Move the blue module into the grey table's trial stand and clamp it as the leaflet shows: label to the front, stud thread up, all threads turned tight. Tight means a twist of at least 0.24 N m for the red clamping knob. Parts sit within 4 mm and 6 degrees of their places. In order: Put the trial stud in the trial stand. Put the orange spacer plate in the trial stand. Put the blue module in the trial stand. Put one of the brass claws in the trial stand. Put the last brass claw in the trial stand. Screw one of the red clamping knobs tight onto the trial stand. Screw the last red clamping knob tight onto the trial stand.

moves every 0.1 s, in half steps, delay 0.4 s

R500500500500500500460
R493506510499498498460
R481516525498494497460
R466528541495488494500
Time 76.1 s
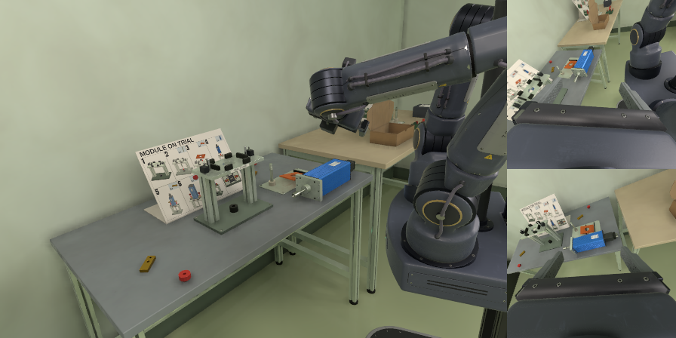C521 R645548550433554551571525566110e632501464 L547550448529545585582534454110e598506364

R453540557494482492500
R444546565492480493460
R440548566492478493460
R437550566494476492473
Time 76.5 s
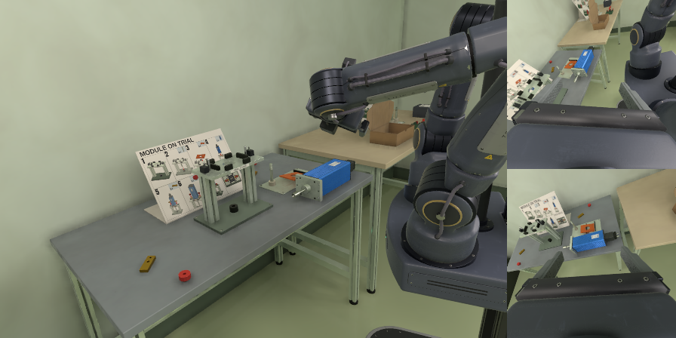C521 R642551554433556548569525568108e633501466 L547550448529545585582534454110e598506364

R436550564495476494500
R432550562495476496500
R432550560496476498500
R433550557497476500500
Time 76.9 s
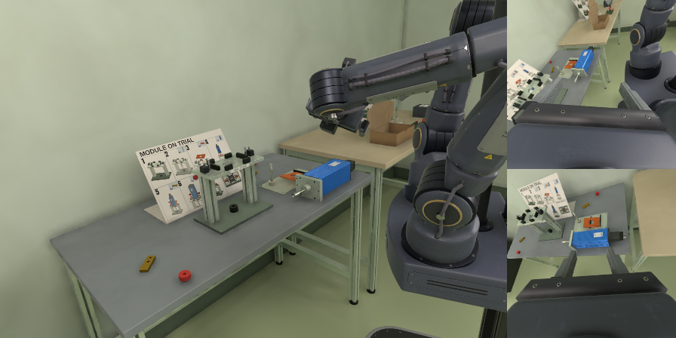C521 R630561568429563533558526577050e640498480 L547550448529545585582534454110e598506364

R429552555496476501500
R427552553497476502500
R427552549498474504500
R424554546499474506500
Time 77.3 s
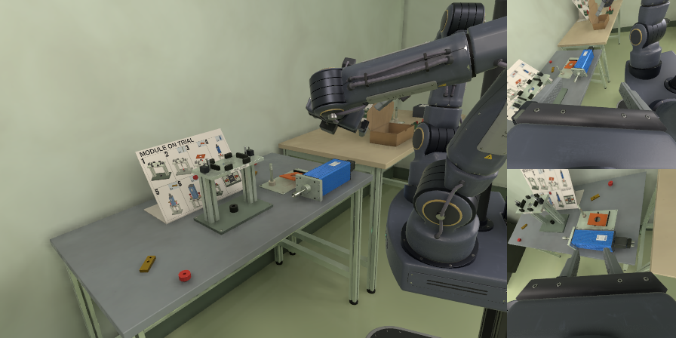C521 R615572582426566516543527586045e646497501 L547550448529545585582534454110e598506364

R423554544499474508500
R424552538500476510500
R421552535501476512500
R420552531503476513500e479566584
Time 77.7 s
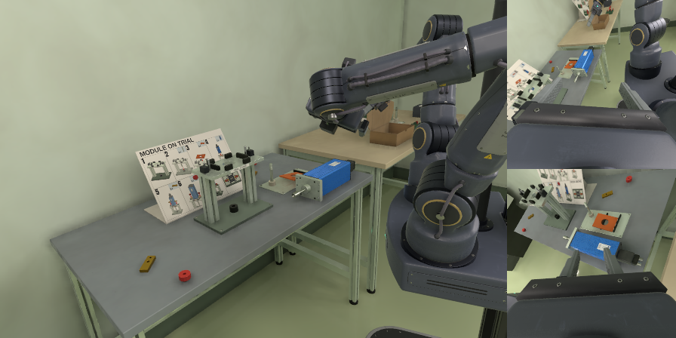C521 R599584593424565499525531592045e645503525 L547550448528545585582534454110e598506364

R418554528502478516500
R420554524503480518500
R413554519505478519500
R413554514506478521500
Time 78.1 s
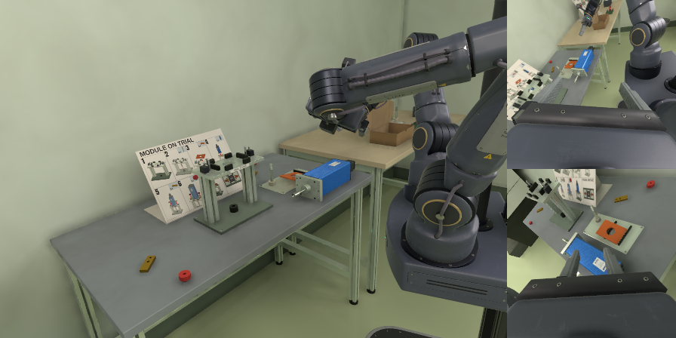C521 R581596602421559484504532595045e640514546 L547550448528545585582534454110e598506364

R412554510507480522500
R412554504508482524500
R412552500509484525500
R412552497509486525500
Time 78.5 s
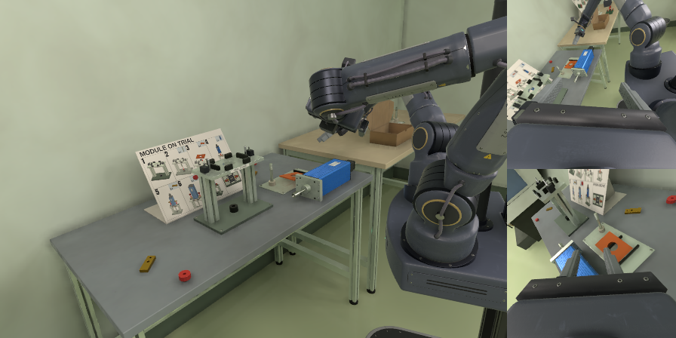C521 R563608607417548471484529594045e634531563 L547550448528545585582534454110e598506364

R413552491511488527500
R416548486511490527500
R423544486509490525500
R436536486509492521500
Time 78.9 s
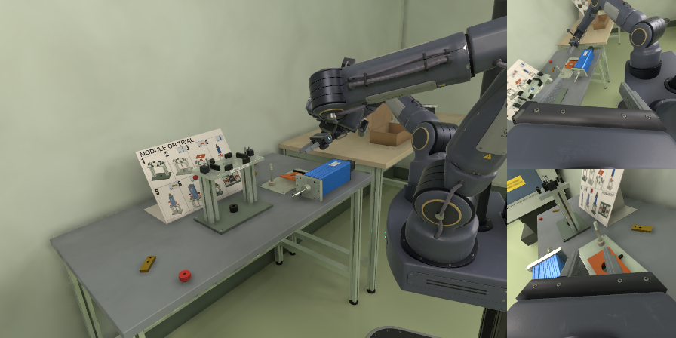C521 R543621608415535462466519592045e624552573 L547550448529545585582534454110e598506364

R455526487507496515500
R473512491503500510500
R489504496
R498500497501500502500
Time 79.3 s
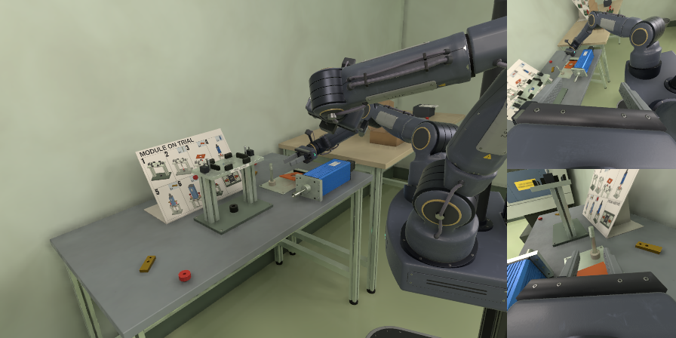C521 R525632606413522456456505590045e613575576 L547550448528545585582534454110e598506364

hold
hold
hold
hold
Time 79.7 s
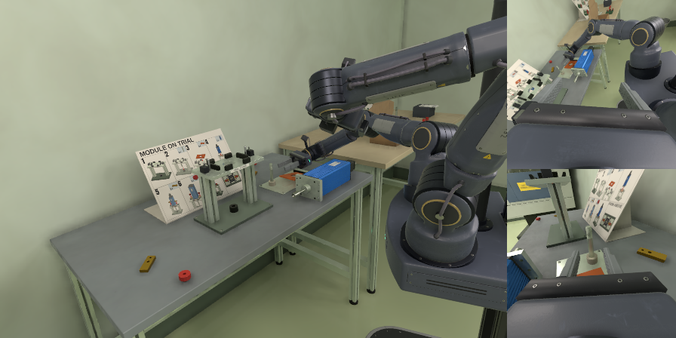C521 R520634605412517455455500589045e609584575 L547550448529545585582534454110e598506364

hold
R502496499
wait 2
R499498496
R486500485
R470504478
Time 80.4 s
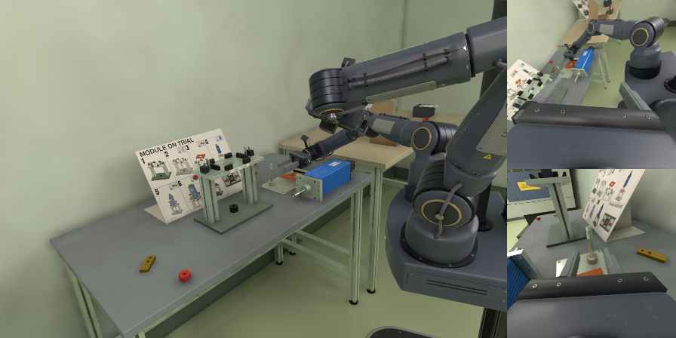C521 R520634605412517455455500589045e609584575 L547550448529545585582534454110e598506364

R455508471
R447510467
R451508469
R461506475
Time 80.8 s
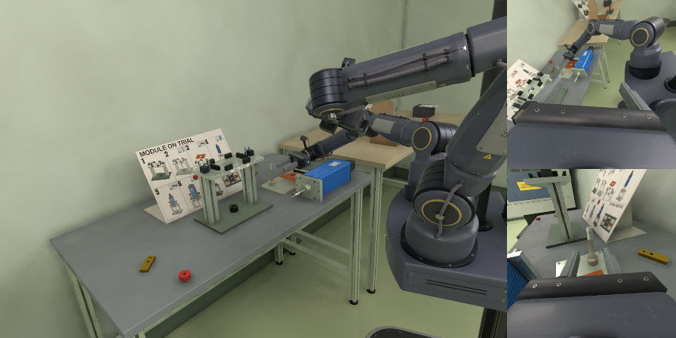C521 R518635603412517455455500589045e608584574 L547550448529545585582534454110e598506364

R476502485
R490500493
R498498497
hold
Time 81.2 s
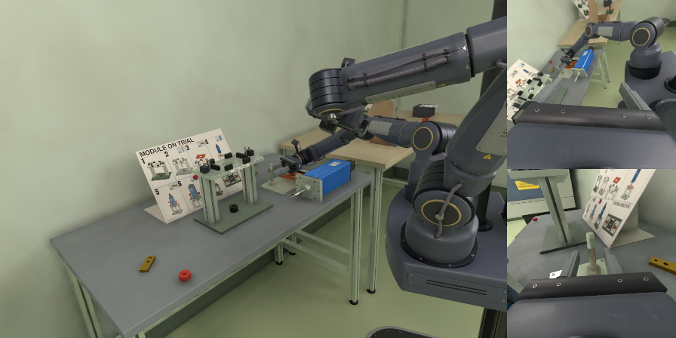C521 R507637597412517455454500589045e602586572 L547550448529545585582534454110e598506364

R500498497
hold
hold
R502498499500500500460
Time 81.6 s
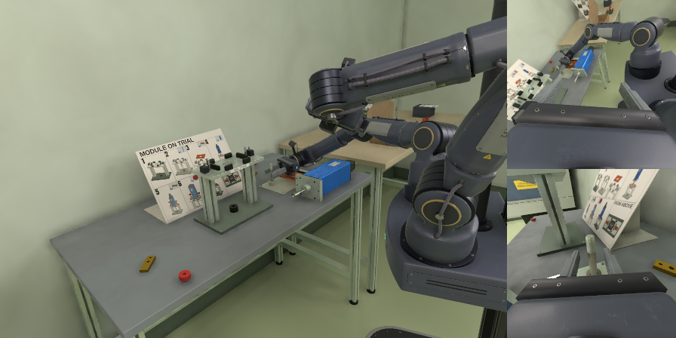C521 R504637596412517455455500589045e600587571 L547550448529545585582534454110e598506364

R502498499500500500460
R502498499500500500460
hold
R502498499500500500470
hold
R500494497
R500476497
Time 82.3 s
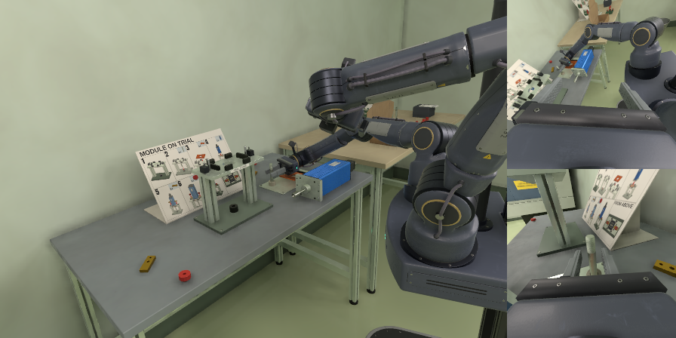C521 R504638596412517455455500589030e600587571 L547550448529545585582534454110e598506364

R502456496502500499500
R506448488503504490500
R509452475503506480500
R511466459504512466500
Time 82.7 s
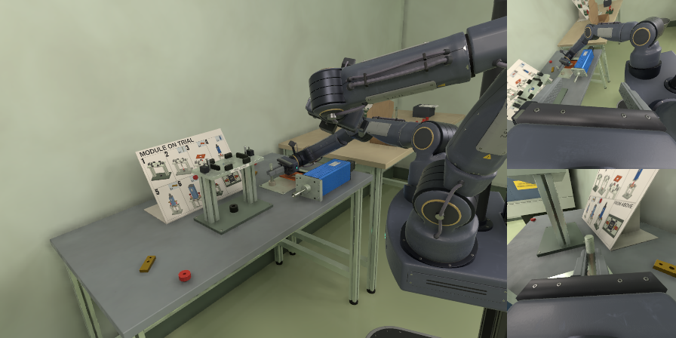C521 R504637596412517455455500589013e600587571 L547550448529545585582534454110e598506364

R513486445507518454500
R515492438509524450500
R514494436510528454500
R510496437511534459500
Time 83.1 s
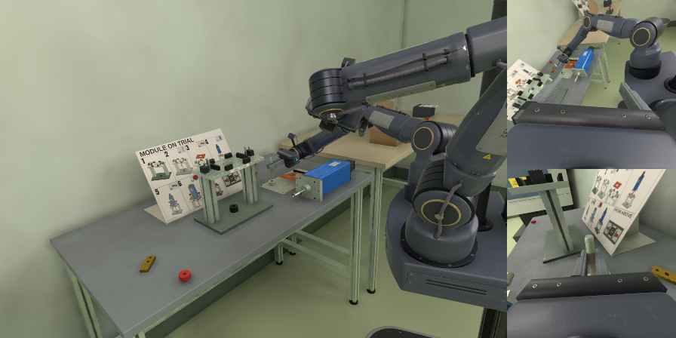C521 R505628593413524458457502590013e603570572 L547550448529545585582534454110e598506364

R506496435514538462500
R500496437516540468500
R494496436516542475500
R486496435517546482500
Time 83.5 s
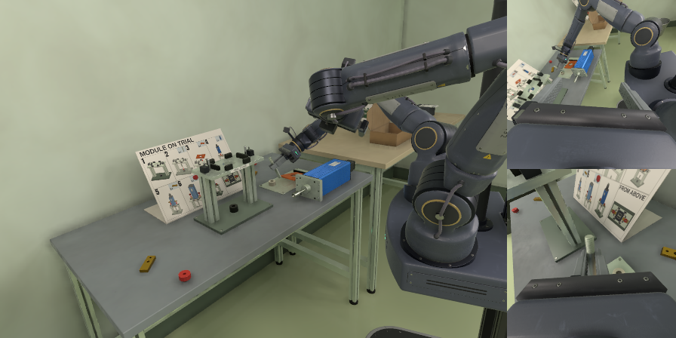C521 R507626581420555475476509597013e604542563 L547550448529545585582534454110e598506364

R479494433520550490500
R469494430524550499500e435486406
R466496433525548506500e440512435
R459500433524546515500e430528435
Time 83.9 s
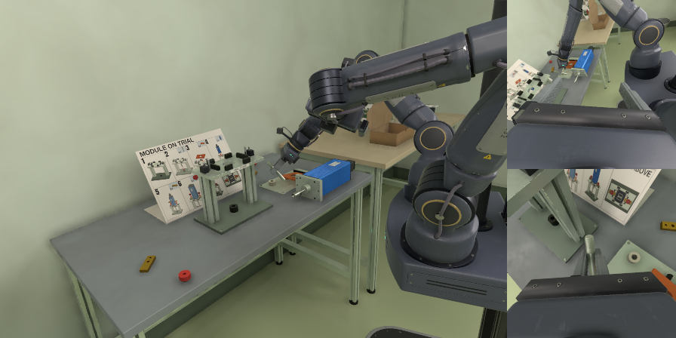C521 R507626567433574505508501600013e596525545 L547551448529545585582534454110e598506364

R449498431525544526500
R444498434526538533500
R440500435525532539500
R438500439524526542500
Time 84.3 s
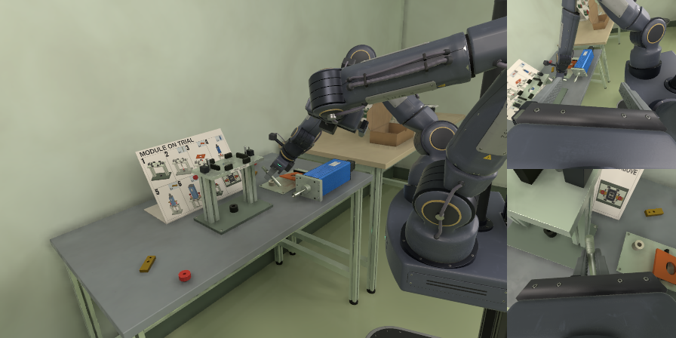C521 R501625553443572540543485589013e583521526 L547550448529545585582534454110e598506364

R436500443523522543500
R435502462520514543500
R435506484516508538500
R444508515510504523500
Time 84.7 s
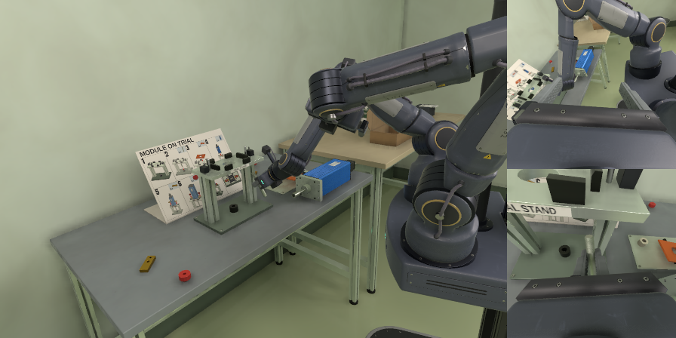C521 R489625538446549568571484569013e566532509 L547551448529545585582534454110e598505364

R455510547 L504498502
R464508558
R471506550
R482504532
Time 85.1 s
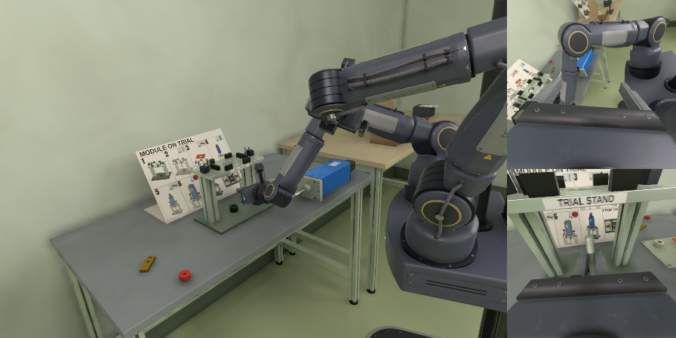C521 R474626530444521580582498557013e554552495 L547551448529545585582534454110e598505364

R492500516
R499498506
Re499502496
R502498503
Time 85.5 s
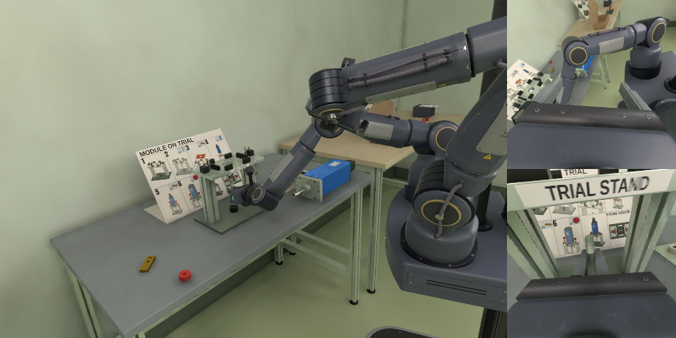C521 R465628539444517581582500557013e551561499 L547550448529545585582534454110e598506364

hold
hold
hold
hold
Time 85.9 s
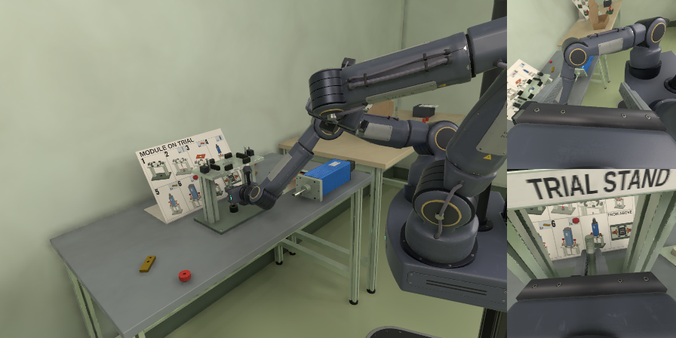C521 R464628541444517581582500557013e551562499 L547550448529545585582534454110e598506364

hold
R502498503
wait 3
R504500499
R507502500500500503500
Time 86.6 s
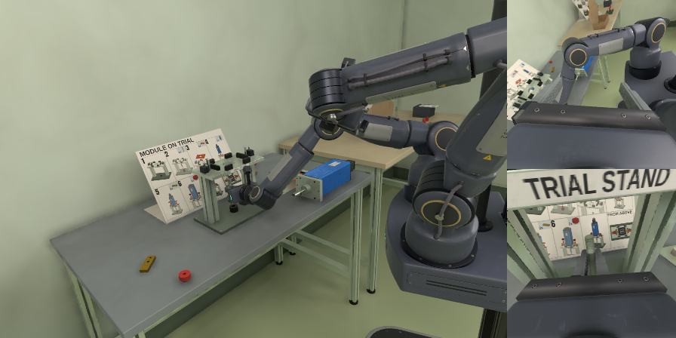C521 R464629542444518581582499557013e551562499 L547550448529545585582534454110e598506364

R507506500
R506508501
R503508500
R503510500
R503510500
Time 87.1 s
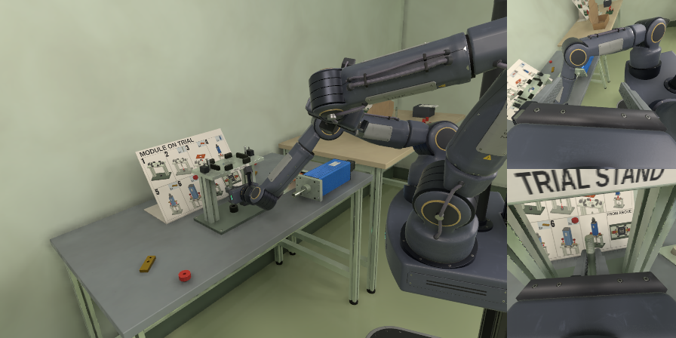C521 R464629542444517581582500557013e551562499 L547550448529545585582534454110e598506364

R503516500
R501498502500500500500
R501498502499500498500
hold
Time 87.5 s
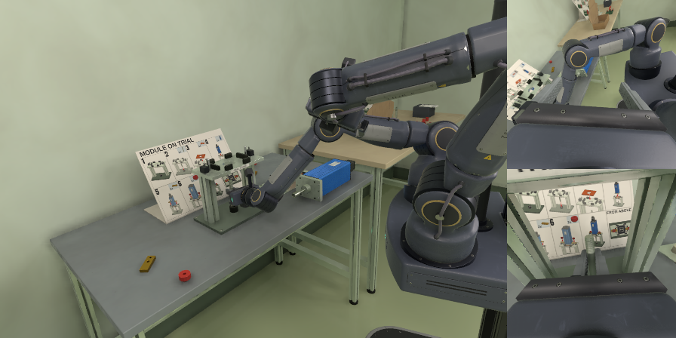C521 R465631542444516581582501557013e551564499 L547550448529545585582534454110e598506364

hold
hold
hold
R504498499
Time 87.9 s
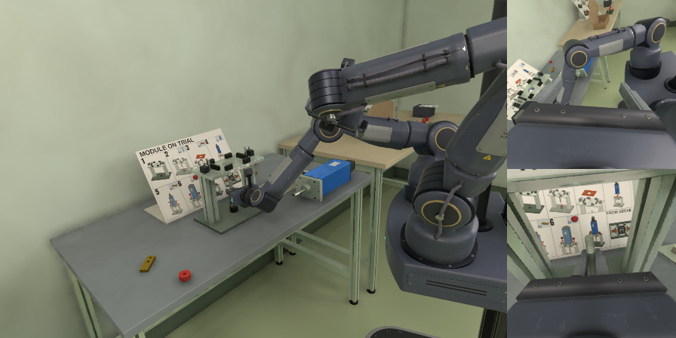C521 R464631542444516581582500557013e551564499 L546551448529545585582534454110e598506364

R506496498499500498500
R506496498
R504500499497500500500
R503506500
R501508502500500500500
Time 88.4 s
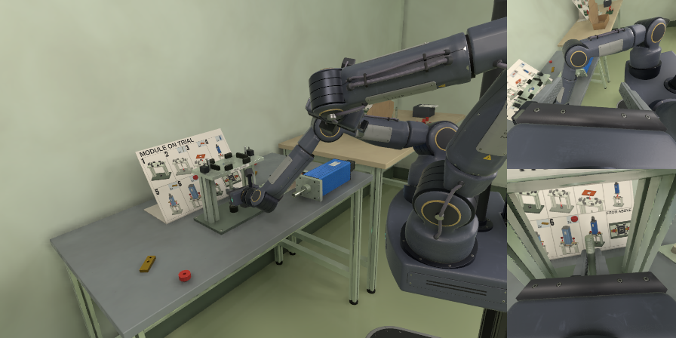C521 R465631542444517581582500557013e551564499 L547550448529545585582534454110e598506364

R503512500
R503510500
R503506500
R503506500
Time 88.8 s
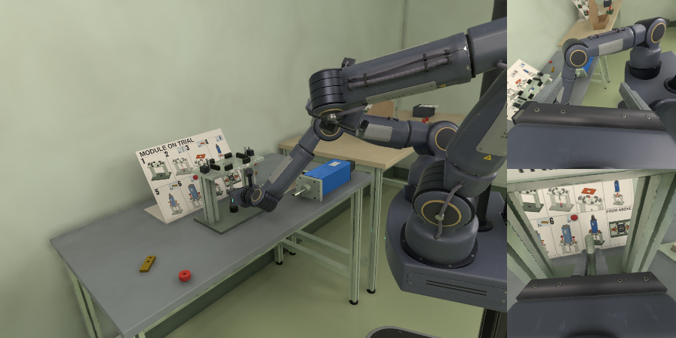C521 R465631541444518581582501557013e551563499 L547550448529545585582534454110e598506364

R503508500
R503510500
R504508499
R503508500
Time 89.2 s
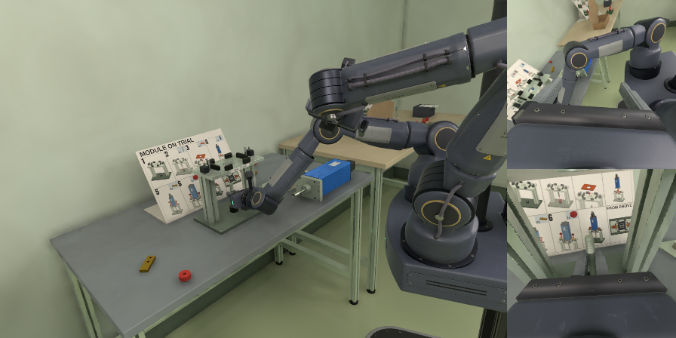C521 R465634541444518581582500557013e551565499 L547550448529545585582534454110e598506364

R503508500
hold
hold
R501498502500500500500
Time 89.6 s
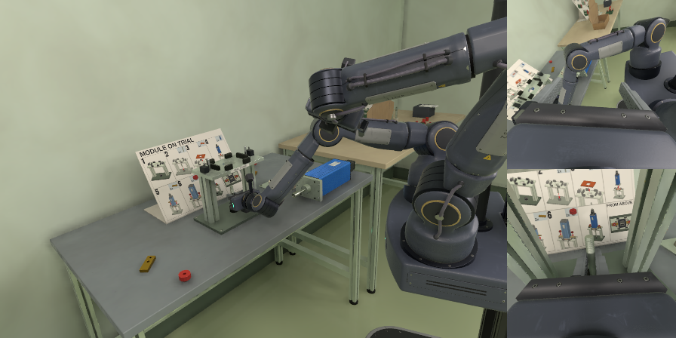C521 R465636541444518581582500557013e550567499 L547550448529545585582534454110e598506364

hold
hold
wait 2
R503498500500500500525
hold
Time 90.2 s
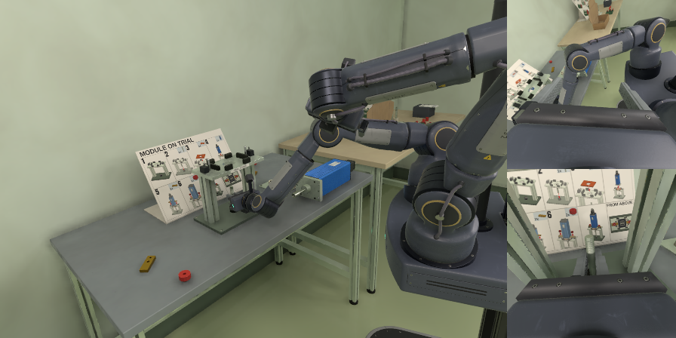C521 R465636541444517581582500557013e550568499 L547550448529545585582534454110e598506364

hold
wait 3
R506500495
R518500481
R529496465
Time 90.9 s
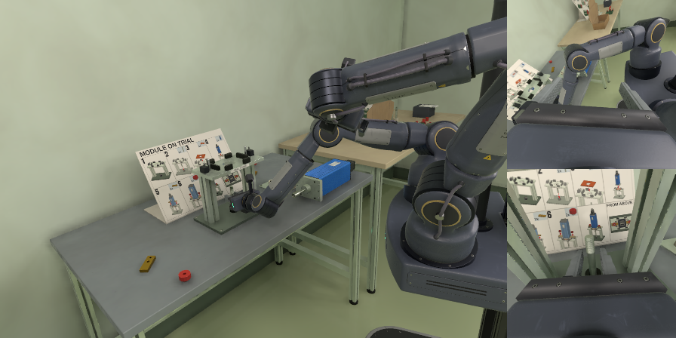C521 R465636541444517581582500557037e550568499 L547550448529545585582534454110e598506364

R536490452
R539488450
R536490452
R529490462
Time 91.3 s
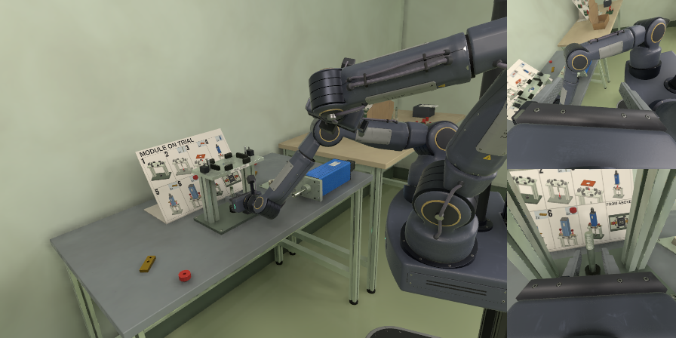C521 R467636538444517581582500557038e550567498 L547550448529545585582534454110e598506364

R522494476
R513496485
hold
hold
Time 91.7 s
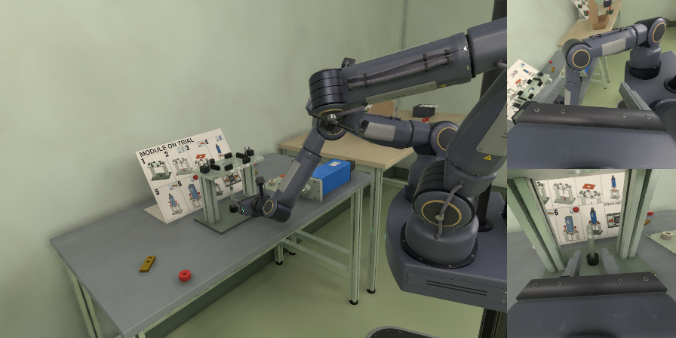C521 R474634528444517581582500557038e551561493 L547550448529545585582534454110e598506364

hold
B502497504
B509488518
B518477535
B524470544
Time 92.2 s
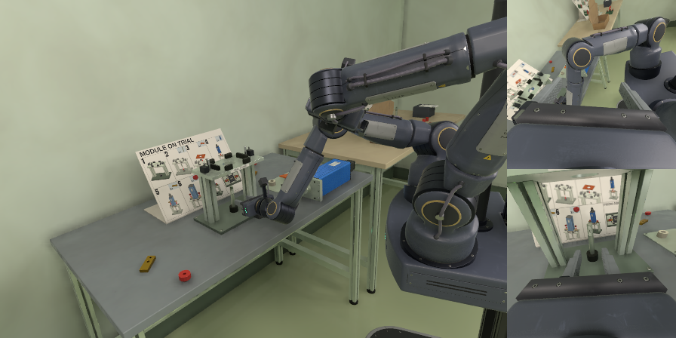C521 R477634525444517581582500557038e552559491 L547550448529545585582534454110e598506364

B523471543
B516480531
hold
hold
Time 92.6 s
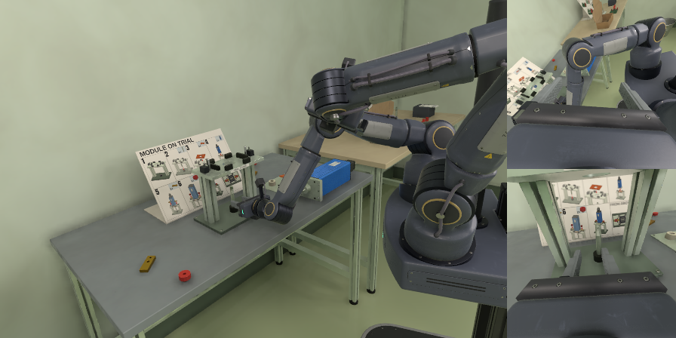C521 R471634522440517578579500561038e548559493 L545550449524545586584535459110e601506369

hold
hold
hold
hold
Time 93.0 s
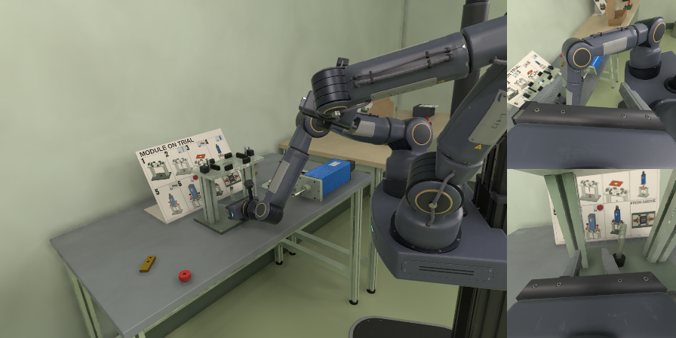C521 R461634520433518572573500568038e541559497 L542551454516545588588534466110e605506378

hold
R519490510501498493540
R537480521501496481540
R555472533502492471540
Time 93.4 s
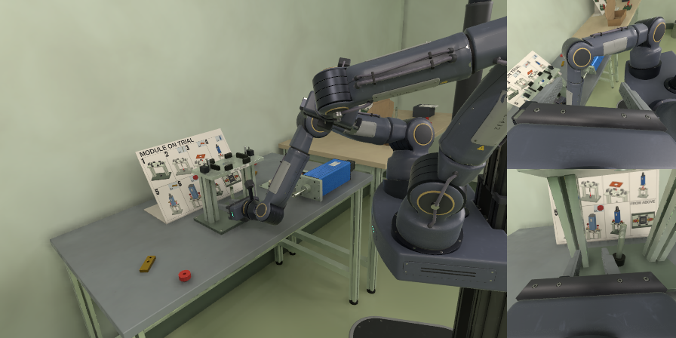C521 R461634519433517572573500568038e541559497 L542550453516545588588534466110e605506378

R571468545503488464540
R578470553501486461540
R581470558502484458540
R579474563500480459540
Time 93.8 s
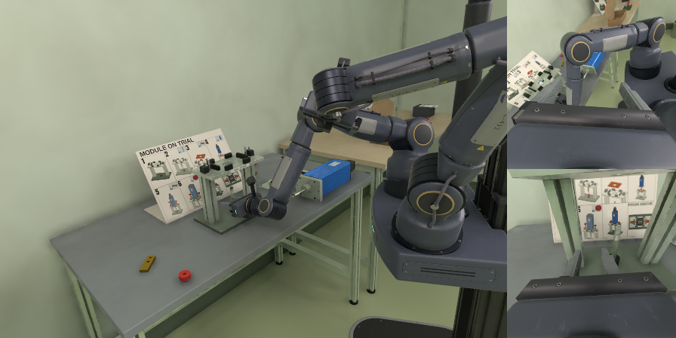C521 R465632521433521571572495569038e542553499 L542550453516545588588534466110e605506378

R576478565498478460529
R575482568497476463500
R574486571496474463500
R570490571493472467500
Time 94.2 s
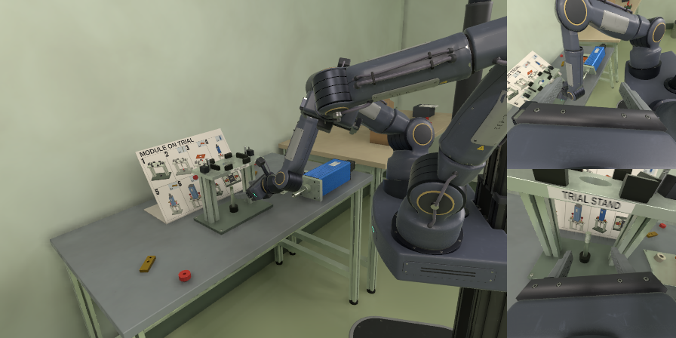C521 R481625532434540564559474576080e552532511 L542550453516545588588534466110e605506378

R567492575491468468500
R565498578491466471500
R561500580490466474500
R559504581487464477500
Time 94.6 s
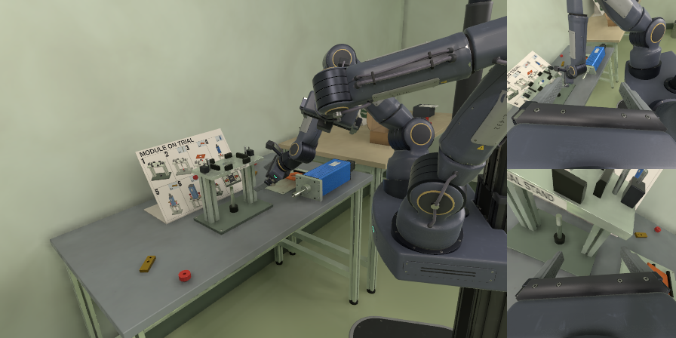C521 R498621546438560551534462586109e568517527 L542550453516545588588534466110e605506378

R557506581487462480500
R555510582486464483500
R550510582485464485500
R550512585482462489500
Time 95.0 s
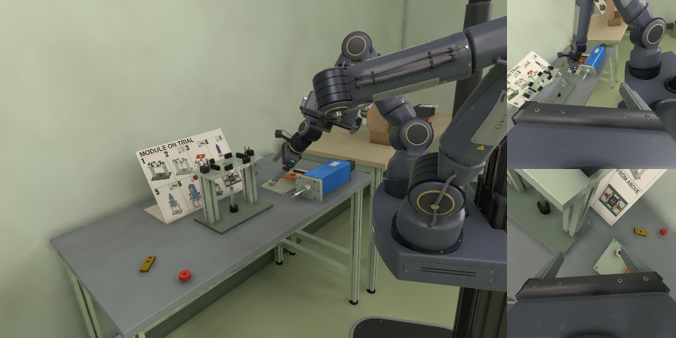C521 R511621563443576531503464593109e586510541 L542550453516545588588534466110e605506378

R547516584482462492500
R543518586481464495500
R539518581480464497500
R536518576481468499500
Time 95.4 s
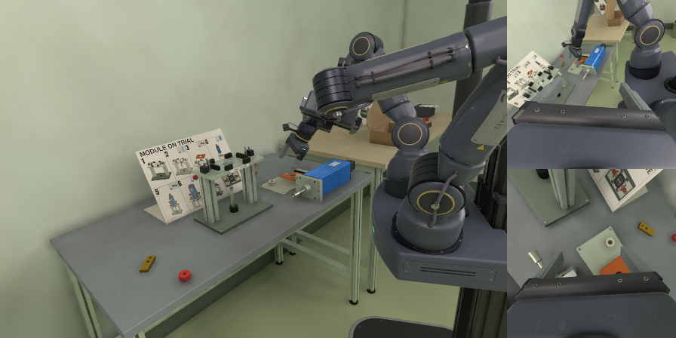C521 R523623581448585507472476593109e597512554 L542550453516545588588534466110e605506378

R531516568482472501500
R522512552485478502500
R516510537489486501500
R509504520497492502500
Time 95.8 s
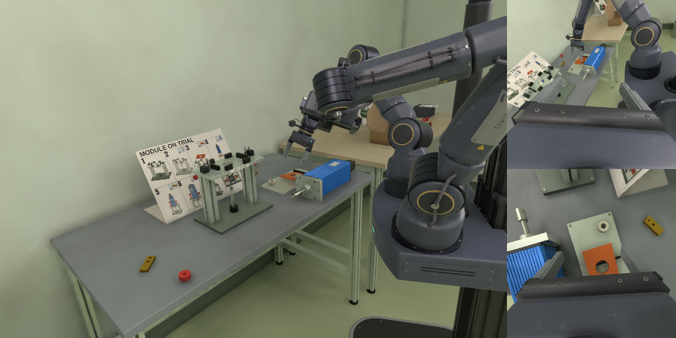C521 R533627600454587480446490584109e598523568 L542550453516545588588534466110e605506378

hold
R502498499500500500500
R501498497
hold
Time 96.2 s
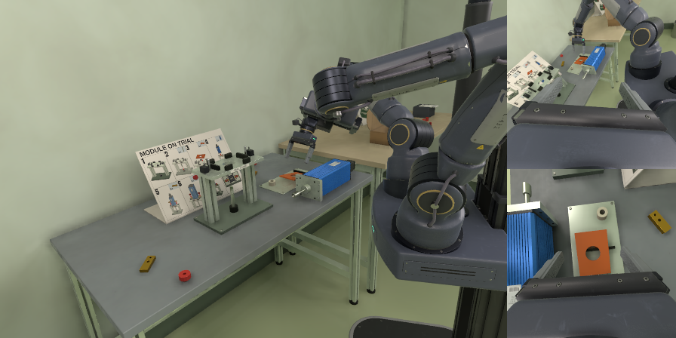C521 R538630612458583463433499574109e596537579 L542550454516545588588534466110e605506378

hold
hold
hold
R501498497
R500498496
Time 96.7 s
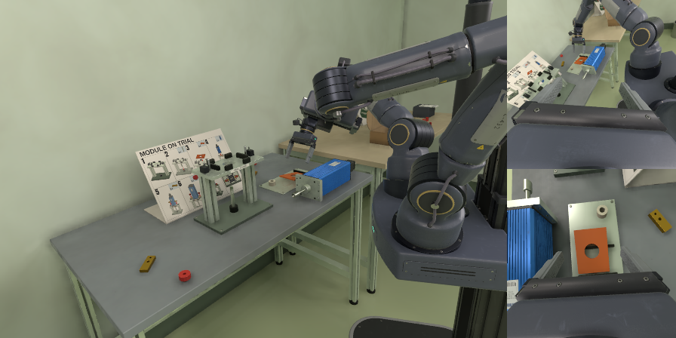C521 R538630613458583462432499573109e596538579 L542550454516545588588534466110e605506378

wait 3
R497518495498498501500
R494540490
R490556487
R489560485499500503500
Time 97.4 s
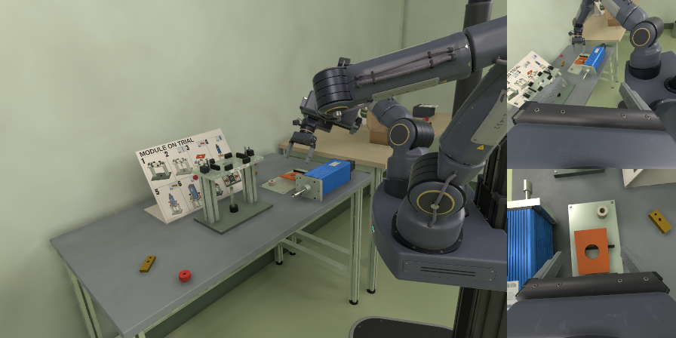C521 R538630613458583462432499573109e596538579 L542550454516545588588534466110e605506378

R492554486
R495540491
R497524495
hold
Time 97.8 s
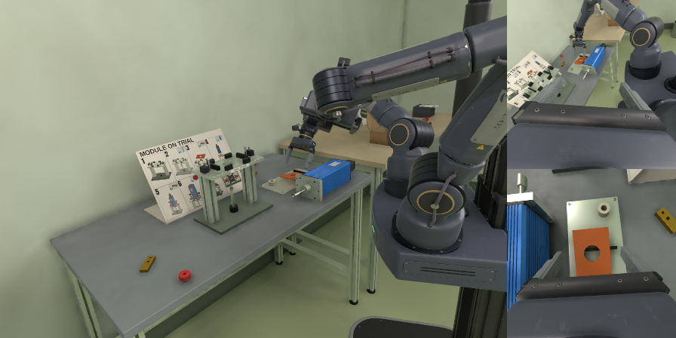C521 R537638611458582461431499573109e594542581 L542550454516545588588534466110e605506378

hold
R501498497
hold
hold
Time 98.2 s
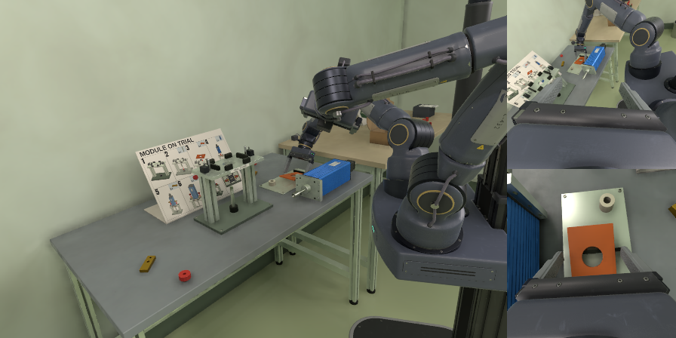C521 R535648609458582461431499572109e592548583 L542550454516545588588534466110e605506378

R502498499500500500460
R502498499500500500460
R502498499500500500460
hold
R502498499500500500460
R502498499500500500460
R502494499500500500490
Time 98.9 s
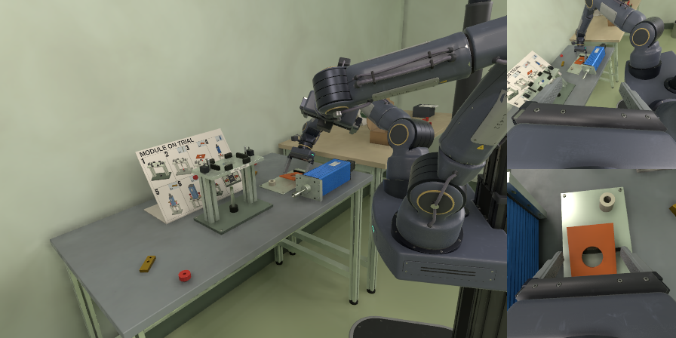C521 R535648609458582461431499572109e592548583 L542550454516545588588534466110e605506378

R501476497500500500490
R499454498500500500490
R493436495
R483424491503500501500
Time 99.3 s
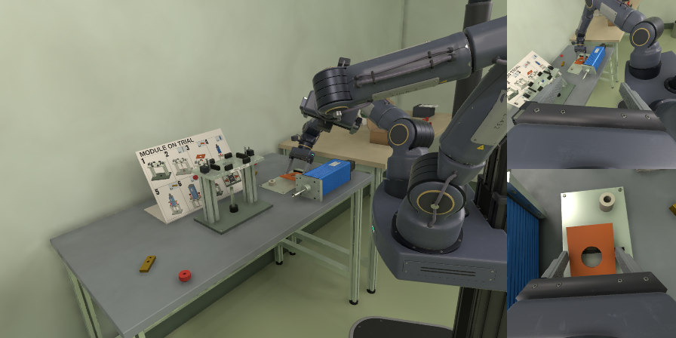C521 R535648609458582461431499572089e592548583 L542550454516545588588534466110e605506378

R468414484504500500500
R455408477503500498500
R447410470503500498500
R445410467504500500500
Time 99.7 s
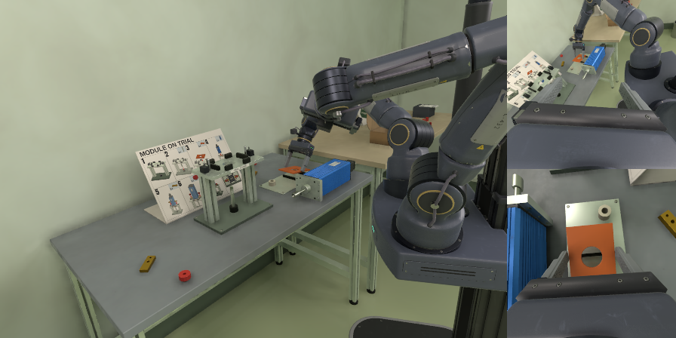C521 R534637609458582461431499573089e593543581 L542550454516545588588534466110e605506378

R444412465504500500500
R443416463
R443418459503500498500
R441420453
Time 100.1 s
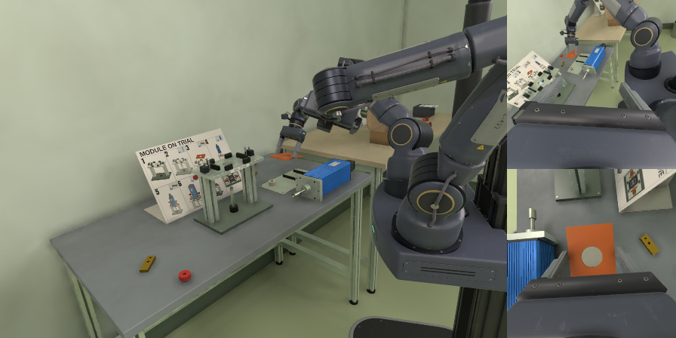C521 R523618604458583464431497573089e591532573 L542550454516545588588534466110e605506378

R441426448503500498500
R438430443503502498500
R437436437503500498500
R438444434503500498500
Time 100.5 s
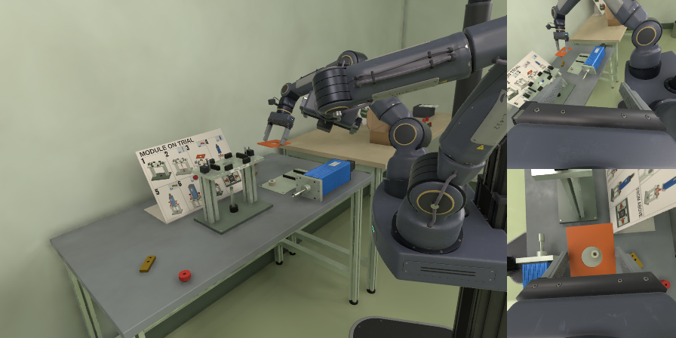C521 R510600596460585466431496573089e588525565 L542550454516545588588534466110e605506378

R438452427503500496500
R437458421503500496500
R441470419503500496500
R442478413503500496500
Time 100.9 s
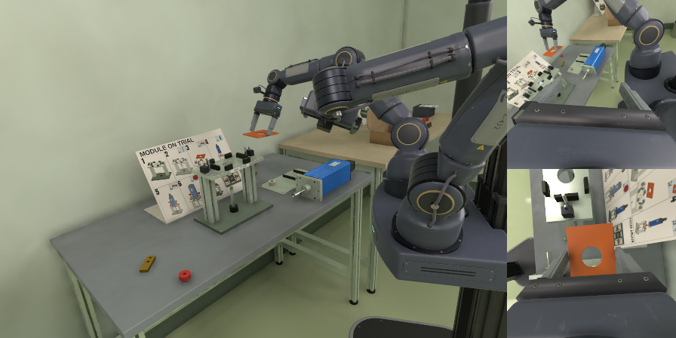C521 R496586583461587468431496573089e583521558 L542550453516545588588534466110e605506378

R446488411503500496500
R446496408500498496500
R450506407500498496500
R455516411500500496500
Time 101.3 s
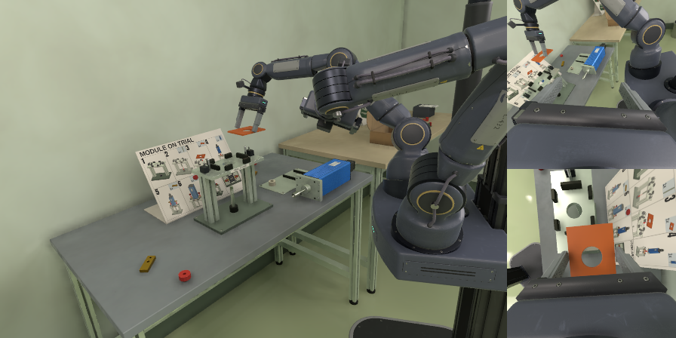C521 R482578566464589470432497573089e575522550 L542550453516545588588534466110e605506378

R466534427501500497500
R478554448
R491558475500500500500
R499550494
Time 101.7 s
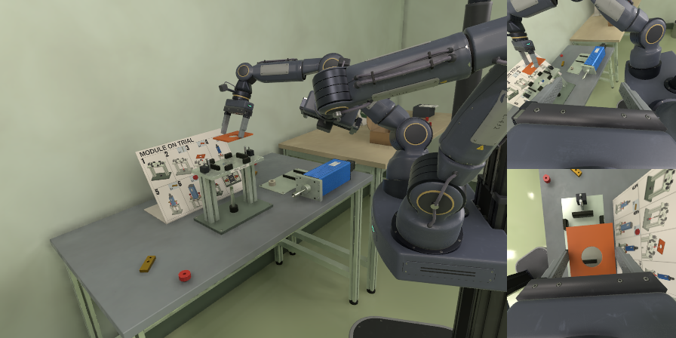C521 R470579546468590471431499572089e565525541 L542550453516545588588534466110e605506378

R503532501
R503514501
R503502501
hold
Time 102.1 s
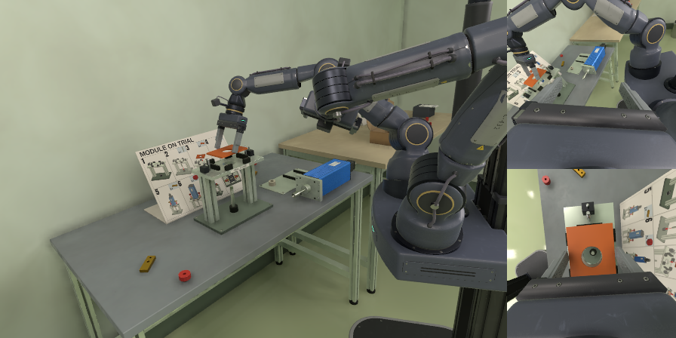C521 R466590536469591471431500572089e560528536 L542550453516545588588534466110e605506378

hold
R502500499
hold
hold
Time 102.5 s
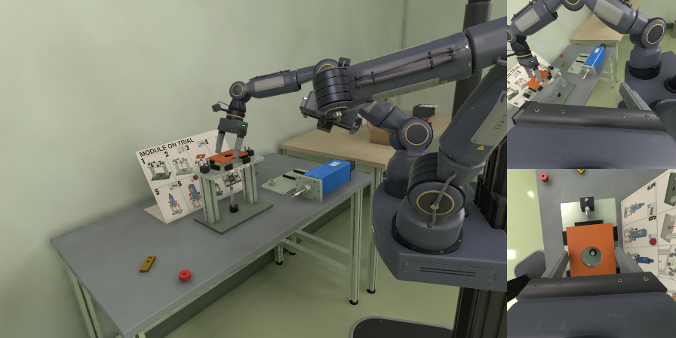C521 R466593537469591471431500572089e559529536 L542550453516545588588534466110e605506378

R503496501
hold
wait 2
R503498501
hold
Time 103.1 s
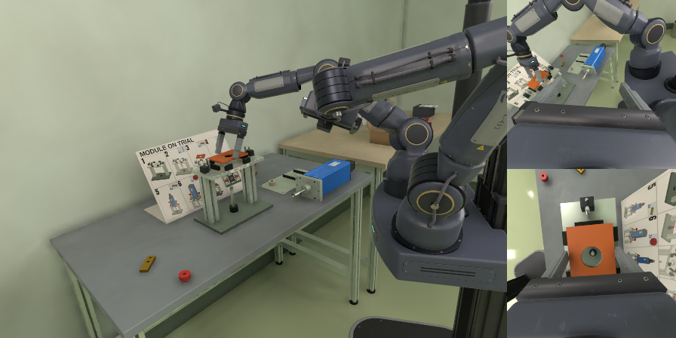C521 R466594536469591471431500572089e559529536 L542550453516545588588534466110e605506378

hold
R503500501
R504504500
R504506500
R503508501
R503508501
R502508499
R502508499
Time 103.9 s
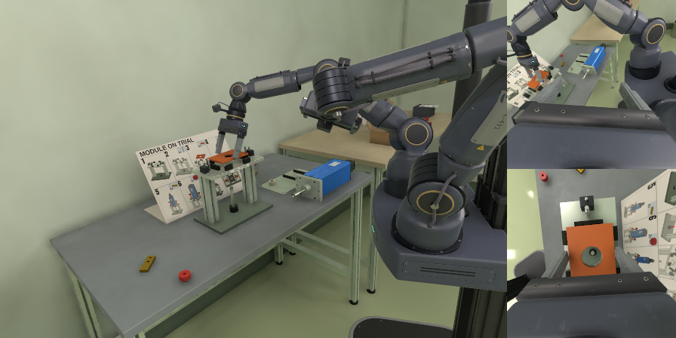C521 R466594537469591471431500572089e560529536 L542550453516545588588534466110e605506378

R503508501
R503508501
R503508501
R503508501
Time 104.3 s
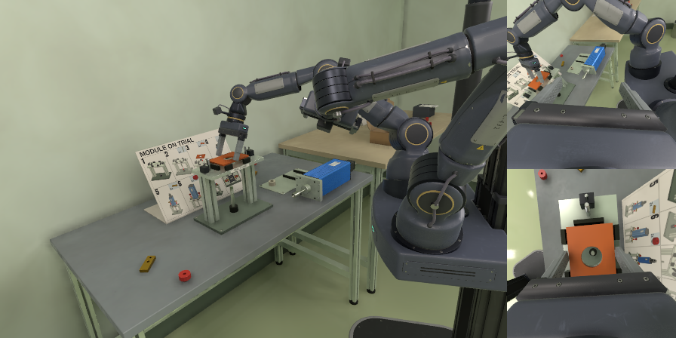C521 R466596537469591471431500572089e559529536 L542550453516545588588534466110e605506378

R503506501
R503508501
R503508501
R503506501
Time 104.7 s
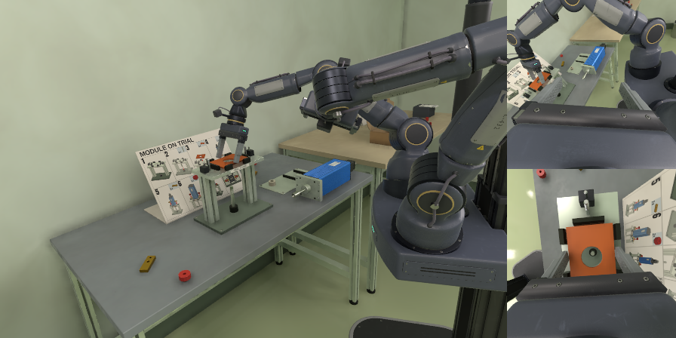C521 R466598537469591471431500572089e559530537 L542550453516545588588534466110e605506378

R503506501499500498500
R503498501
hold
R503498501500500500500
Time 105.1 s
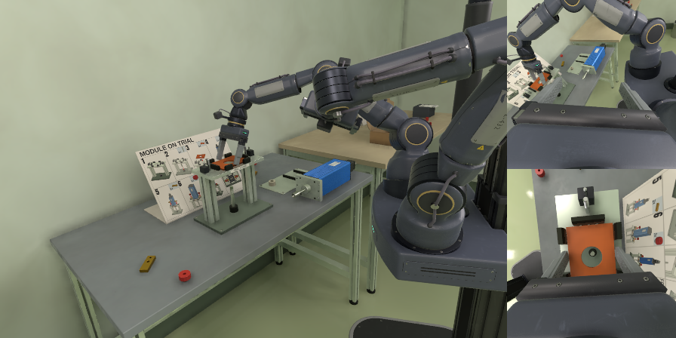C521 R466600537469590471431499572089e559530537 L542550453516545588588534466110e605506378

hold
hold
hold
R502500499499500498521
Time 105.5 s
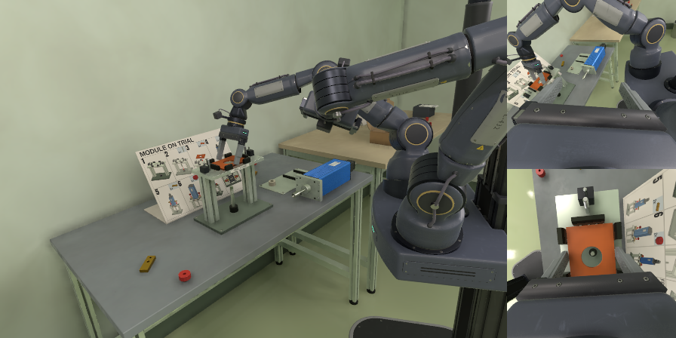C521 R466600537469591471431500572089e559530537 L542550453516545588588534466110e605506378

hold
hold
hold
R503498501
hold
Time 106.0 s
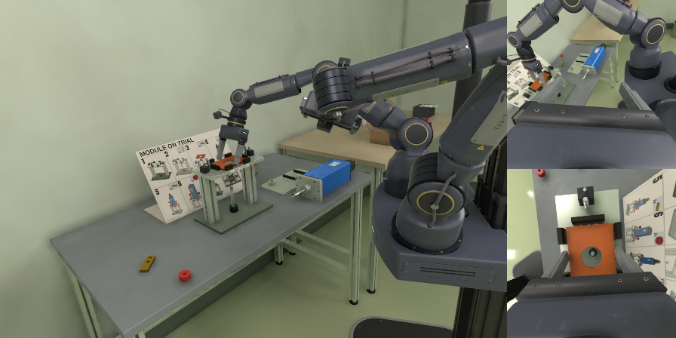C521 R466600537470591471431500572089e559530537 L542550453516545588588534466110e605506378

R503486501 L503504505498504505500
R505466502 L502514512495512512500
R508444507501500502500 L501528522493522520500
R510428510 L501540534492530530500
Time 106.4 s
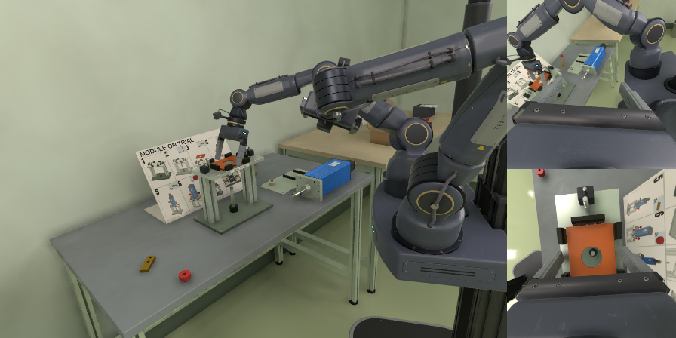C521 R466600537470591471431500572110e558530537 L542550453516545588588534466110e605506378

R524440526 L502546540490536535500
R546470554 L501548543490540535500
R563498575 L503548546493542536500
R570508580 L502550549494542535500
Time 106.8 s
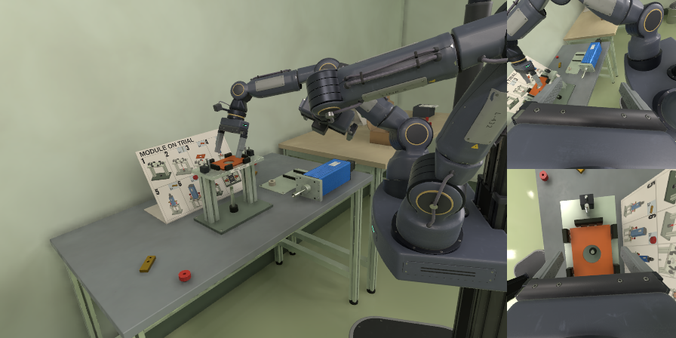C521 R467591538469591471431500572110e560528537 L542555457521550584578543455110e601505379

R572512579 L503548551496542534500
R573514578499500498500 L503546551498544533500
R574516575 L504546553500546532500
R577518572501500497500 L503546555501546531500
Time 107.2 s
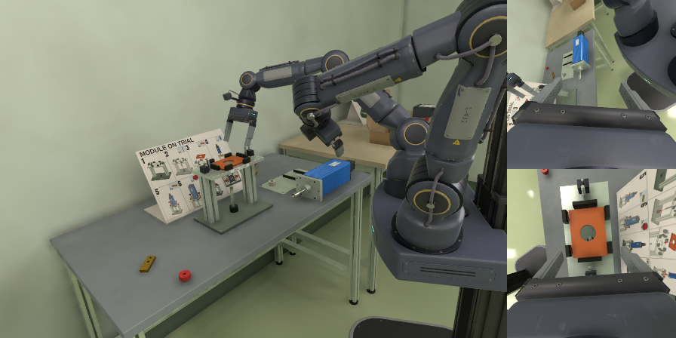C521 R477586550469591471431500572110e568523541 L542566467530562573547557432110e588502384

R577518567 L503544555503546530500
R578518566 L504542557505546529500
R583520566501500497500 L504542560505546529500
R584522561 L505542562505546529500
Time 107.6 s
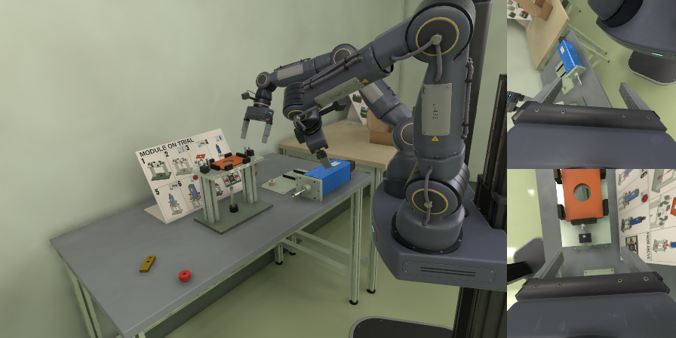C521 R493590567469591470431500572110e578519549 L542577479536571560506563422110e575501394

R585524558503500496500 L506542563507548528500
R585524553 L506540563507546526500
R590526550503500498500 L505540566508548527500
R589526544503500498500 L507538565507546526500
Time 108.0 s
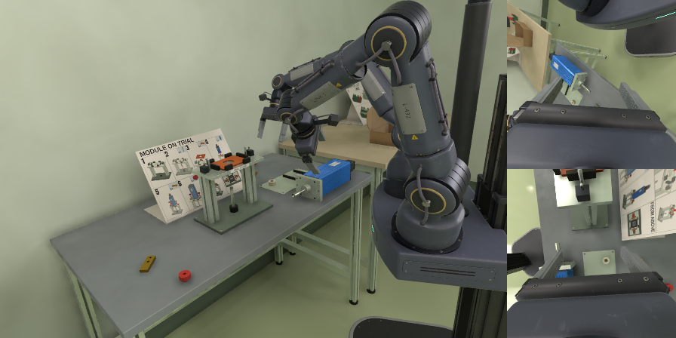C521 R510595581471591471431501572110e587516554 L543586492539578549465562430110e563502407

R591528541503500496500 L508538567507546526500
R594530537504500495500 L507538570509548525500
R594532532504500495500 L506536572509548525500
R595534527504500495500 L506536572509548525500
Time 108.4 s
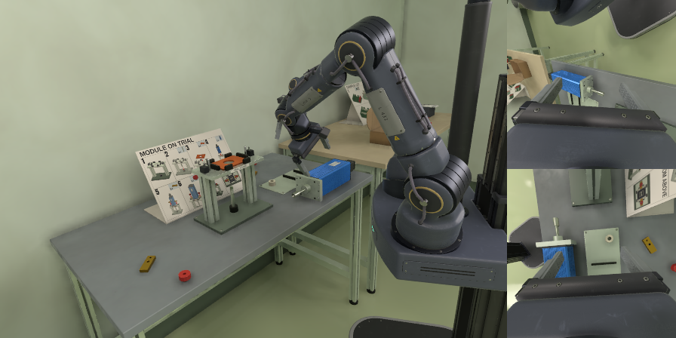C521 R529601593472592473431500572110e595515557 L544596507539583539431555453110e553506422

R596534520504500495500 L507536574508548523500
R597536514504498495500 L508536576508548523500
R598536512504500495500 L509536577507548526500e509544582
R595536506504500495500 L509534577507548526500e516548583
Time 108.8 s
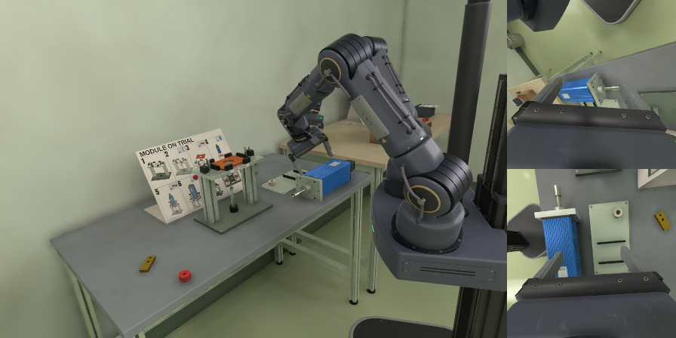C521 R550608601474593475431501572110e602514559 L545604523536588530410541486110e548513439

R586534502504500495500 L507532578506548524500e515556581
R572530498504500495500 L505532579506548522500e519562579
R557524496 L507530578506548522500
R539516496503500498500 L510528575505544520500
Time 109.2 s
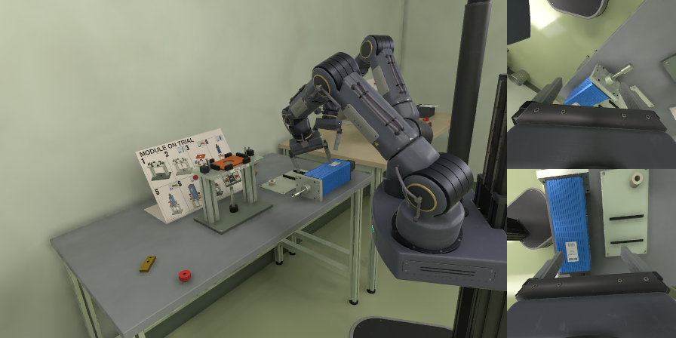C521 R572617605477595478431500572110e608513560 L547613541530593522406524524110e547523456

R523506496 L510524563504536519500
R510500497 L508518548503528514500
L505508529502518508500
L500502512502508503500
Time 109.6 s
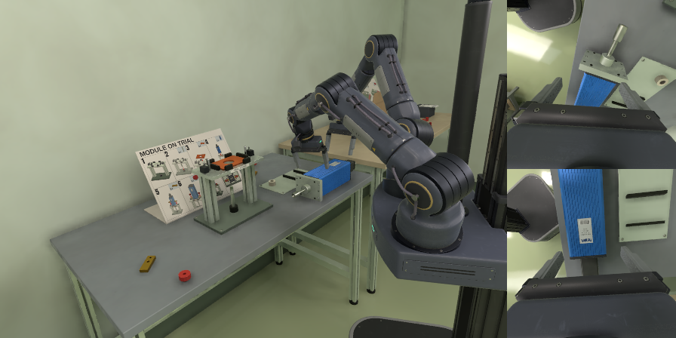C521 R586623605480596480431500572110e612513561 L549620559521596516419508558110e552537474

L501500502
L502498499501500502500
R501498497
hold
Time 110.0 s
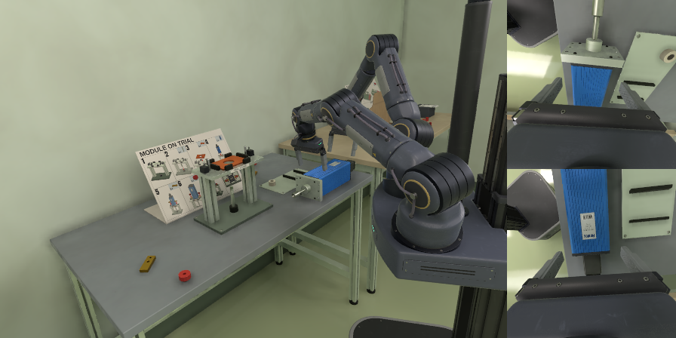C521 R588624605480596481431500572110e613512561 L550623568516598514431501572110e557549484

hold
hold
hold
R500498496 L502496495
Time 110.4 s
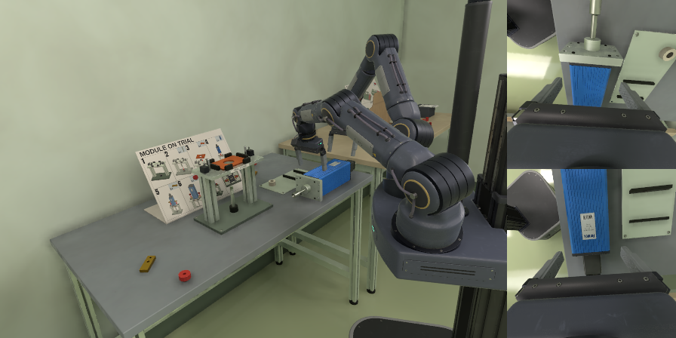C521 R588624605480596481431500572110e613512561 L550623568515598514431500572110e558549485

hold
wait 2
R500516491 L505518497
R497536486 L510538497
R493552483 L512554500
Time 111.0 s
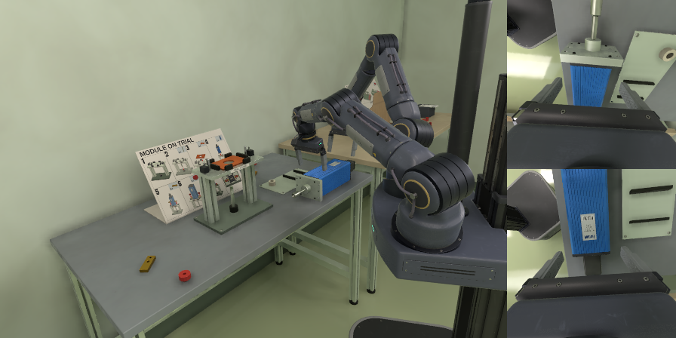C521 R588624604480596481431500572110e613512560 L550623568515598514431500572110e557548484

R490562483 L512564505
R488564484 L512568505
R488562484 L510564506
R490550487 L508550507
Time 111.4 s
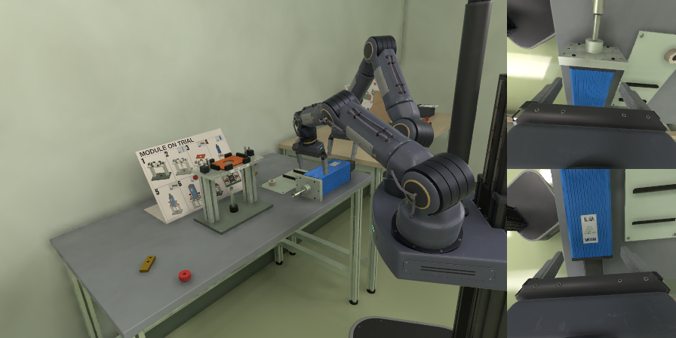C521 R587629603480596481431500572110e612514562 L551629568515598514431500572110e557550485

R492536491 L509538504
R497520495 L505520502
R500508496 L503508498
hold
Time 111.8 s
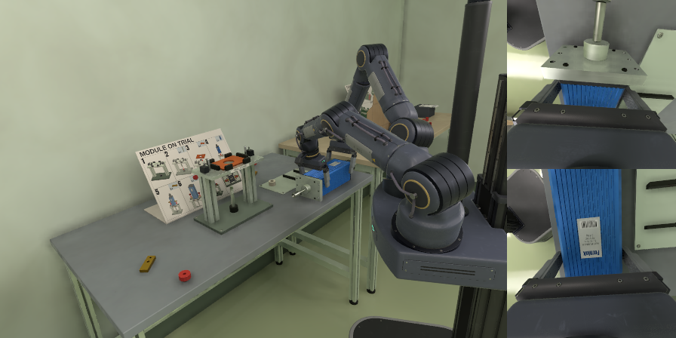C521 R584644599480596481431500572110e607520569 L553644570515598514431500572110e558558488

hold
L501498497
hold
R501498497500500500460 L501498497500500500460
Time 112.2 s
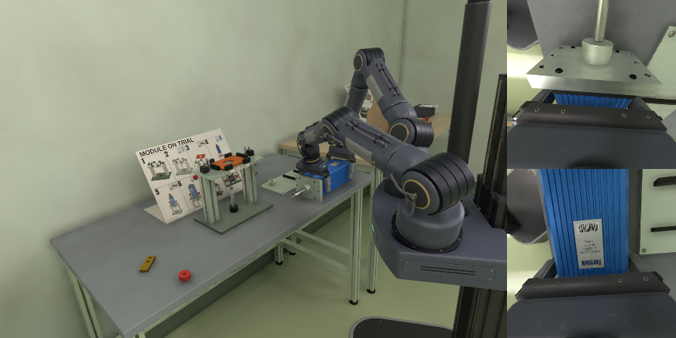C521 R583648599480596481431500572110e605523571 L554648571515598514431500572110e559562490

R501498497500500500460 L501498497500500500460
R501498497500500500460 L501498497500500500460
hold
R502498499 L503498496500500500460
R502498499500500500460 L503498498500500500460
R503498496500500500490 L503498496500500500490
R503498496500500500490 L503498496500500500490
R503494496500500500490 L503496496500500500490
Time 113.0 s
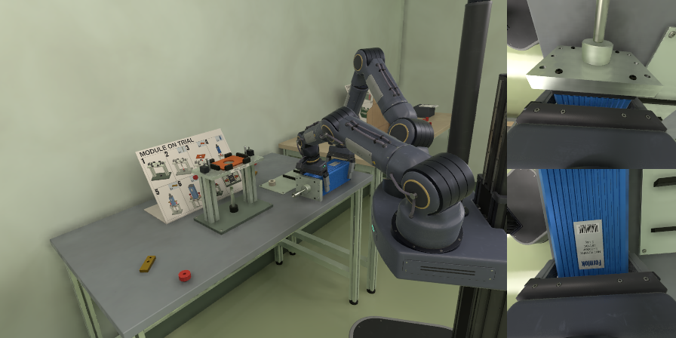C521 R583648599480596481431500572098e605523571 L554648571515598514431500572094e559562490

R503478496 L503478496
R503456496 L503458496
R497432499503498501500 L499434498503498501500
R492420498 L495418496504496503500
R480404497508490502500 L488406486508490502500
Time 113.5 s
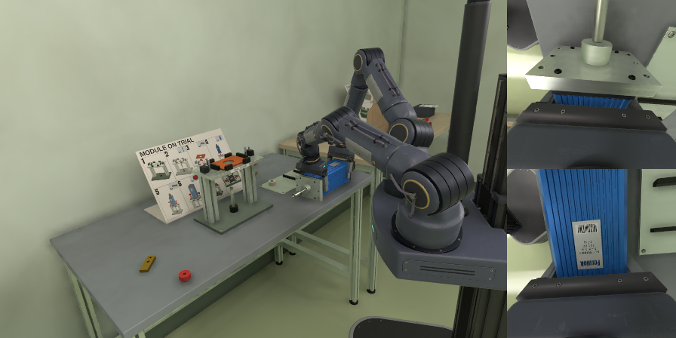C521 R583648599480596481431500572089e605523571 L554648571515598514431500572090e559562490

R466398496514484501500 L482408480514484501500
R453398494520480503500 L475422475520480503500
R449404492520480503500 L474420473520480503500
R448406490518478504500 L471418473518478504500
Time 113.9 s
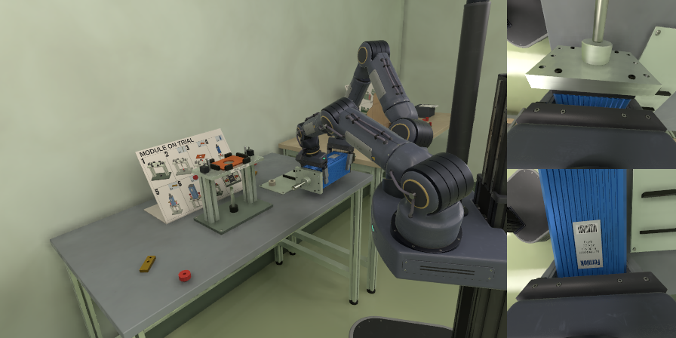C521 R582636598481596482429499571090e608517565 L554637570515598516429499571090e558555487

R447402491520478503500 L472416474520478503500
R448406488520480503500 L473424476522480502500
R445406487521480504500 L469426478523480503500
R444406486523478503500 L470426475523480503500
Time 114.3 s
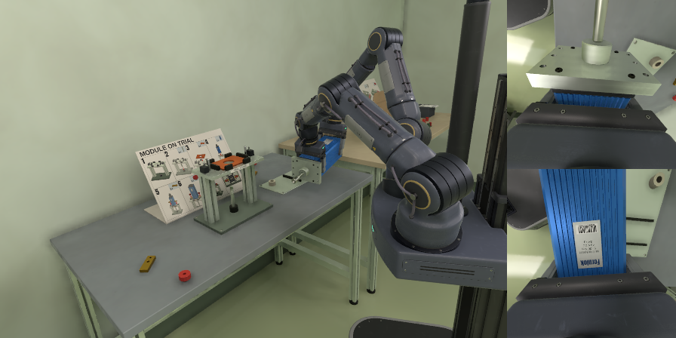C521 R572616597483598493419490557090e613507552 L548622565510594531419490557090e554537476

R445404483523478503500 L470428475523480503500
R444416481522480502500 L468430476523480503500
R443406479522480502500 L468432479523480503500
R443404479523478503500 L467432482524480502500
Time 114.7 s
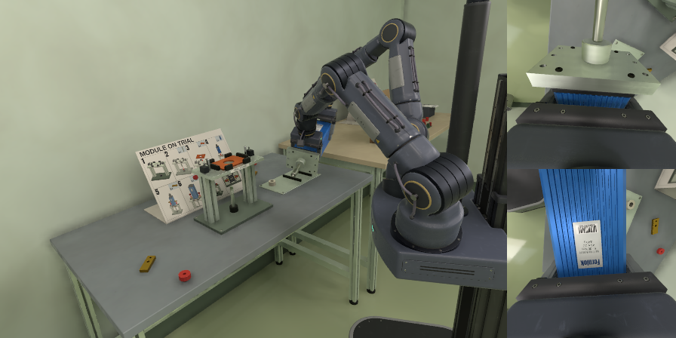C521 R560598596482598505410481540090e620503544 L542608561502588547410481540090e554524464

R442404475523478503500 L465432478525480504500
R440410471523480503500 L465438478523480503500
R439410472523480503500 L462438482523480503500
R438410471524478502500 L461440483525480504500
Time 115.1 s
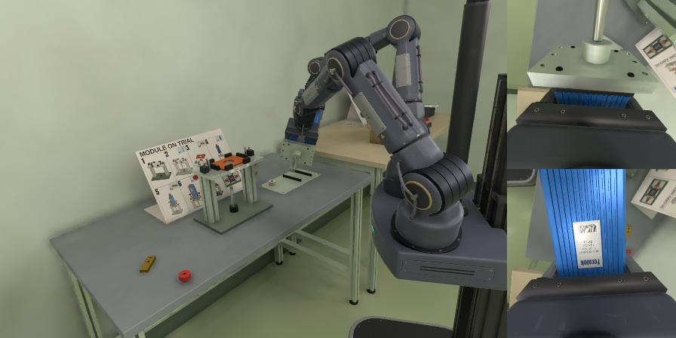C521 R546579592479596519405475521089e623502541 L535595557493579561405475521090e556515453

R439410468525480504500 L458440482525480504500
R438412463525480504500 L456442483525482504500
R436414463525480504500 L454442484526480506500
R434416459527478503500 L452444483526480506500
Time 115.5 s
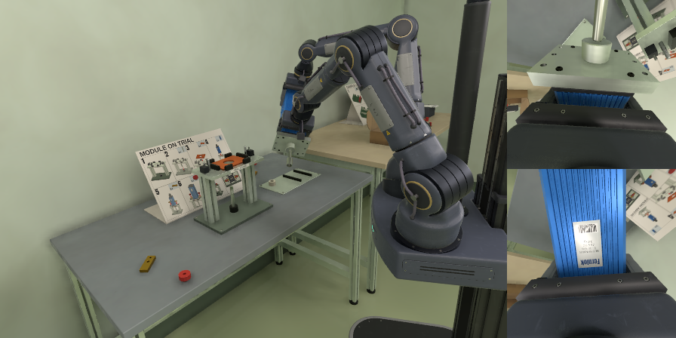C521 R532562587474591532404473500089e622501541 L526584554481566572404472500090e558509445

R435416458528480505500 L450444484528482505500
R436420456528482505500 L448446485526482506500
R435424454528480505500 L447448486528482505500
R433426450530480504500 L442450487529482507500
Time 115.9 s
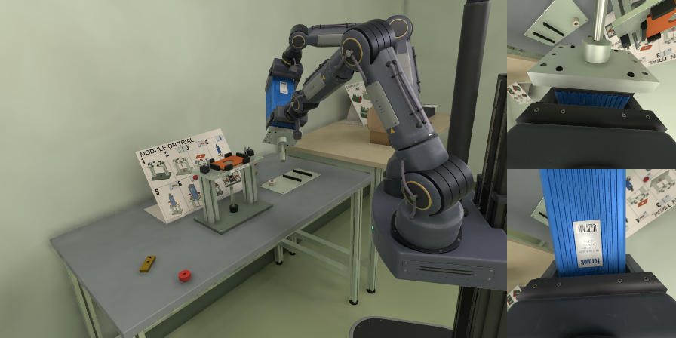C521 R517545580466583545406473480089e616501540 L516573551468551580406473480090e561506440

R434430448529482507500 L439452486529482507500
R432430444531482506500 L435452486529482507500
R431434442531482506500 L432452485529484507500
R432442440531484506500 L431456484529484507500
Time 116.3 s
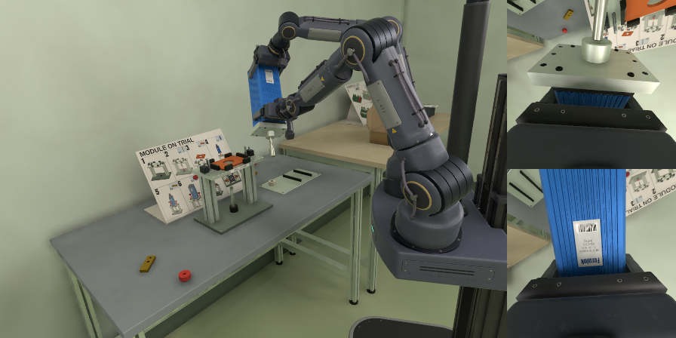C521 R502530571457571556411477461090e606502537 L503564549455532584411477461090e561506438

R433444437532484507500 L427458484532484507500
R434450436532484507500 L426460482530486508500
R435454438530486508500e444522465 L426462482530486508500
R444462442527488508500 L434466484525488509500
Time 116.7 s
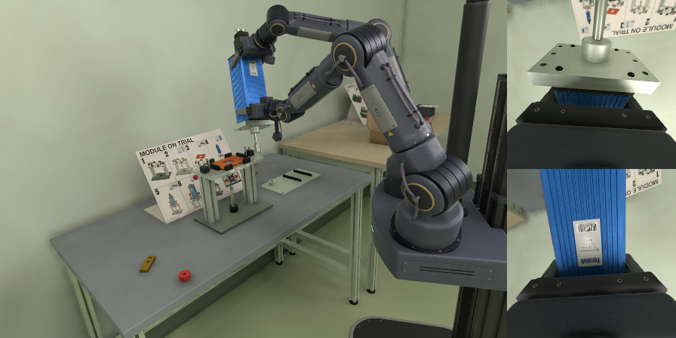C521 R486518561447556564418485445090e595503531 L488556546444511582418485445090e556508439

R455470452523490508500 L444472486520492507500
R472478463516494505500 L462476489515494506500
R486482476511496503500 L478480494509496504500
R499486487 L494484497
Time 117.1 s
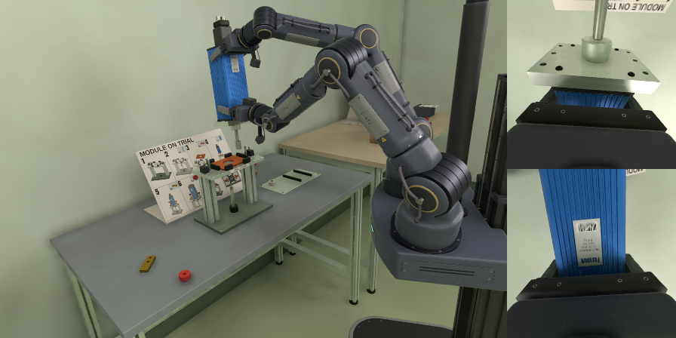C521 R470509548438537569425495434090e583506523 L472550543435489575425495434090e547514441

R506488494503498501500
hold
hold
R507508496501500502500 L503504501
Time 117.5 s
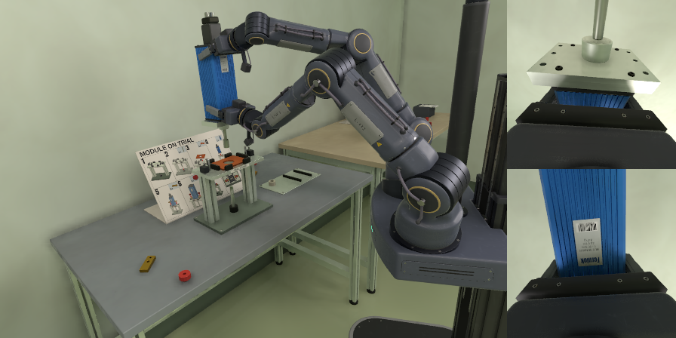C521 R463507542434528570428500431090e577509518 L463548541433479571428500431090e542519443

R509526495 L504522500
R509544495 L504542500
R510552494 L506548499501502502500
R512562493 L506558499
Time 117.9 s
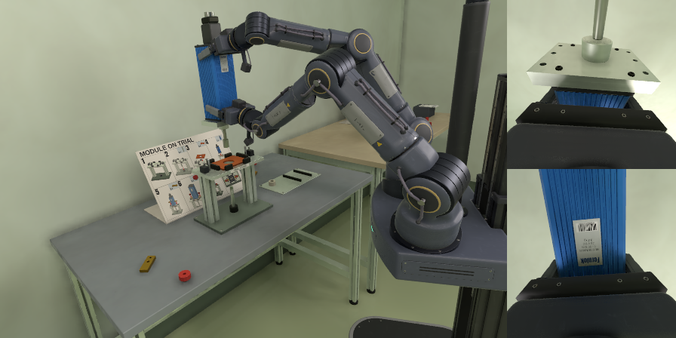C521 R463507542434528569428500431090e577509518 L463548541432479571428500431090e542519443

R510558494500500500500 L506556499
R510552494 L506550499
R510548494 L504544500
R509538495 L503534501
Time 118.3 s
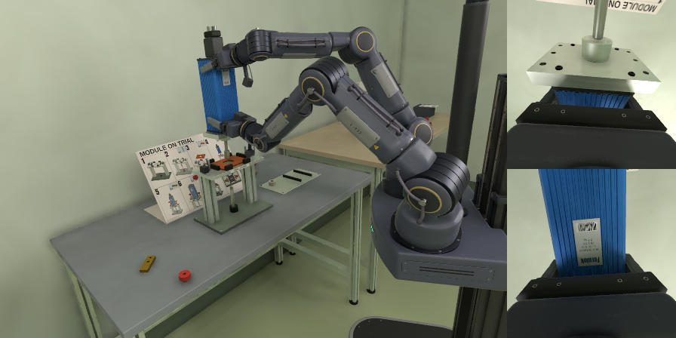C521 R463519541433526570428500431090e579508519 L464560541433478571428500431090e539524446

R507530496 L503526501
R507516496 L503514501
R508504498 L503502501
R507496496
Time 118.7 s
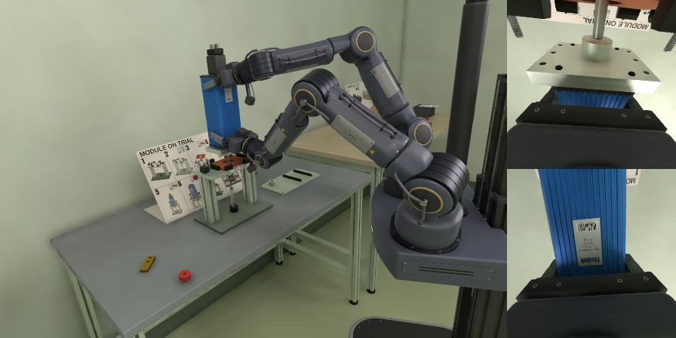C521 R464532540433526570428500431090e580507519 L464573540433478571428500431090e534530450

hold
R507492496 L501490502
hold
hold
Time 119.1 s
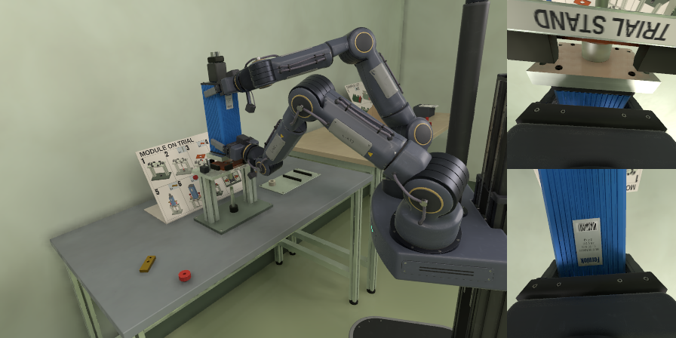C521 R464537541433526570428500431090e579508518 L464577540433478571428500431090e533534451

L503488501
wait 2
R509492495500500500500
R511492496501498502500 L504490503499500503500
R515494494 L505492502500500504500
R513498495501500502500 L505494502
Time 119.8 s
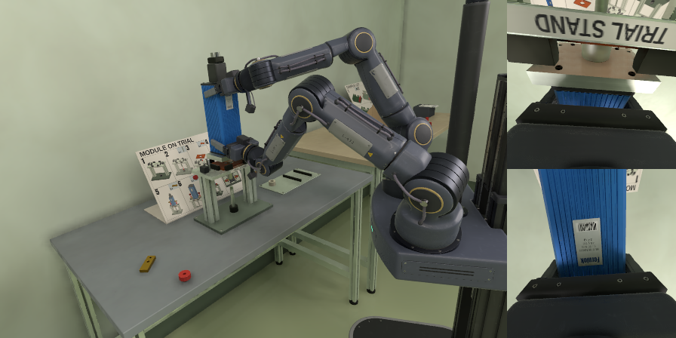C521 R464537541433526570428500431090e579508518 L464578540433478571428500431090e532534451

R509500495 L504498503
R507502496 L501500502
R507502496 L503500501
R507502496 L503498501
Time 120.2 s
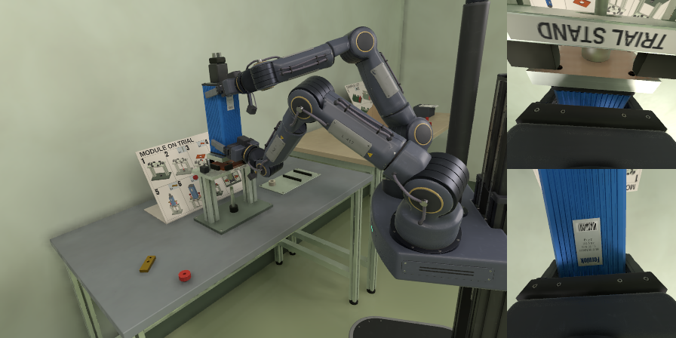C521 R465538540433525570428499431090e580507519 L465578540433477570428499431090e532535452

R507502496 L503498501
R507502496 L503498501
R508502498 L504498503
R508502498 L504498503
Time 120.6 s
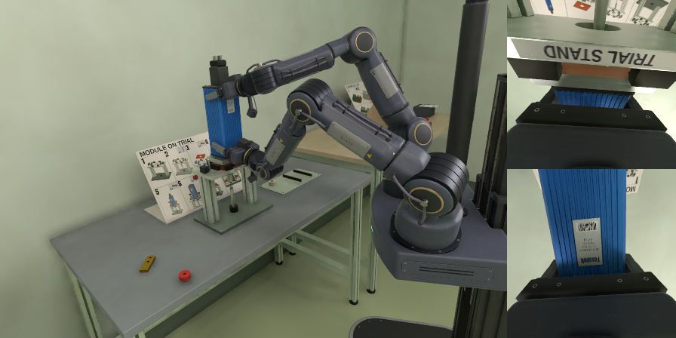C521 R465540540433524570428499431090e579508518 L465581540433476570428499431090e532536453

R508502498 L504498503
R507502496 L501498502
R507502496 L501498502
L501498502
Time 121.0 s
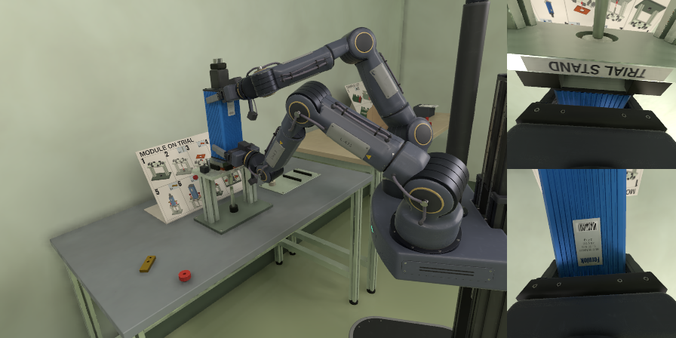C521 R465542540433524570428499431090e579508518 L465583540433477570428499431090e531538453

hold
R503494498 L501492502
hold
hold
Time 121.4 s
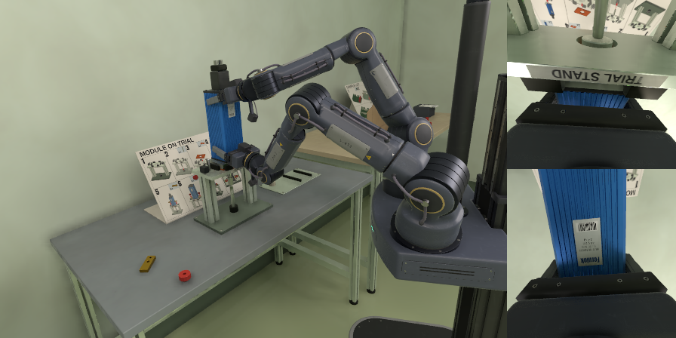C521 R465543540433524570428500431090e578508518 L465584540433476570428500431090e530539454

L503492501
hold
hold
R505492497500500500500 L502492499500502500500
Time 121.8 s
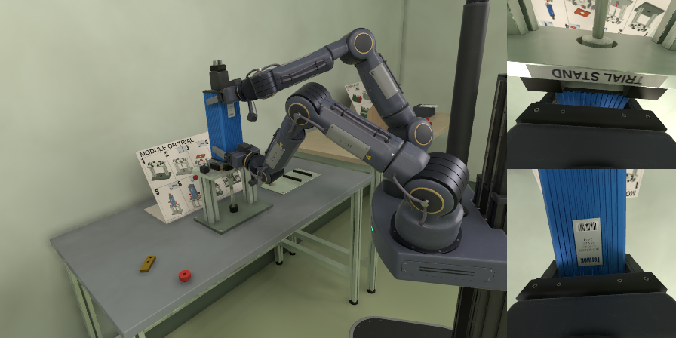C521 R465543540433525570428500431090e578508518 L465584540433477570428500431090e531539454

hold
hold
hold
R505496497500500500520 L503496498500500500520
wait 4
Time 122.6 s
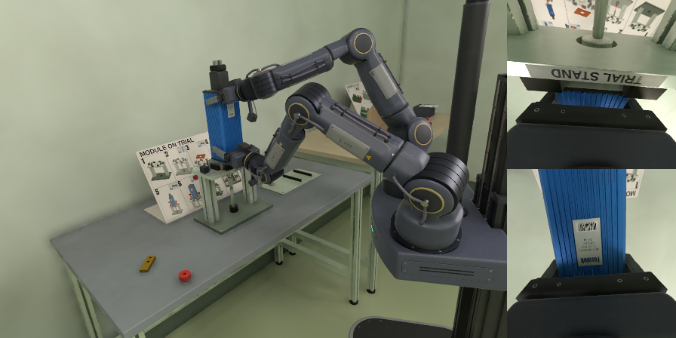C521 R465543540433525570428500431090e578508518 L465584540433477570428500431090e530539454

hold
R507502496500500500500 L508506493
R522496483 L523508480
R540488466 L540510464
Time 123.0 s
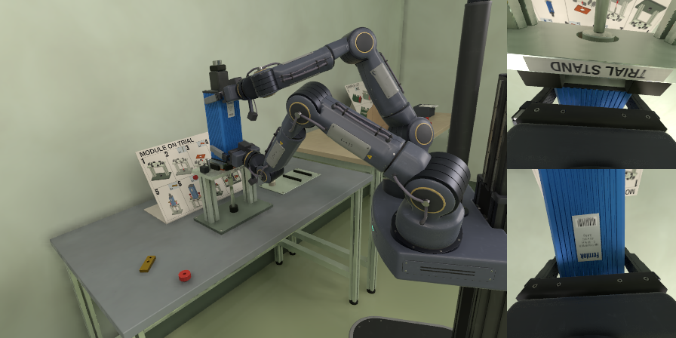C521 R465542540433524570428500431110e578508518 L465583540433476570428500431110e531538454

R554480449 L555516446
R562480447496502500500 L556520432497498499500
R570488454485502502500 L545526417484498493500
R576502471472504504500 L530530405473498485500
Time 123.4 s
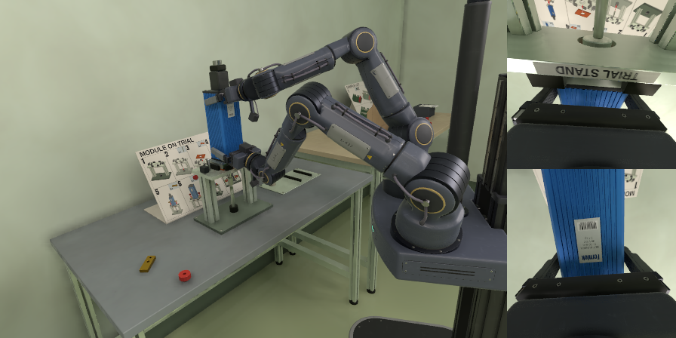C521 R467543538433524570428500431110e579507518 L467585539433477570428500431110e531538453

R574516497460508506500 L512532399463496479500
R574526514452510509500 L503536395457496476500
R578528521449512508500 L502536389453496474500
R579528518448514506500 L504536388453498474500
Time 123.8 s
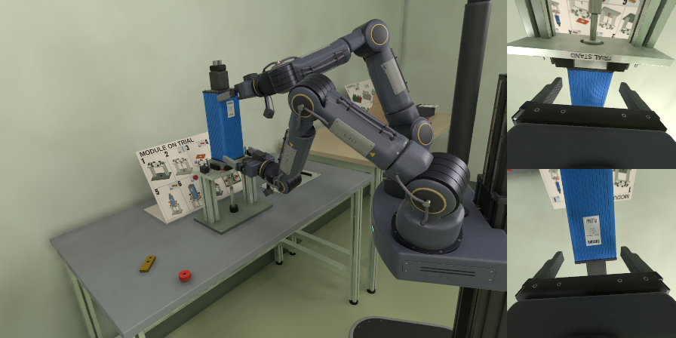C521 R480540528433527569428496431110e589503517 L477590524432483571428498430110e532531447

R579528518448516506500 L505536387453500474500
R578528521449516503500 L505536387452500472500
R579528522449518503500 L508536388452500472500
R582528523451520502500 L510536387452502472500
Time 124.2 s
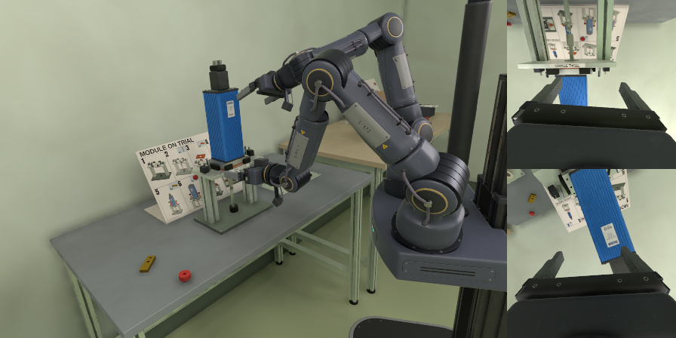C521 R496545529435545561424470442110e603499526 L479597501430516569429489431110e539518431

R582528520452522500500 L512536386452502472500
R583526522452522497500 L511534384452502472500
R582526523454524496500 L514532387454504471500
R583526525454526496500 L515530384454504471500
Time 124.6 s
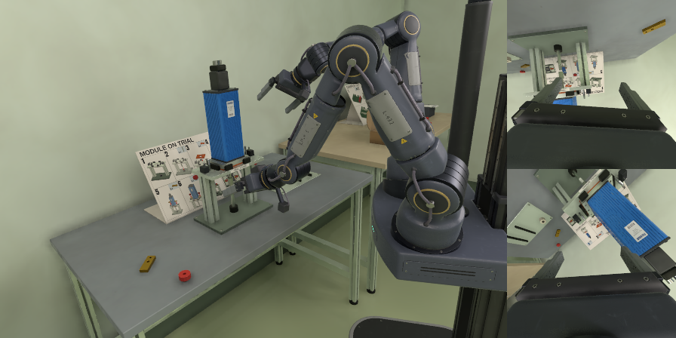C521 R513551533439564548421448468110e620499535 L480606477437552557426479437110e548509415

R584526524455526493500 L516530386456504470500
R585526526457526492500 L519530386455504468500
R586526527457528489500 L521532385455506465500
R589526528456530488500 L521530383455506465500
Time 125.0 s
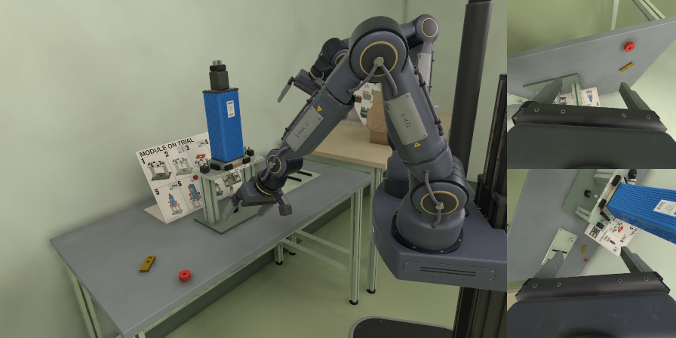C521 R531557538447578531418443503110e637503541 L482613451452581534419474447110e552508400

R589524528458530487500e561534503 L522528384455506465500
R589524528460530486500e556532501 L522526392459506468500
R590524530461530483500e551528492 L520522404463506470500
R585522528463528484500 L514516423470504475500
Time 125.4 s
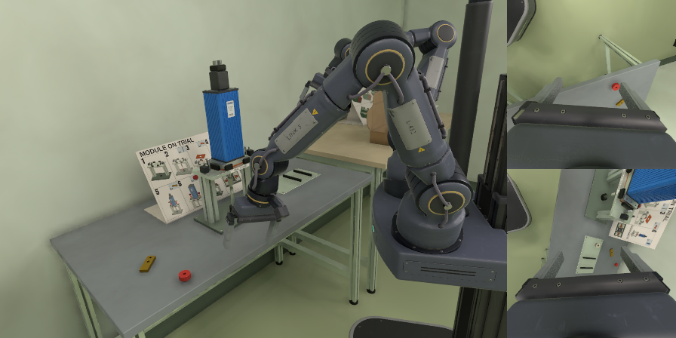C521 R549563543455588513420454537110e654509543 L485620426474596505412478459110e550510394

R574520525470524483500 L510512448480502484500
R559516520478520485500 L508506470488502491500
R542510513485514490500 L504502486
R524504507493508495500
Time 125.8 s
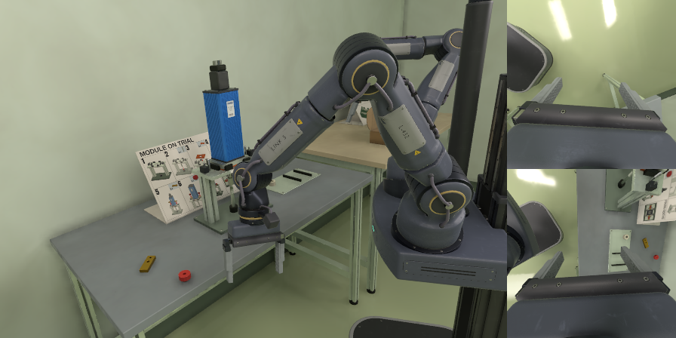C521 R569569550465593493428478566110e667516543 L489626402497597476406489468110e543514396

R511500503496502497500
R503500501499500498500
hold
hold
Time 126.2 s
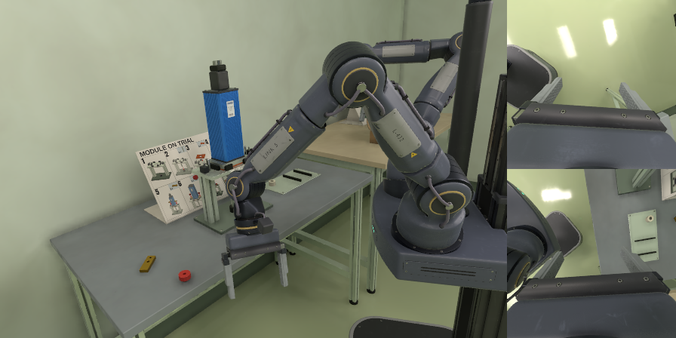C521 R581573554472594480438498578110e672519539 L490627394504594466405494470110e540517397

hold
hold
R503500501 L503500501
hold
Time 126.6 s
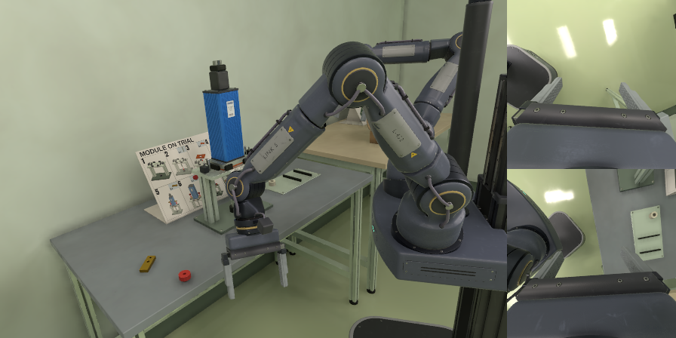C521 R582573554473594479439500579110e672519539 L490627394504594466405494470110e540517397

R503498501 L501500502
hold
hold
hold
B505499496
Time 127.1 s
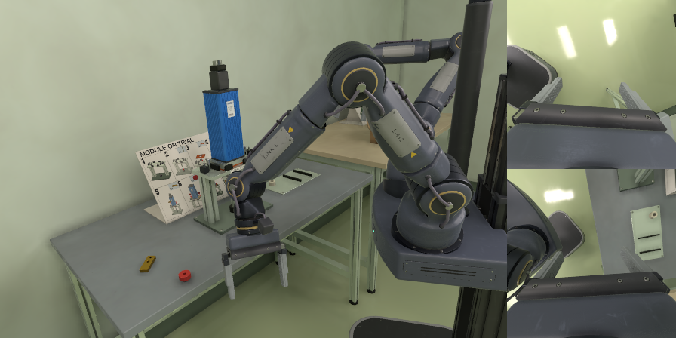C521 R583573554473594479439500579110e672519539 L490628395504594466405494470110e540517397

B516497487
B528494476
B539491466
B549489457
R498502504 B555487453
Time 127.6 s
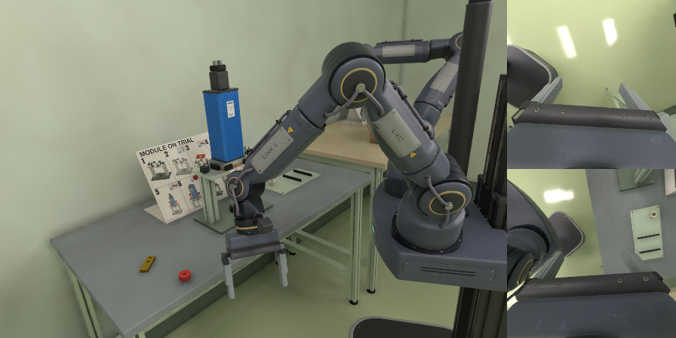C521 R583573555473594479439500579110e671519539 L490628395504594466405493471110e539517398

B560486449
B560486449
B557486450
B554487453
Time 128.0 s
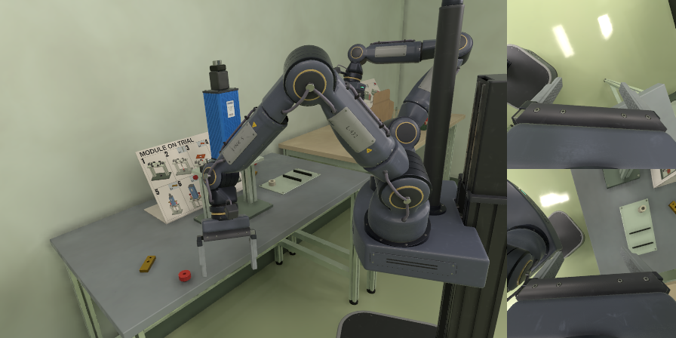C521 R578573566471594482447500585110e665519542 L470628417501594466402494480110e519517414

L504498499 B546490460
B536492469
B525495479
B512498490
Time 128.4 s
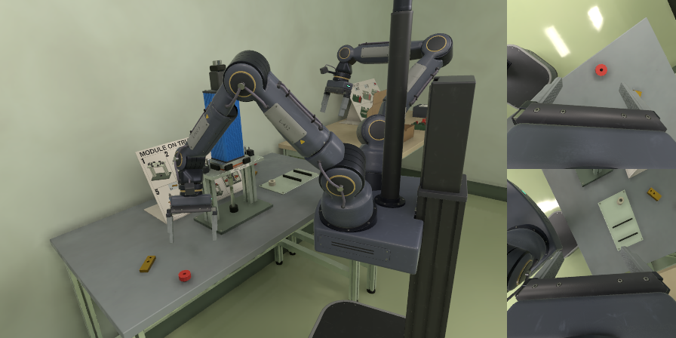C521 R572573586469594487461500592110e654519548 L442628455496594466400494496110e491517445

hold
hold
hold
hold
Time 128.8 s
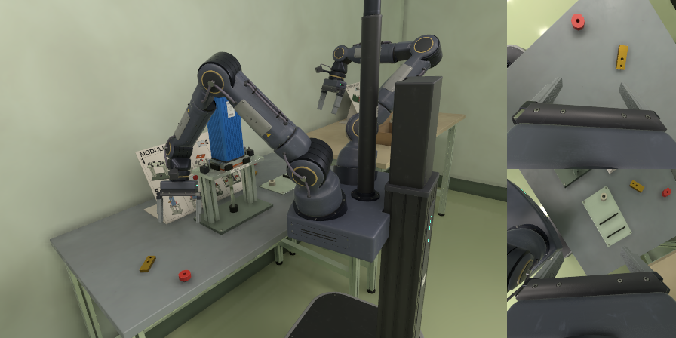C521 R570573599467594490471500596110e649519553 L428628482492594466400494506110e475517466

R500500500 L490506487494498498460
L476512472488498493460
L450520469481498489460
L428524474478498489500
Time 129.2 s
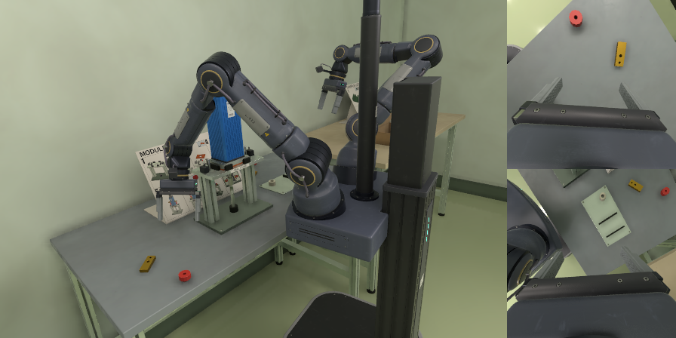C521 R571573599467594490471500596110e648519553 L428628483492594467400494506110e475517467

L419524472482500493460
L429516469491502498470
L446506468500504503500
L462500473505504507500
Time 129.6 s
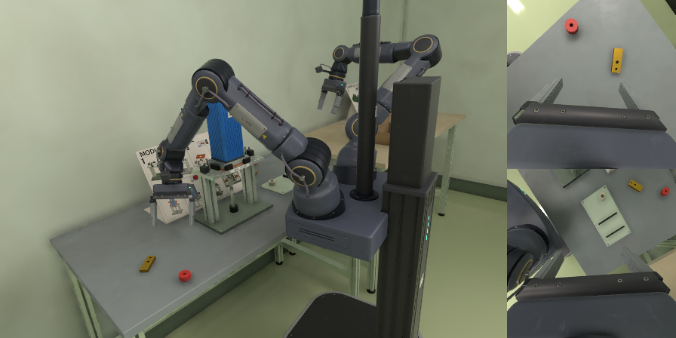C521 R571573600467594490471500596110e648519553 L422630478497591459400499505102e469522470

L482496485505502507500
L494496495503502503500
L498498499
hold
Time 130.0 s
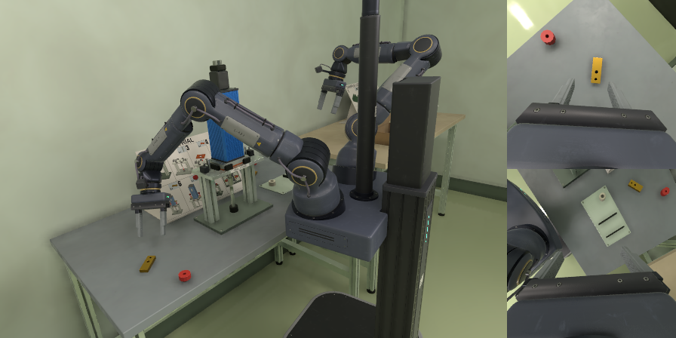C521 R570573600467594490471500596110e648519553 L406634472500588452400503506058e461533473

hold
L504518495
L505542491
L503558487
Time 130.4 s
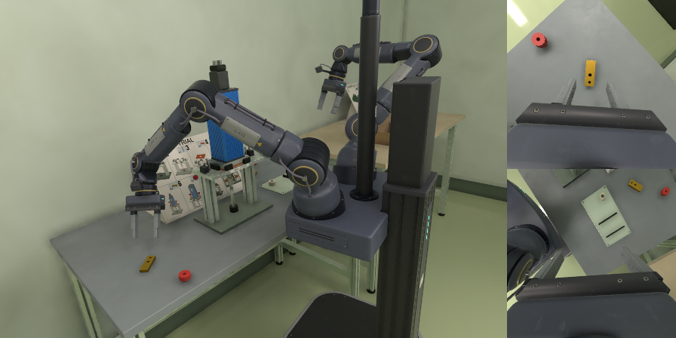C521 R571573600467594490471500596110e648519553 L403634470497589454400500507058e461533471

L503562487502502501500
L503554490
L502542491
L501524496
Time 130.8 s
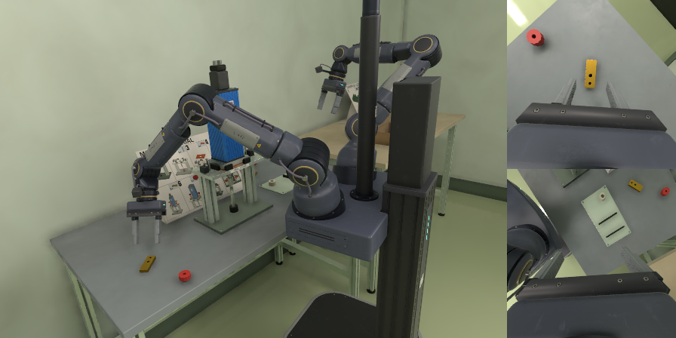C521 R571573600467594490471500596110e648519553 L404640469497589454400500507058e459535472

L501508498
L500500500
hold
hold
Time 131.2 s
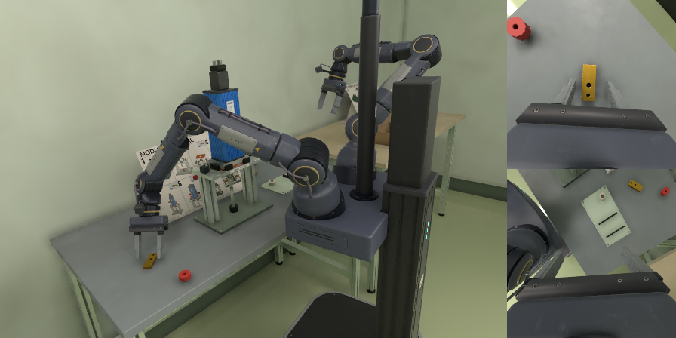C521 R570573600467594490471500596110e648519553 L404652467496589454400500508058e455542473

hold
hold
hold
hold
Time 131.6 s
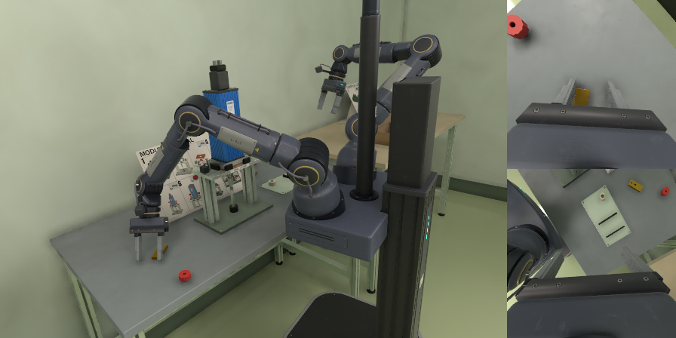C521 R570573600467594490471500596110e648519553 L404652467496589454400500508058e455543473

hold
L502480504
L505466512
L514470536500504500500
L525486557500508500500
L527498564500510500500
L525506560500510500500
L516520534
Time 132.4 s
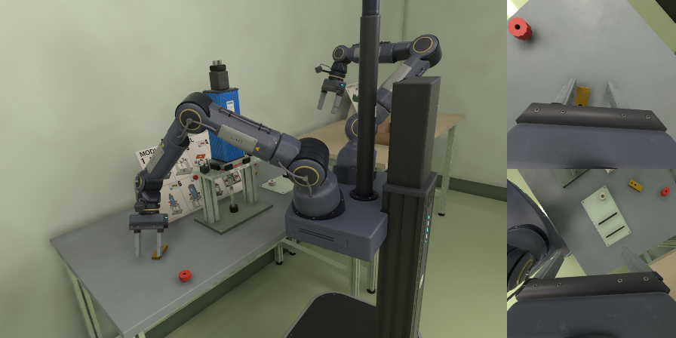C521 R570573599467594490471500596110e648519553 L404648469496589455400500508058e456540473

L505528507500502500500
L501522496
L500508497
hold
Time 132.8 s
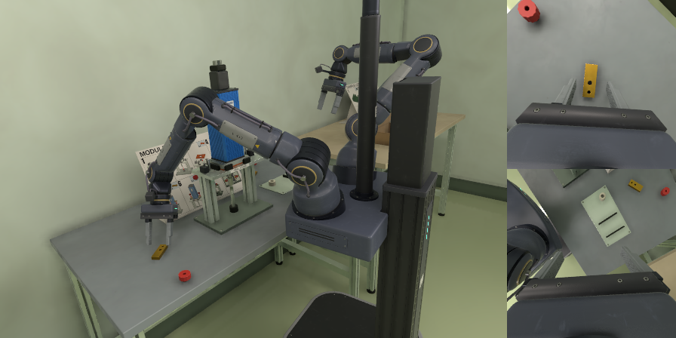C521 R570573600467594490471500596110e648519553 L409647482493589455401500515058e459538479

hold
hold
L501498498500500500460
L501498498500500500460
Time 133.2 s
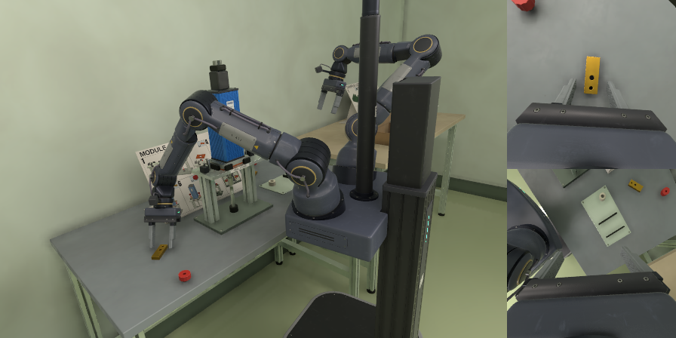C521 R570573600467594490471500596110e648519553 L410652483492589455401500516058e457541481

L501500498500500500460
L503500500500500500460
L501498498500500500460
hold
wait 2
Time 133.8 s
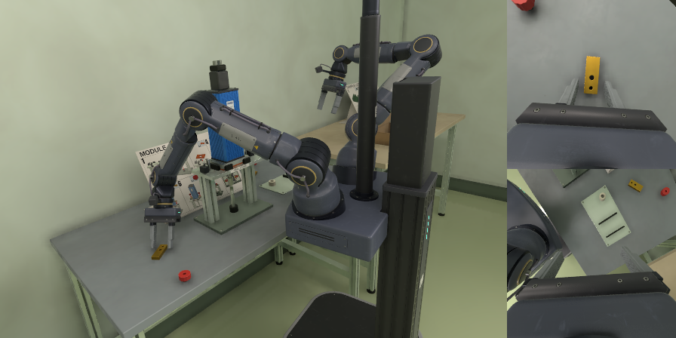C521 R571573600467594490471500596110e648519553 L410652483493589455401500516041e457541481

L502486501
L503466500
L507446498500494500500
L515430497503486500500
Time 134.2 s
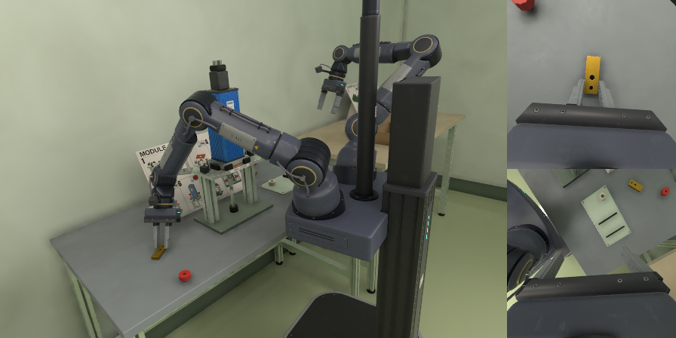C521 R570573600467594490471500596110e648519553 L410652482493589455401500516026e457541481

L528422495506474500500
L545422490507458498500
L553422490508448496500
L552422494507444498500
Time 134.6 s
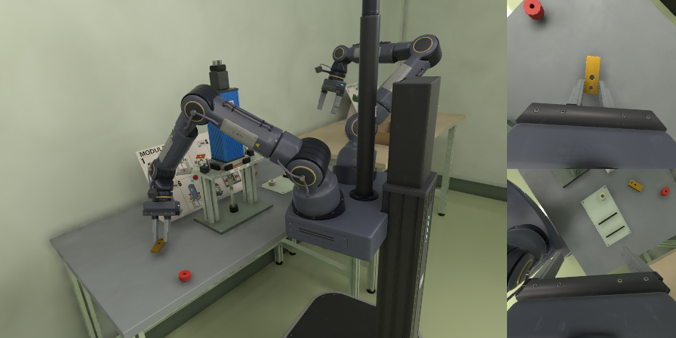C521 R570573600467594490471500596110e648519553 L411644482494589455401500513026e459537479

L548426496504444498500
L545430499504444498500
L544430503503442500500
L542434506501442498500
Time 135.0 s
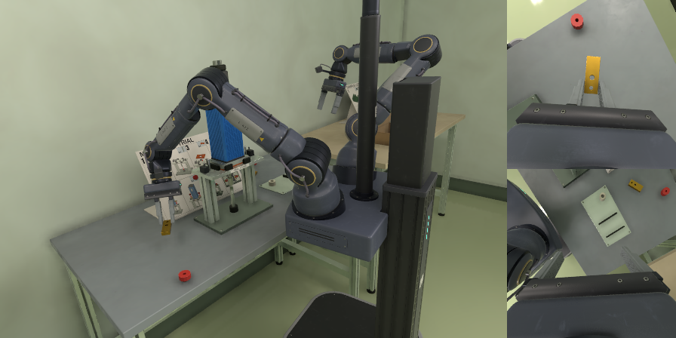C521 R571573599467594490471500596110e648519553 L420627481509592461402501481026e466526473

L536440510500444497500
L534442513498444499500
L531446516498446499500
L529448519498444499500
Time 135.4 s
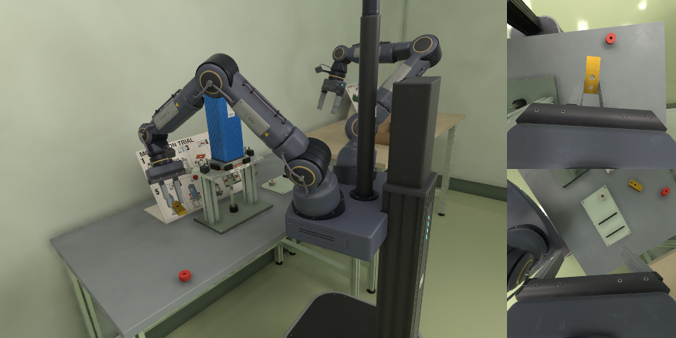C521 R570573600467594490471500596110e648519553 L429611481524593471419502442026e474517468

L523452522497444500500
L521456525497444500500
L518460528497444497500
L514462533498446496500
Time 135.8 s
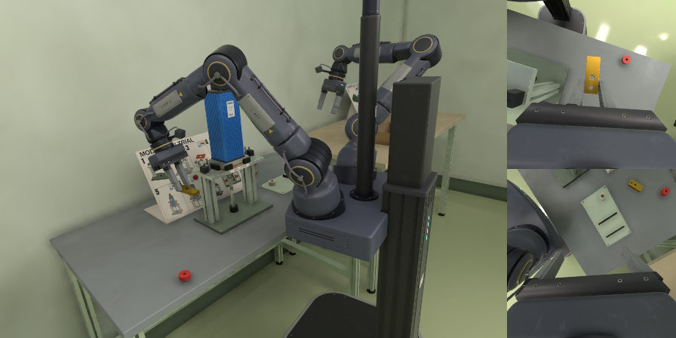C521 R571573600467594490471500596110e648519553 L436599485535592483450503413026e480513465

L512466536498446499500
L508470538498444499500
L505474541500444497500
L501478545503446497500
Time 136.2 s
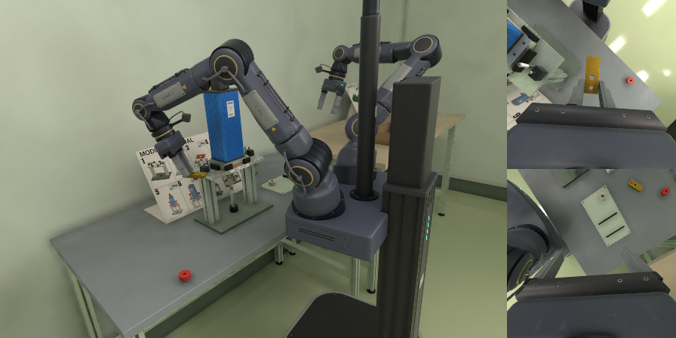C521 R571573600467594490471500596110e648519553 L441590491540592497491501400026e484510463

L498480546504446495500
L496482549504446495500
L503494552504454495500
L519508555504466495500
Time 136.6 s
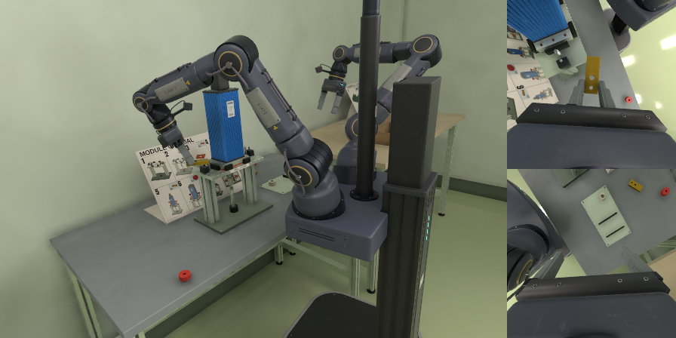C521 R571573600467594490471500596110e648519553 L442584500539591513533500406026e487508462

L532516553503480497500
L536520541
L528516526
L515508513
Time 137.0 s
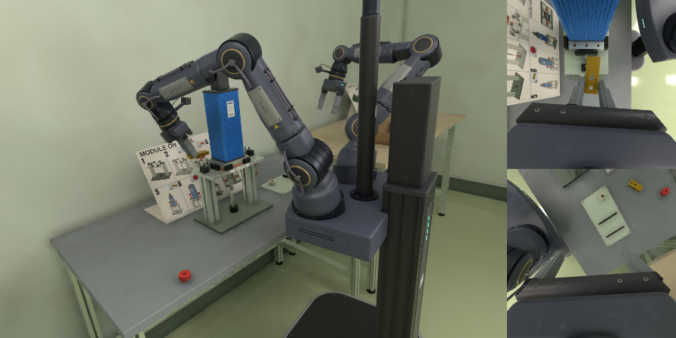C521 R571573600467594490471500596110e648519553 L442582511534589529565500424026e489507462

L506502502
hold
L503498500
hold
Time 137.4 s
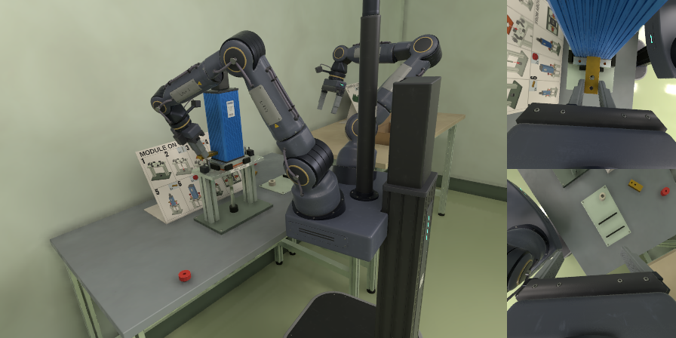C521 R571573600467594490471500596110e648519553 L449587520533589532569500428026e491506463

hold
hold
hold
hold
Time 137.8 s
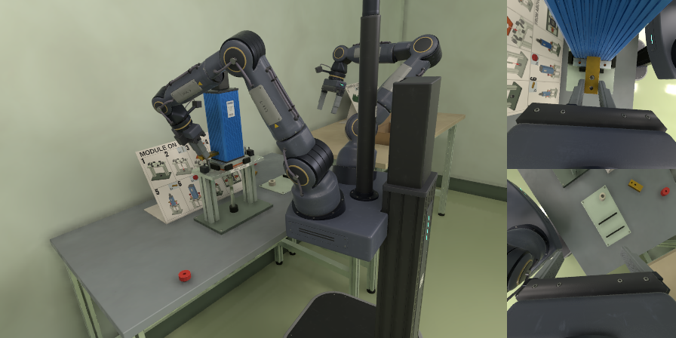C521 R571573600467594490471500596110e648519553 L449587520533589532569500428026e491506463

L503498497
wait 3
L501500498
L500504500
L500506500503498500500
L501508498
L501508498
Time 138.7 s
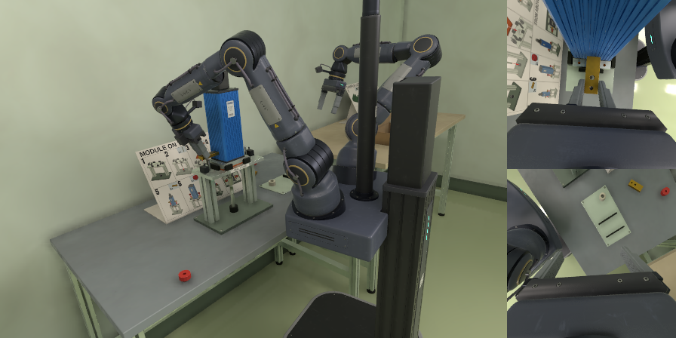C521 R571573600467594490471500596110e648519553 L449587520533589532569500428026e491505463

L501508498
L501508498
L501508498
L501508498
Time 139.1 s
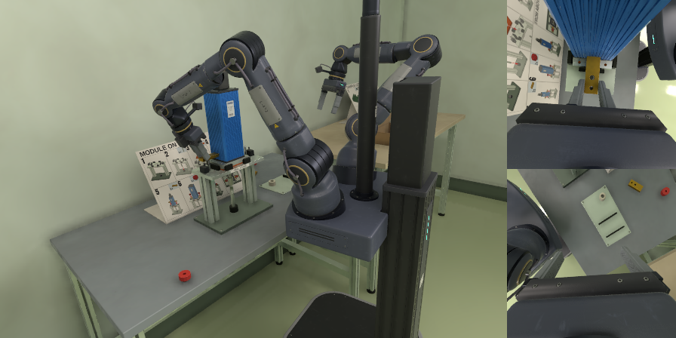C521 R571573600467594490471500596110e648519553 L449589520533588533570501428026e491506463

L501508498
L501508498
L501506498
L501506498
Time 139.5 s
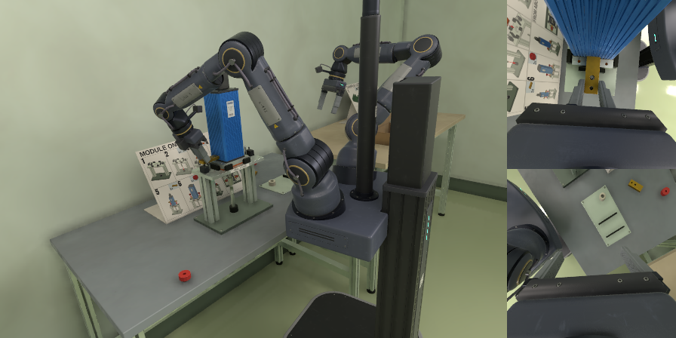C521 R571573600467594490471500596110e648519553 L449591520533588533570501428026e490506464

L501508498
L501506498
L501502498
hold
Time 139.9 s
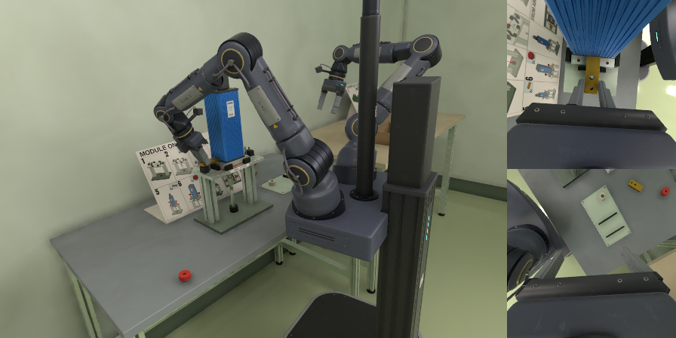C521 R571573600467594490471500596110e648519553 L449593520533588533570501428026e490506464

hold
L501498498
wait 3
R501498498500500500460 L501500498500500500532
R501498498500500500460
R501498498500500500460
R501500498500500500460
R501500498500500500469
L501498498
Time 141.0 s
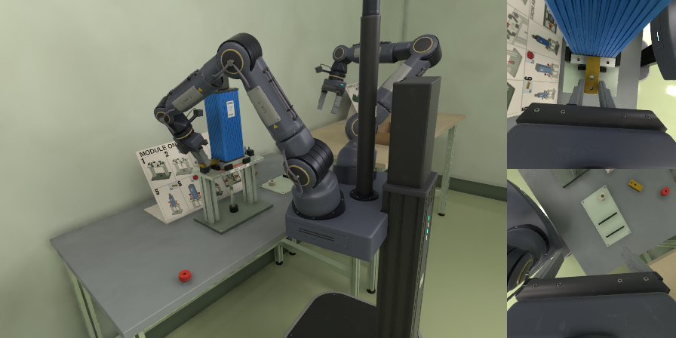C521 R571573600467594490471500596110e648519553 L449594520533589533570501428026e489507465

hold
hold
hold
hold
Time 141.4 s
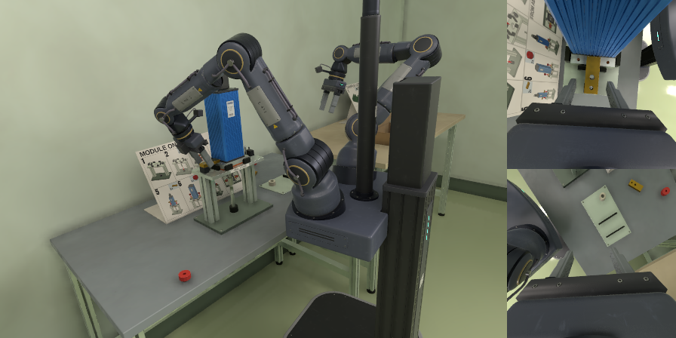C521 R571573600468594490471500596070e648519553 L449594520533588533570500428058e489507465

R497504500501498498500 L498492496
R483516504506492492500 L494478492
R466530513512484486500 L489460483
R446546520515476482500 L486444473500498500500
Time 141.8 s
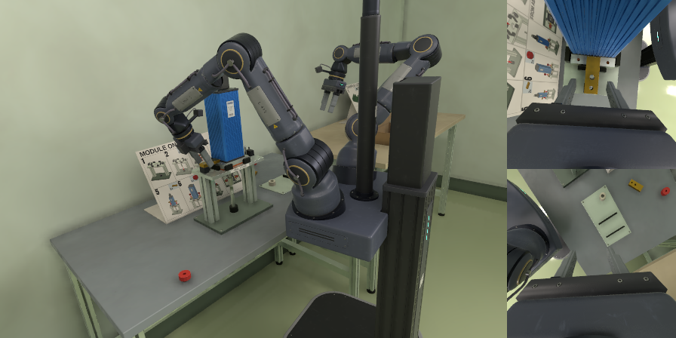C521 R571573600468594490471500596058e648518553 L449594520533588533570500428058e489507465

R434556526518472479500 L494442458500494500500
R430558527520472480500 L517466436499486502500
R424560528520472480500 L540484416499478502500
R424560528518472481500 L550488409497476500500
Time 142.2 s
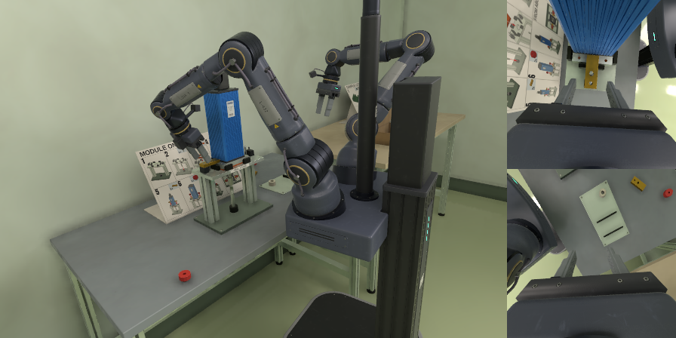C521 R565578602476597493462497593058e643515557 L447588517533589533570501428058e490506463

R423558529517472483500 L552484413497478500500
R423556529514472486500 L553482419497480500500
R420556530514474486500 L557480420497480500500
R420554530513474488500 L558478421498480499500
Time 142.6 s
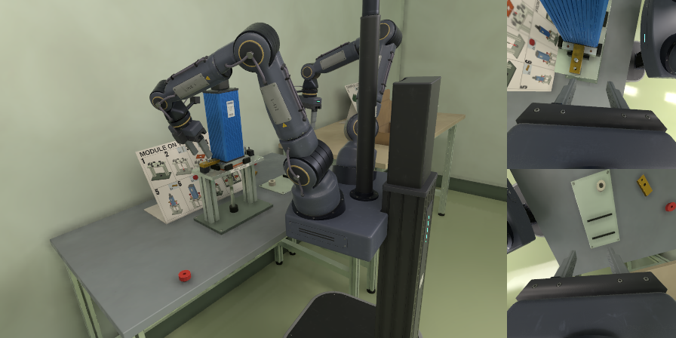C521 R549592608493600502443494582058e618503566 L452581503528589536578501438058e500503453

R419552528512474489500 L556478427500482500500
R417554530513476490500 L549478439500486500500
R416554531513476490500 L540482453498490499500
R415554530513476490500 L527488468498492499500
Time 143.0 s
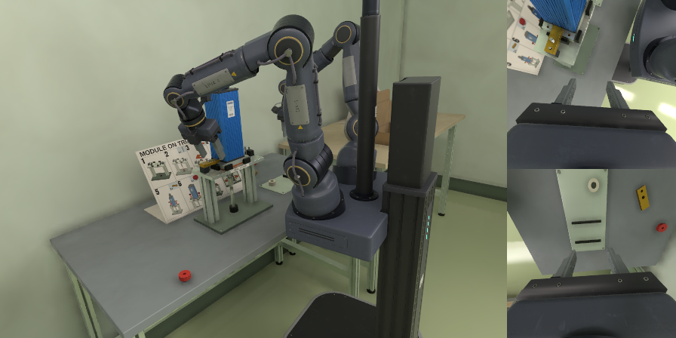C521 R532604615504599512426494568058e587501572 L463577485521590539587501451058e519502438

R415552530512476492500 L515492482
R416552529512478492500 L509496492
R419550528511480493500 L504498498
R424544525509480495500
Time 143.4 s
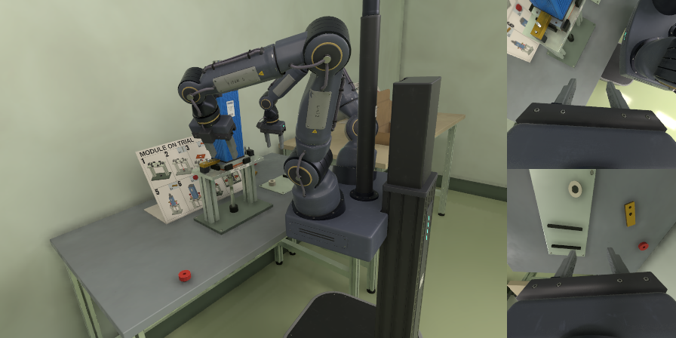C521 R513616621510597522415496552058e561508575 L472573473517590541592501461058e535505428

R434538523509482495500
R449528517508488496500
R468516513506492500500
R484508507
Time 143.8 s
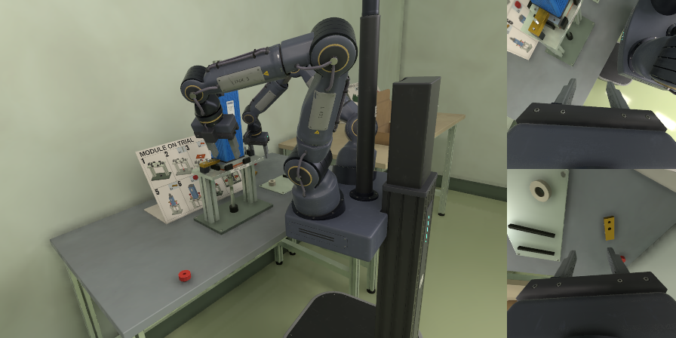C521 R495628628512594531407499537058e541521577 L473573471517590541592500462058e538506427

hold
R502498501500500500500
R502498501
hold
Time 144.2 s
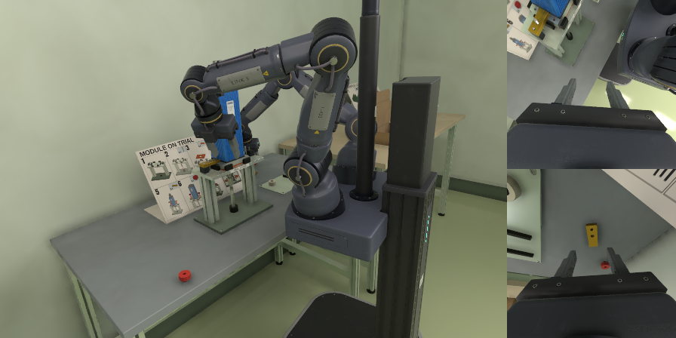C521 R485634631512592537404500529058e531530577 L473573471517590541592500462058e538506427

hold
R504520501
R506542502
R506558505
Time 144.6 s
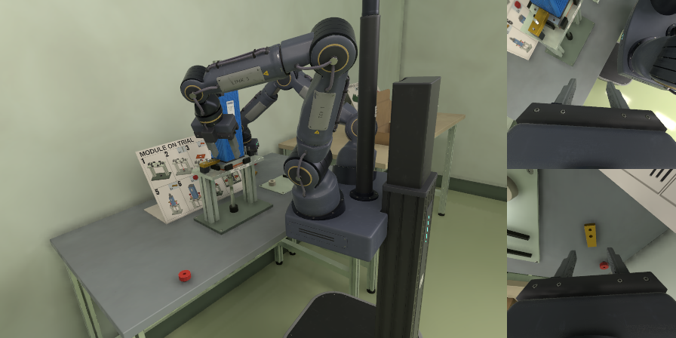C521 R485634631512592537404500529058e531531578 L473573471517590541592500462058e538506427

R505562507
R505556507
R503542505
R502524504
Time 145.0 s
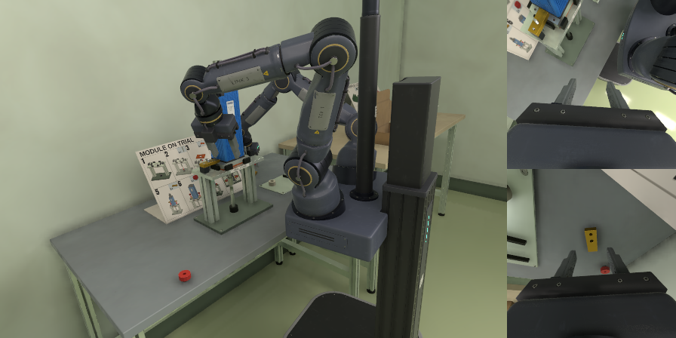C521 R485640632512592537404501529058e529534578 L473573471517590541592500462058e538506427

R502510501
hold
hold
hold
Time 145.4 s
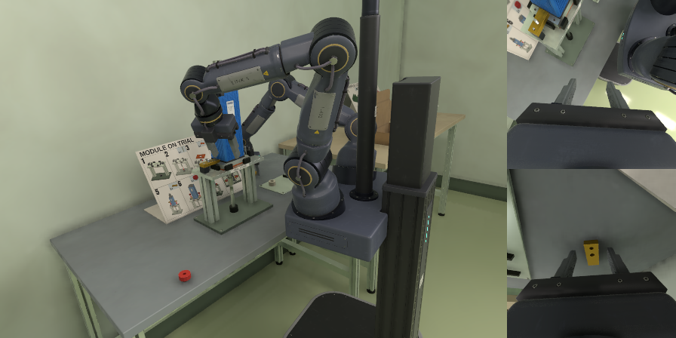C521 R486652633512592537404501529058e525541580 L473573471517590541592500462058e538506427

R503498500500500500460
R503498500500500500460
R503498500500500500460
R501498498500500500460
R501498498500500500463
hold
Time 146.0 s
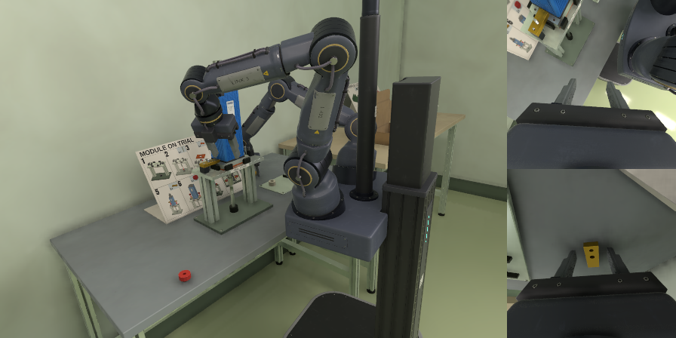C521 R486652633512592537404501529058e524542580 L473573471517590541592500461058e538506427

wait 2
R502488501
R502468501
R503444500499496502500
R506426500499488502500
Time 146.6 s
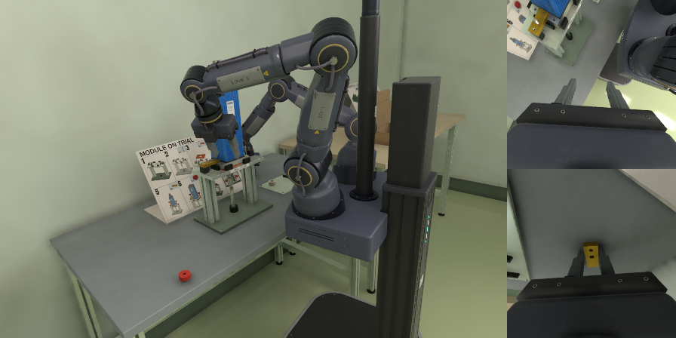C521 R486652633512592537404501529026e524542580 L473573471517590541592500461058e538506427

R510414501496476502500
R516408500493460502500
R520404498493448502500
R519408495493446502500
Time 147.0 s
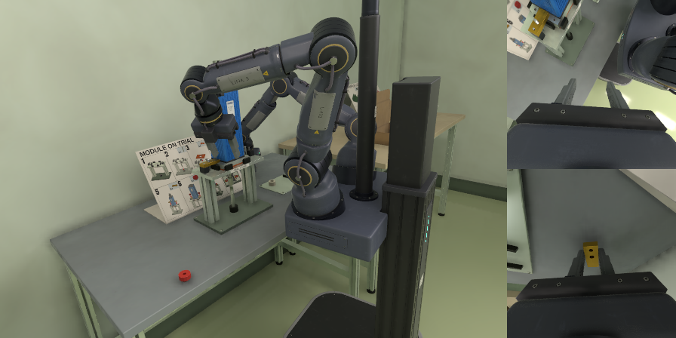C521 R486644633510592537404500527026e527538580 L473573471517590541592500461058e538506427

R519414490494448500500
R516416484496446502500
R515420479496446502500
R515426476497446500500
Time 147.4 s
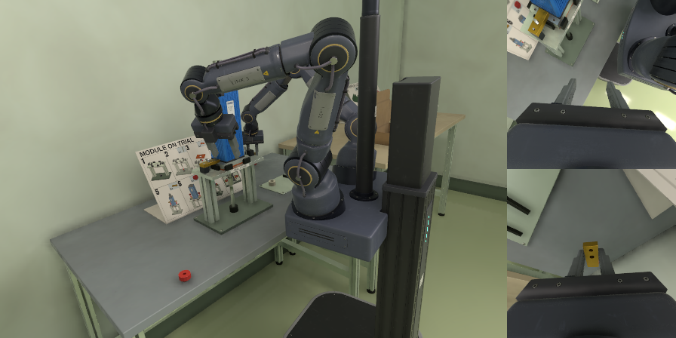C521 R489624633497594534400499495026e542522582 L473573471517590541592500461058e538506427

R513432472500444500500
R510436466502444501500
R511442459500446500500
R510446457500446500500
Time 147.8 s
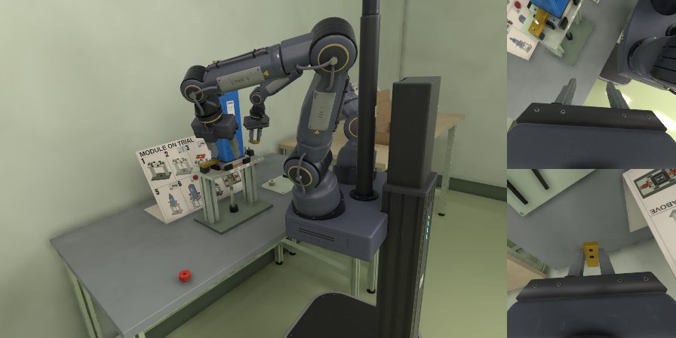C521 R492606629484595527411497455026e561512584 L473573471517590541592500461058e538505427

R509452452503446500500
R508456447503446500500
R506460440502446501500
R505466439502446501500
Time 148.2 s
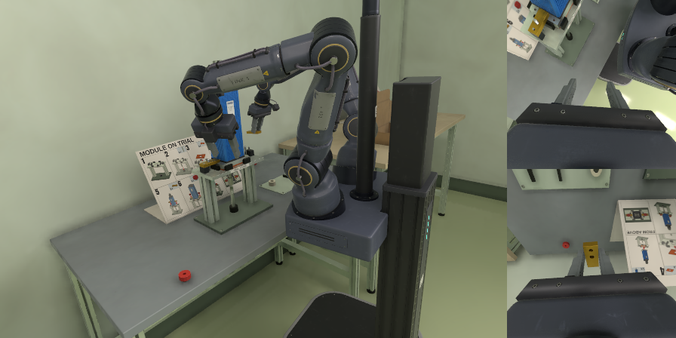C521 R494593621474595518437497422026e575507584 L473573471517590541592500461058e538505427

R504470433502444501500
R502476429502444501500
R502482426502446501500
R502488420500446503500
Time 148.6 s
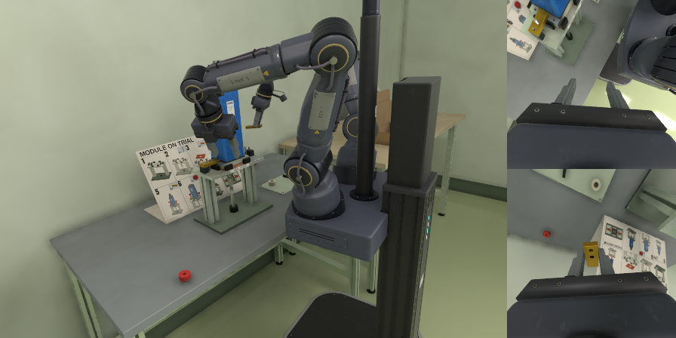C521 R495584609468595507474499404026e584505582 L473573471517590541592500461058e538505427

R500490416500446503500
R498496412500448503500
R498502407496446505500
R497506401495444506500
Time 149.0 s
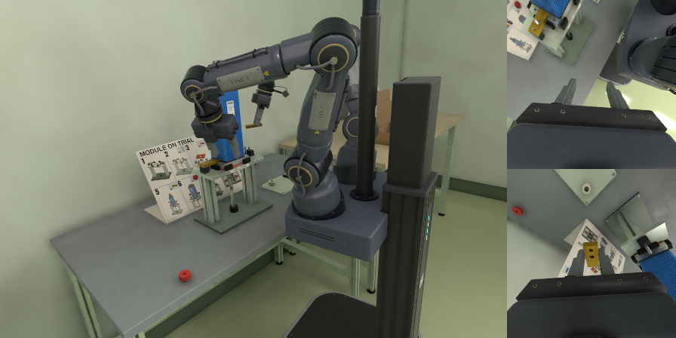C521 R495580593467594495516500401026e588504581 L473573471517590541592500461058e538505427

R489512410496456505500
R475522424497474503500
R466526440499486502500
R466522456
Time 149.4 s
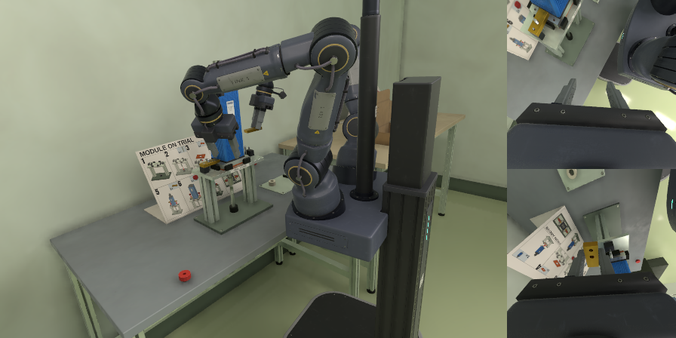C521 R494580573470593480555500416026e588504581 L473573471517590541592500461058e538505427

R475514474
R488508487
R497502495
hold
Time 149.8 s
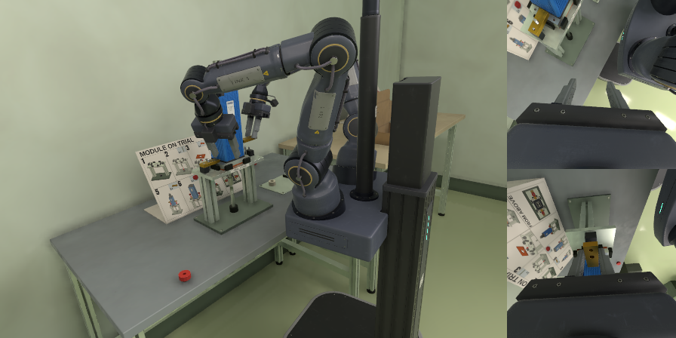C521 R488585557473592473570500428026e579506583 L473573471517590541592500462058e538505427

hold
R501498498
hold
hold
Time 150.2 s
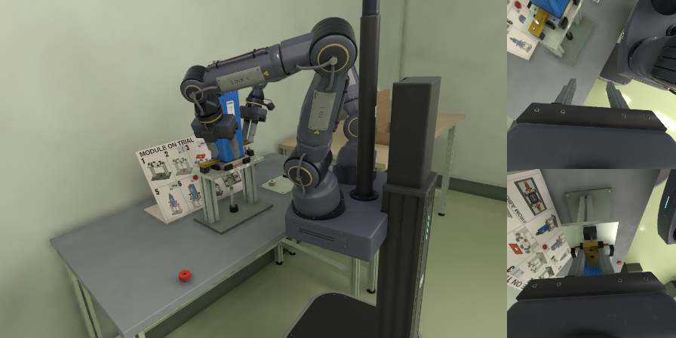C521 R485587555472592473569500428026e574507583 L473573471517590541592500462058e538505427

hold
R501500498499500502500
R498502496496500502500
R498504496
R498506499499500502500
R501508498
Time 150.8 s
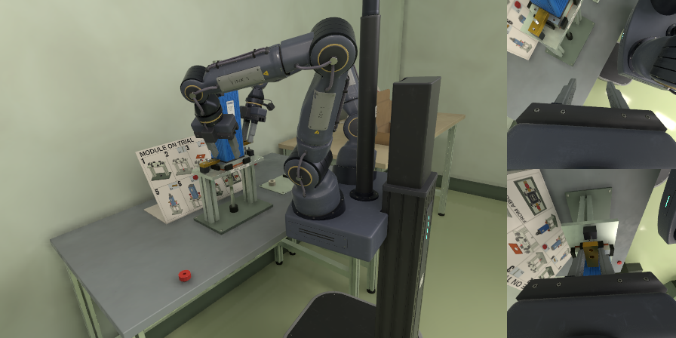C521 R485587554472592473569500428026e574507583 L473573471517590541592500461058e538505427

R503510500
R503508500
R503514500
R503518500
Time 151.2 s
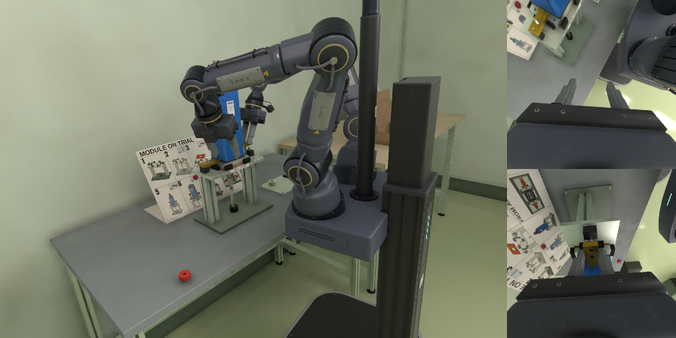C521 R484589554471592472569499428026e573507583 L473573471517590541592500461058e538505427

R502498501500500500500
hold
hold
R504498498
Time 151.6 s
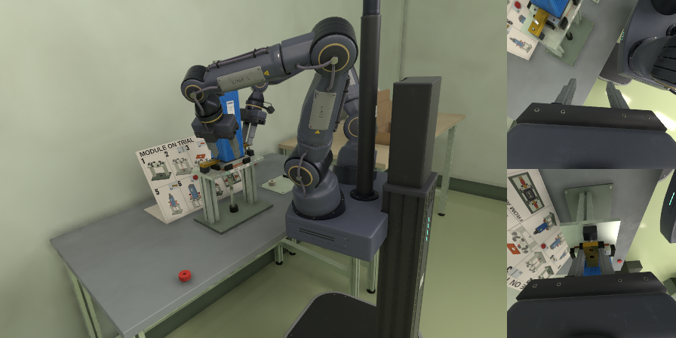C521 R484589554470591471569500428026e573507584 L474573471517590541592500461058e538505427

R504498498500500500500
hold
R503496500501500498500
R506494500503498497500
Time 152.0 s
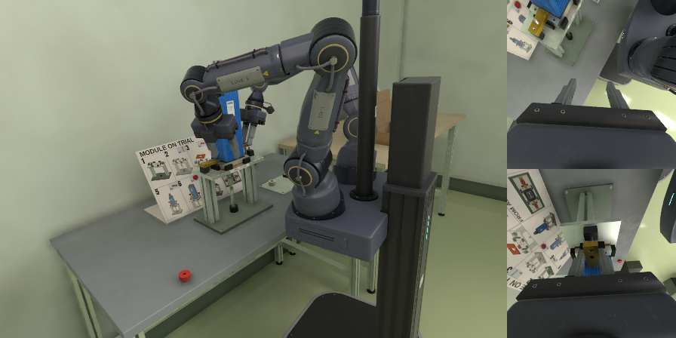C521 R484589554471591471569500428025e573508584 L473573471517590541592500461058e538506427

R506496500504498495500
R503500500
R503506500
R503508500
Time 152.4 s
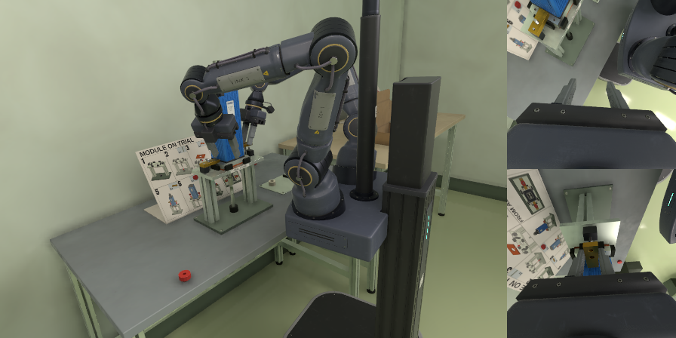C521 R484589554472592472569500428026e573507583 L473573471517590541592500462058e538505427

R503510500
R503510500
R503508500
R503508500
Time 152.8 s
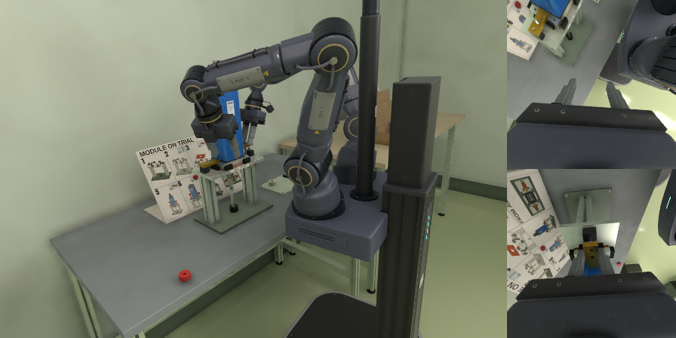C521 R484589554473593473570500428026e572507583 L473573471517590541592500461058e538505427

R503510500
R503508500
R503508500
R503508500
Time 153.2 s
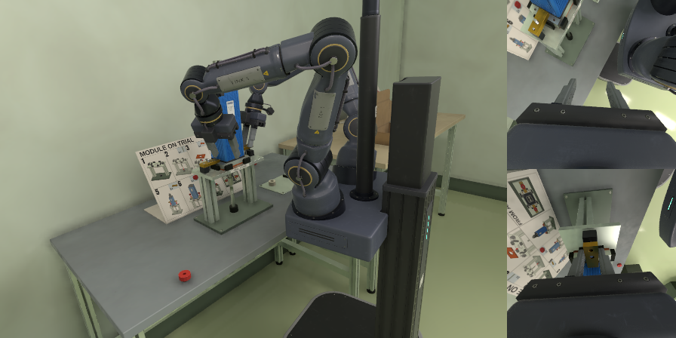C521 R484592554473593473570499429026e571508583 L473573471517590541592500461058e538505427

R503504500
R503502500
R503502500500500500500
hold
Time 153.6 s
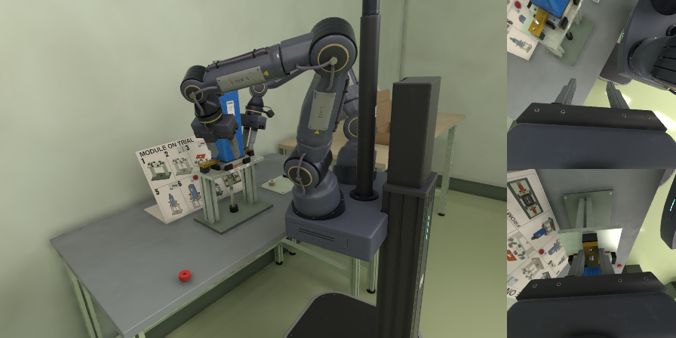C521 R484594554473593473570499428026e570508584 L473573471517590541592500462058e538505427

hold
R503498500
hold
hold
hold
R503498500500500500532
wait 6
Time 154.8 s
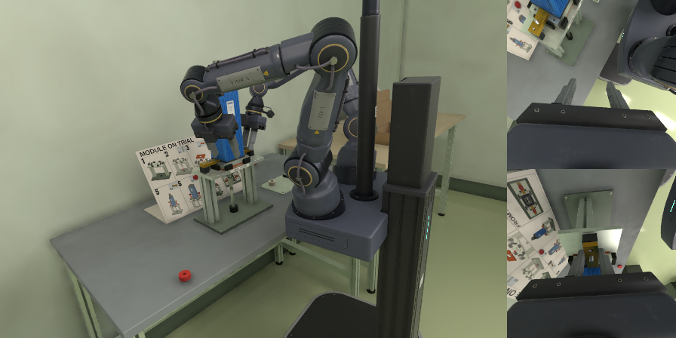C521 R484594554473593474570500428026e570508584 L473573471517590541592500461058e538505427

hold
R502496501
R508482506
R515464513
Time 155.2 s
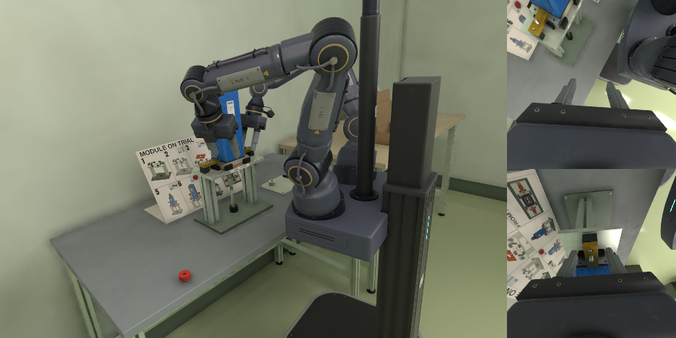C521 R484594554473593473570500429058e570508584 L473573471517590541592500462058e538505427

R522450526502498504500
R524450543508492509500
R519484568520482517500
R511522590529472524500
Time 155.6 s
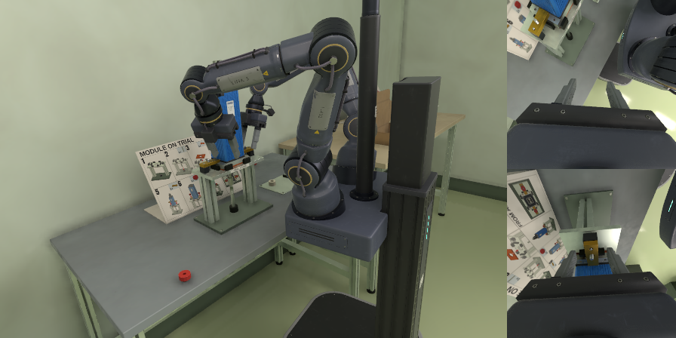C521 R485592555473593473570500428058e572508584 L473573471517590541592500461058e538505427

R507540600533468525500
R507542600535468524500
R507542600536468522500
R507540600539468519500
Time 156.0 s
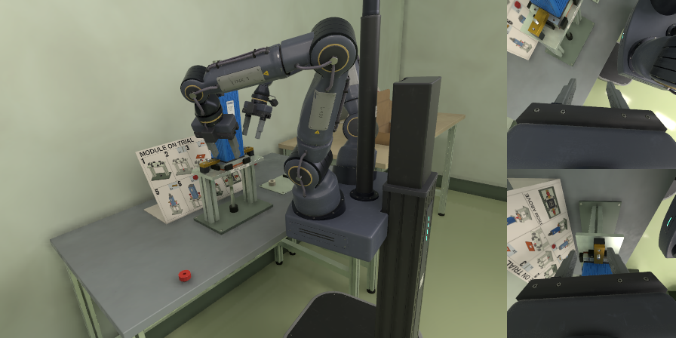C521 R489586567467592480576514436058e581506583 L473573471517590541592500461058e538505427

R506540599541468516500
R506542599541470513500
R505542596541470511500
R506542599542470509500
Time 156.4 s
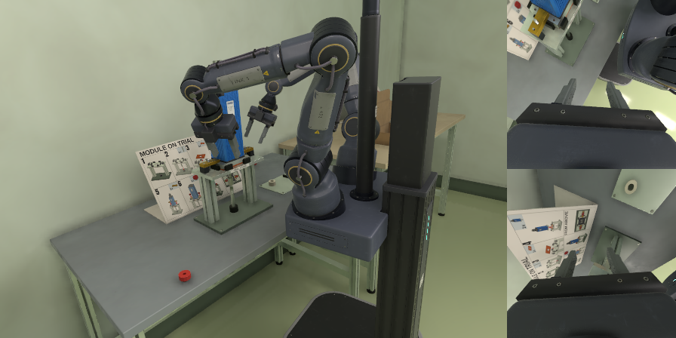C521 R490595589454589494584541464058e586507586 L473573471517590541592500462058e538505427

R504542598543470508500
R504544595543470505500
R506546596546472502500
R504544595545472499500
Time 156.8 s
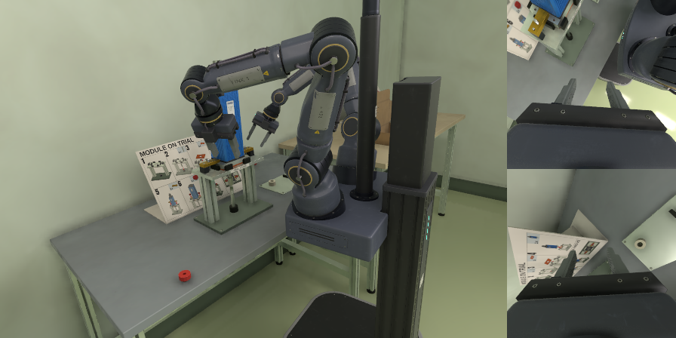C521 R491605611446583509584555500058e587511592 L473573471517590541592500462058e538505427

R501544595546472495500
R502544593546474492500
R499544591545474490500
R501542589544476488500
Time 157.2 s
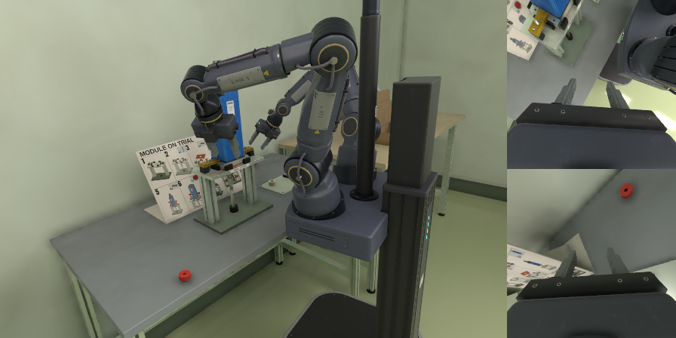C521 R492615632440577523579550536058e583517600 L473573471517590541592500462058e538505427

R500540584543478486500
R498532574537480487500
R498524556527486489500
R499518538521492491500
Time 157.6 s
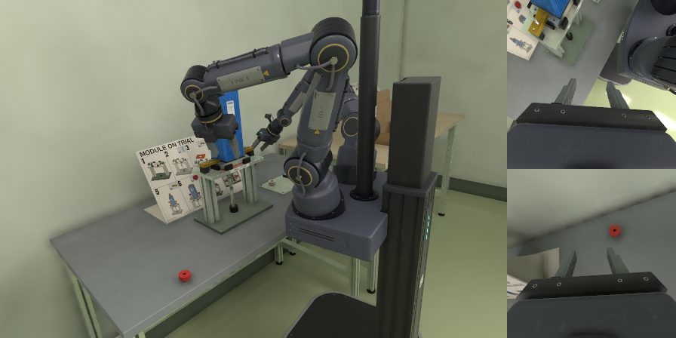C521 R493626652439572535570528565058e570522603 L473573471517590541592500462058e538505427

R500508518511496496500
R501502508
hold
hold
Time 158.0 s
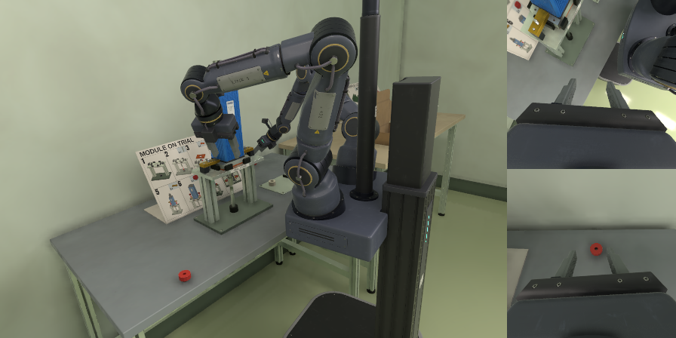C521 R492633667441568544562504578058e555530603 L473573471517590541592500462058e538506427

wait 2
R492518504
R482540509
R477554515
R476558516
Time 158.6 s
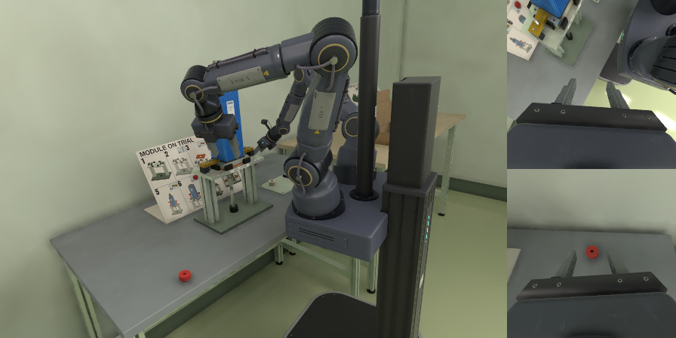C521 R492634668441567545561501579058e552532602 L473573471517590541592500462058e538506427

R480550515
R484540513
R491520508503500500500
R496508502
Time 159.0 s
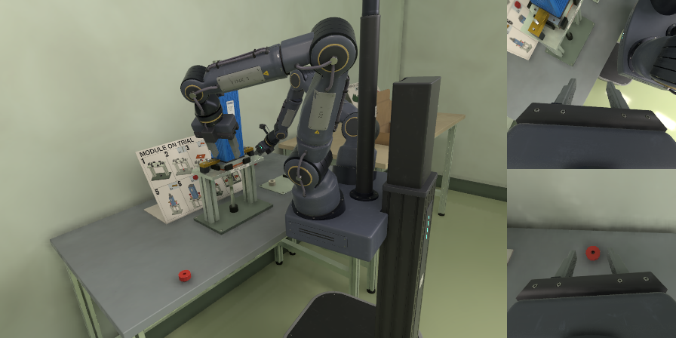C521 R489642670441567545561501579058e548539605 L473573471517590541592500462058e538506427

Re503504505
hold
hold
R503498500
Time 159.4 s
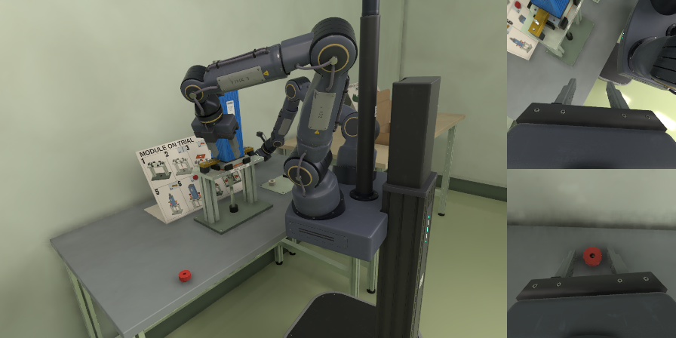C521 R485651673441567545561500579058e543548607 L473573471517590541592500462058e538506427

R503498500500500500460
R503498500500500500460
R501498498500500500460
R501498498500500500460
R501498498500500500464
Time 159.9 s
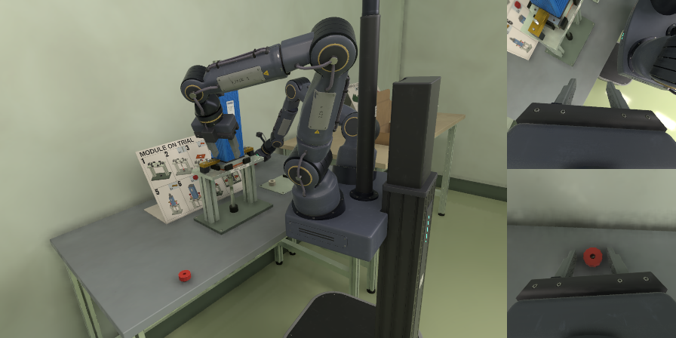C521 R485651673441567546561500579058e544548607 L473573471517590541592500462058e538505427

hold
R501496498
R501478498
R501456498
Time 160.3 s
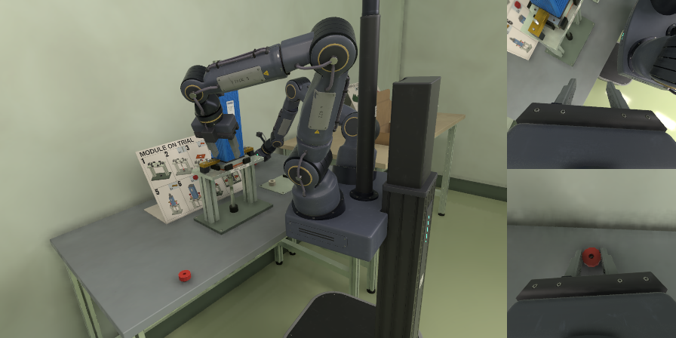C521 R485651673441567546561500579033e544548607 L473573471517590541592500461058e538505427

R502440488500494500500
R505432473502488501500
R506428450504476501500
R505426426504466501500
R507426414506460500500
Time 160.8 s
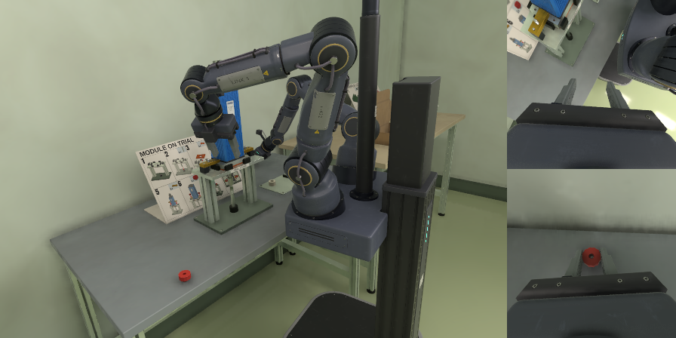C521 R485646673441567546561499579032e546545607 L473573471517590541592500461058e538505427

R508432410504460498500
R505436407504460498500
R505438407504462498500
R506438403504462498500
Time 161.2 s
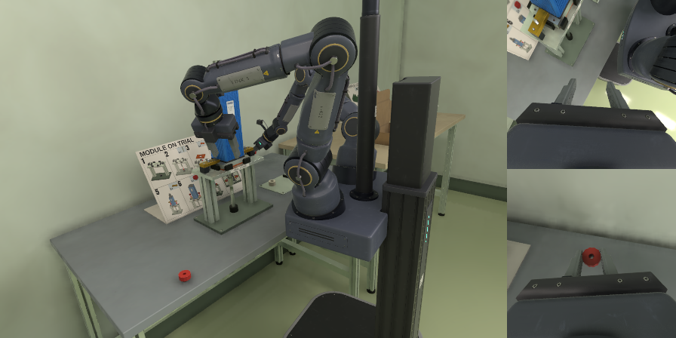C521 R486631663434565537547497588032e556531604 L473573471517590541592500461058e538505427

R507440401504462495500
R504446402504462495500
R503448403503462497500
R504448402501462496500
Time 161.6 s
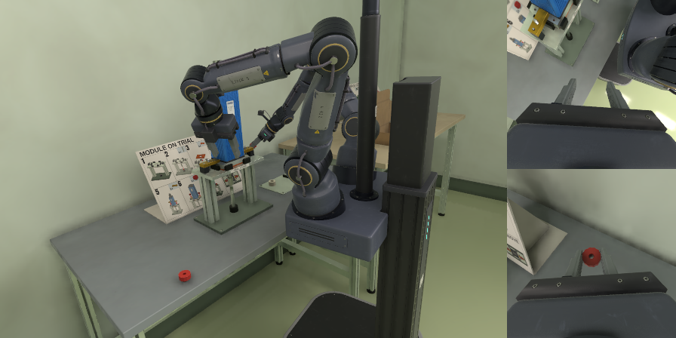C521 R487617644427565519520493598032e566519597 L473573471517590541592500461058e538505427

R505450397501464496500
R504452396498464496500
R502454395498462496500
R504456393497462497500
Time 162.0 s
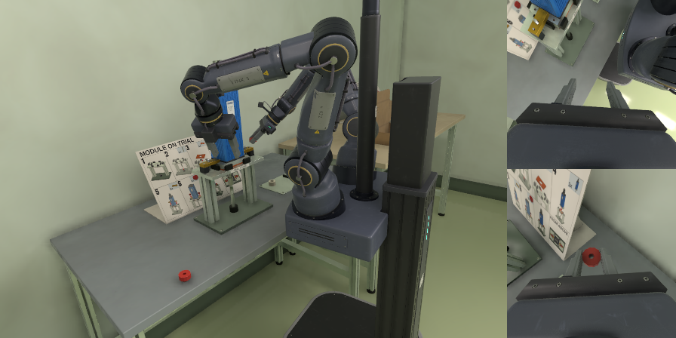C521 R487604623426567501491490599032e573509587 L473573471517590541592500461058e538505427

R504456393495462496500
R502458395495462496500
R502458392493462496500
R503462393491462498500
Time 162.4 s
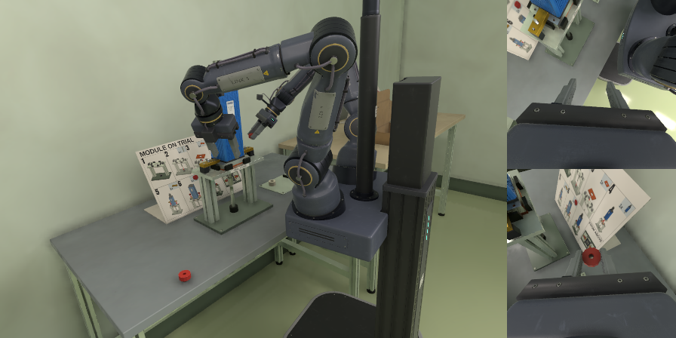C521 R488594600430569481464490593032e579504578 L473573471517590541592500461058e538505427

R501466393490464499500
R492482404490470499500
R482502422493480499500
R475518443494488500500
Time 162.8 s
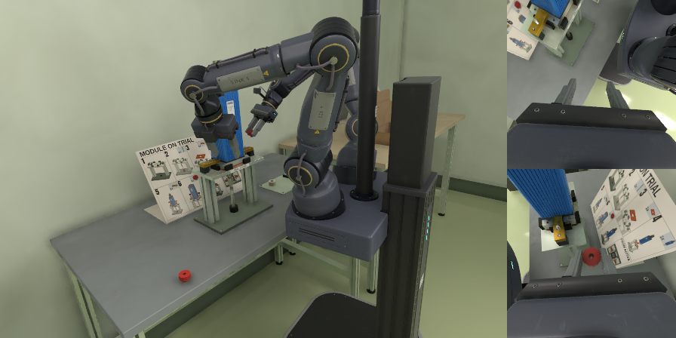C521 R488585577441570460440495580032e582501574 L473573471517590541592500461058e538505427

R476526464
R486518483
R495508493
hold
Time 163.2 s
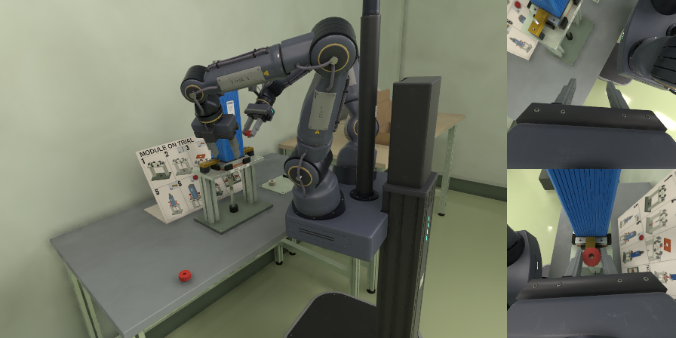C521 R486581556452567444424500564032e578501572 L473573471517590541592500462058e538505427

R501500498
hold
hold
hold
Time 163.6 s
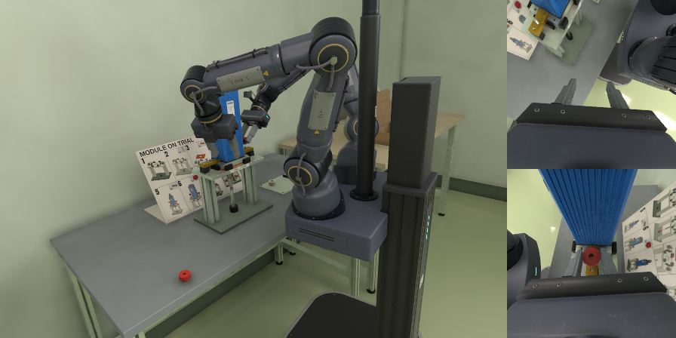C521 R482586551453566442422500563032e573503572 L473573471517590541592500461058e538505427

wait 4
R502502501501500498500
R503506503504500498500
R502508501
R503508500
R503510500
R503510500
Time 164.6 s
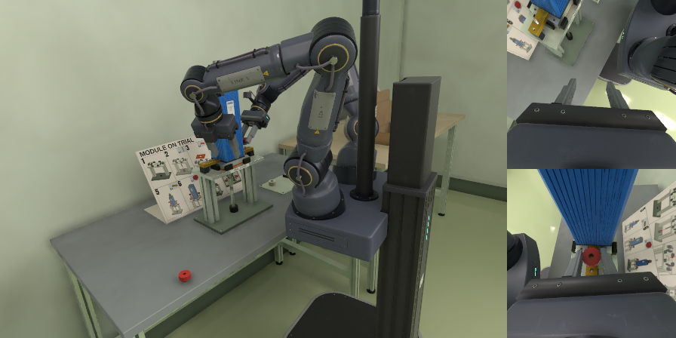C521 R481586551453567442422500563032e572503572 L473573471517590541592500461058e538505427

R503508500
R502508501
hold
R502498501500500500500
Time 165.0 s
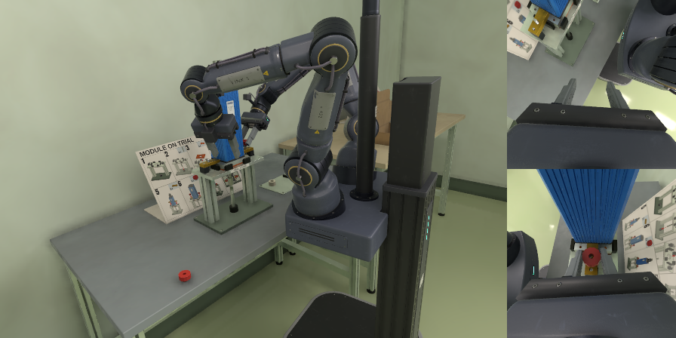C521 R482588551454568443422500563032e571503572 L473573471517590541592500461058e538505427

hold
hold
hold
hold
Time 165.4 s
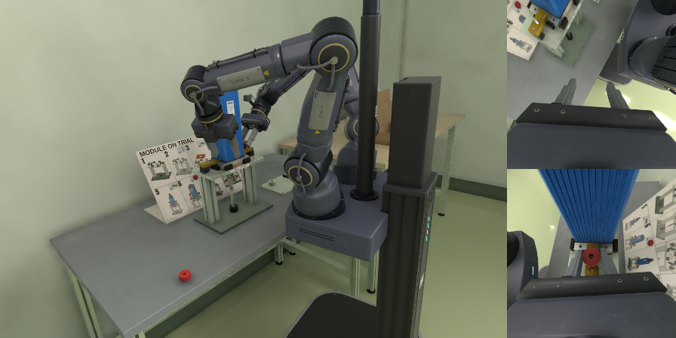C521 R482589551454567443422500563032e571503573 L474573471517590541592500462058e538505427

hold
R502500501500500500510
R502500501500500500505
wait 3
R508500512
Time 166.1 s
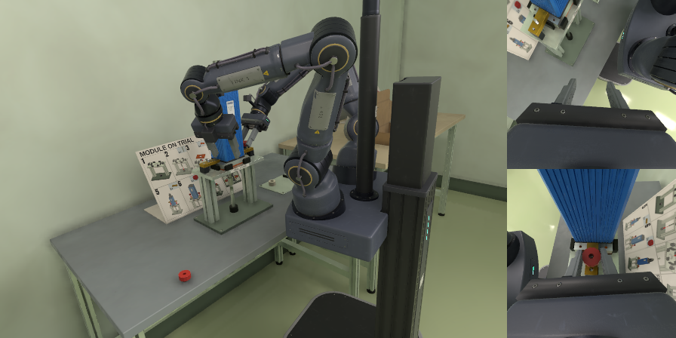C521 R482589551454568443422500563032e571503573 L473573471517590541592500461058e538505427

R512500526499500502500
R495500506
R466500469499502502500
R469500453
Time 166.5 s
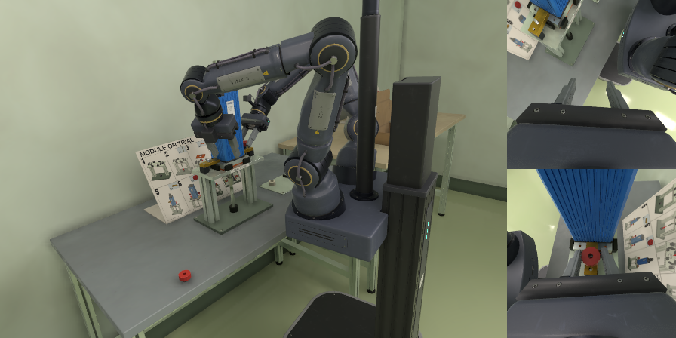C521 R482589552454568443422500563037e571503573 L473573471517590541592500461058e538505427

R496498468
R529498503
R549498544
R541500550
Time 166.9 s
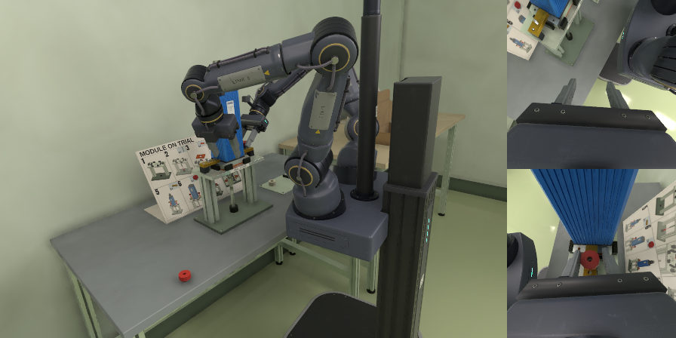C521 R479589549453567442422500563038e569504573 L474573471517590541592500462058e538505427

R510500532
R474500494
R454500456
R467500449
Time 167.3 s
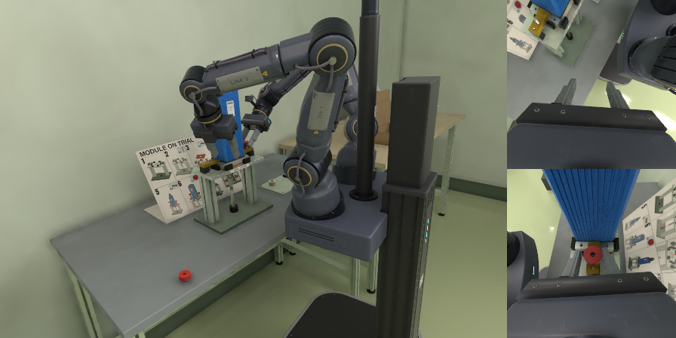C521 R484589553452567442423500564039e572503573 L473573471517590541592500461058e538505427

R497498469
R530498504
R549498544
R538498548
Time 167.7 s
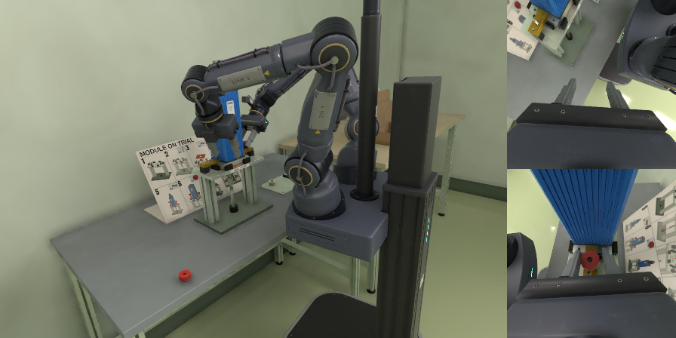C521 R479590549453567442422500563039e569504573 L474573471517590541592500462058e538505427

R508498531
R475500495
R455500457
R466500450
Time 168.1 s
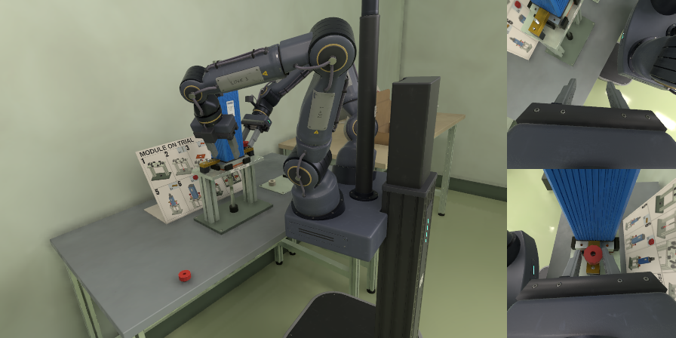C521 R484590553452567442423500564039e572503573 L473573471517590541592500461058e538505427

R494498466
R530498504
R552498544
R540498549
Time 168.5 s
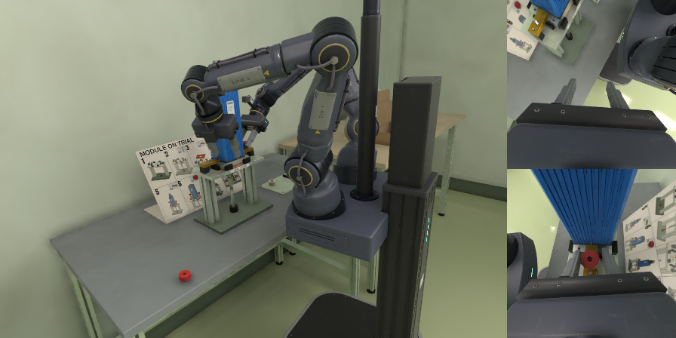C521 R479590549454567442422501563038e569504573 L474573471517590541592500461058e538505427

R510500532
R475500495
R454500456
R464498449
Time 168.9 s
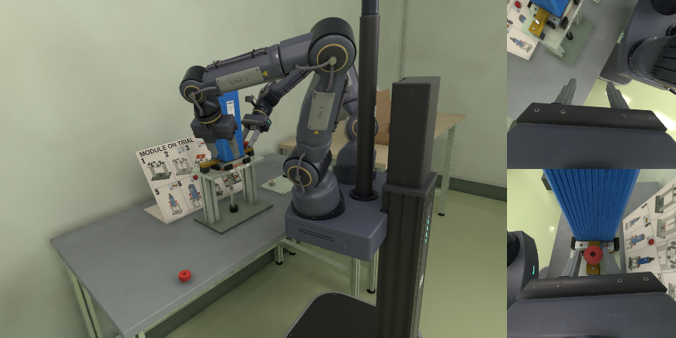C521 R484590553453567442423500563038e572503574 L473573471517590541592500461058e538505427

R496498468
R532498506
R551498545
R540498549
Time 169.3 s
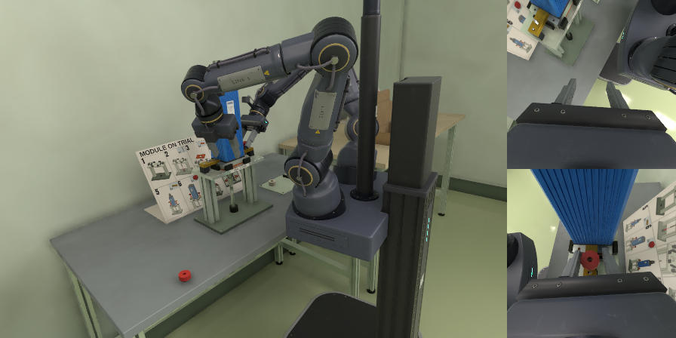C521 R479590549453567442422500563038e569504574 L474573471517590541592500462058e538505427

R510498532
R475500495
R455500457
R469500450
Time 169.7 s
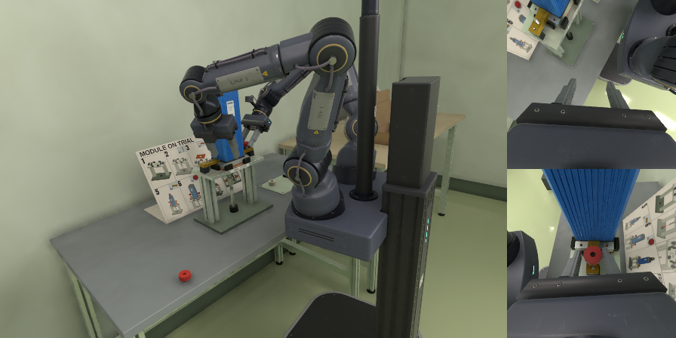C521 R484590553453567442423500564039e572503574 L473573471517590541592500461058e538505427

R497500466
R529500506
R549498544
R540498549
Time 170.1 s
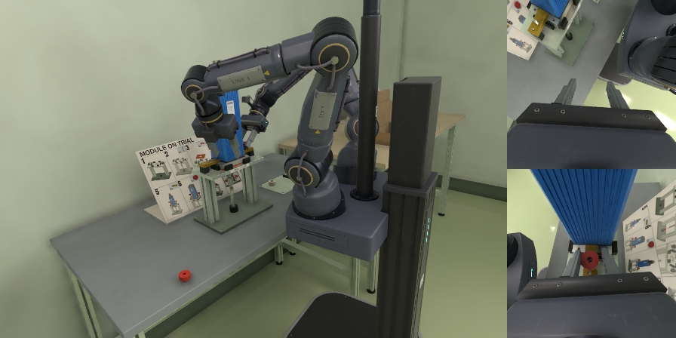C521 R479590549454567442422501563039e569504574 L474573471517590541592500462058e538505427

R510498532e496502502
R475500495
R454500456
R468500455
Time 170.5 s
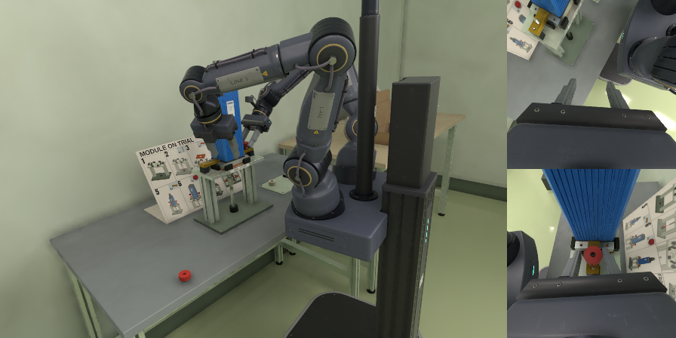C521 R484590553452567442423500564038e572503574 L473573471517590541592500461058e538505427

R501498474
R519498490
hold
R508498496
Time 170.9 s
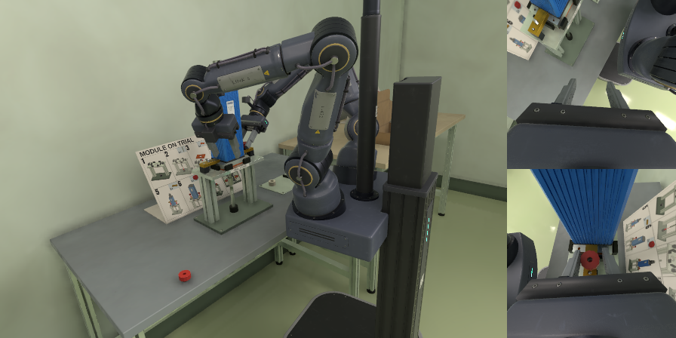C521 R479590549453567442422500563038e569504573 L474573471517590541592500461058e538505427

hold
R510498498
R524498515
R543498542
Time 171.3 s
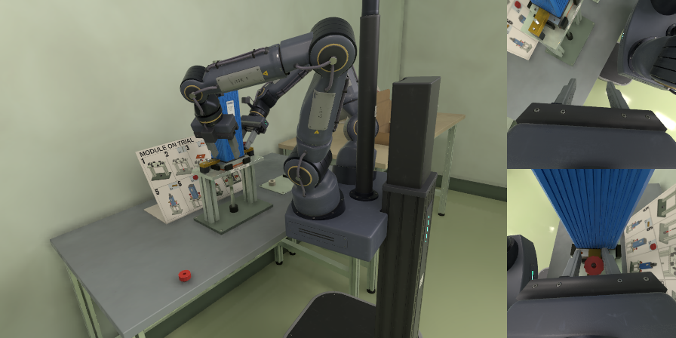C521 R480590547453567442423500563039e569503572 L473573471517590541592500462058e538505427

R536500544
R507500529
R474500494
R454500456
R466498450
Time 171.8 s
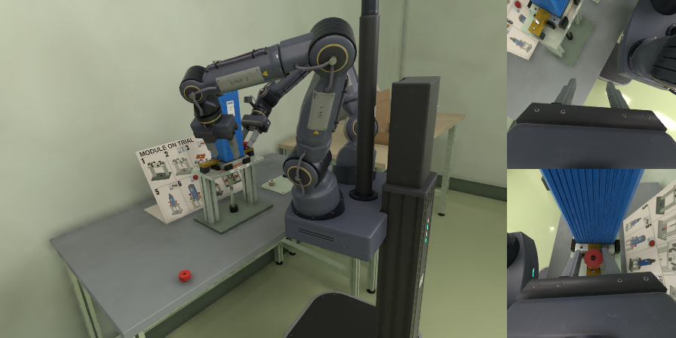C521 R483590552452567443423500564040e572503573 L473573471517590541592500462058e538505427

R497498469
R530498504
R549498544
R540500552
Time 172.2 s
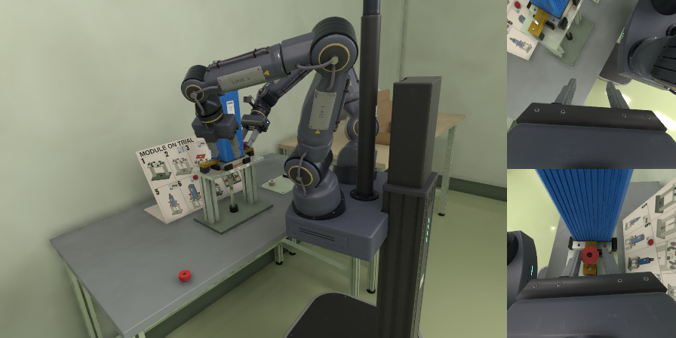C521 R480590550454567442422501563038e568504573 L474573471517590541592500461058e538505427

R510500535
R475498495
R454500456
R464498449
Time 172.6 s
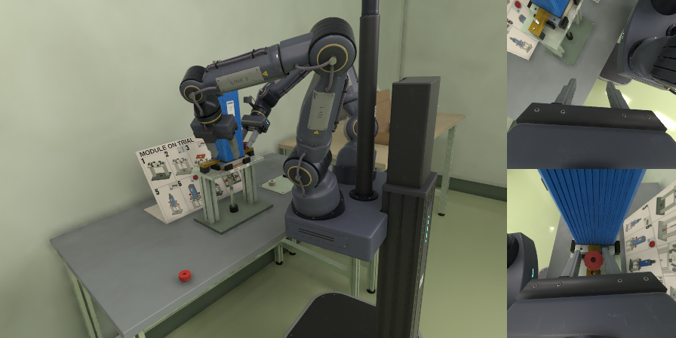C521 R483590551453567442423500563039e572503573 L473573471517590541592500461058e538505427

R494498466
R530498504
R551498542
R540500552
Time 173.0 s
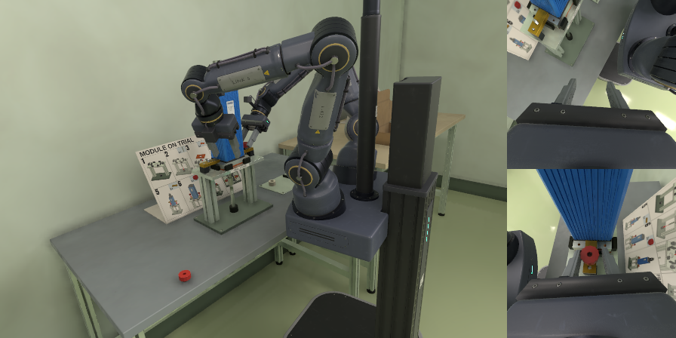C521 R480590551454567442422501563039e569504573 L474573471517590541592500461058e538505427

R512502536
R479498500
R454498456
R466498448
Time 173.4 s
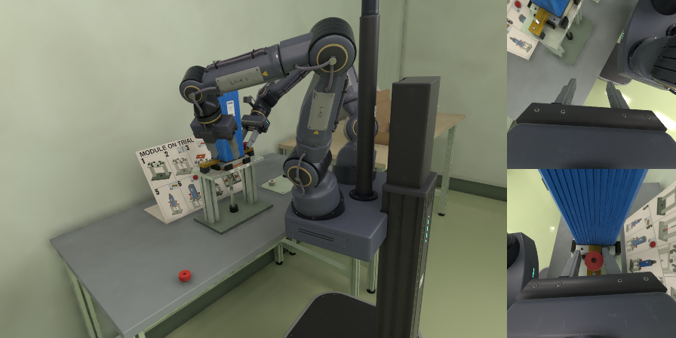C521 R482590551453567442423500563039e572503573 L473573471517590541592500462058e538505427

R494500464
R526502501
R548498543
R537500539
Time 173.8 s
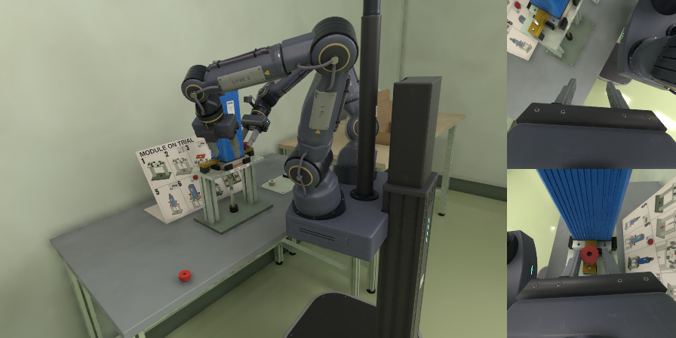C521 R480590551453567442422501563039e569504574 L474573471517590541592500461058e538505427

R505498509
R489500491
R491500492
hold
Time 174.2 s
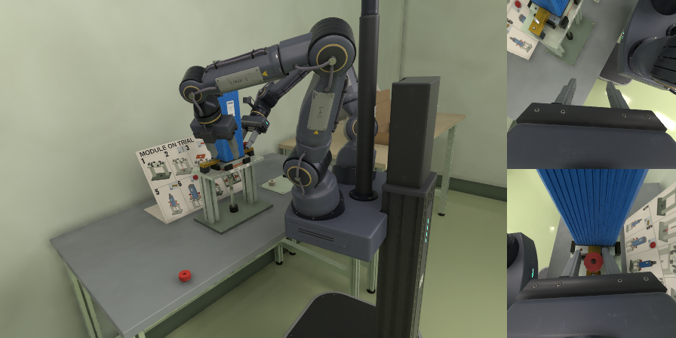C521 R482590550453567442422500563040e571503574 L473573471517590541592500462058e538505427

R503498500
R504498501500500500462
R503498500
hold
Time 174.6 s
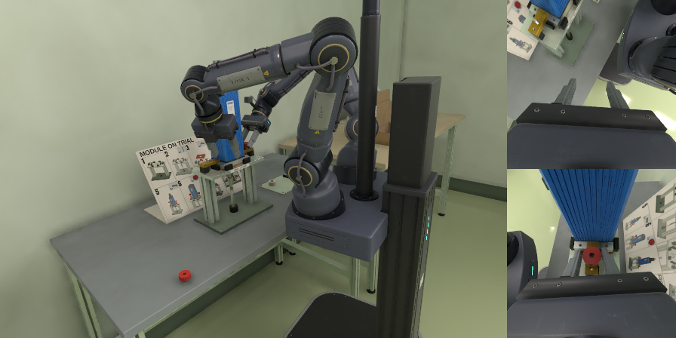C521 R482590551453567442423500563037e571504574 L473573471517590541592500461058e538505427

hold
hold
R503498500500506500500
R502498501500516500500
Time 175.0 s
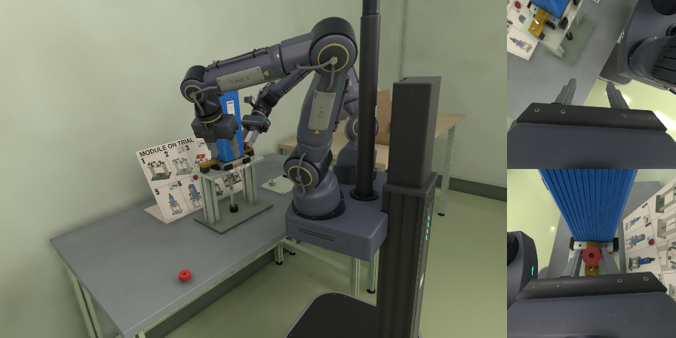C521 R482590551453567442423500563037e571504574 L473573471517590541592500461058e538505427

R502498501500526500500
R502498501500530500500
R502498501500526500500
R503498503500518500500
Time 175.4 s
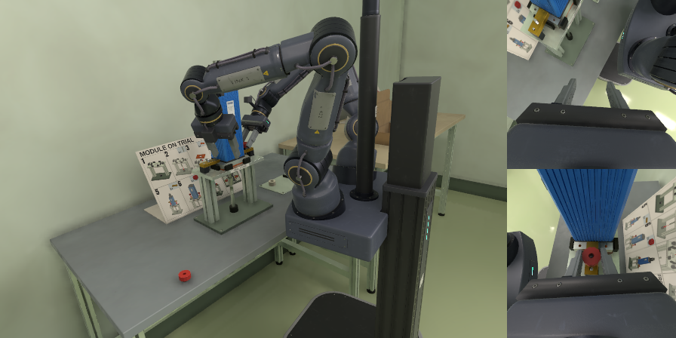C521 R482590551452567443424500564032e571504574 L473573471517590541592500461058e538505427

R505498504500512500500
R503498503500510500500
R503498503500512500500
R503498503500514500500
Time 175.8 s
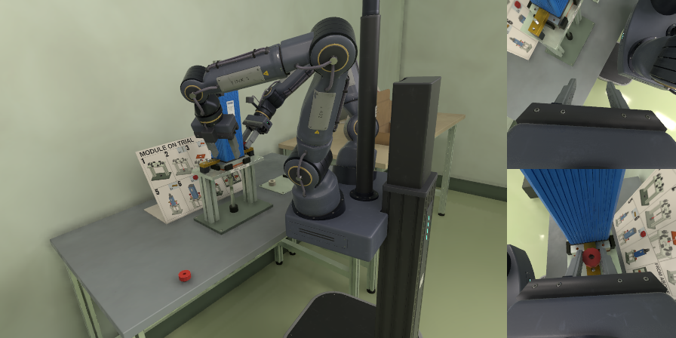C521 R481590551442567453437500578031e576502572 L473573471517590541592500462058e538505427

R503498500500498500500
hold
hold
hold
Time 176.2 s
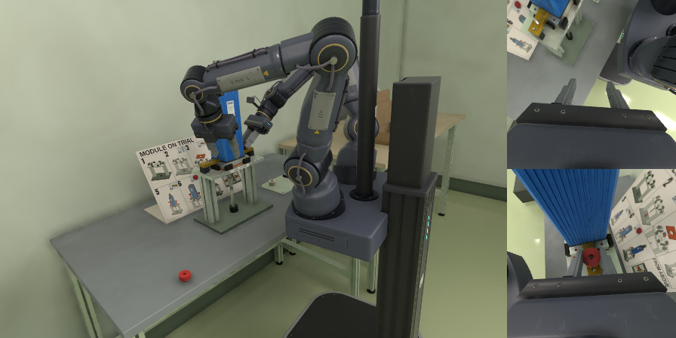C521 R481590552439567458443500582031e577501571 L473573471517590541592500461058e538505427

hold
R503498500500504500500
R504498501500510500500
R504498501500514500500
R504498501499516502500
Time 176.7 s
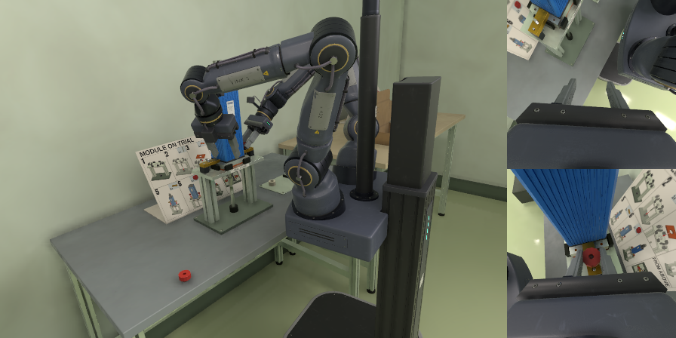C521 R481590552439567458443500582030e577501571 L473573471517590541592500461058e538505427

R504498501499512502500
R504498501500508500500
R504498501500506500500
R504498501500506500500
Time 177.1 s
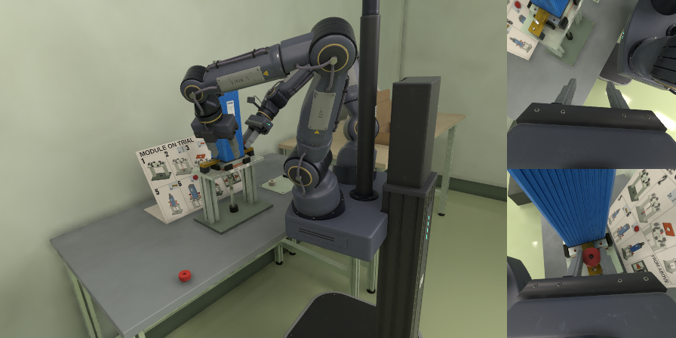C521 R481590552437567461448500585031e578501571 L473573471517590541592500462058e538505427

R504498501500508500500
R504498501500508500500
hold
R504498501500506500500
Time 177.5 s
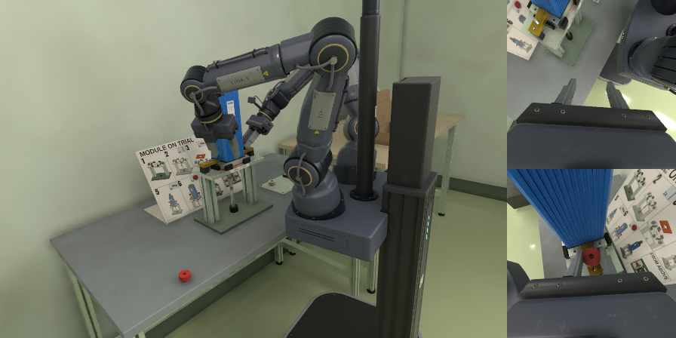C521 R481590552435566463451500587031e579501570 L473573471517590541592500462058e538505427

R504498501500508500500
hold
R504498501500506500500
R504498501500508500500
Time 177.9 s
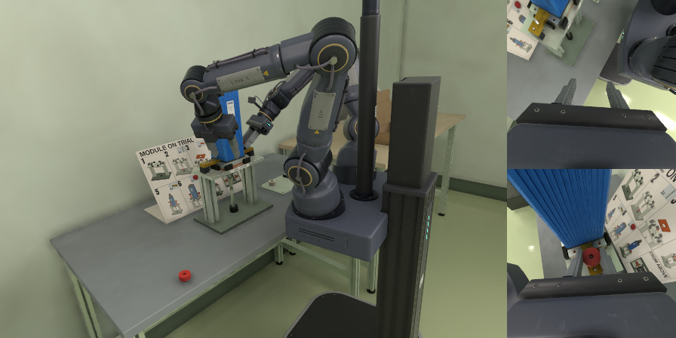C521 R481590552434567465453500588031e579501570 L473573471517590541592500462058e538505427

R504498501500510500500
R504498501500512500500
hold
R504498501500508500500
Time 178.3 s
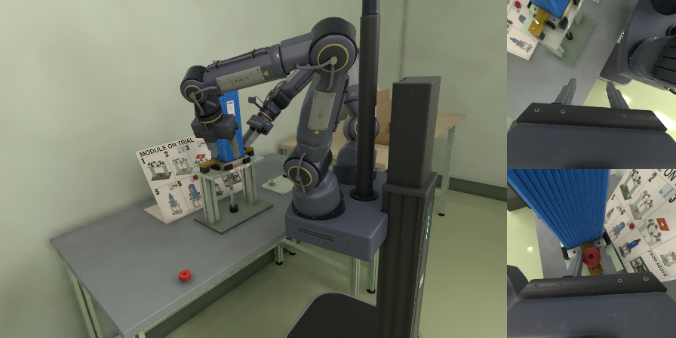C521 R481590552433567466455500589031e580500570 L473573471517590541592500461058e538505427

R504498501500508500500
R504498501499508502500
hold
R504498501498508499500
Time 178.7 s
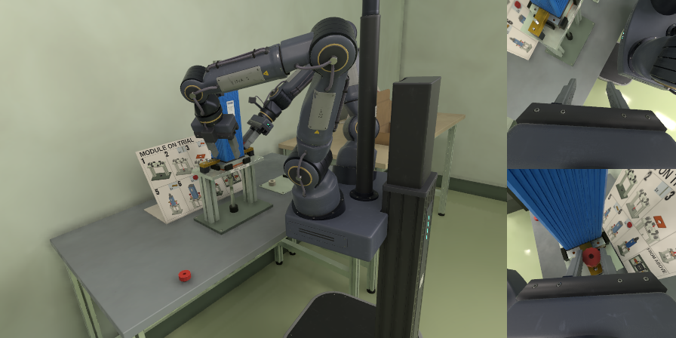C521 R481590552432567470459499591031e580500569 L473573471517590541592500461058e538505427

R504498501498510499500
R504498501500512500500
R504498501500514500500
R503498500500512500500
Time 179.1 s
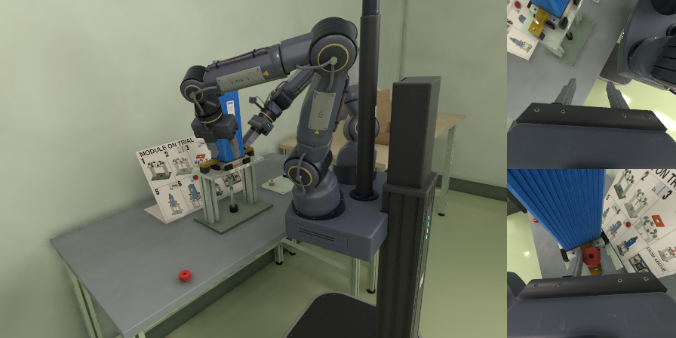C521 R481590552431566471461499592031e581500570 L473573471517590541592500462058e538505427

R503498500500512500500
R503498500500512500500
R503498500499510502500
hold
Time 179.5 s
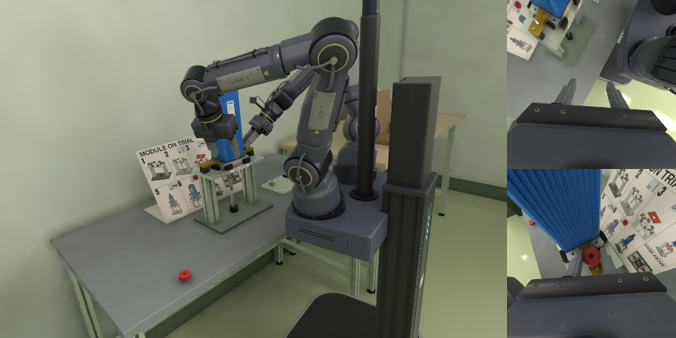C521 R481590552430567476467500594032e581500569 L473573471517590541592500461058e538505427

hold
hold
R503498500500502500526
hold
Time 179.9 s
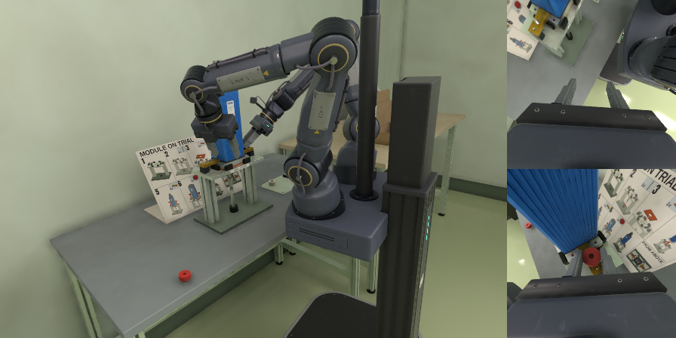C521 R481590552428566479472500596032e582500568 L473573471517590541592500461058e538505427

hold
hold
hold
hold
hold
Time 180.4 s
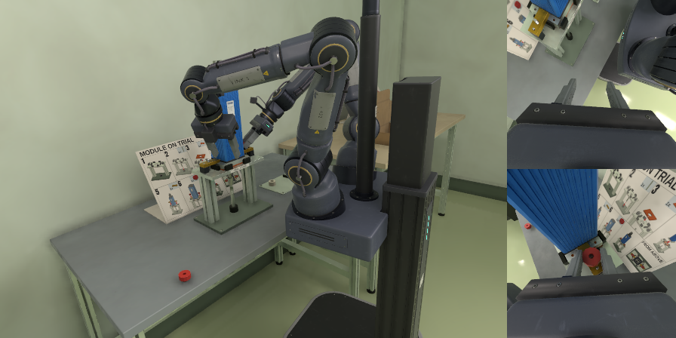C521 R481590552428566480473500596032e582500569 L473573471517590541592500461058e538505427

hold
R504494501500496500500 L493508502501494498500
R509484505500488500500 L479522503505484497500
R515474507500478500500 L462542505509472495500
R521466510500468500500 L446562502514460493500
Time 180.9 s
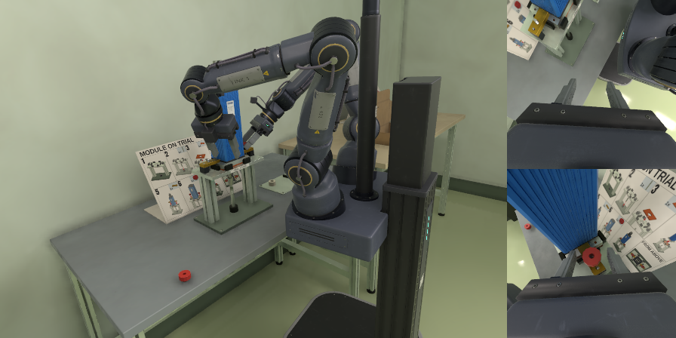C521 R481590552428566480473500596058e582500568 L473573471517590541592500462058e538505427

R522464514500466500500 L436576496515452492500
R521466515500470500500 L435582487514448493500
R518474510500476500500 L441586474509446495500
R512482505500484500500 L448588462508446496500
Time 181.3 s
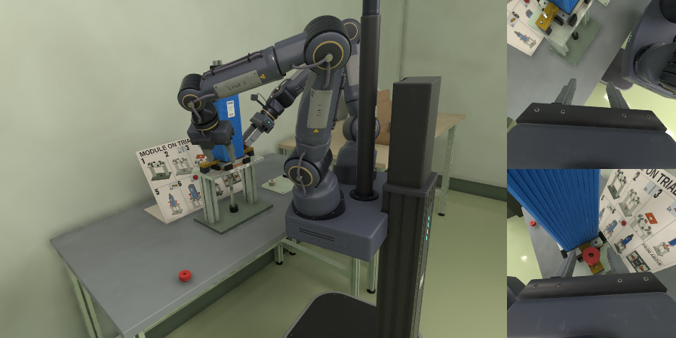C521 R483587553430566474464500593058e585499567 L469578472514588546596499473058e534504430

R507490504500490500500 L452588452506446500500
R504494501 L457586443505446504500
L466584435503446505500
L473580430502450507500
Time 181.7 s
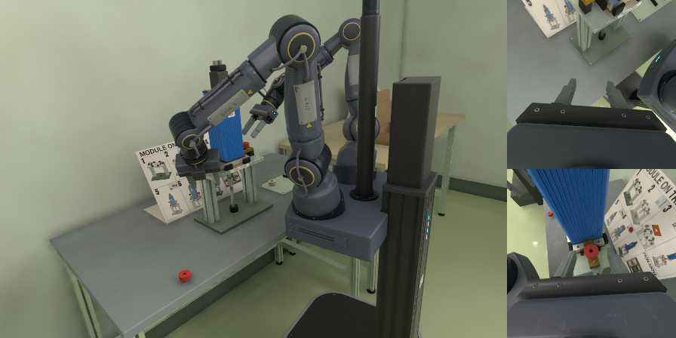C521 R487580556438566459445499583058e589499569 L455595469500582557599494509058e518501439

L478576427501452511500
L485570427501456514500
L490556437500464513500
L495538454499474510500
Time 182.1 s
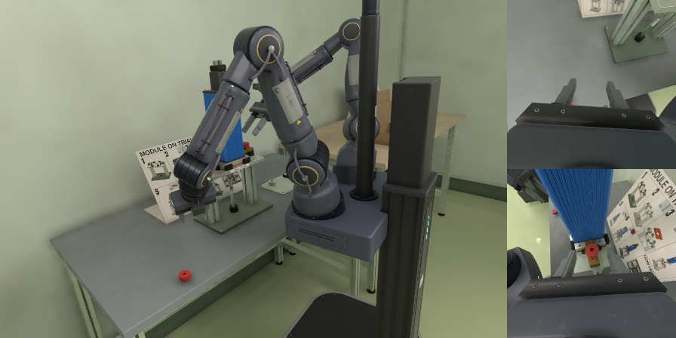C521 R487579556439566456441499581058e589499569 L445615458476579556588493547058e499504447

L497524469501482508500
L500510484
hold
hold
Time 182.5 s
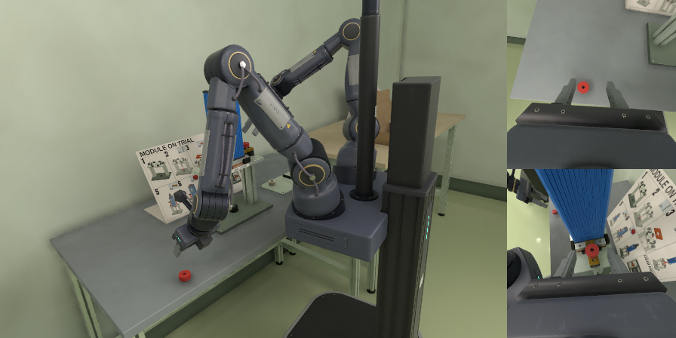C521 R487579556439566456441500581058e589499569 L441630443454576546569498572058e482514445

hold
hold
hold
L503498503
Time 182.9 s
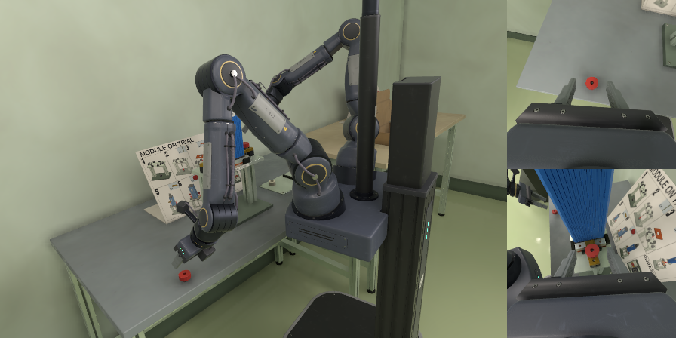C521 R487579556439566456441500581058e589499569 L440633438448574542563501577058e478518442

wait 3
L499518504
L494542510
L489556517
L485560518
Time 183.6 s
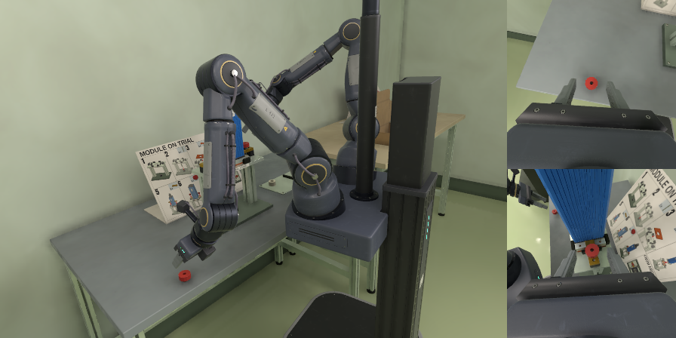C521 R487579556439566456441500581058e589499569 L440633439448574542563501577058e479518443

L486552517
L488540511500498500500
L493522505
L499508504
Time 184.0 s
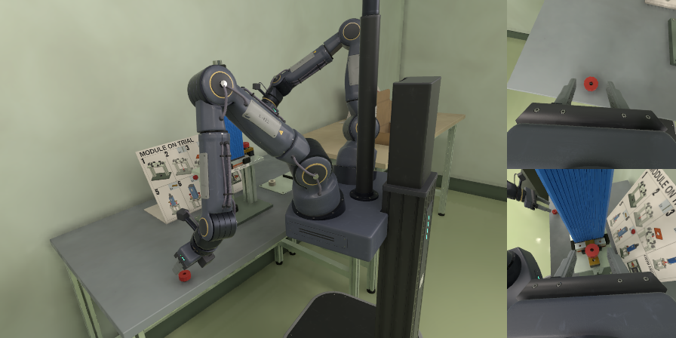C521 R487579556439566456441500581058e589499569 L438642441448574542563501577058e471524442

L502500501
hold
hold
hold
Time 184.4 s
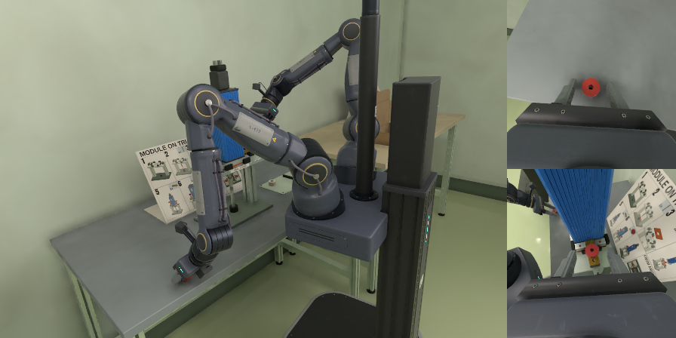C521 R487579556439566456441500581058e589499569 L435651443448574542563500578058e464533442

L503498500500500500460
L503498500500500500460
L502498501500500500460
hold
L501498498500500500460
L501498498500500500490
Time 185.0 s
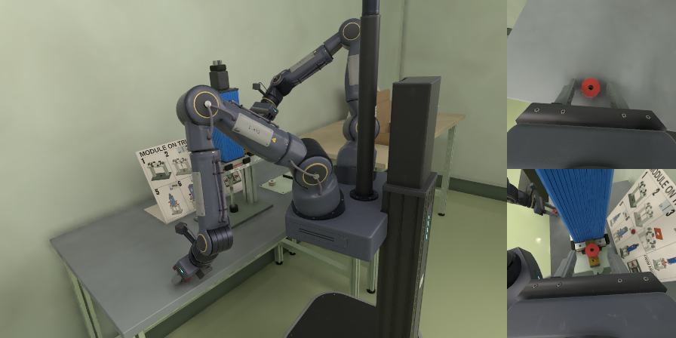C521 R487579556439566456441500581058e589499569 L435651444448574542563500578058e464533442

L503486500500500500490
L502468501500500500490
L502448504500502500500
L503436513500508500500e543446518
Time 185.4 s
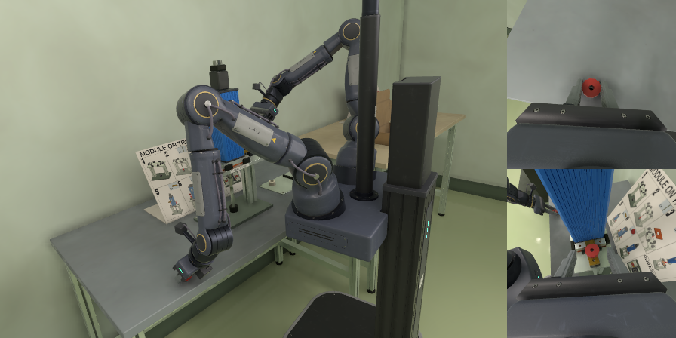C521 R487579556439566456441500581058e589499569 L435651443448574542563500578032e464533442

L502426528501518498500e550440521
L500420550503532497500e559438523
L500416562501542498500e562444523
L502416567501544498500
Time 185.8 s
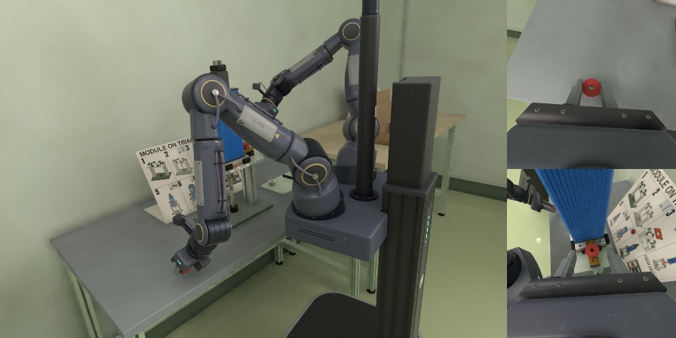C521 R487579556439566456441500581058e589499569 L435643444449574543564500577032e469527443

L503416571503544500500
L506424570503544500500
L506426573502546501500
L508426575500546503500
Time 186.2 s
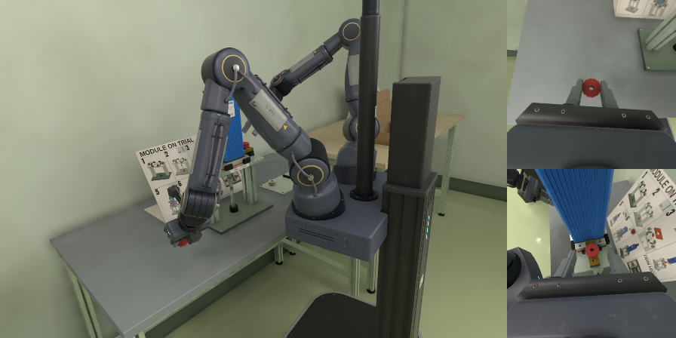C521 R487579556440566456441500581058e589499569 L435626455462575554581499559032e481514448

L512428576502546504500
L514430580502546504500
L516434581500546503500
L517440582500548503500
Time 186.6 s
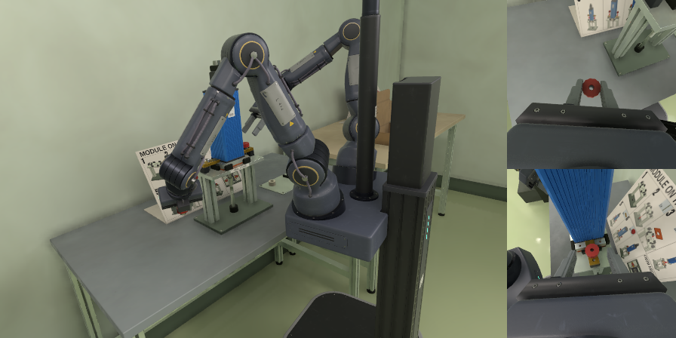C521 R487579556440566456441500581058e589499569 L436609471482574564596498528032e493506450

L519444584500548503500
L521448583499548502500
L526450587500550500500
L528454588500552500500
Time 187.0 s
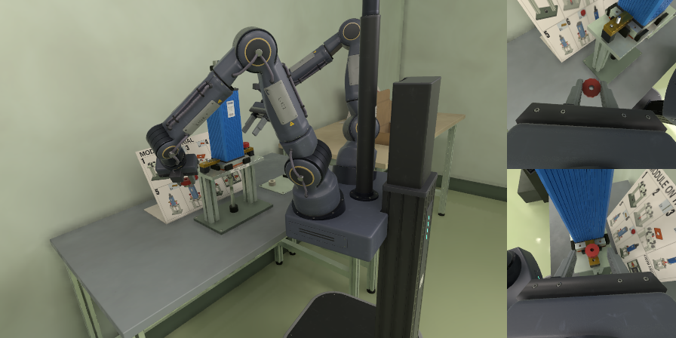C521 R487579556439566456441500581058e589499569 L439594489504574567600501493032e499503450

L530470583498544499500
L535492574500534497500
L537512555501520498500
L532524537
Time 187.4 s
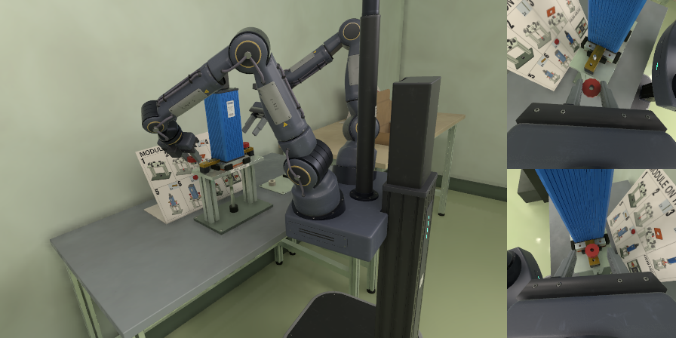C521 R487579556439566456441500581058e589499569 L444584507528575560590501457032e496504456

L523522522
L514512512500500500500
L506504502
L503502500
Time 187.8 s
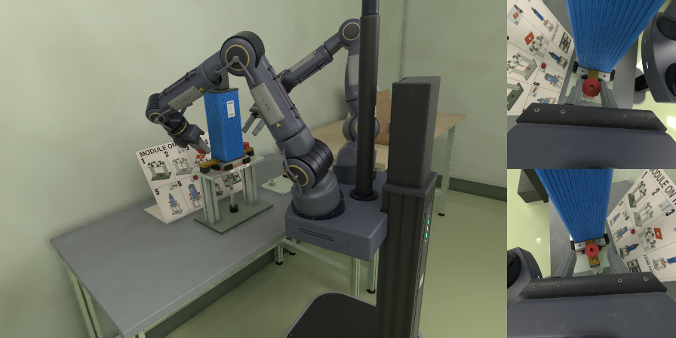C521 R487579556439566456441500581058e589499569 L451583522541575552579500438032e492505463

hold
hold
L503498500
hold
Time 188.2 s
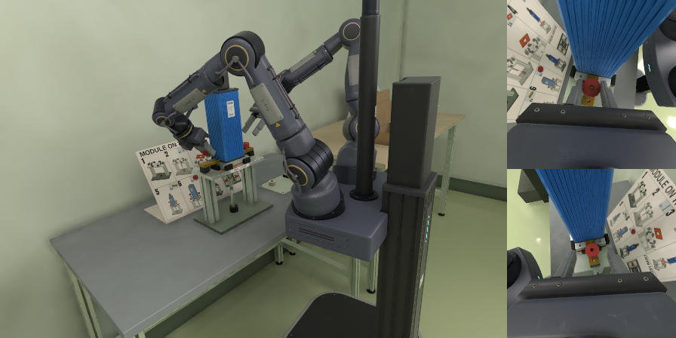C521 R488579556439566456441500581058e589499569 L453586524541575552578500438032e492505464

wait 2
L501500498
L500504500
L498506499498500499500
L500508500
L501508498
L503508500
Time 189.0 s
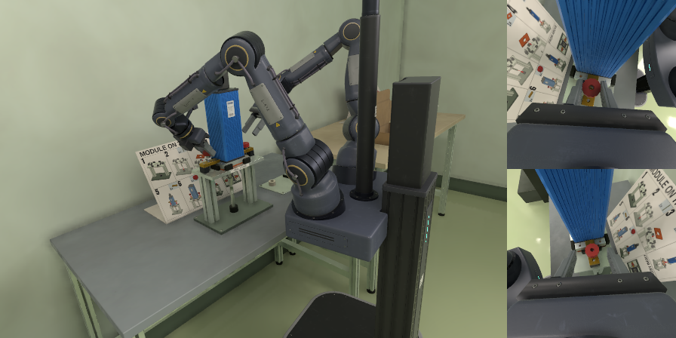C521 R488579556439566456441500581058e589499569 L453586524541575552579500438032e492505464

L503508500
L503508500
L503508500
hold
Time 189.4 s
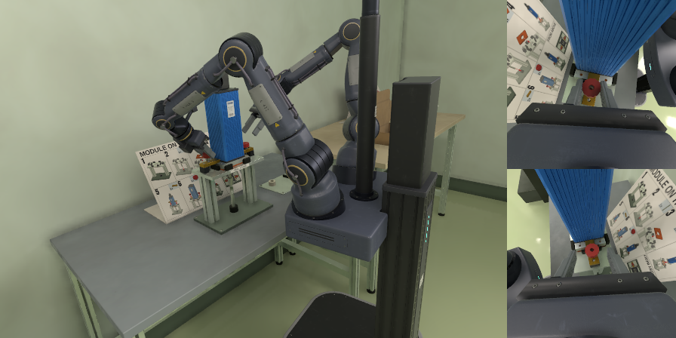C521 R487579556439566456441500581058e589499569 L453589524541575552579499438032e490506465

L501498498
hold
hold
hold
hold
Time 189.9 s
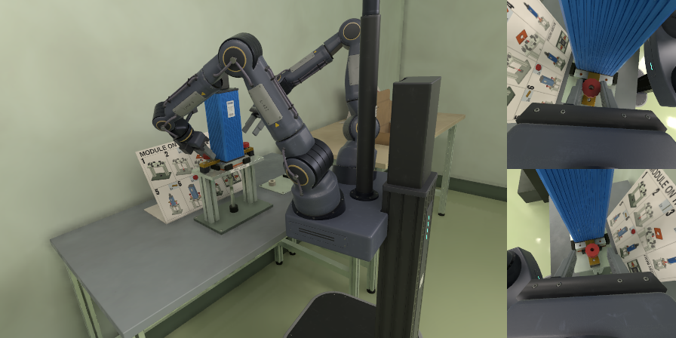C521 R488579556439566456441500581058e589499569 L453589524541575552578500438032e490506465

hold
L503498500500500500510
L503498500500500500506
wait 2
L501500496
L495502481
L498502475502500501500
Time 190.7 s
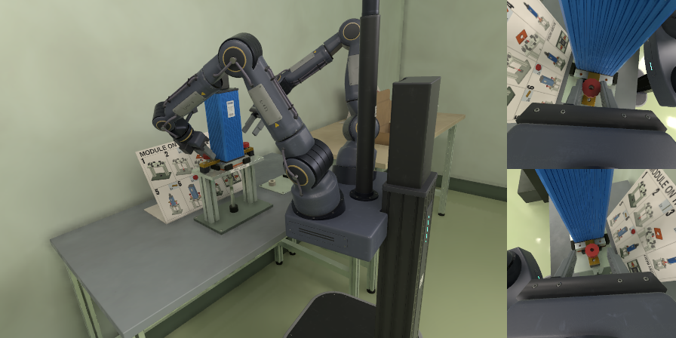C521 R487579556439566456441500581058e589499569 L453589524541575552578500438032e490506465

L521500510
L541500542
L528500544
L498498522
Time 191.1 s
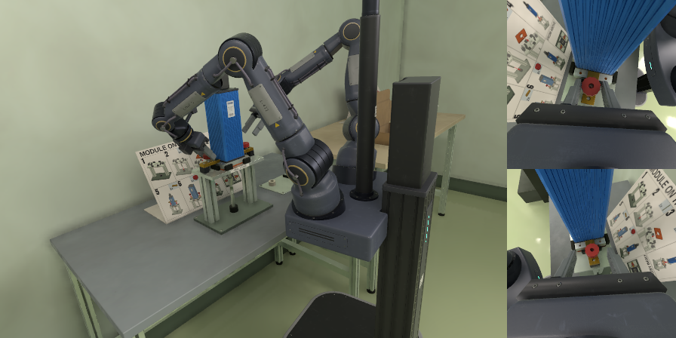C521 R488579556439566456441500581058e589499569 L452590523542575552578500438038e490506465

L467498480
L459498450
L476498451
L508500478
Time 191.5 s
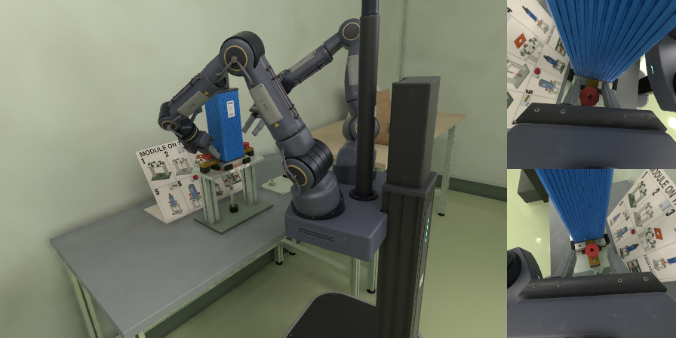C521 R488579556439566456441500581058e589499569 L456590528541575553579500438038e491505465

L539500519
L548498551
L530498549
L498498522
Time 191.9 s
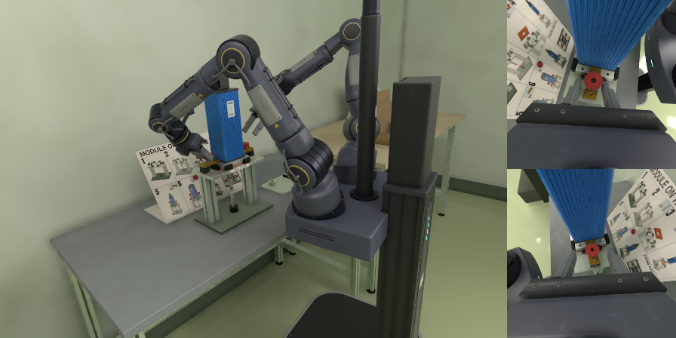C521 R488579556439566456441500581058e589499569 L450590521541574553579500438038e489507465

L464498478
L457500448
L475500453
L508500478
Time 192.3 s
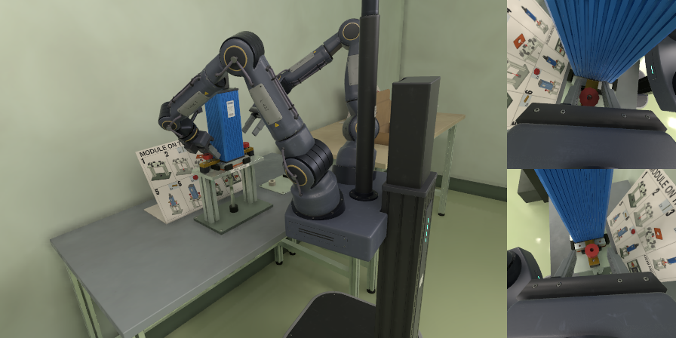C521 R488579556439566456441500581058e589499569 L456590528541575552579500438038e491506465

L540498521
L548498551
L528498547
L496498520
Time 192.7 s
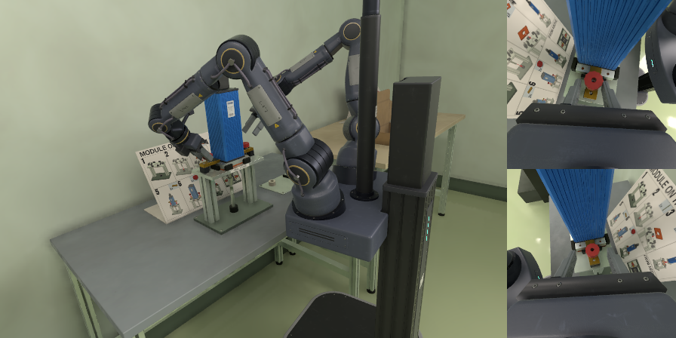C521 R487579556439566456441500581058e589499569 L450590521541574553579500438038e489507465

L466498479
L458498447
L475498453
L508500478
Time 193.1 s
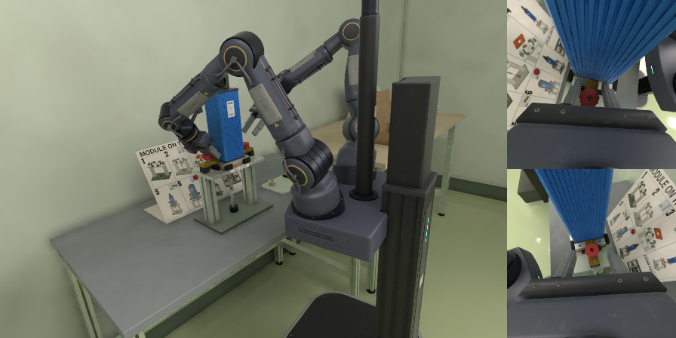C521 R488579556439566456441500581058e589499569 L456590528541575552579500438038e491506465

L540500521
L547498550
L530498546
L496498520
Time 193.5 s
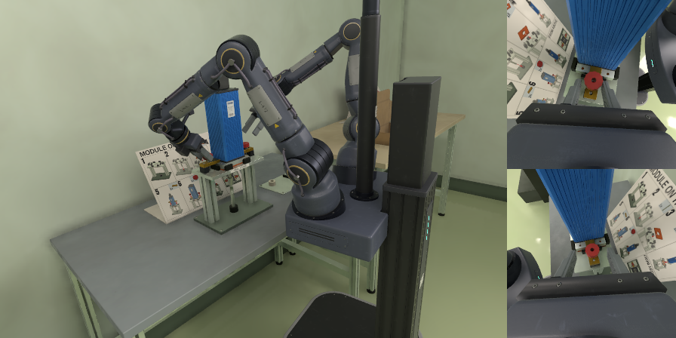C521 R487579556439566456441500581058e589499569 L450590521541574553579500438038e489507465

L464498478
L457498448
L476498454
L510500479
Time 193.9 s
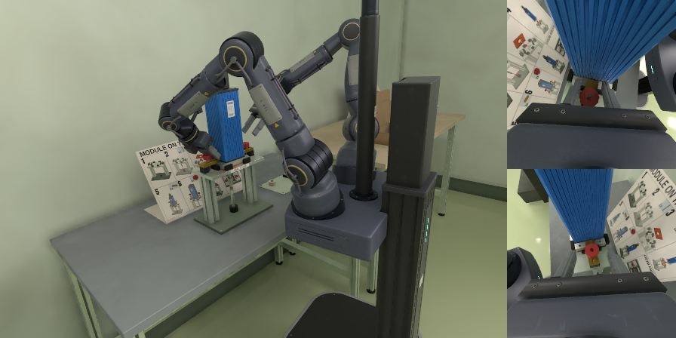C521 R487579556439566456441500581058e589499569 L456590528541575552579500438038e491506465

L540500521
L546498551
L528498544
L496498520
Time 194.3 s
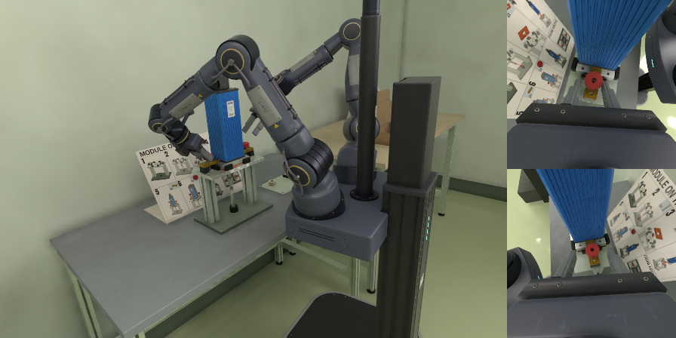C521 R487579556439566456441500581058e589499569 L450590521541574553579500438038e489507464

L466498479
L457500448
L473498451
L508500478
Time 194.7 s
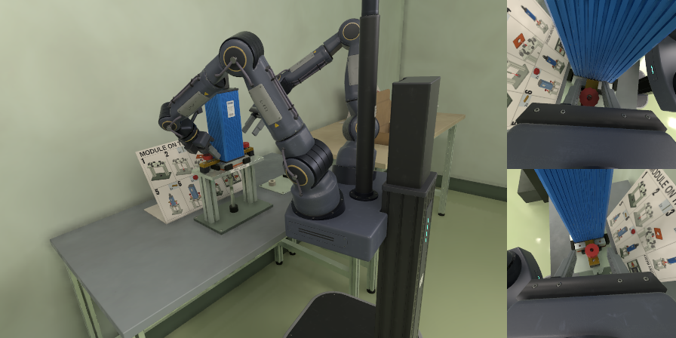C521 R488579556439566456441500581058e589499569 L456590528541575552579500438038e491506465

L540500521
L547498550
L526498543
L496498520
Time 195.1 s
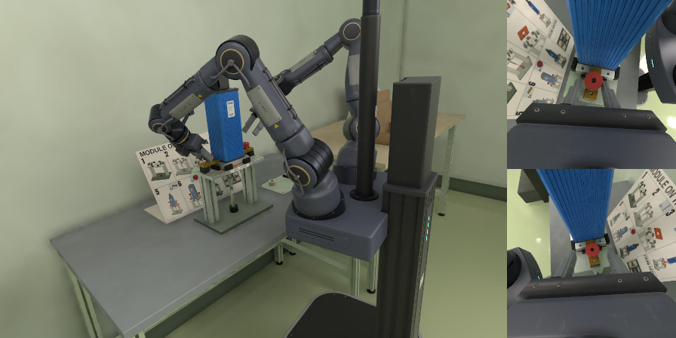C521 R487579556439566456441500581058e589499569 L450590521541574553579500438038e488507464

L486498507
hold
hold
L493498496
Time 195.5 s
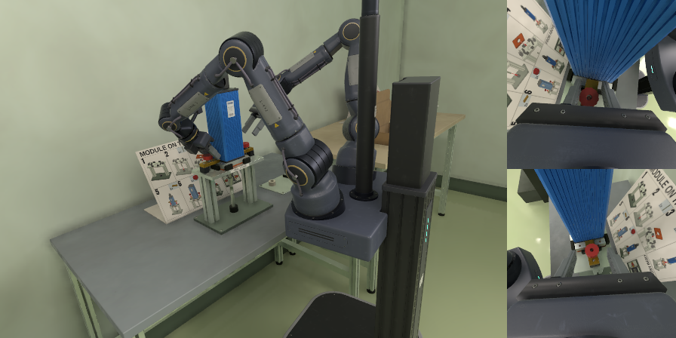C521 R488579556439566456441500581058e589499569 L456590528541575552579500438038e491506465

L475498474
L460498451
L475498455
L506500477
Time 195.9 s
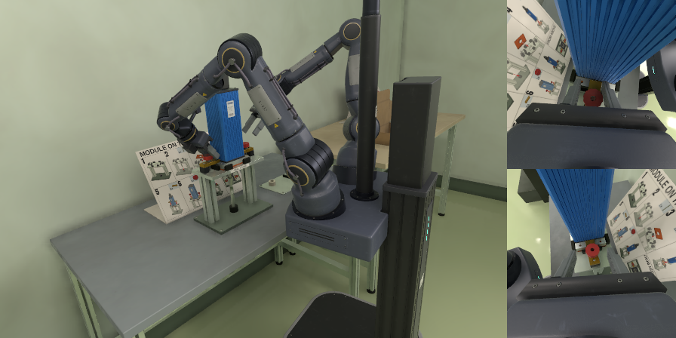C521 R488579556439566456441500581058e589499569 L455590529542574552578500438040e489506466

L538500517
L548498548e519488511
L531496547
L501496524
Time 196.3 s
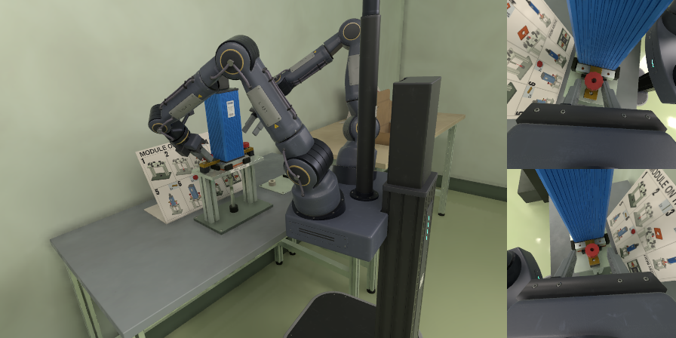C521 R487579556439566456441500581058e589499569 L450590522541574553579500438038e488507464

L467498483
L456500450
L472500450
L506500477
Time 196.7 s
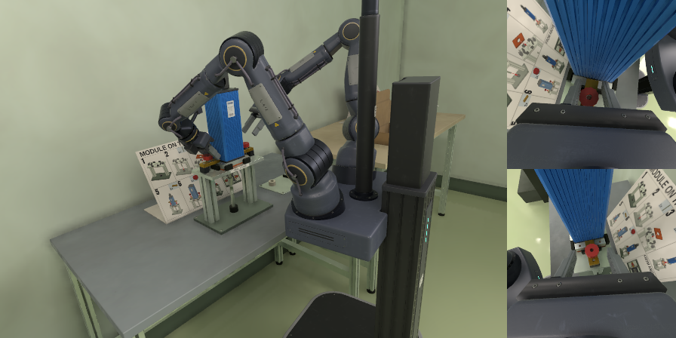C521 R488579556439566456441500581058e589499569 L456590528541575552579500438038e491505465

L538498517
L548498548
L531498547
L498498524
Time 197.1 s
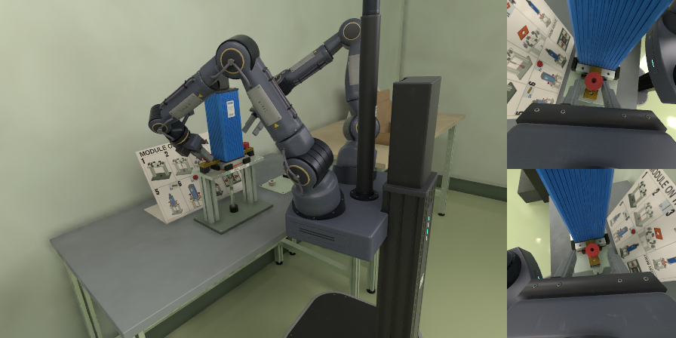C521 R487579556439566456441500581058e589499569 L450590521541574553579500438038e488507465

L466498482
L457500448
L474500450
L506500474
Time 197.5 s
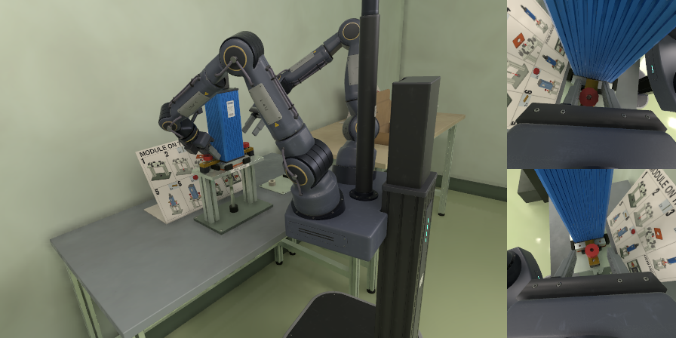C521 R488579556439566456441500581058e589499569 L456591528541575552579500438038e491505465

L536498517
L550498550
L536498551
L502498528
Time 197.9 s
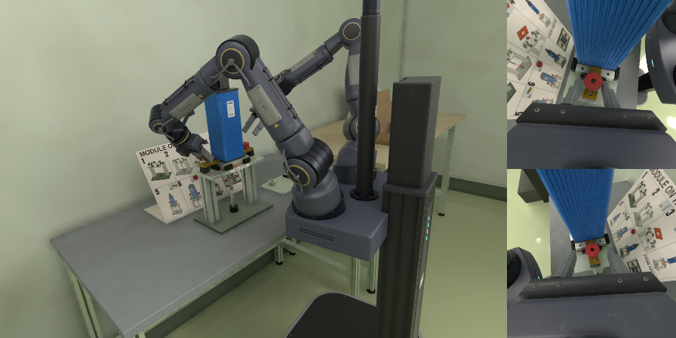C521 R488579556439566456441500581058e589499569 L450591521541574553579500438038e488507465

L467498483
L457500451
L474500463
L505500497
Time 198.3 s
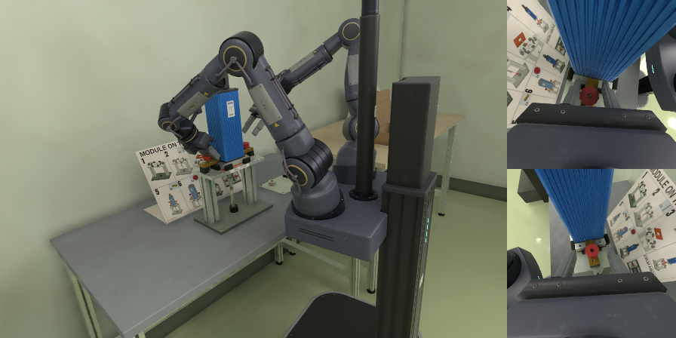C521 R487579556439566456441500581058e589499569 L456590528541574553579500438038e491506465

L515498507
L510498503
hold
hold
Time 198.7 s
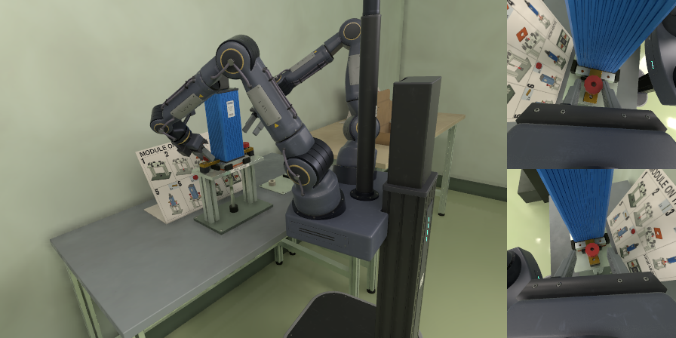C521 R488579556439566456441500581058e589499569 L451591523542574553578500438038e488507466

L503498500500500500462
hold
hold
hold
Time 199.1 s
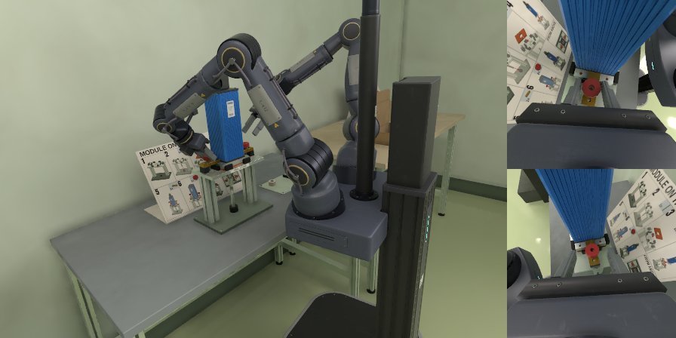C521 R487579556439566456441500581058e589499569 L453591524541574553578500438038e489506465

L501500498500502500500
L501500498500510500500
L503500497500520500500
L503500497500528500500
L503500497499532502500
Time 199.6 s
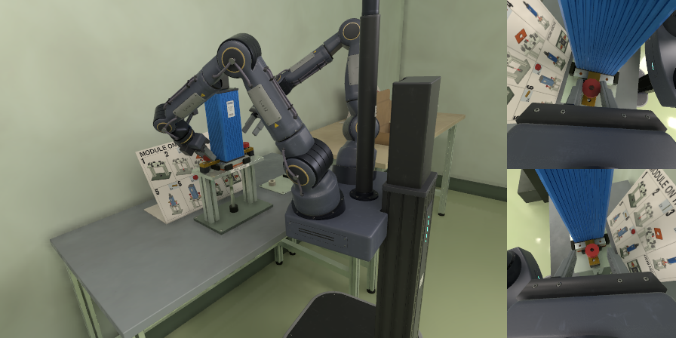C521 R487579556439566456441500581058e589499569 L453591524541574553579500438032e489506465

L504500498499526502500
L503500500500520500500
L503498500502516501500
L503498500502514501500
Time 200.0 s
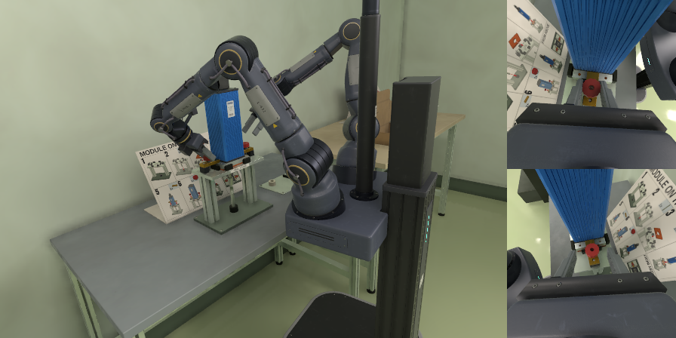C521 R488579556439566456441500581058e589499569 L453591524547574548571500430032e487508467

L503498500500514500500
L504498498500516500500
L503498497500520500500
L503498497500526500500
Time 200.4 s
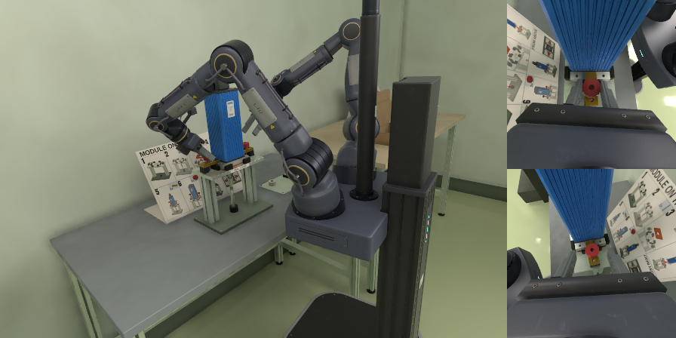C521 R488579556439566456441500581058e589499569 L453591524553575540561500421033e484510470

L504500498500528500500
L504500498500526500500
L503500497502522501500
L501498498502518501500
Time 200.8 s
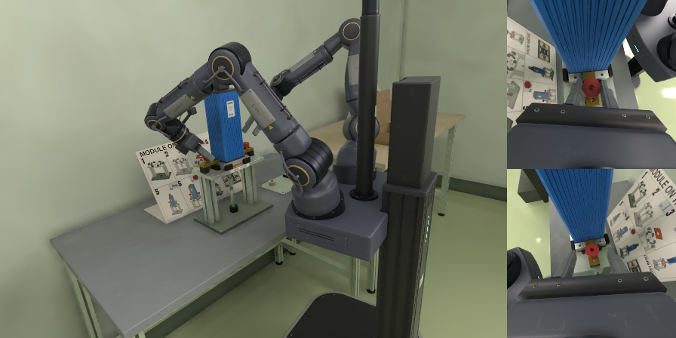C521 R487579556439566456441500581058e589499569 L453591524557574535552500415033e482511472

hold
hold
L503498500499512502500
L503498497500524500500
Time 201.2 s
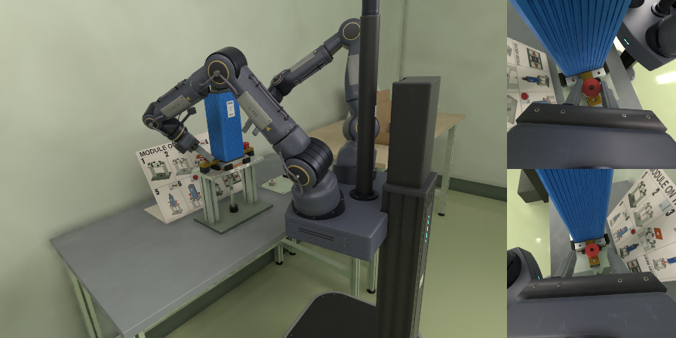C521 R488579556439566456441500581058e589499569 L453591523562574524536500407033e479514475

L503498497500530500500
L503498497500528500500
L503500497500524500500
L501500498500520500500
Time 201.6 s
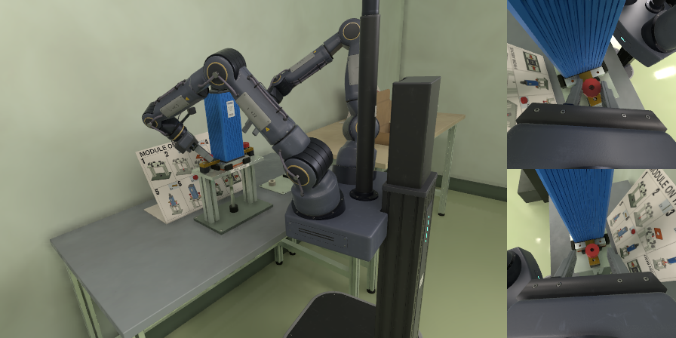C521 R488579556439566456441500581058e589499569 L453591523564575519530500404033e479514477

L501500498502514501500
L503500500502512501500
L503500500500510500500
hold
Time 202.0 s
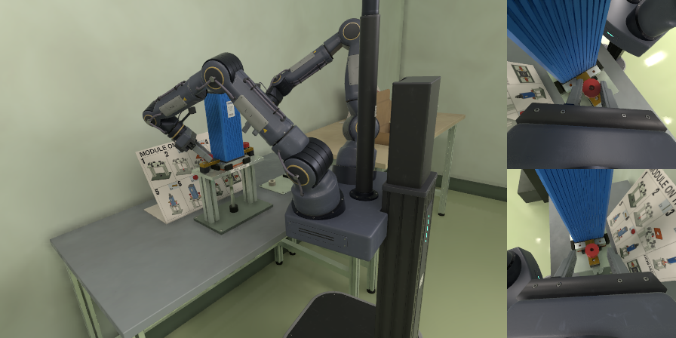C521 R488579556439566456441500581058e589499569 L454591523567574506510500400031e476517481

hold
L503500500499504502527
hold
hold
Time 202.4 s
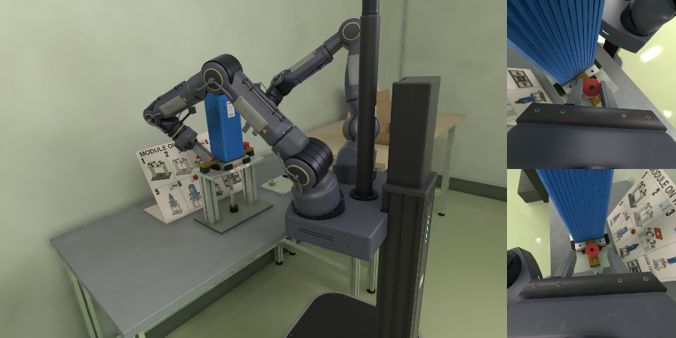C521 R488579556439566456441500581058e589499569 L454591523567574502503500400031e476518482

hold
hold
hold
R504496501 L501496498502498501500
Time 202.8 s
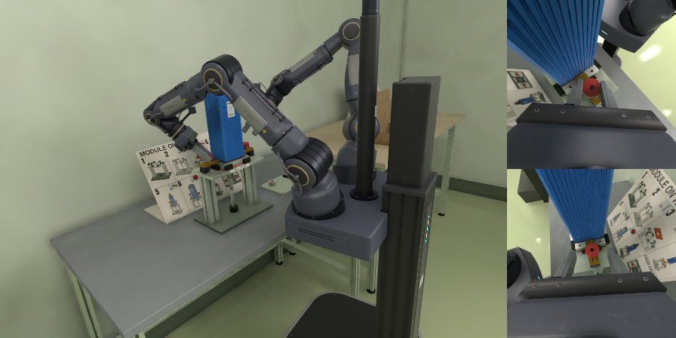C521 R487579556439566456441500581058e589499569 L454591523567574501502500400031e476518482

R516484509 L498492496502490501500
R529470519 L497486495500480500500
R542456528 L492478494500468500500
R547448531 L488472493500460500500
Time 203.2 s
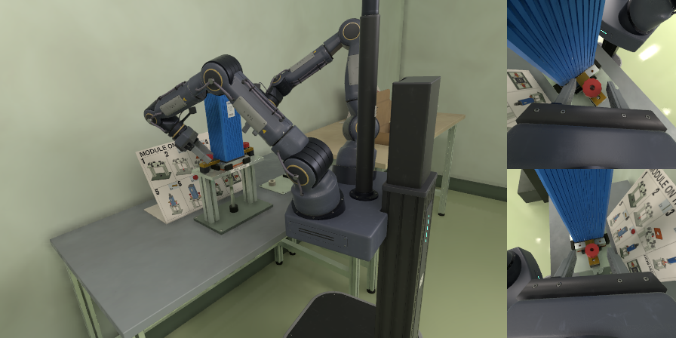C521 R488579556439566456441500581058e589499569 L454591523567575500501499400058e476518483

R541454526 L485470490500454500500
R530468520 L483468489500450500500
R517482511 L480462486500452500500
R507492504 L474456484502458501500
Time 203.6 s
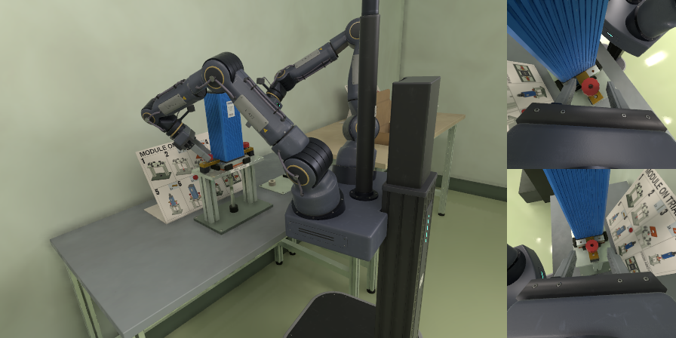C521 R493573560439566456441500581058e597499569 L452588522566575511516500401058e477516479

R503498500 L468450476502474501500
L466448472
L471456476500498500500
L480468483
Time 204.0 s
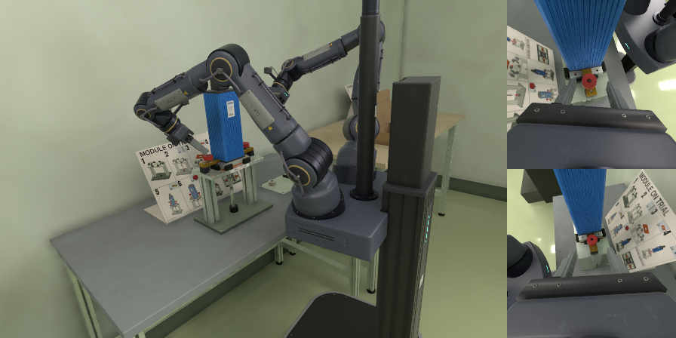C521 R500566565439566456441500581058e606500569 L448581520558575533550500413058e482511471

R503498500 L491482489
L498492496
L501496498
hold
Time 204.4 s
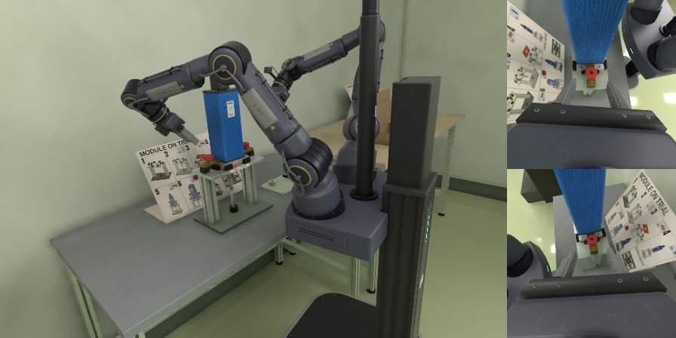C521 R500566565439566456441500581058e606500569 L441571515553575540560500420058e483510467

hold
hold
hold
hold
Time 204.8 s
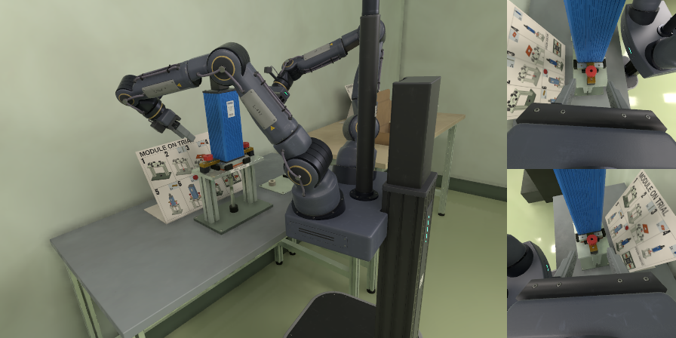C521 R500566565439566456441500581058e606500569 L439568513553575540560500420058e482511467

hold
hold
hold
hold
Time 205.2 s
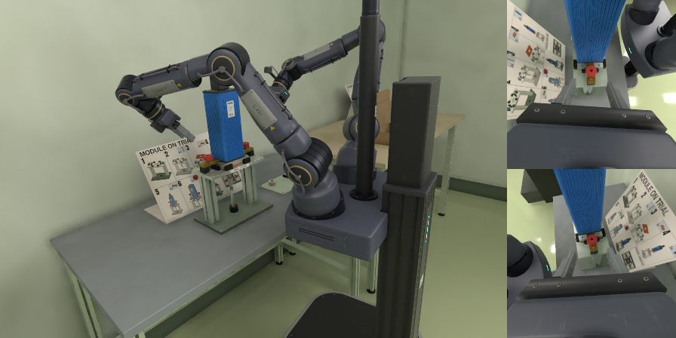C521 R500566565439566456441500581058e606500569 L439568513553575540560500420058e482511467

hold
hold
hold
hold
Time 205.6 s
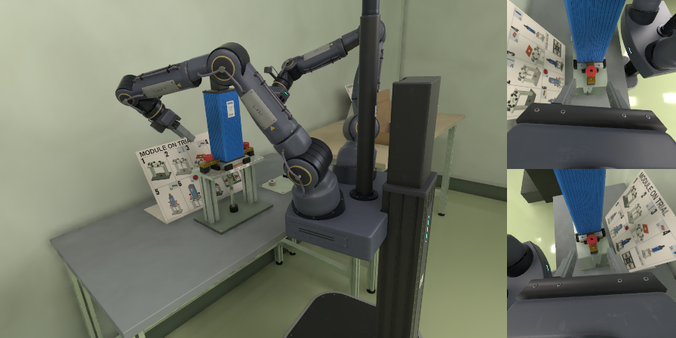C521 R500566565439566456441500581058e606500569 L439568513553575540560500420058e482511467

done
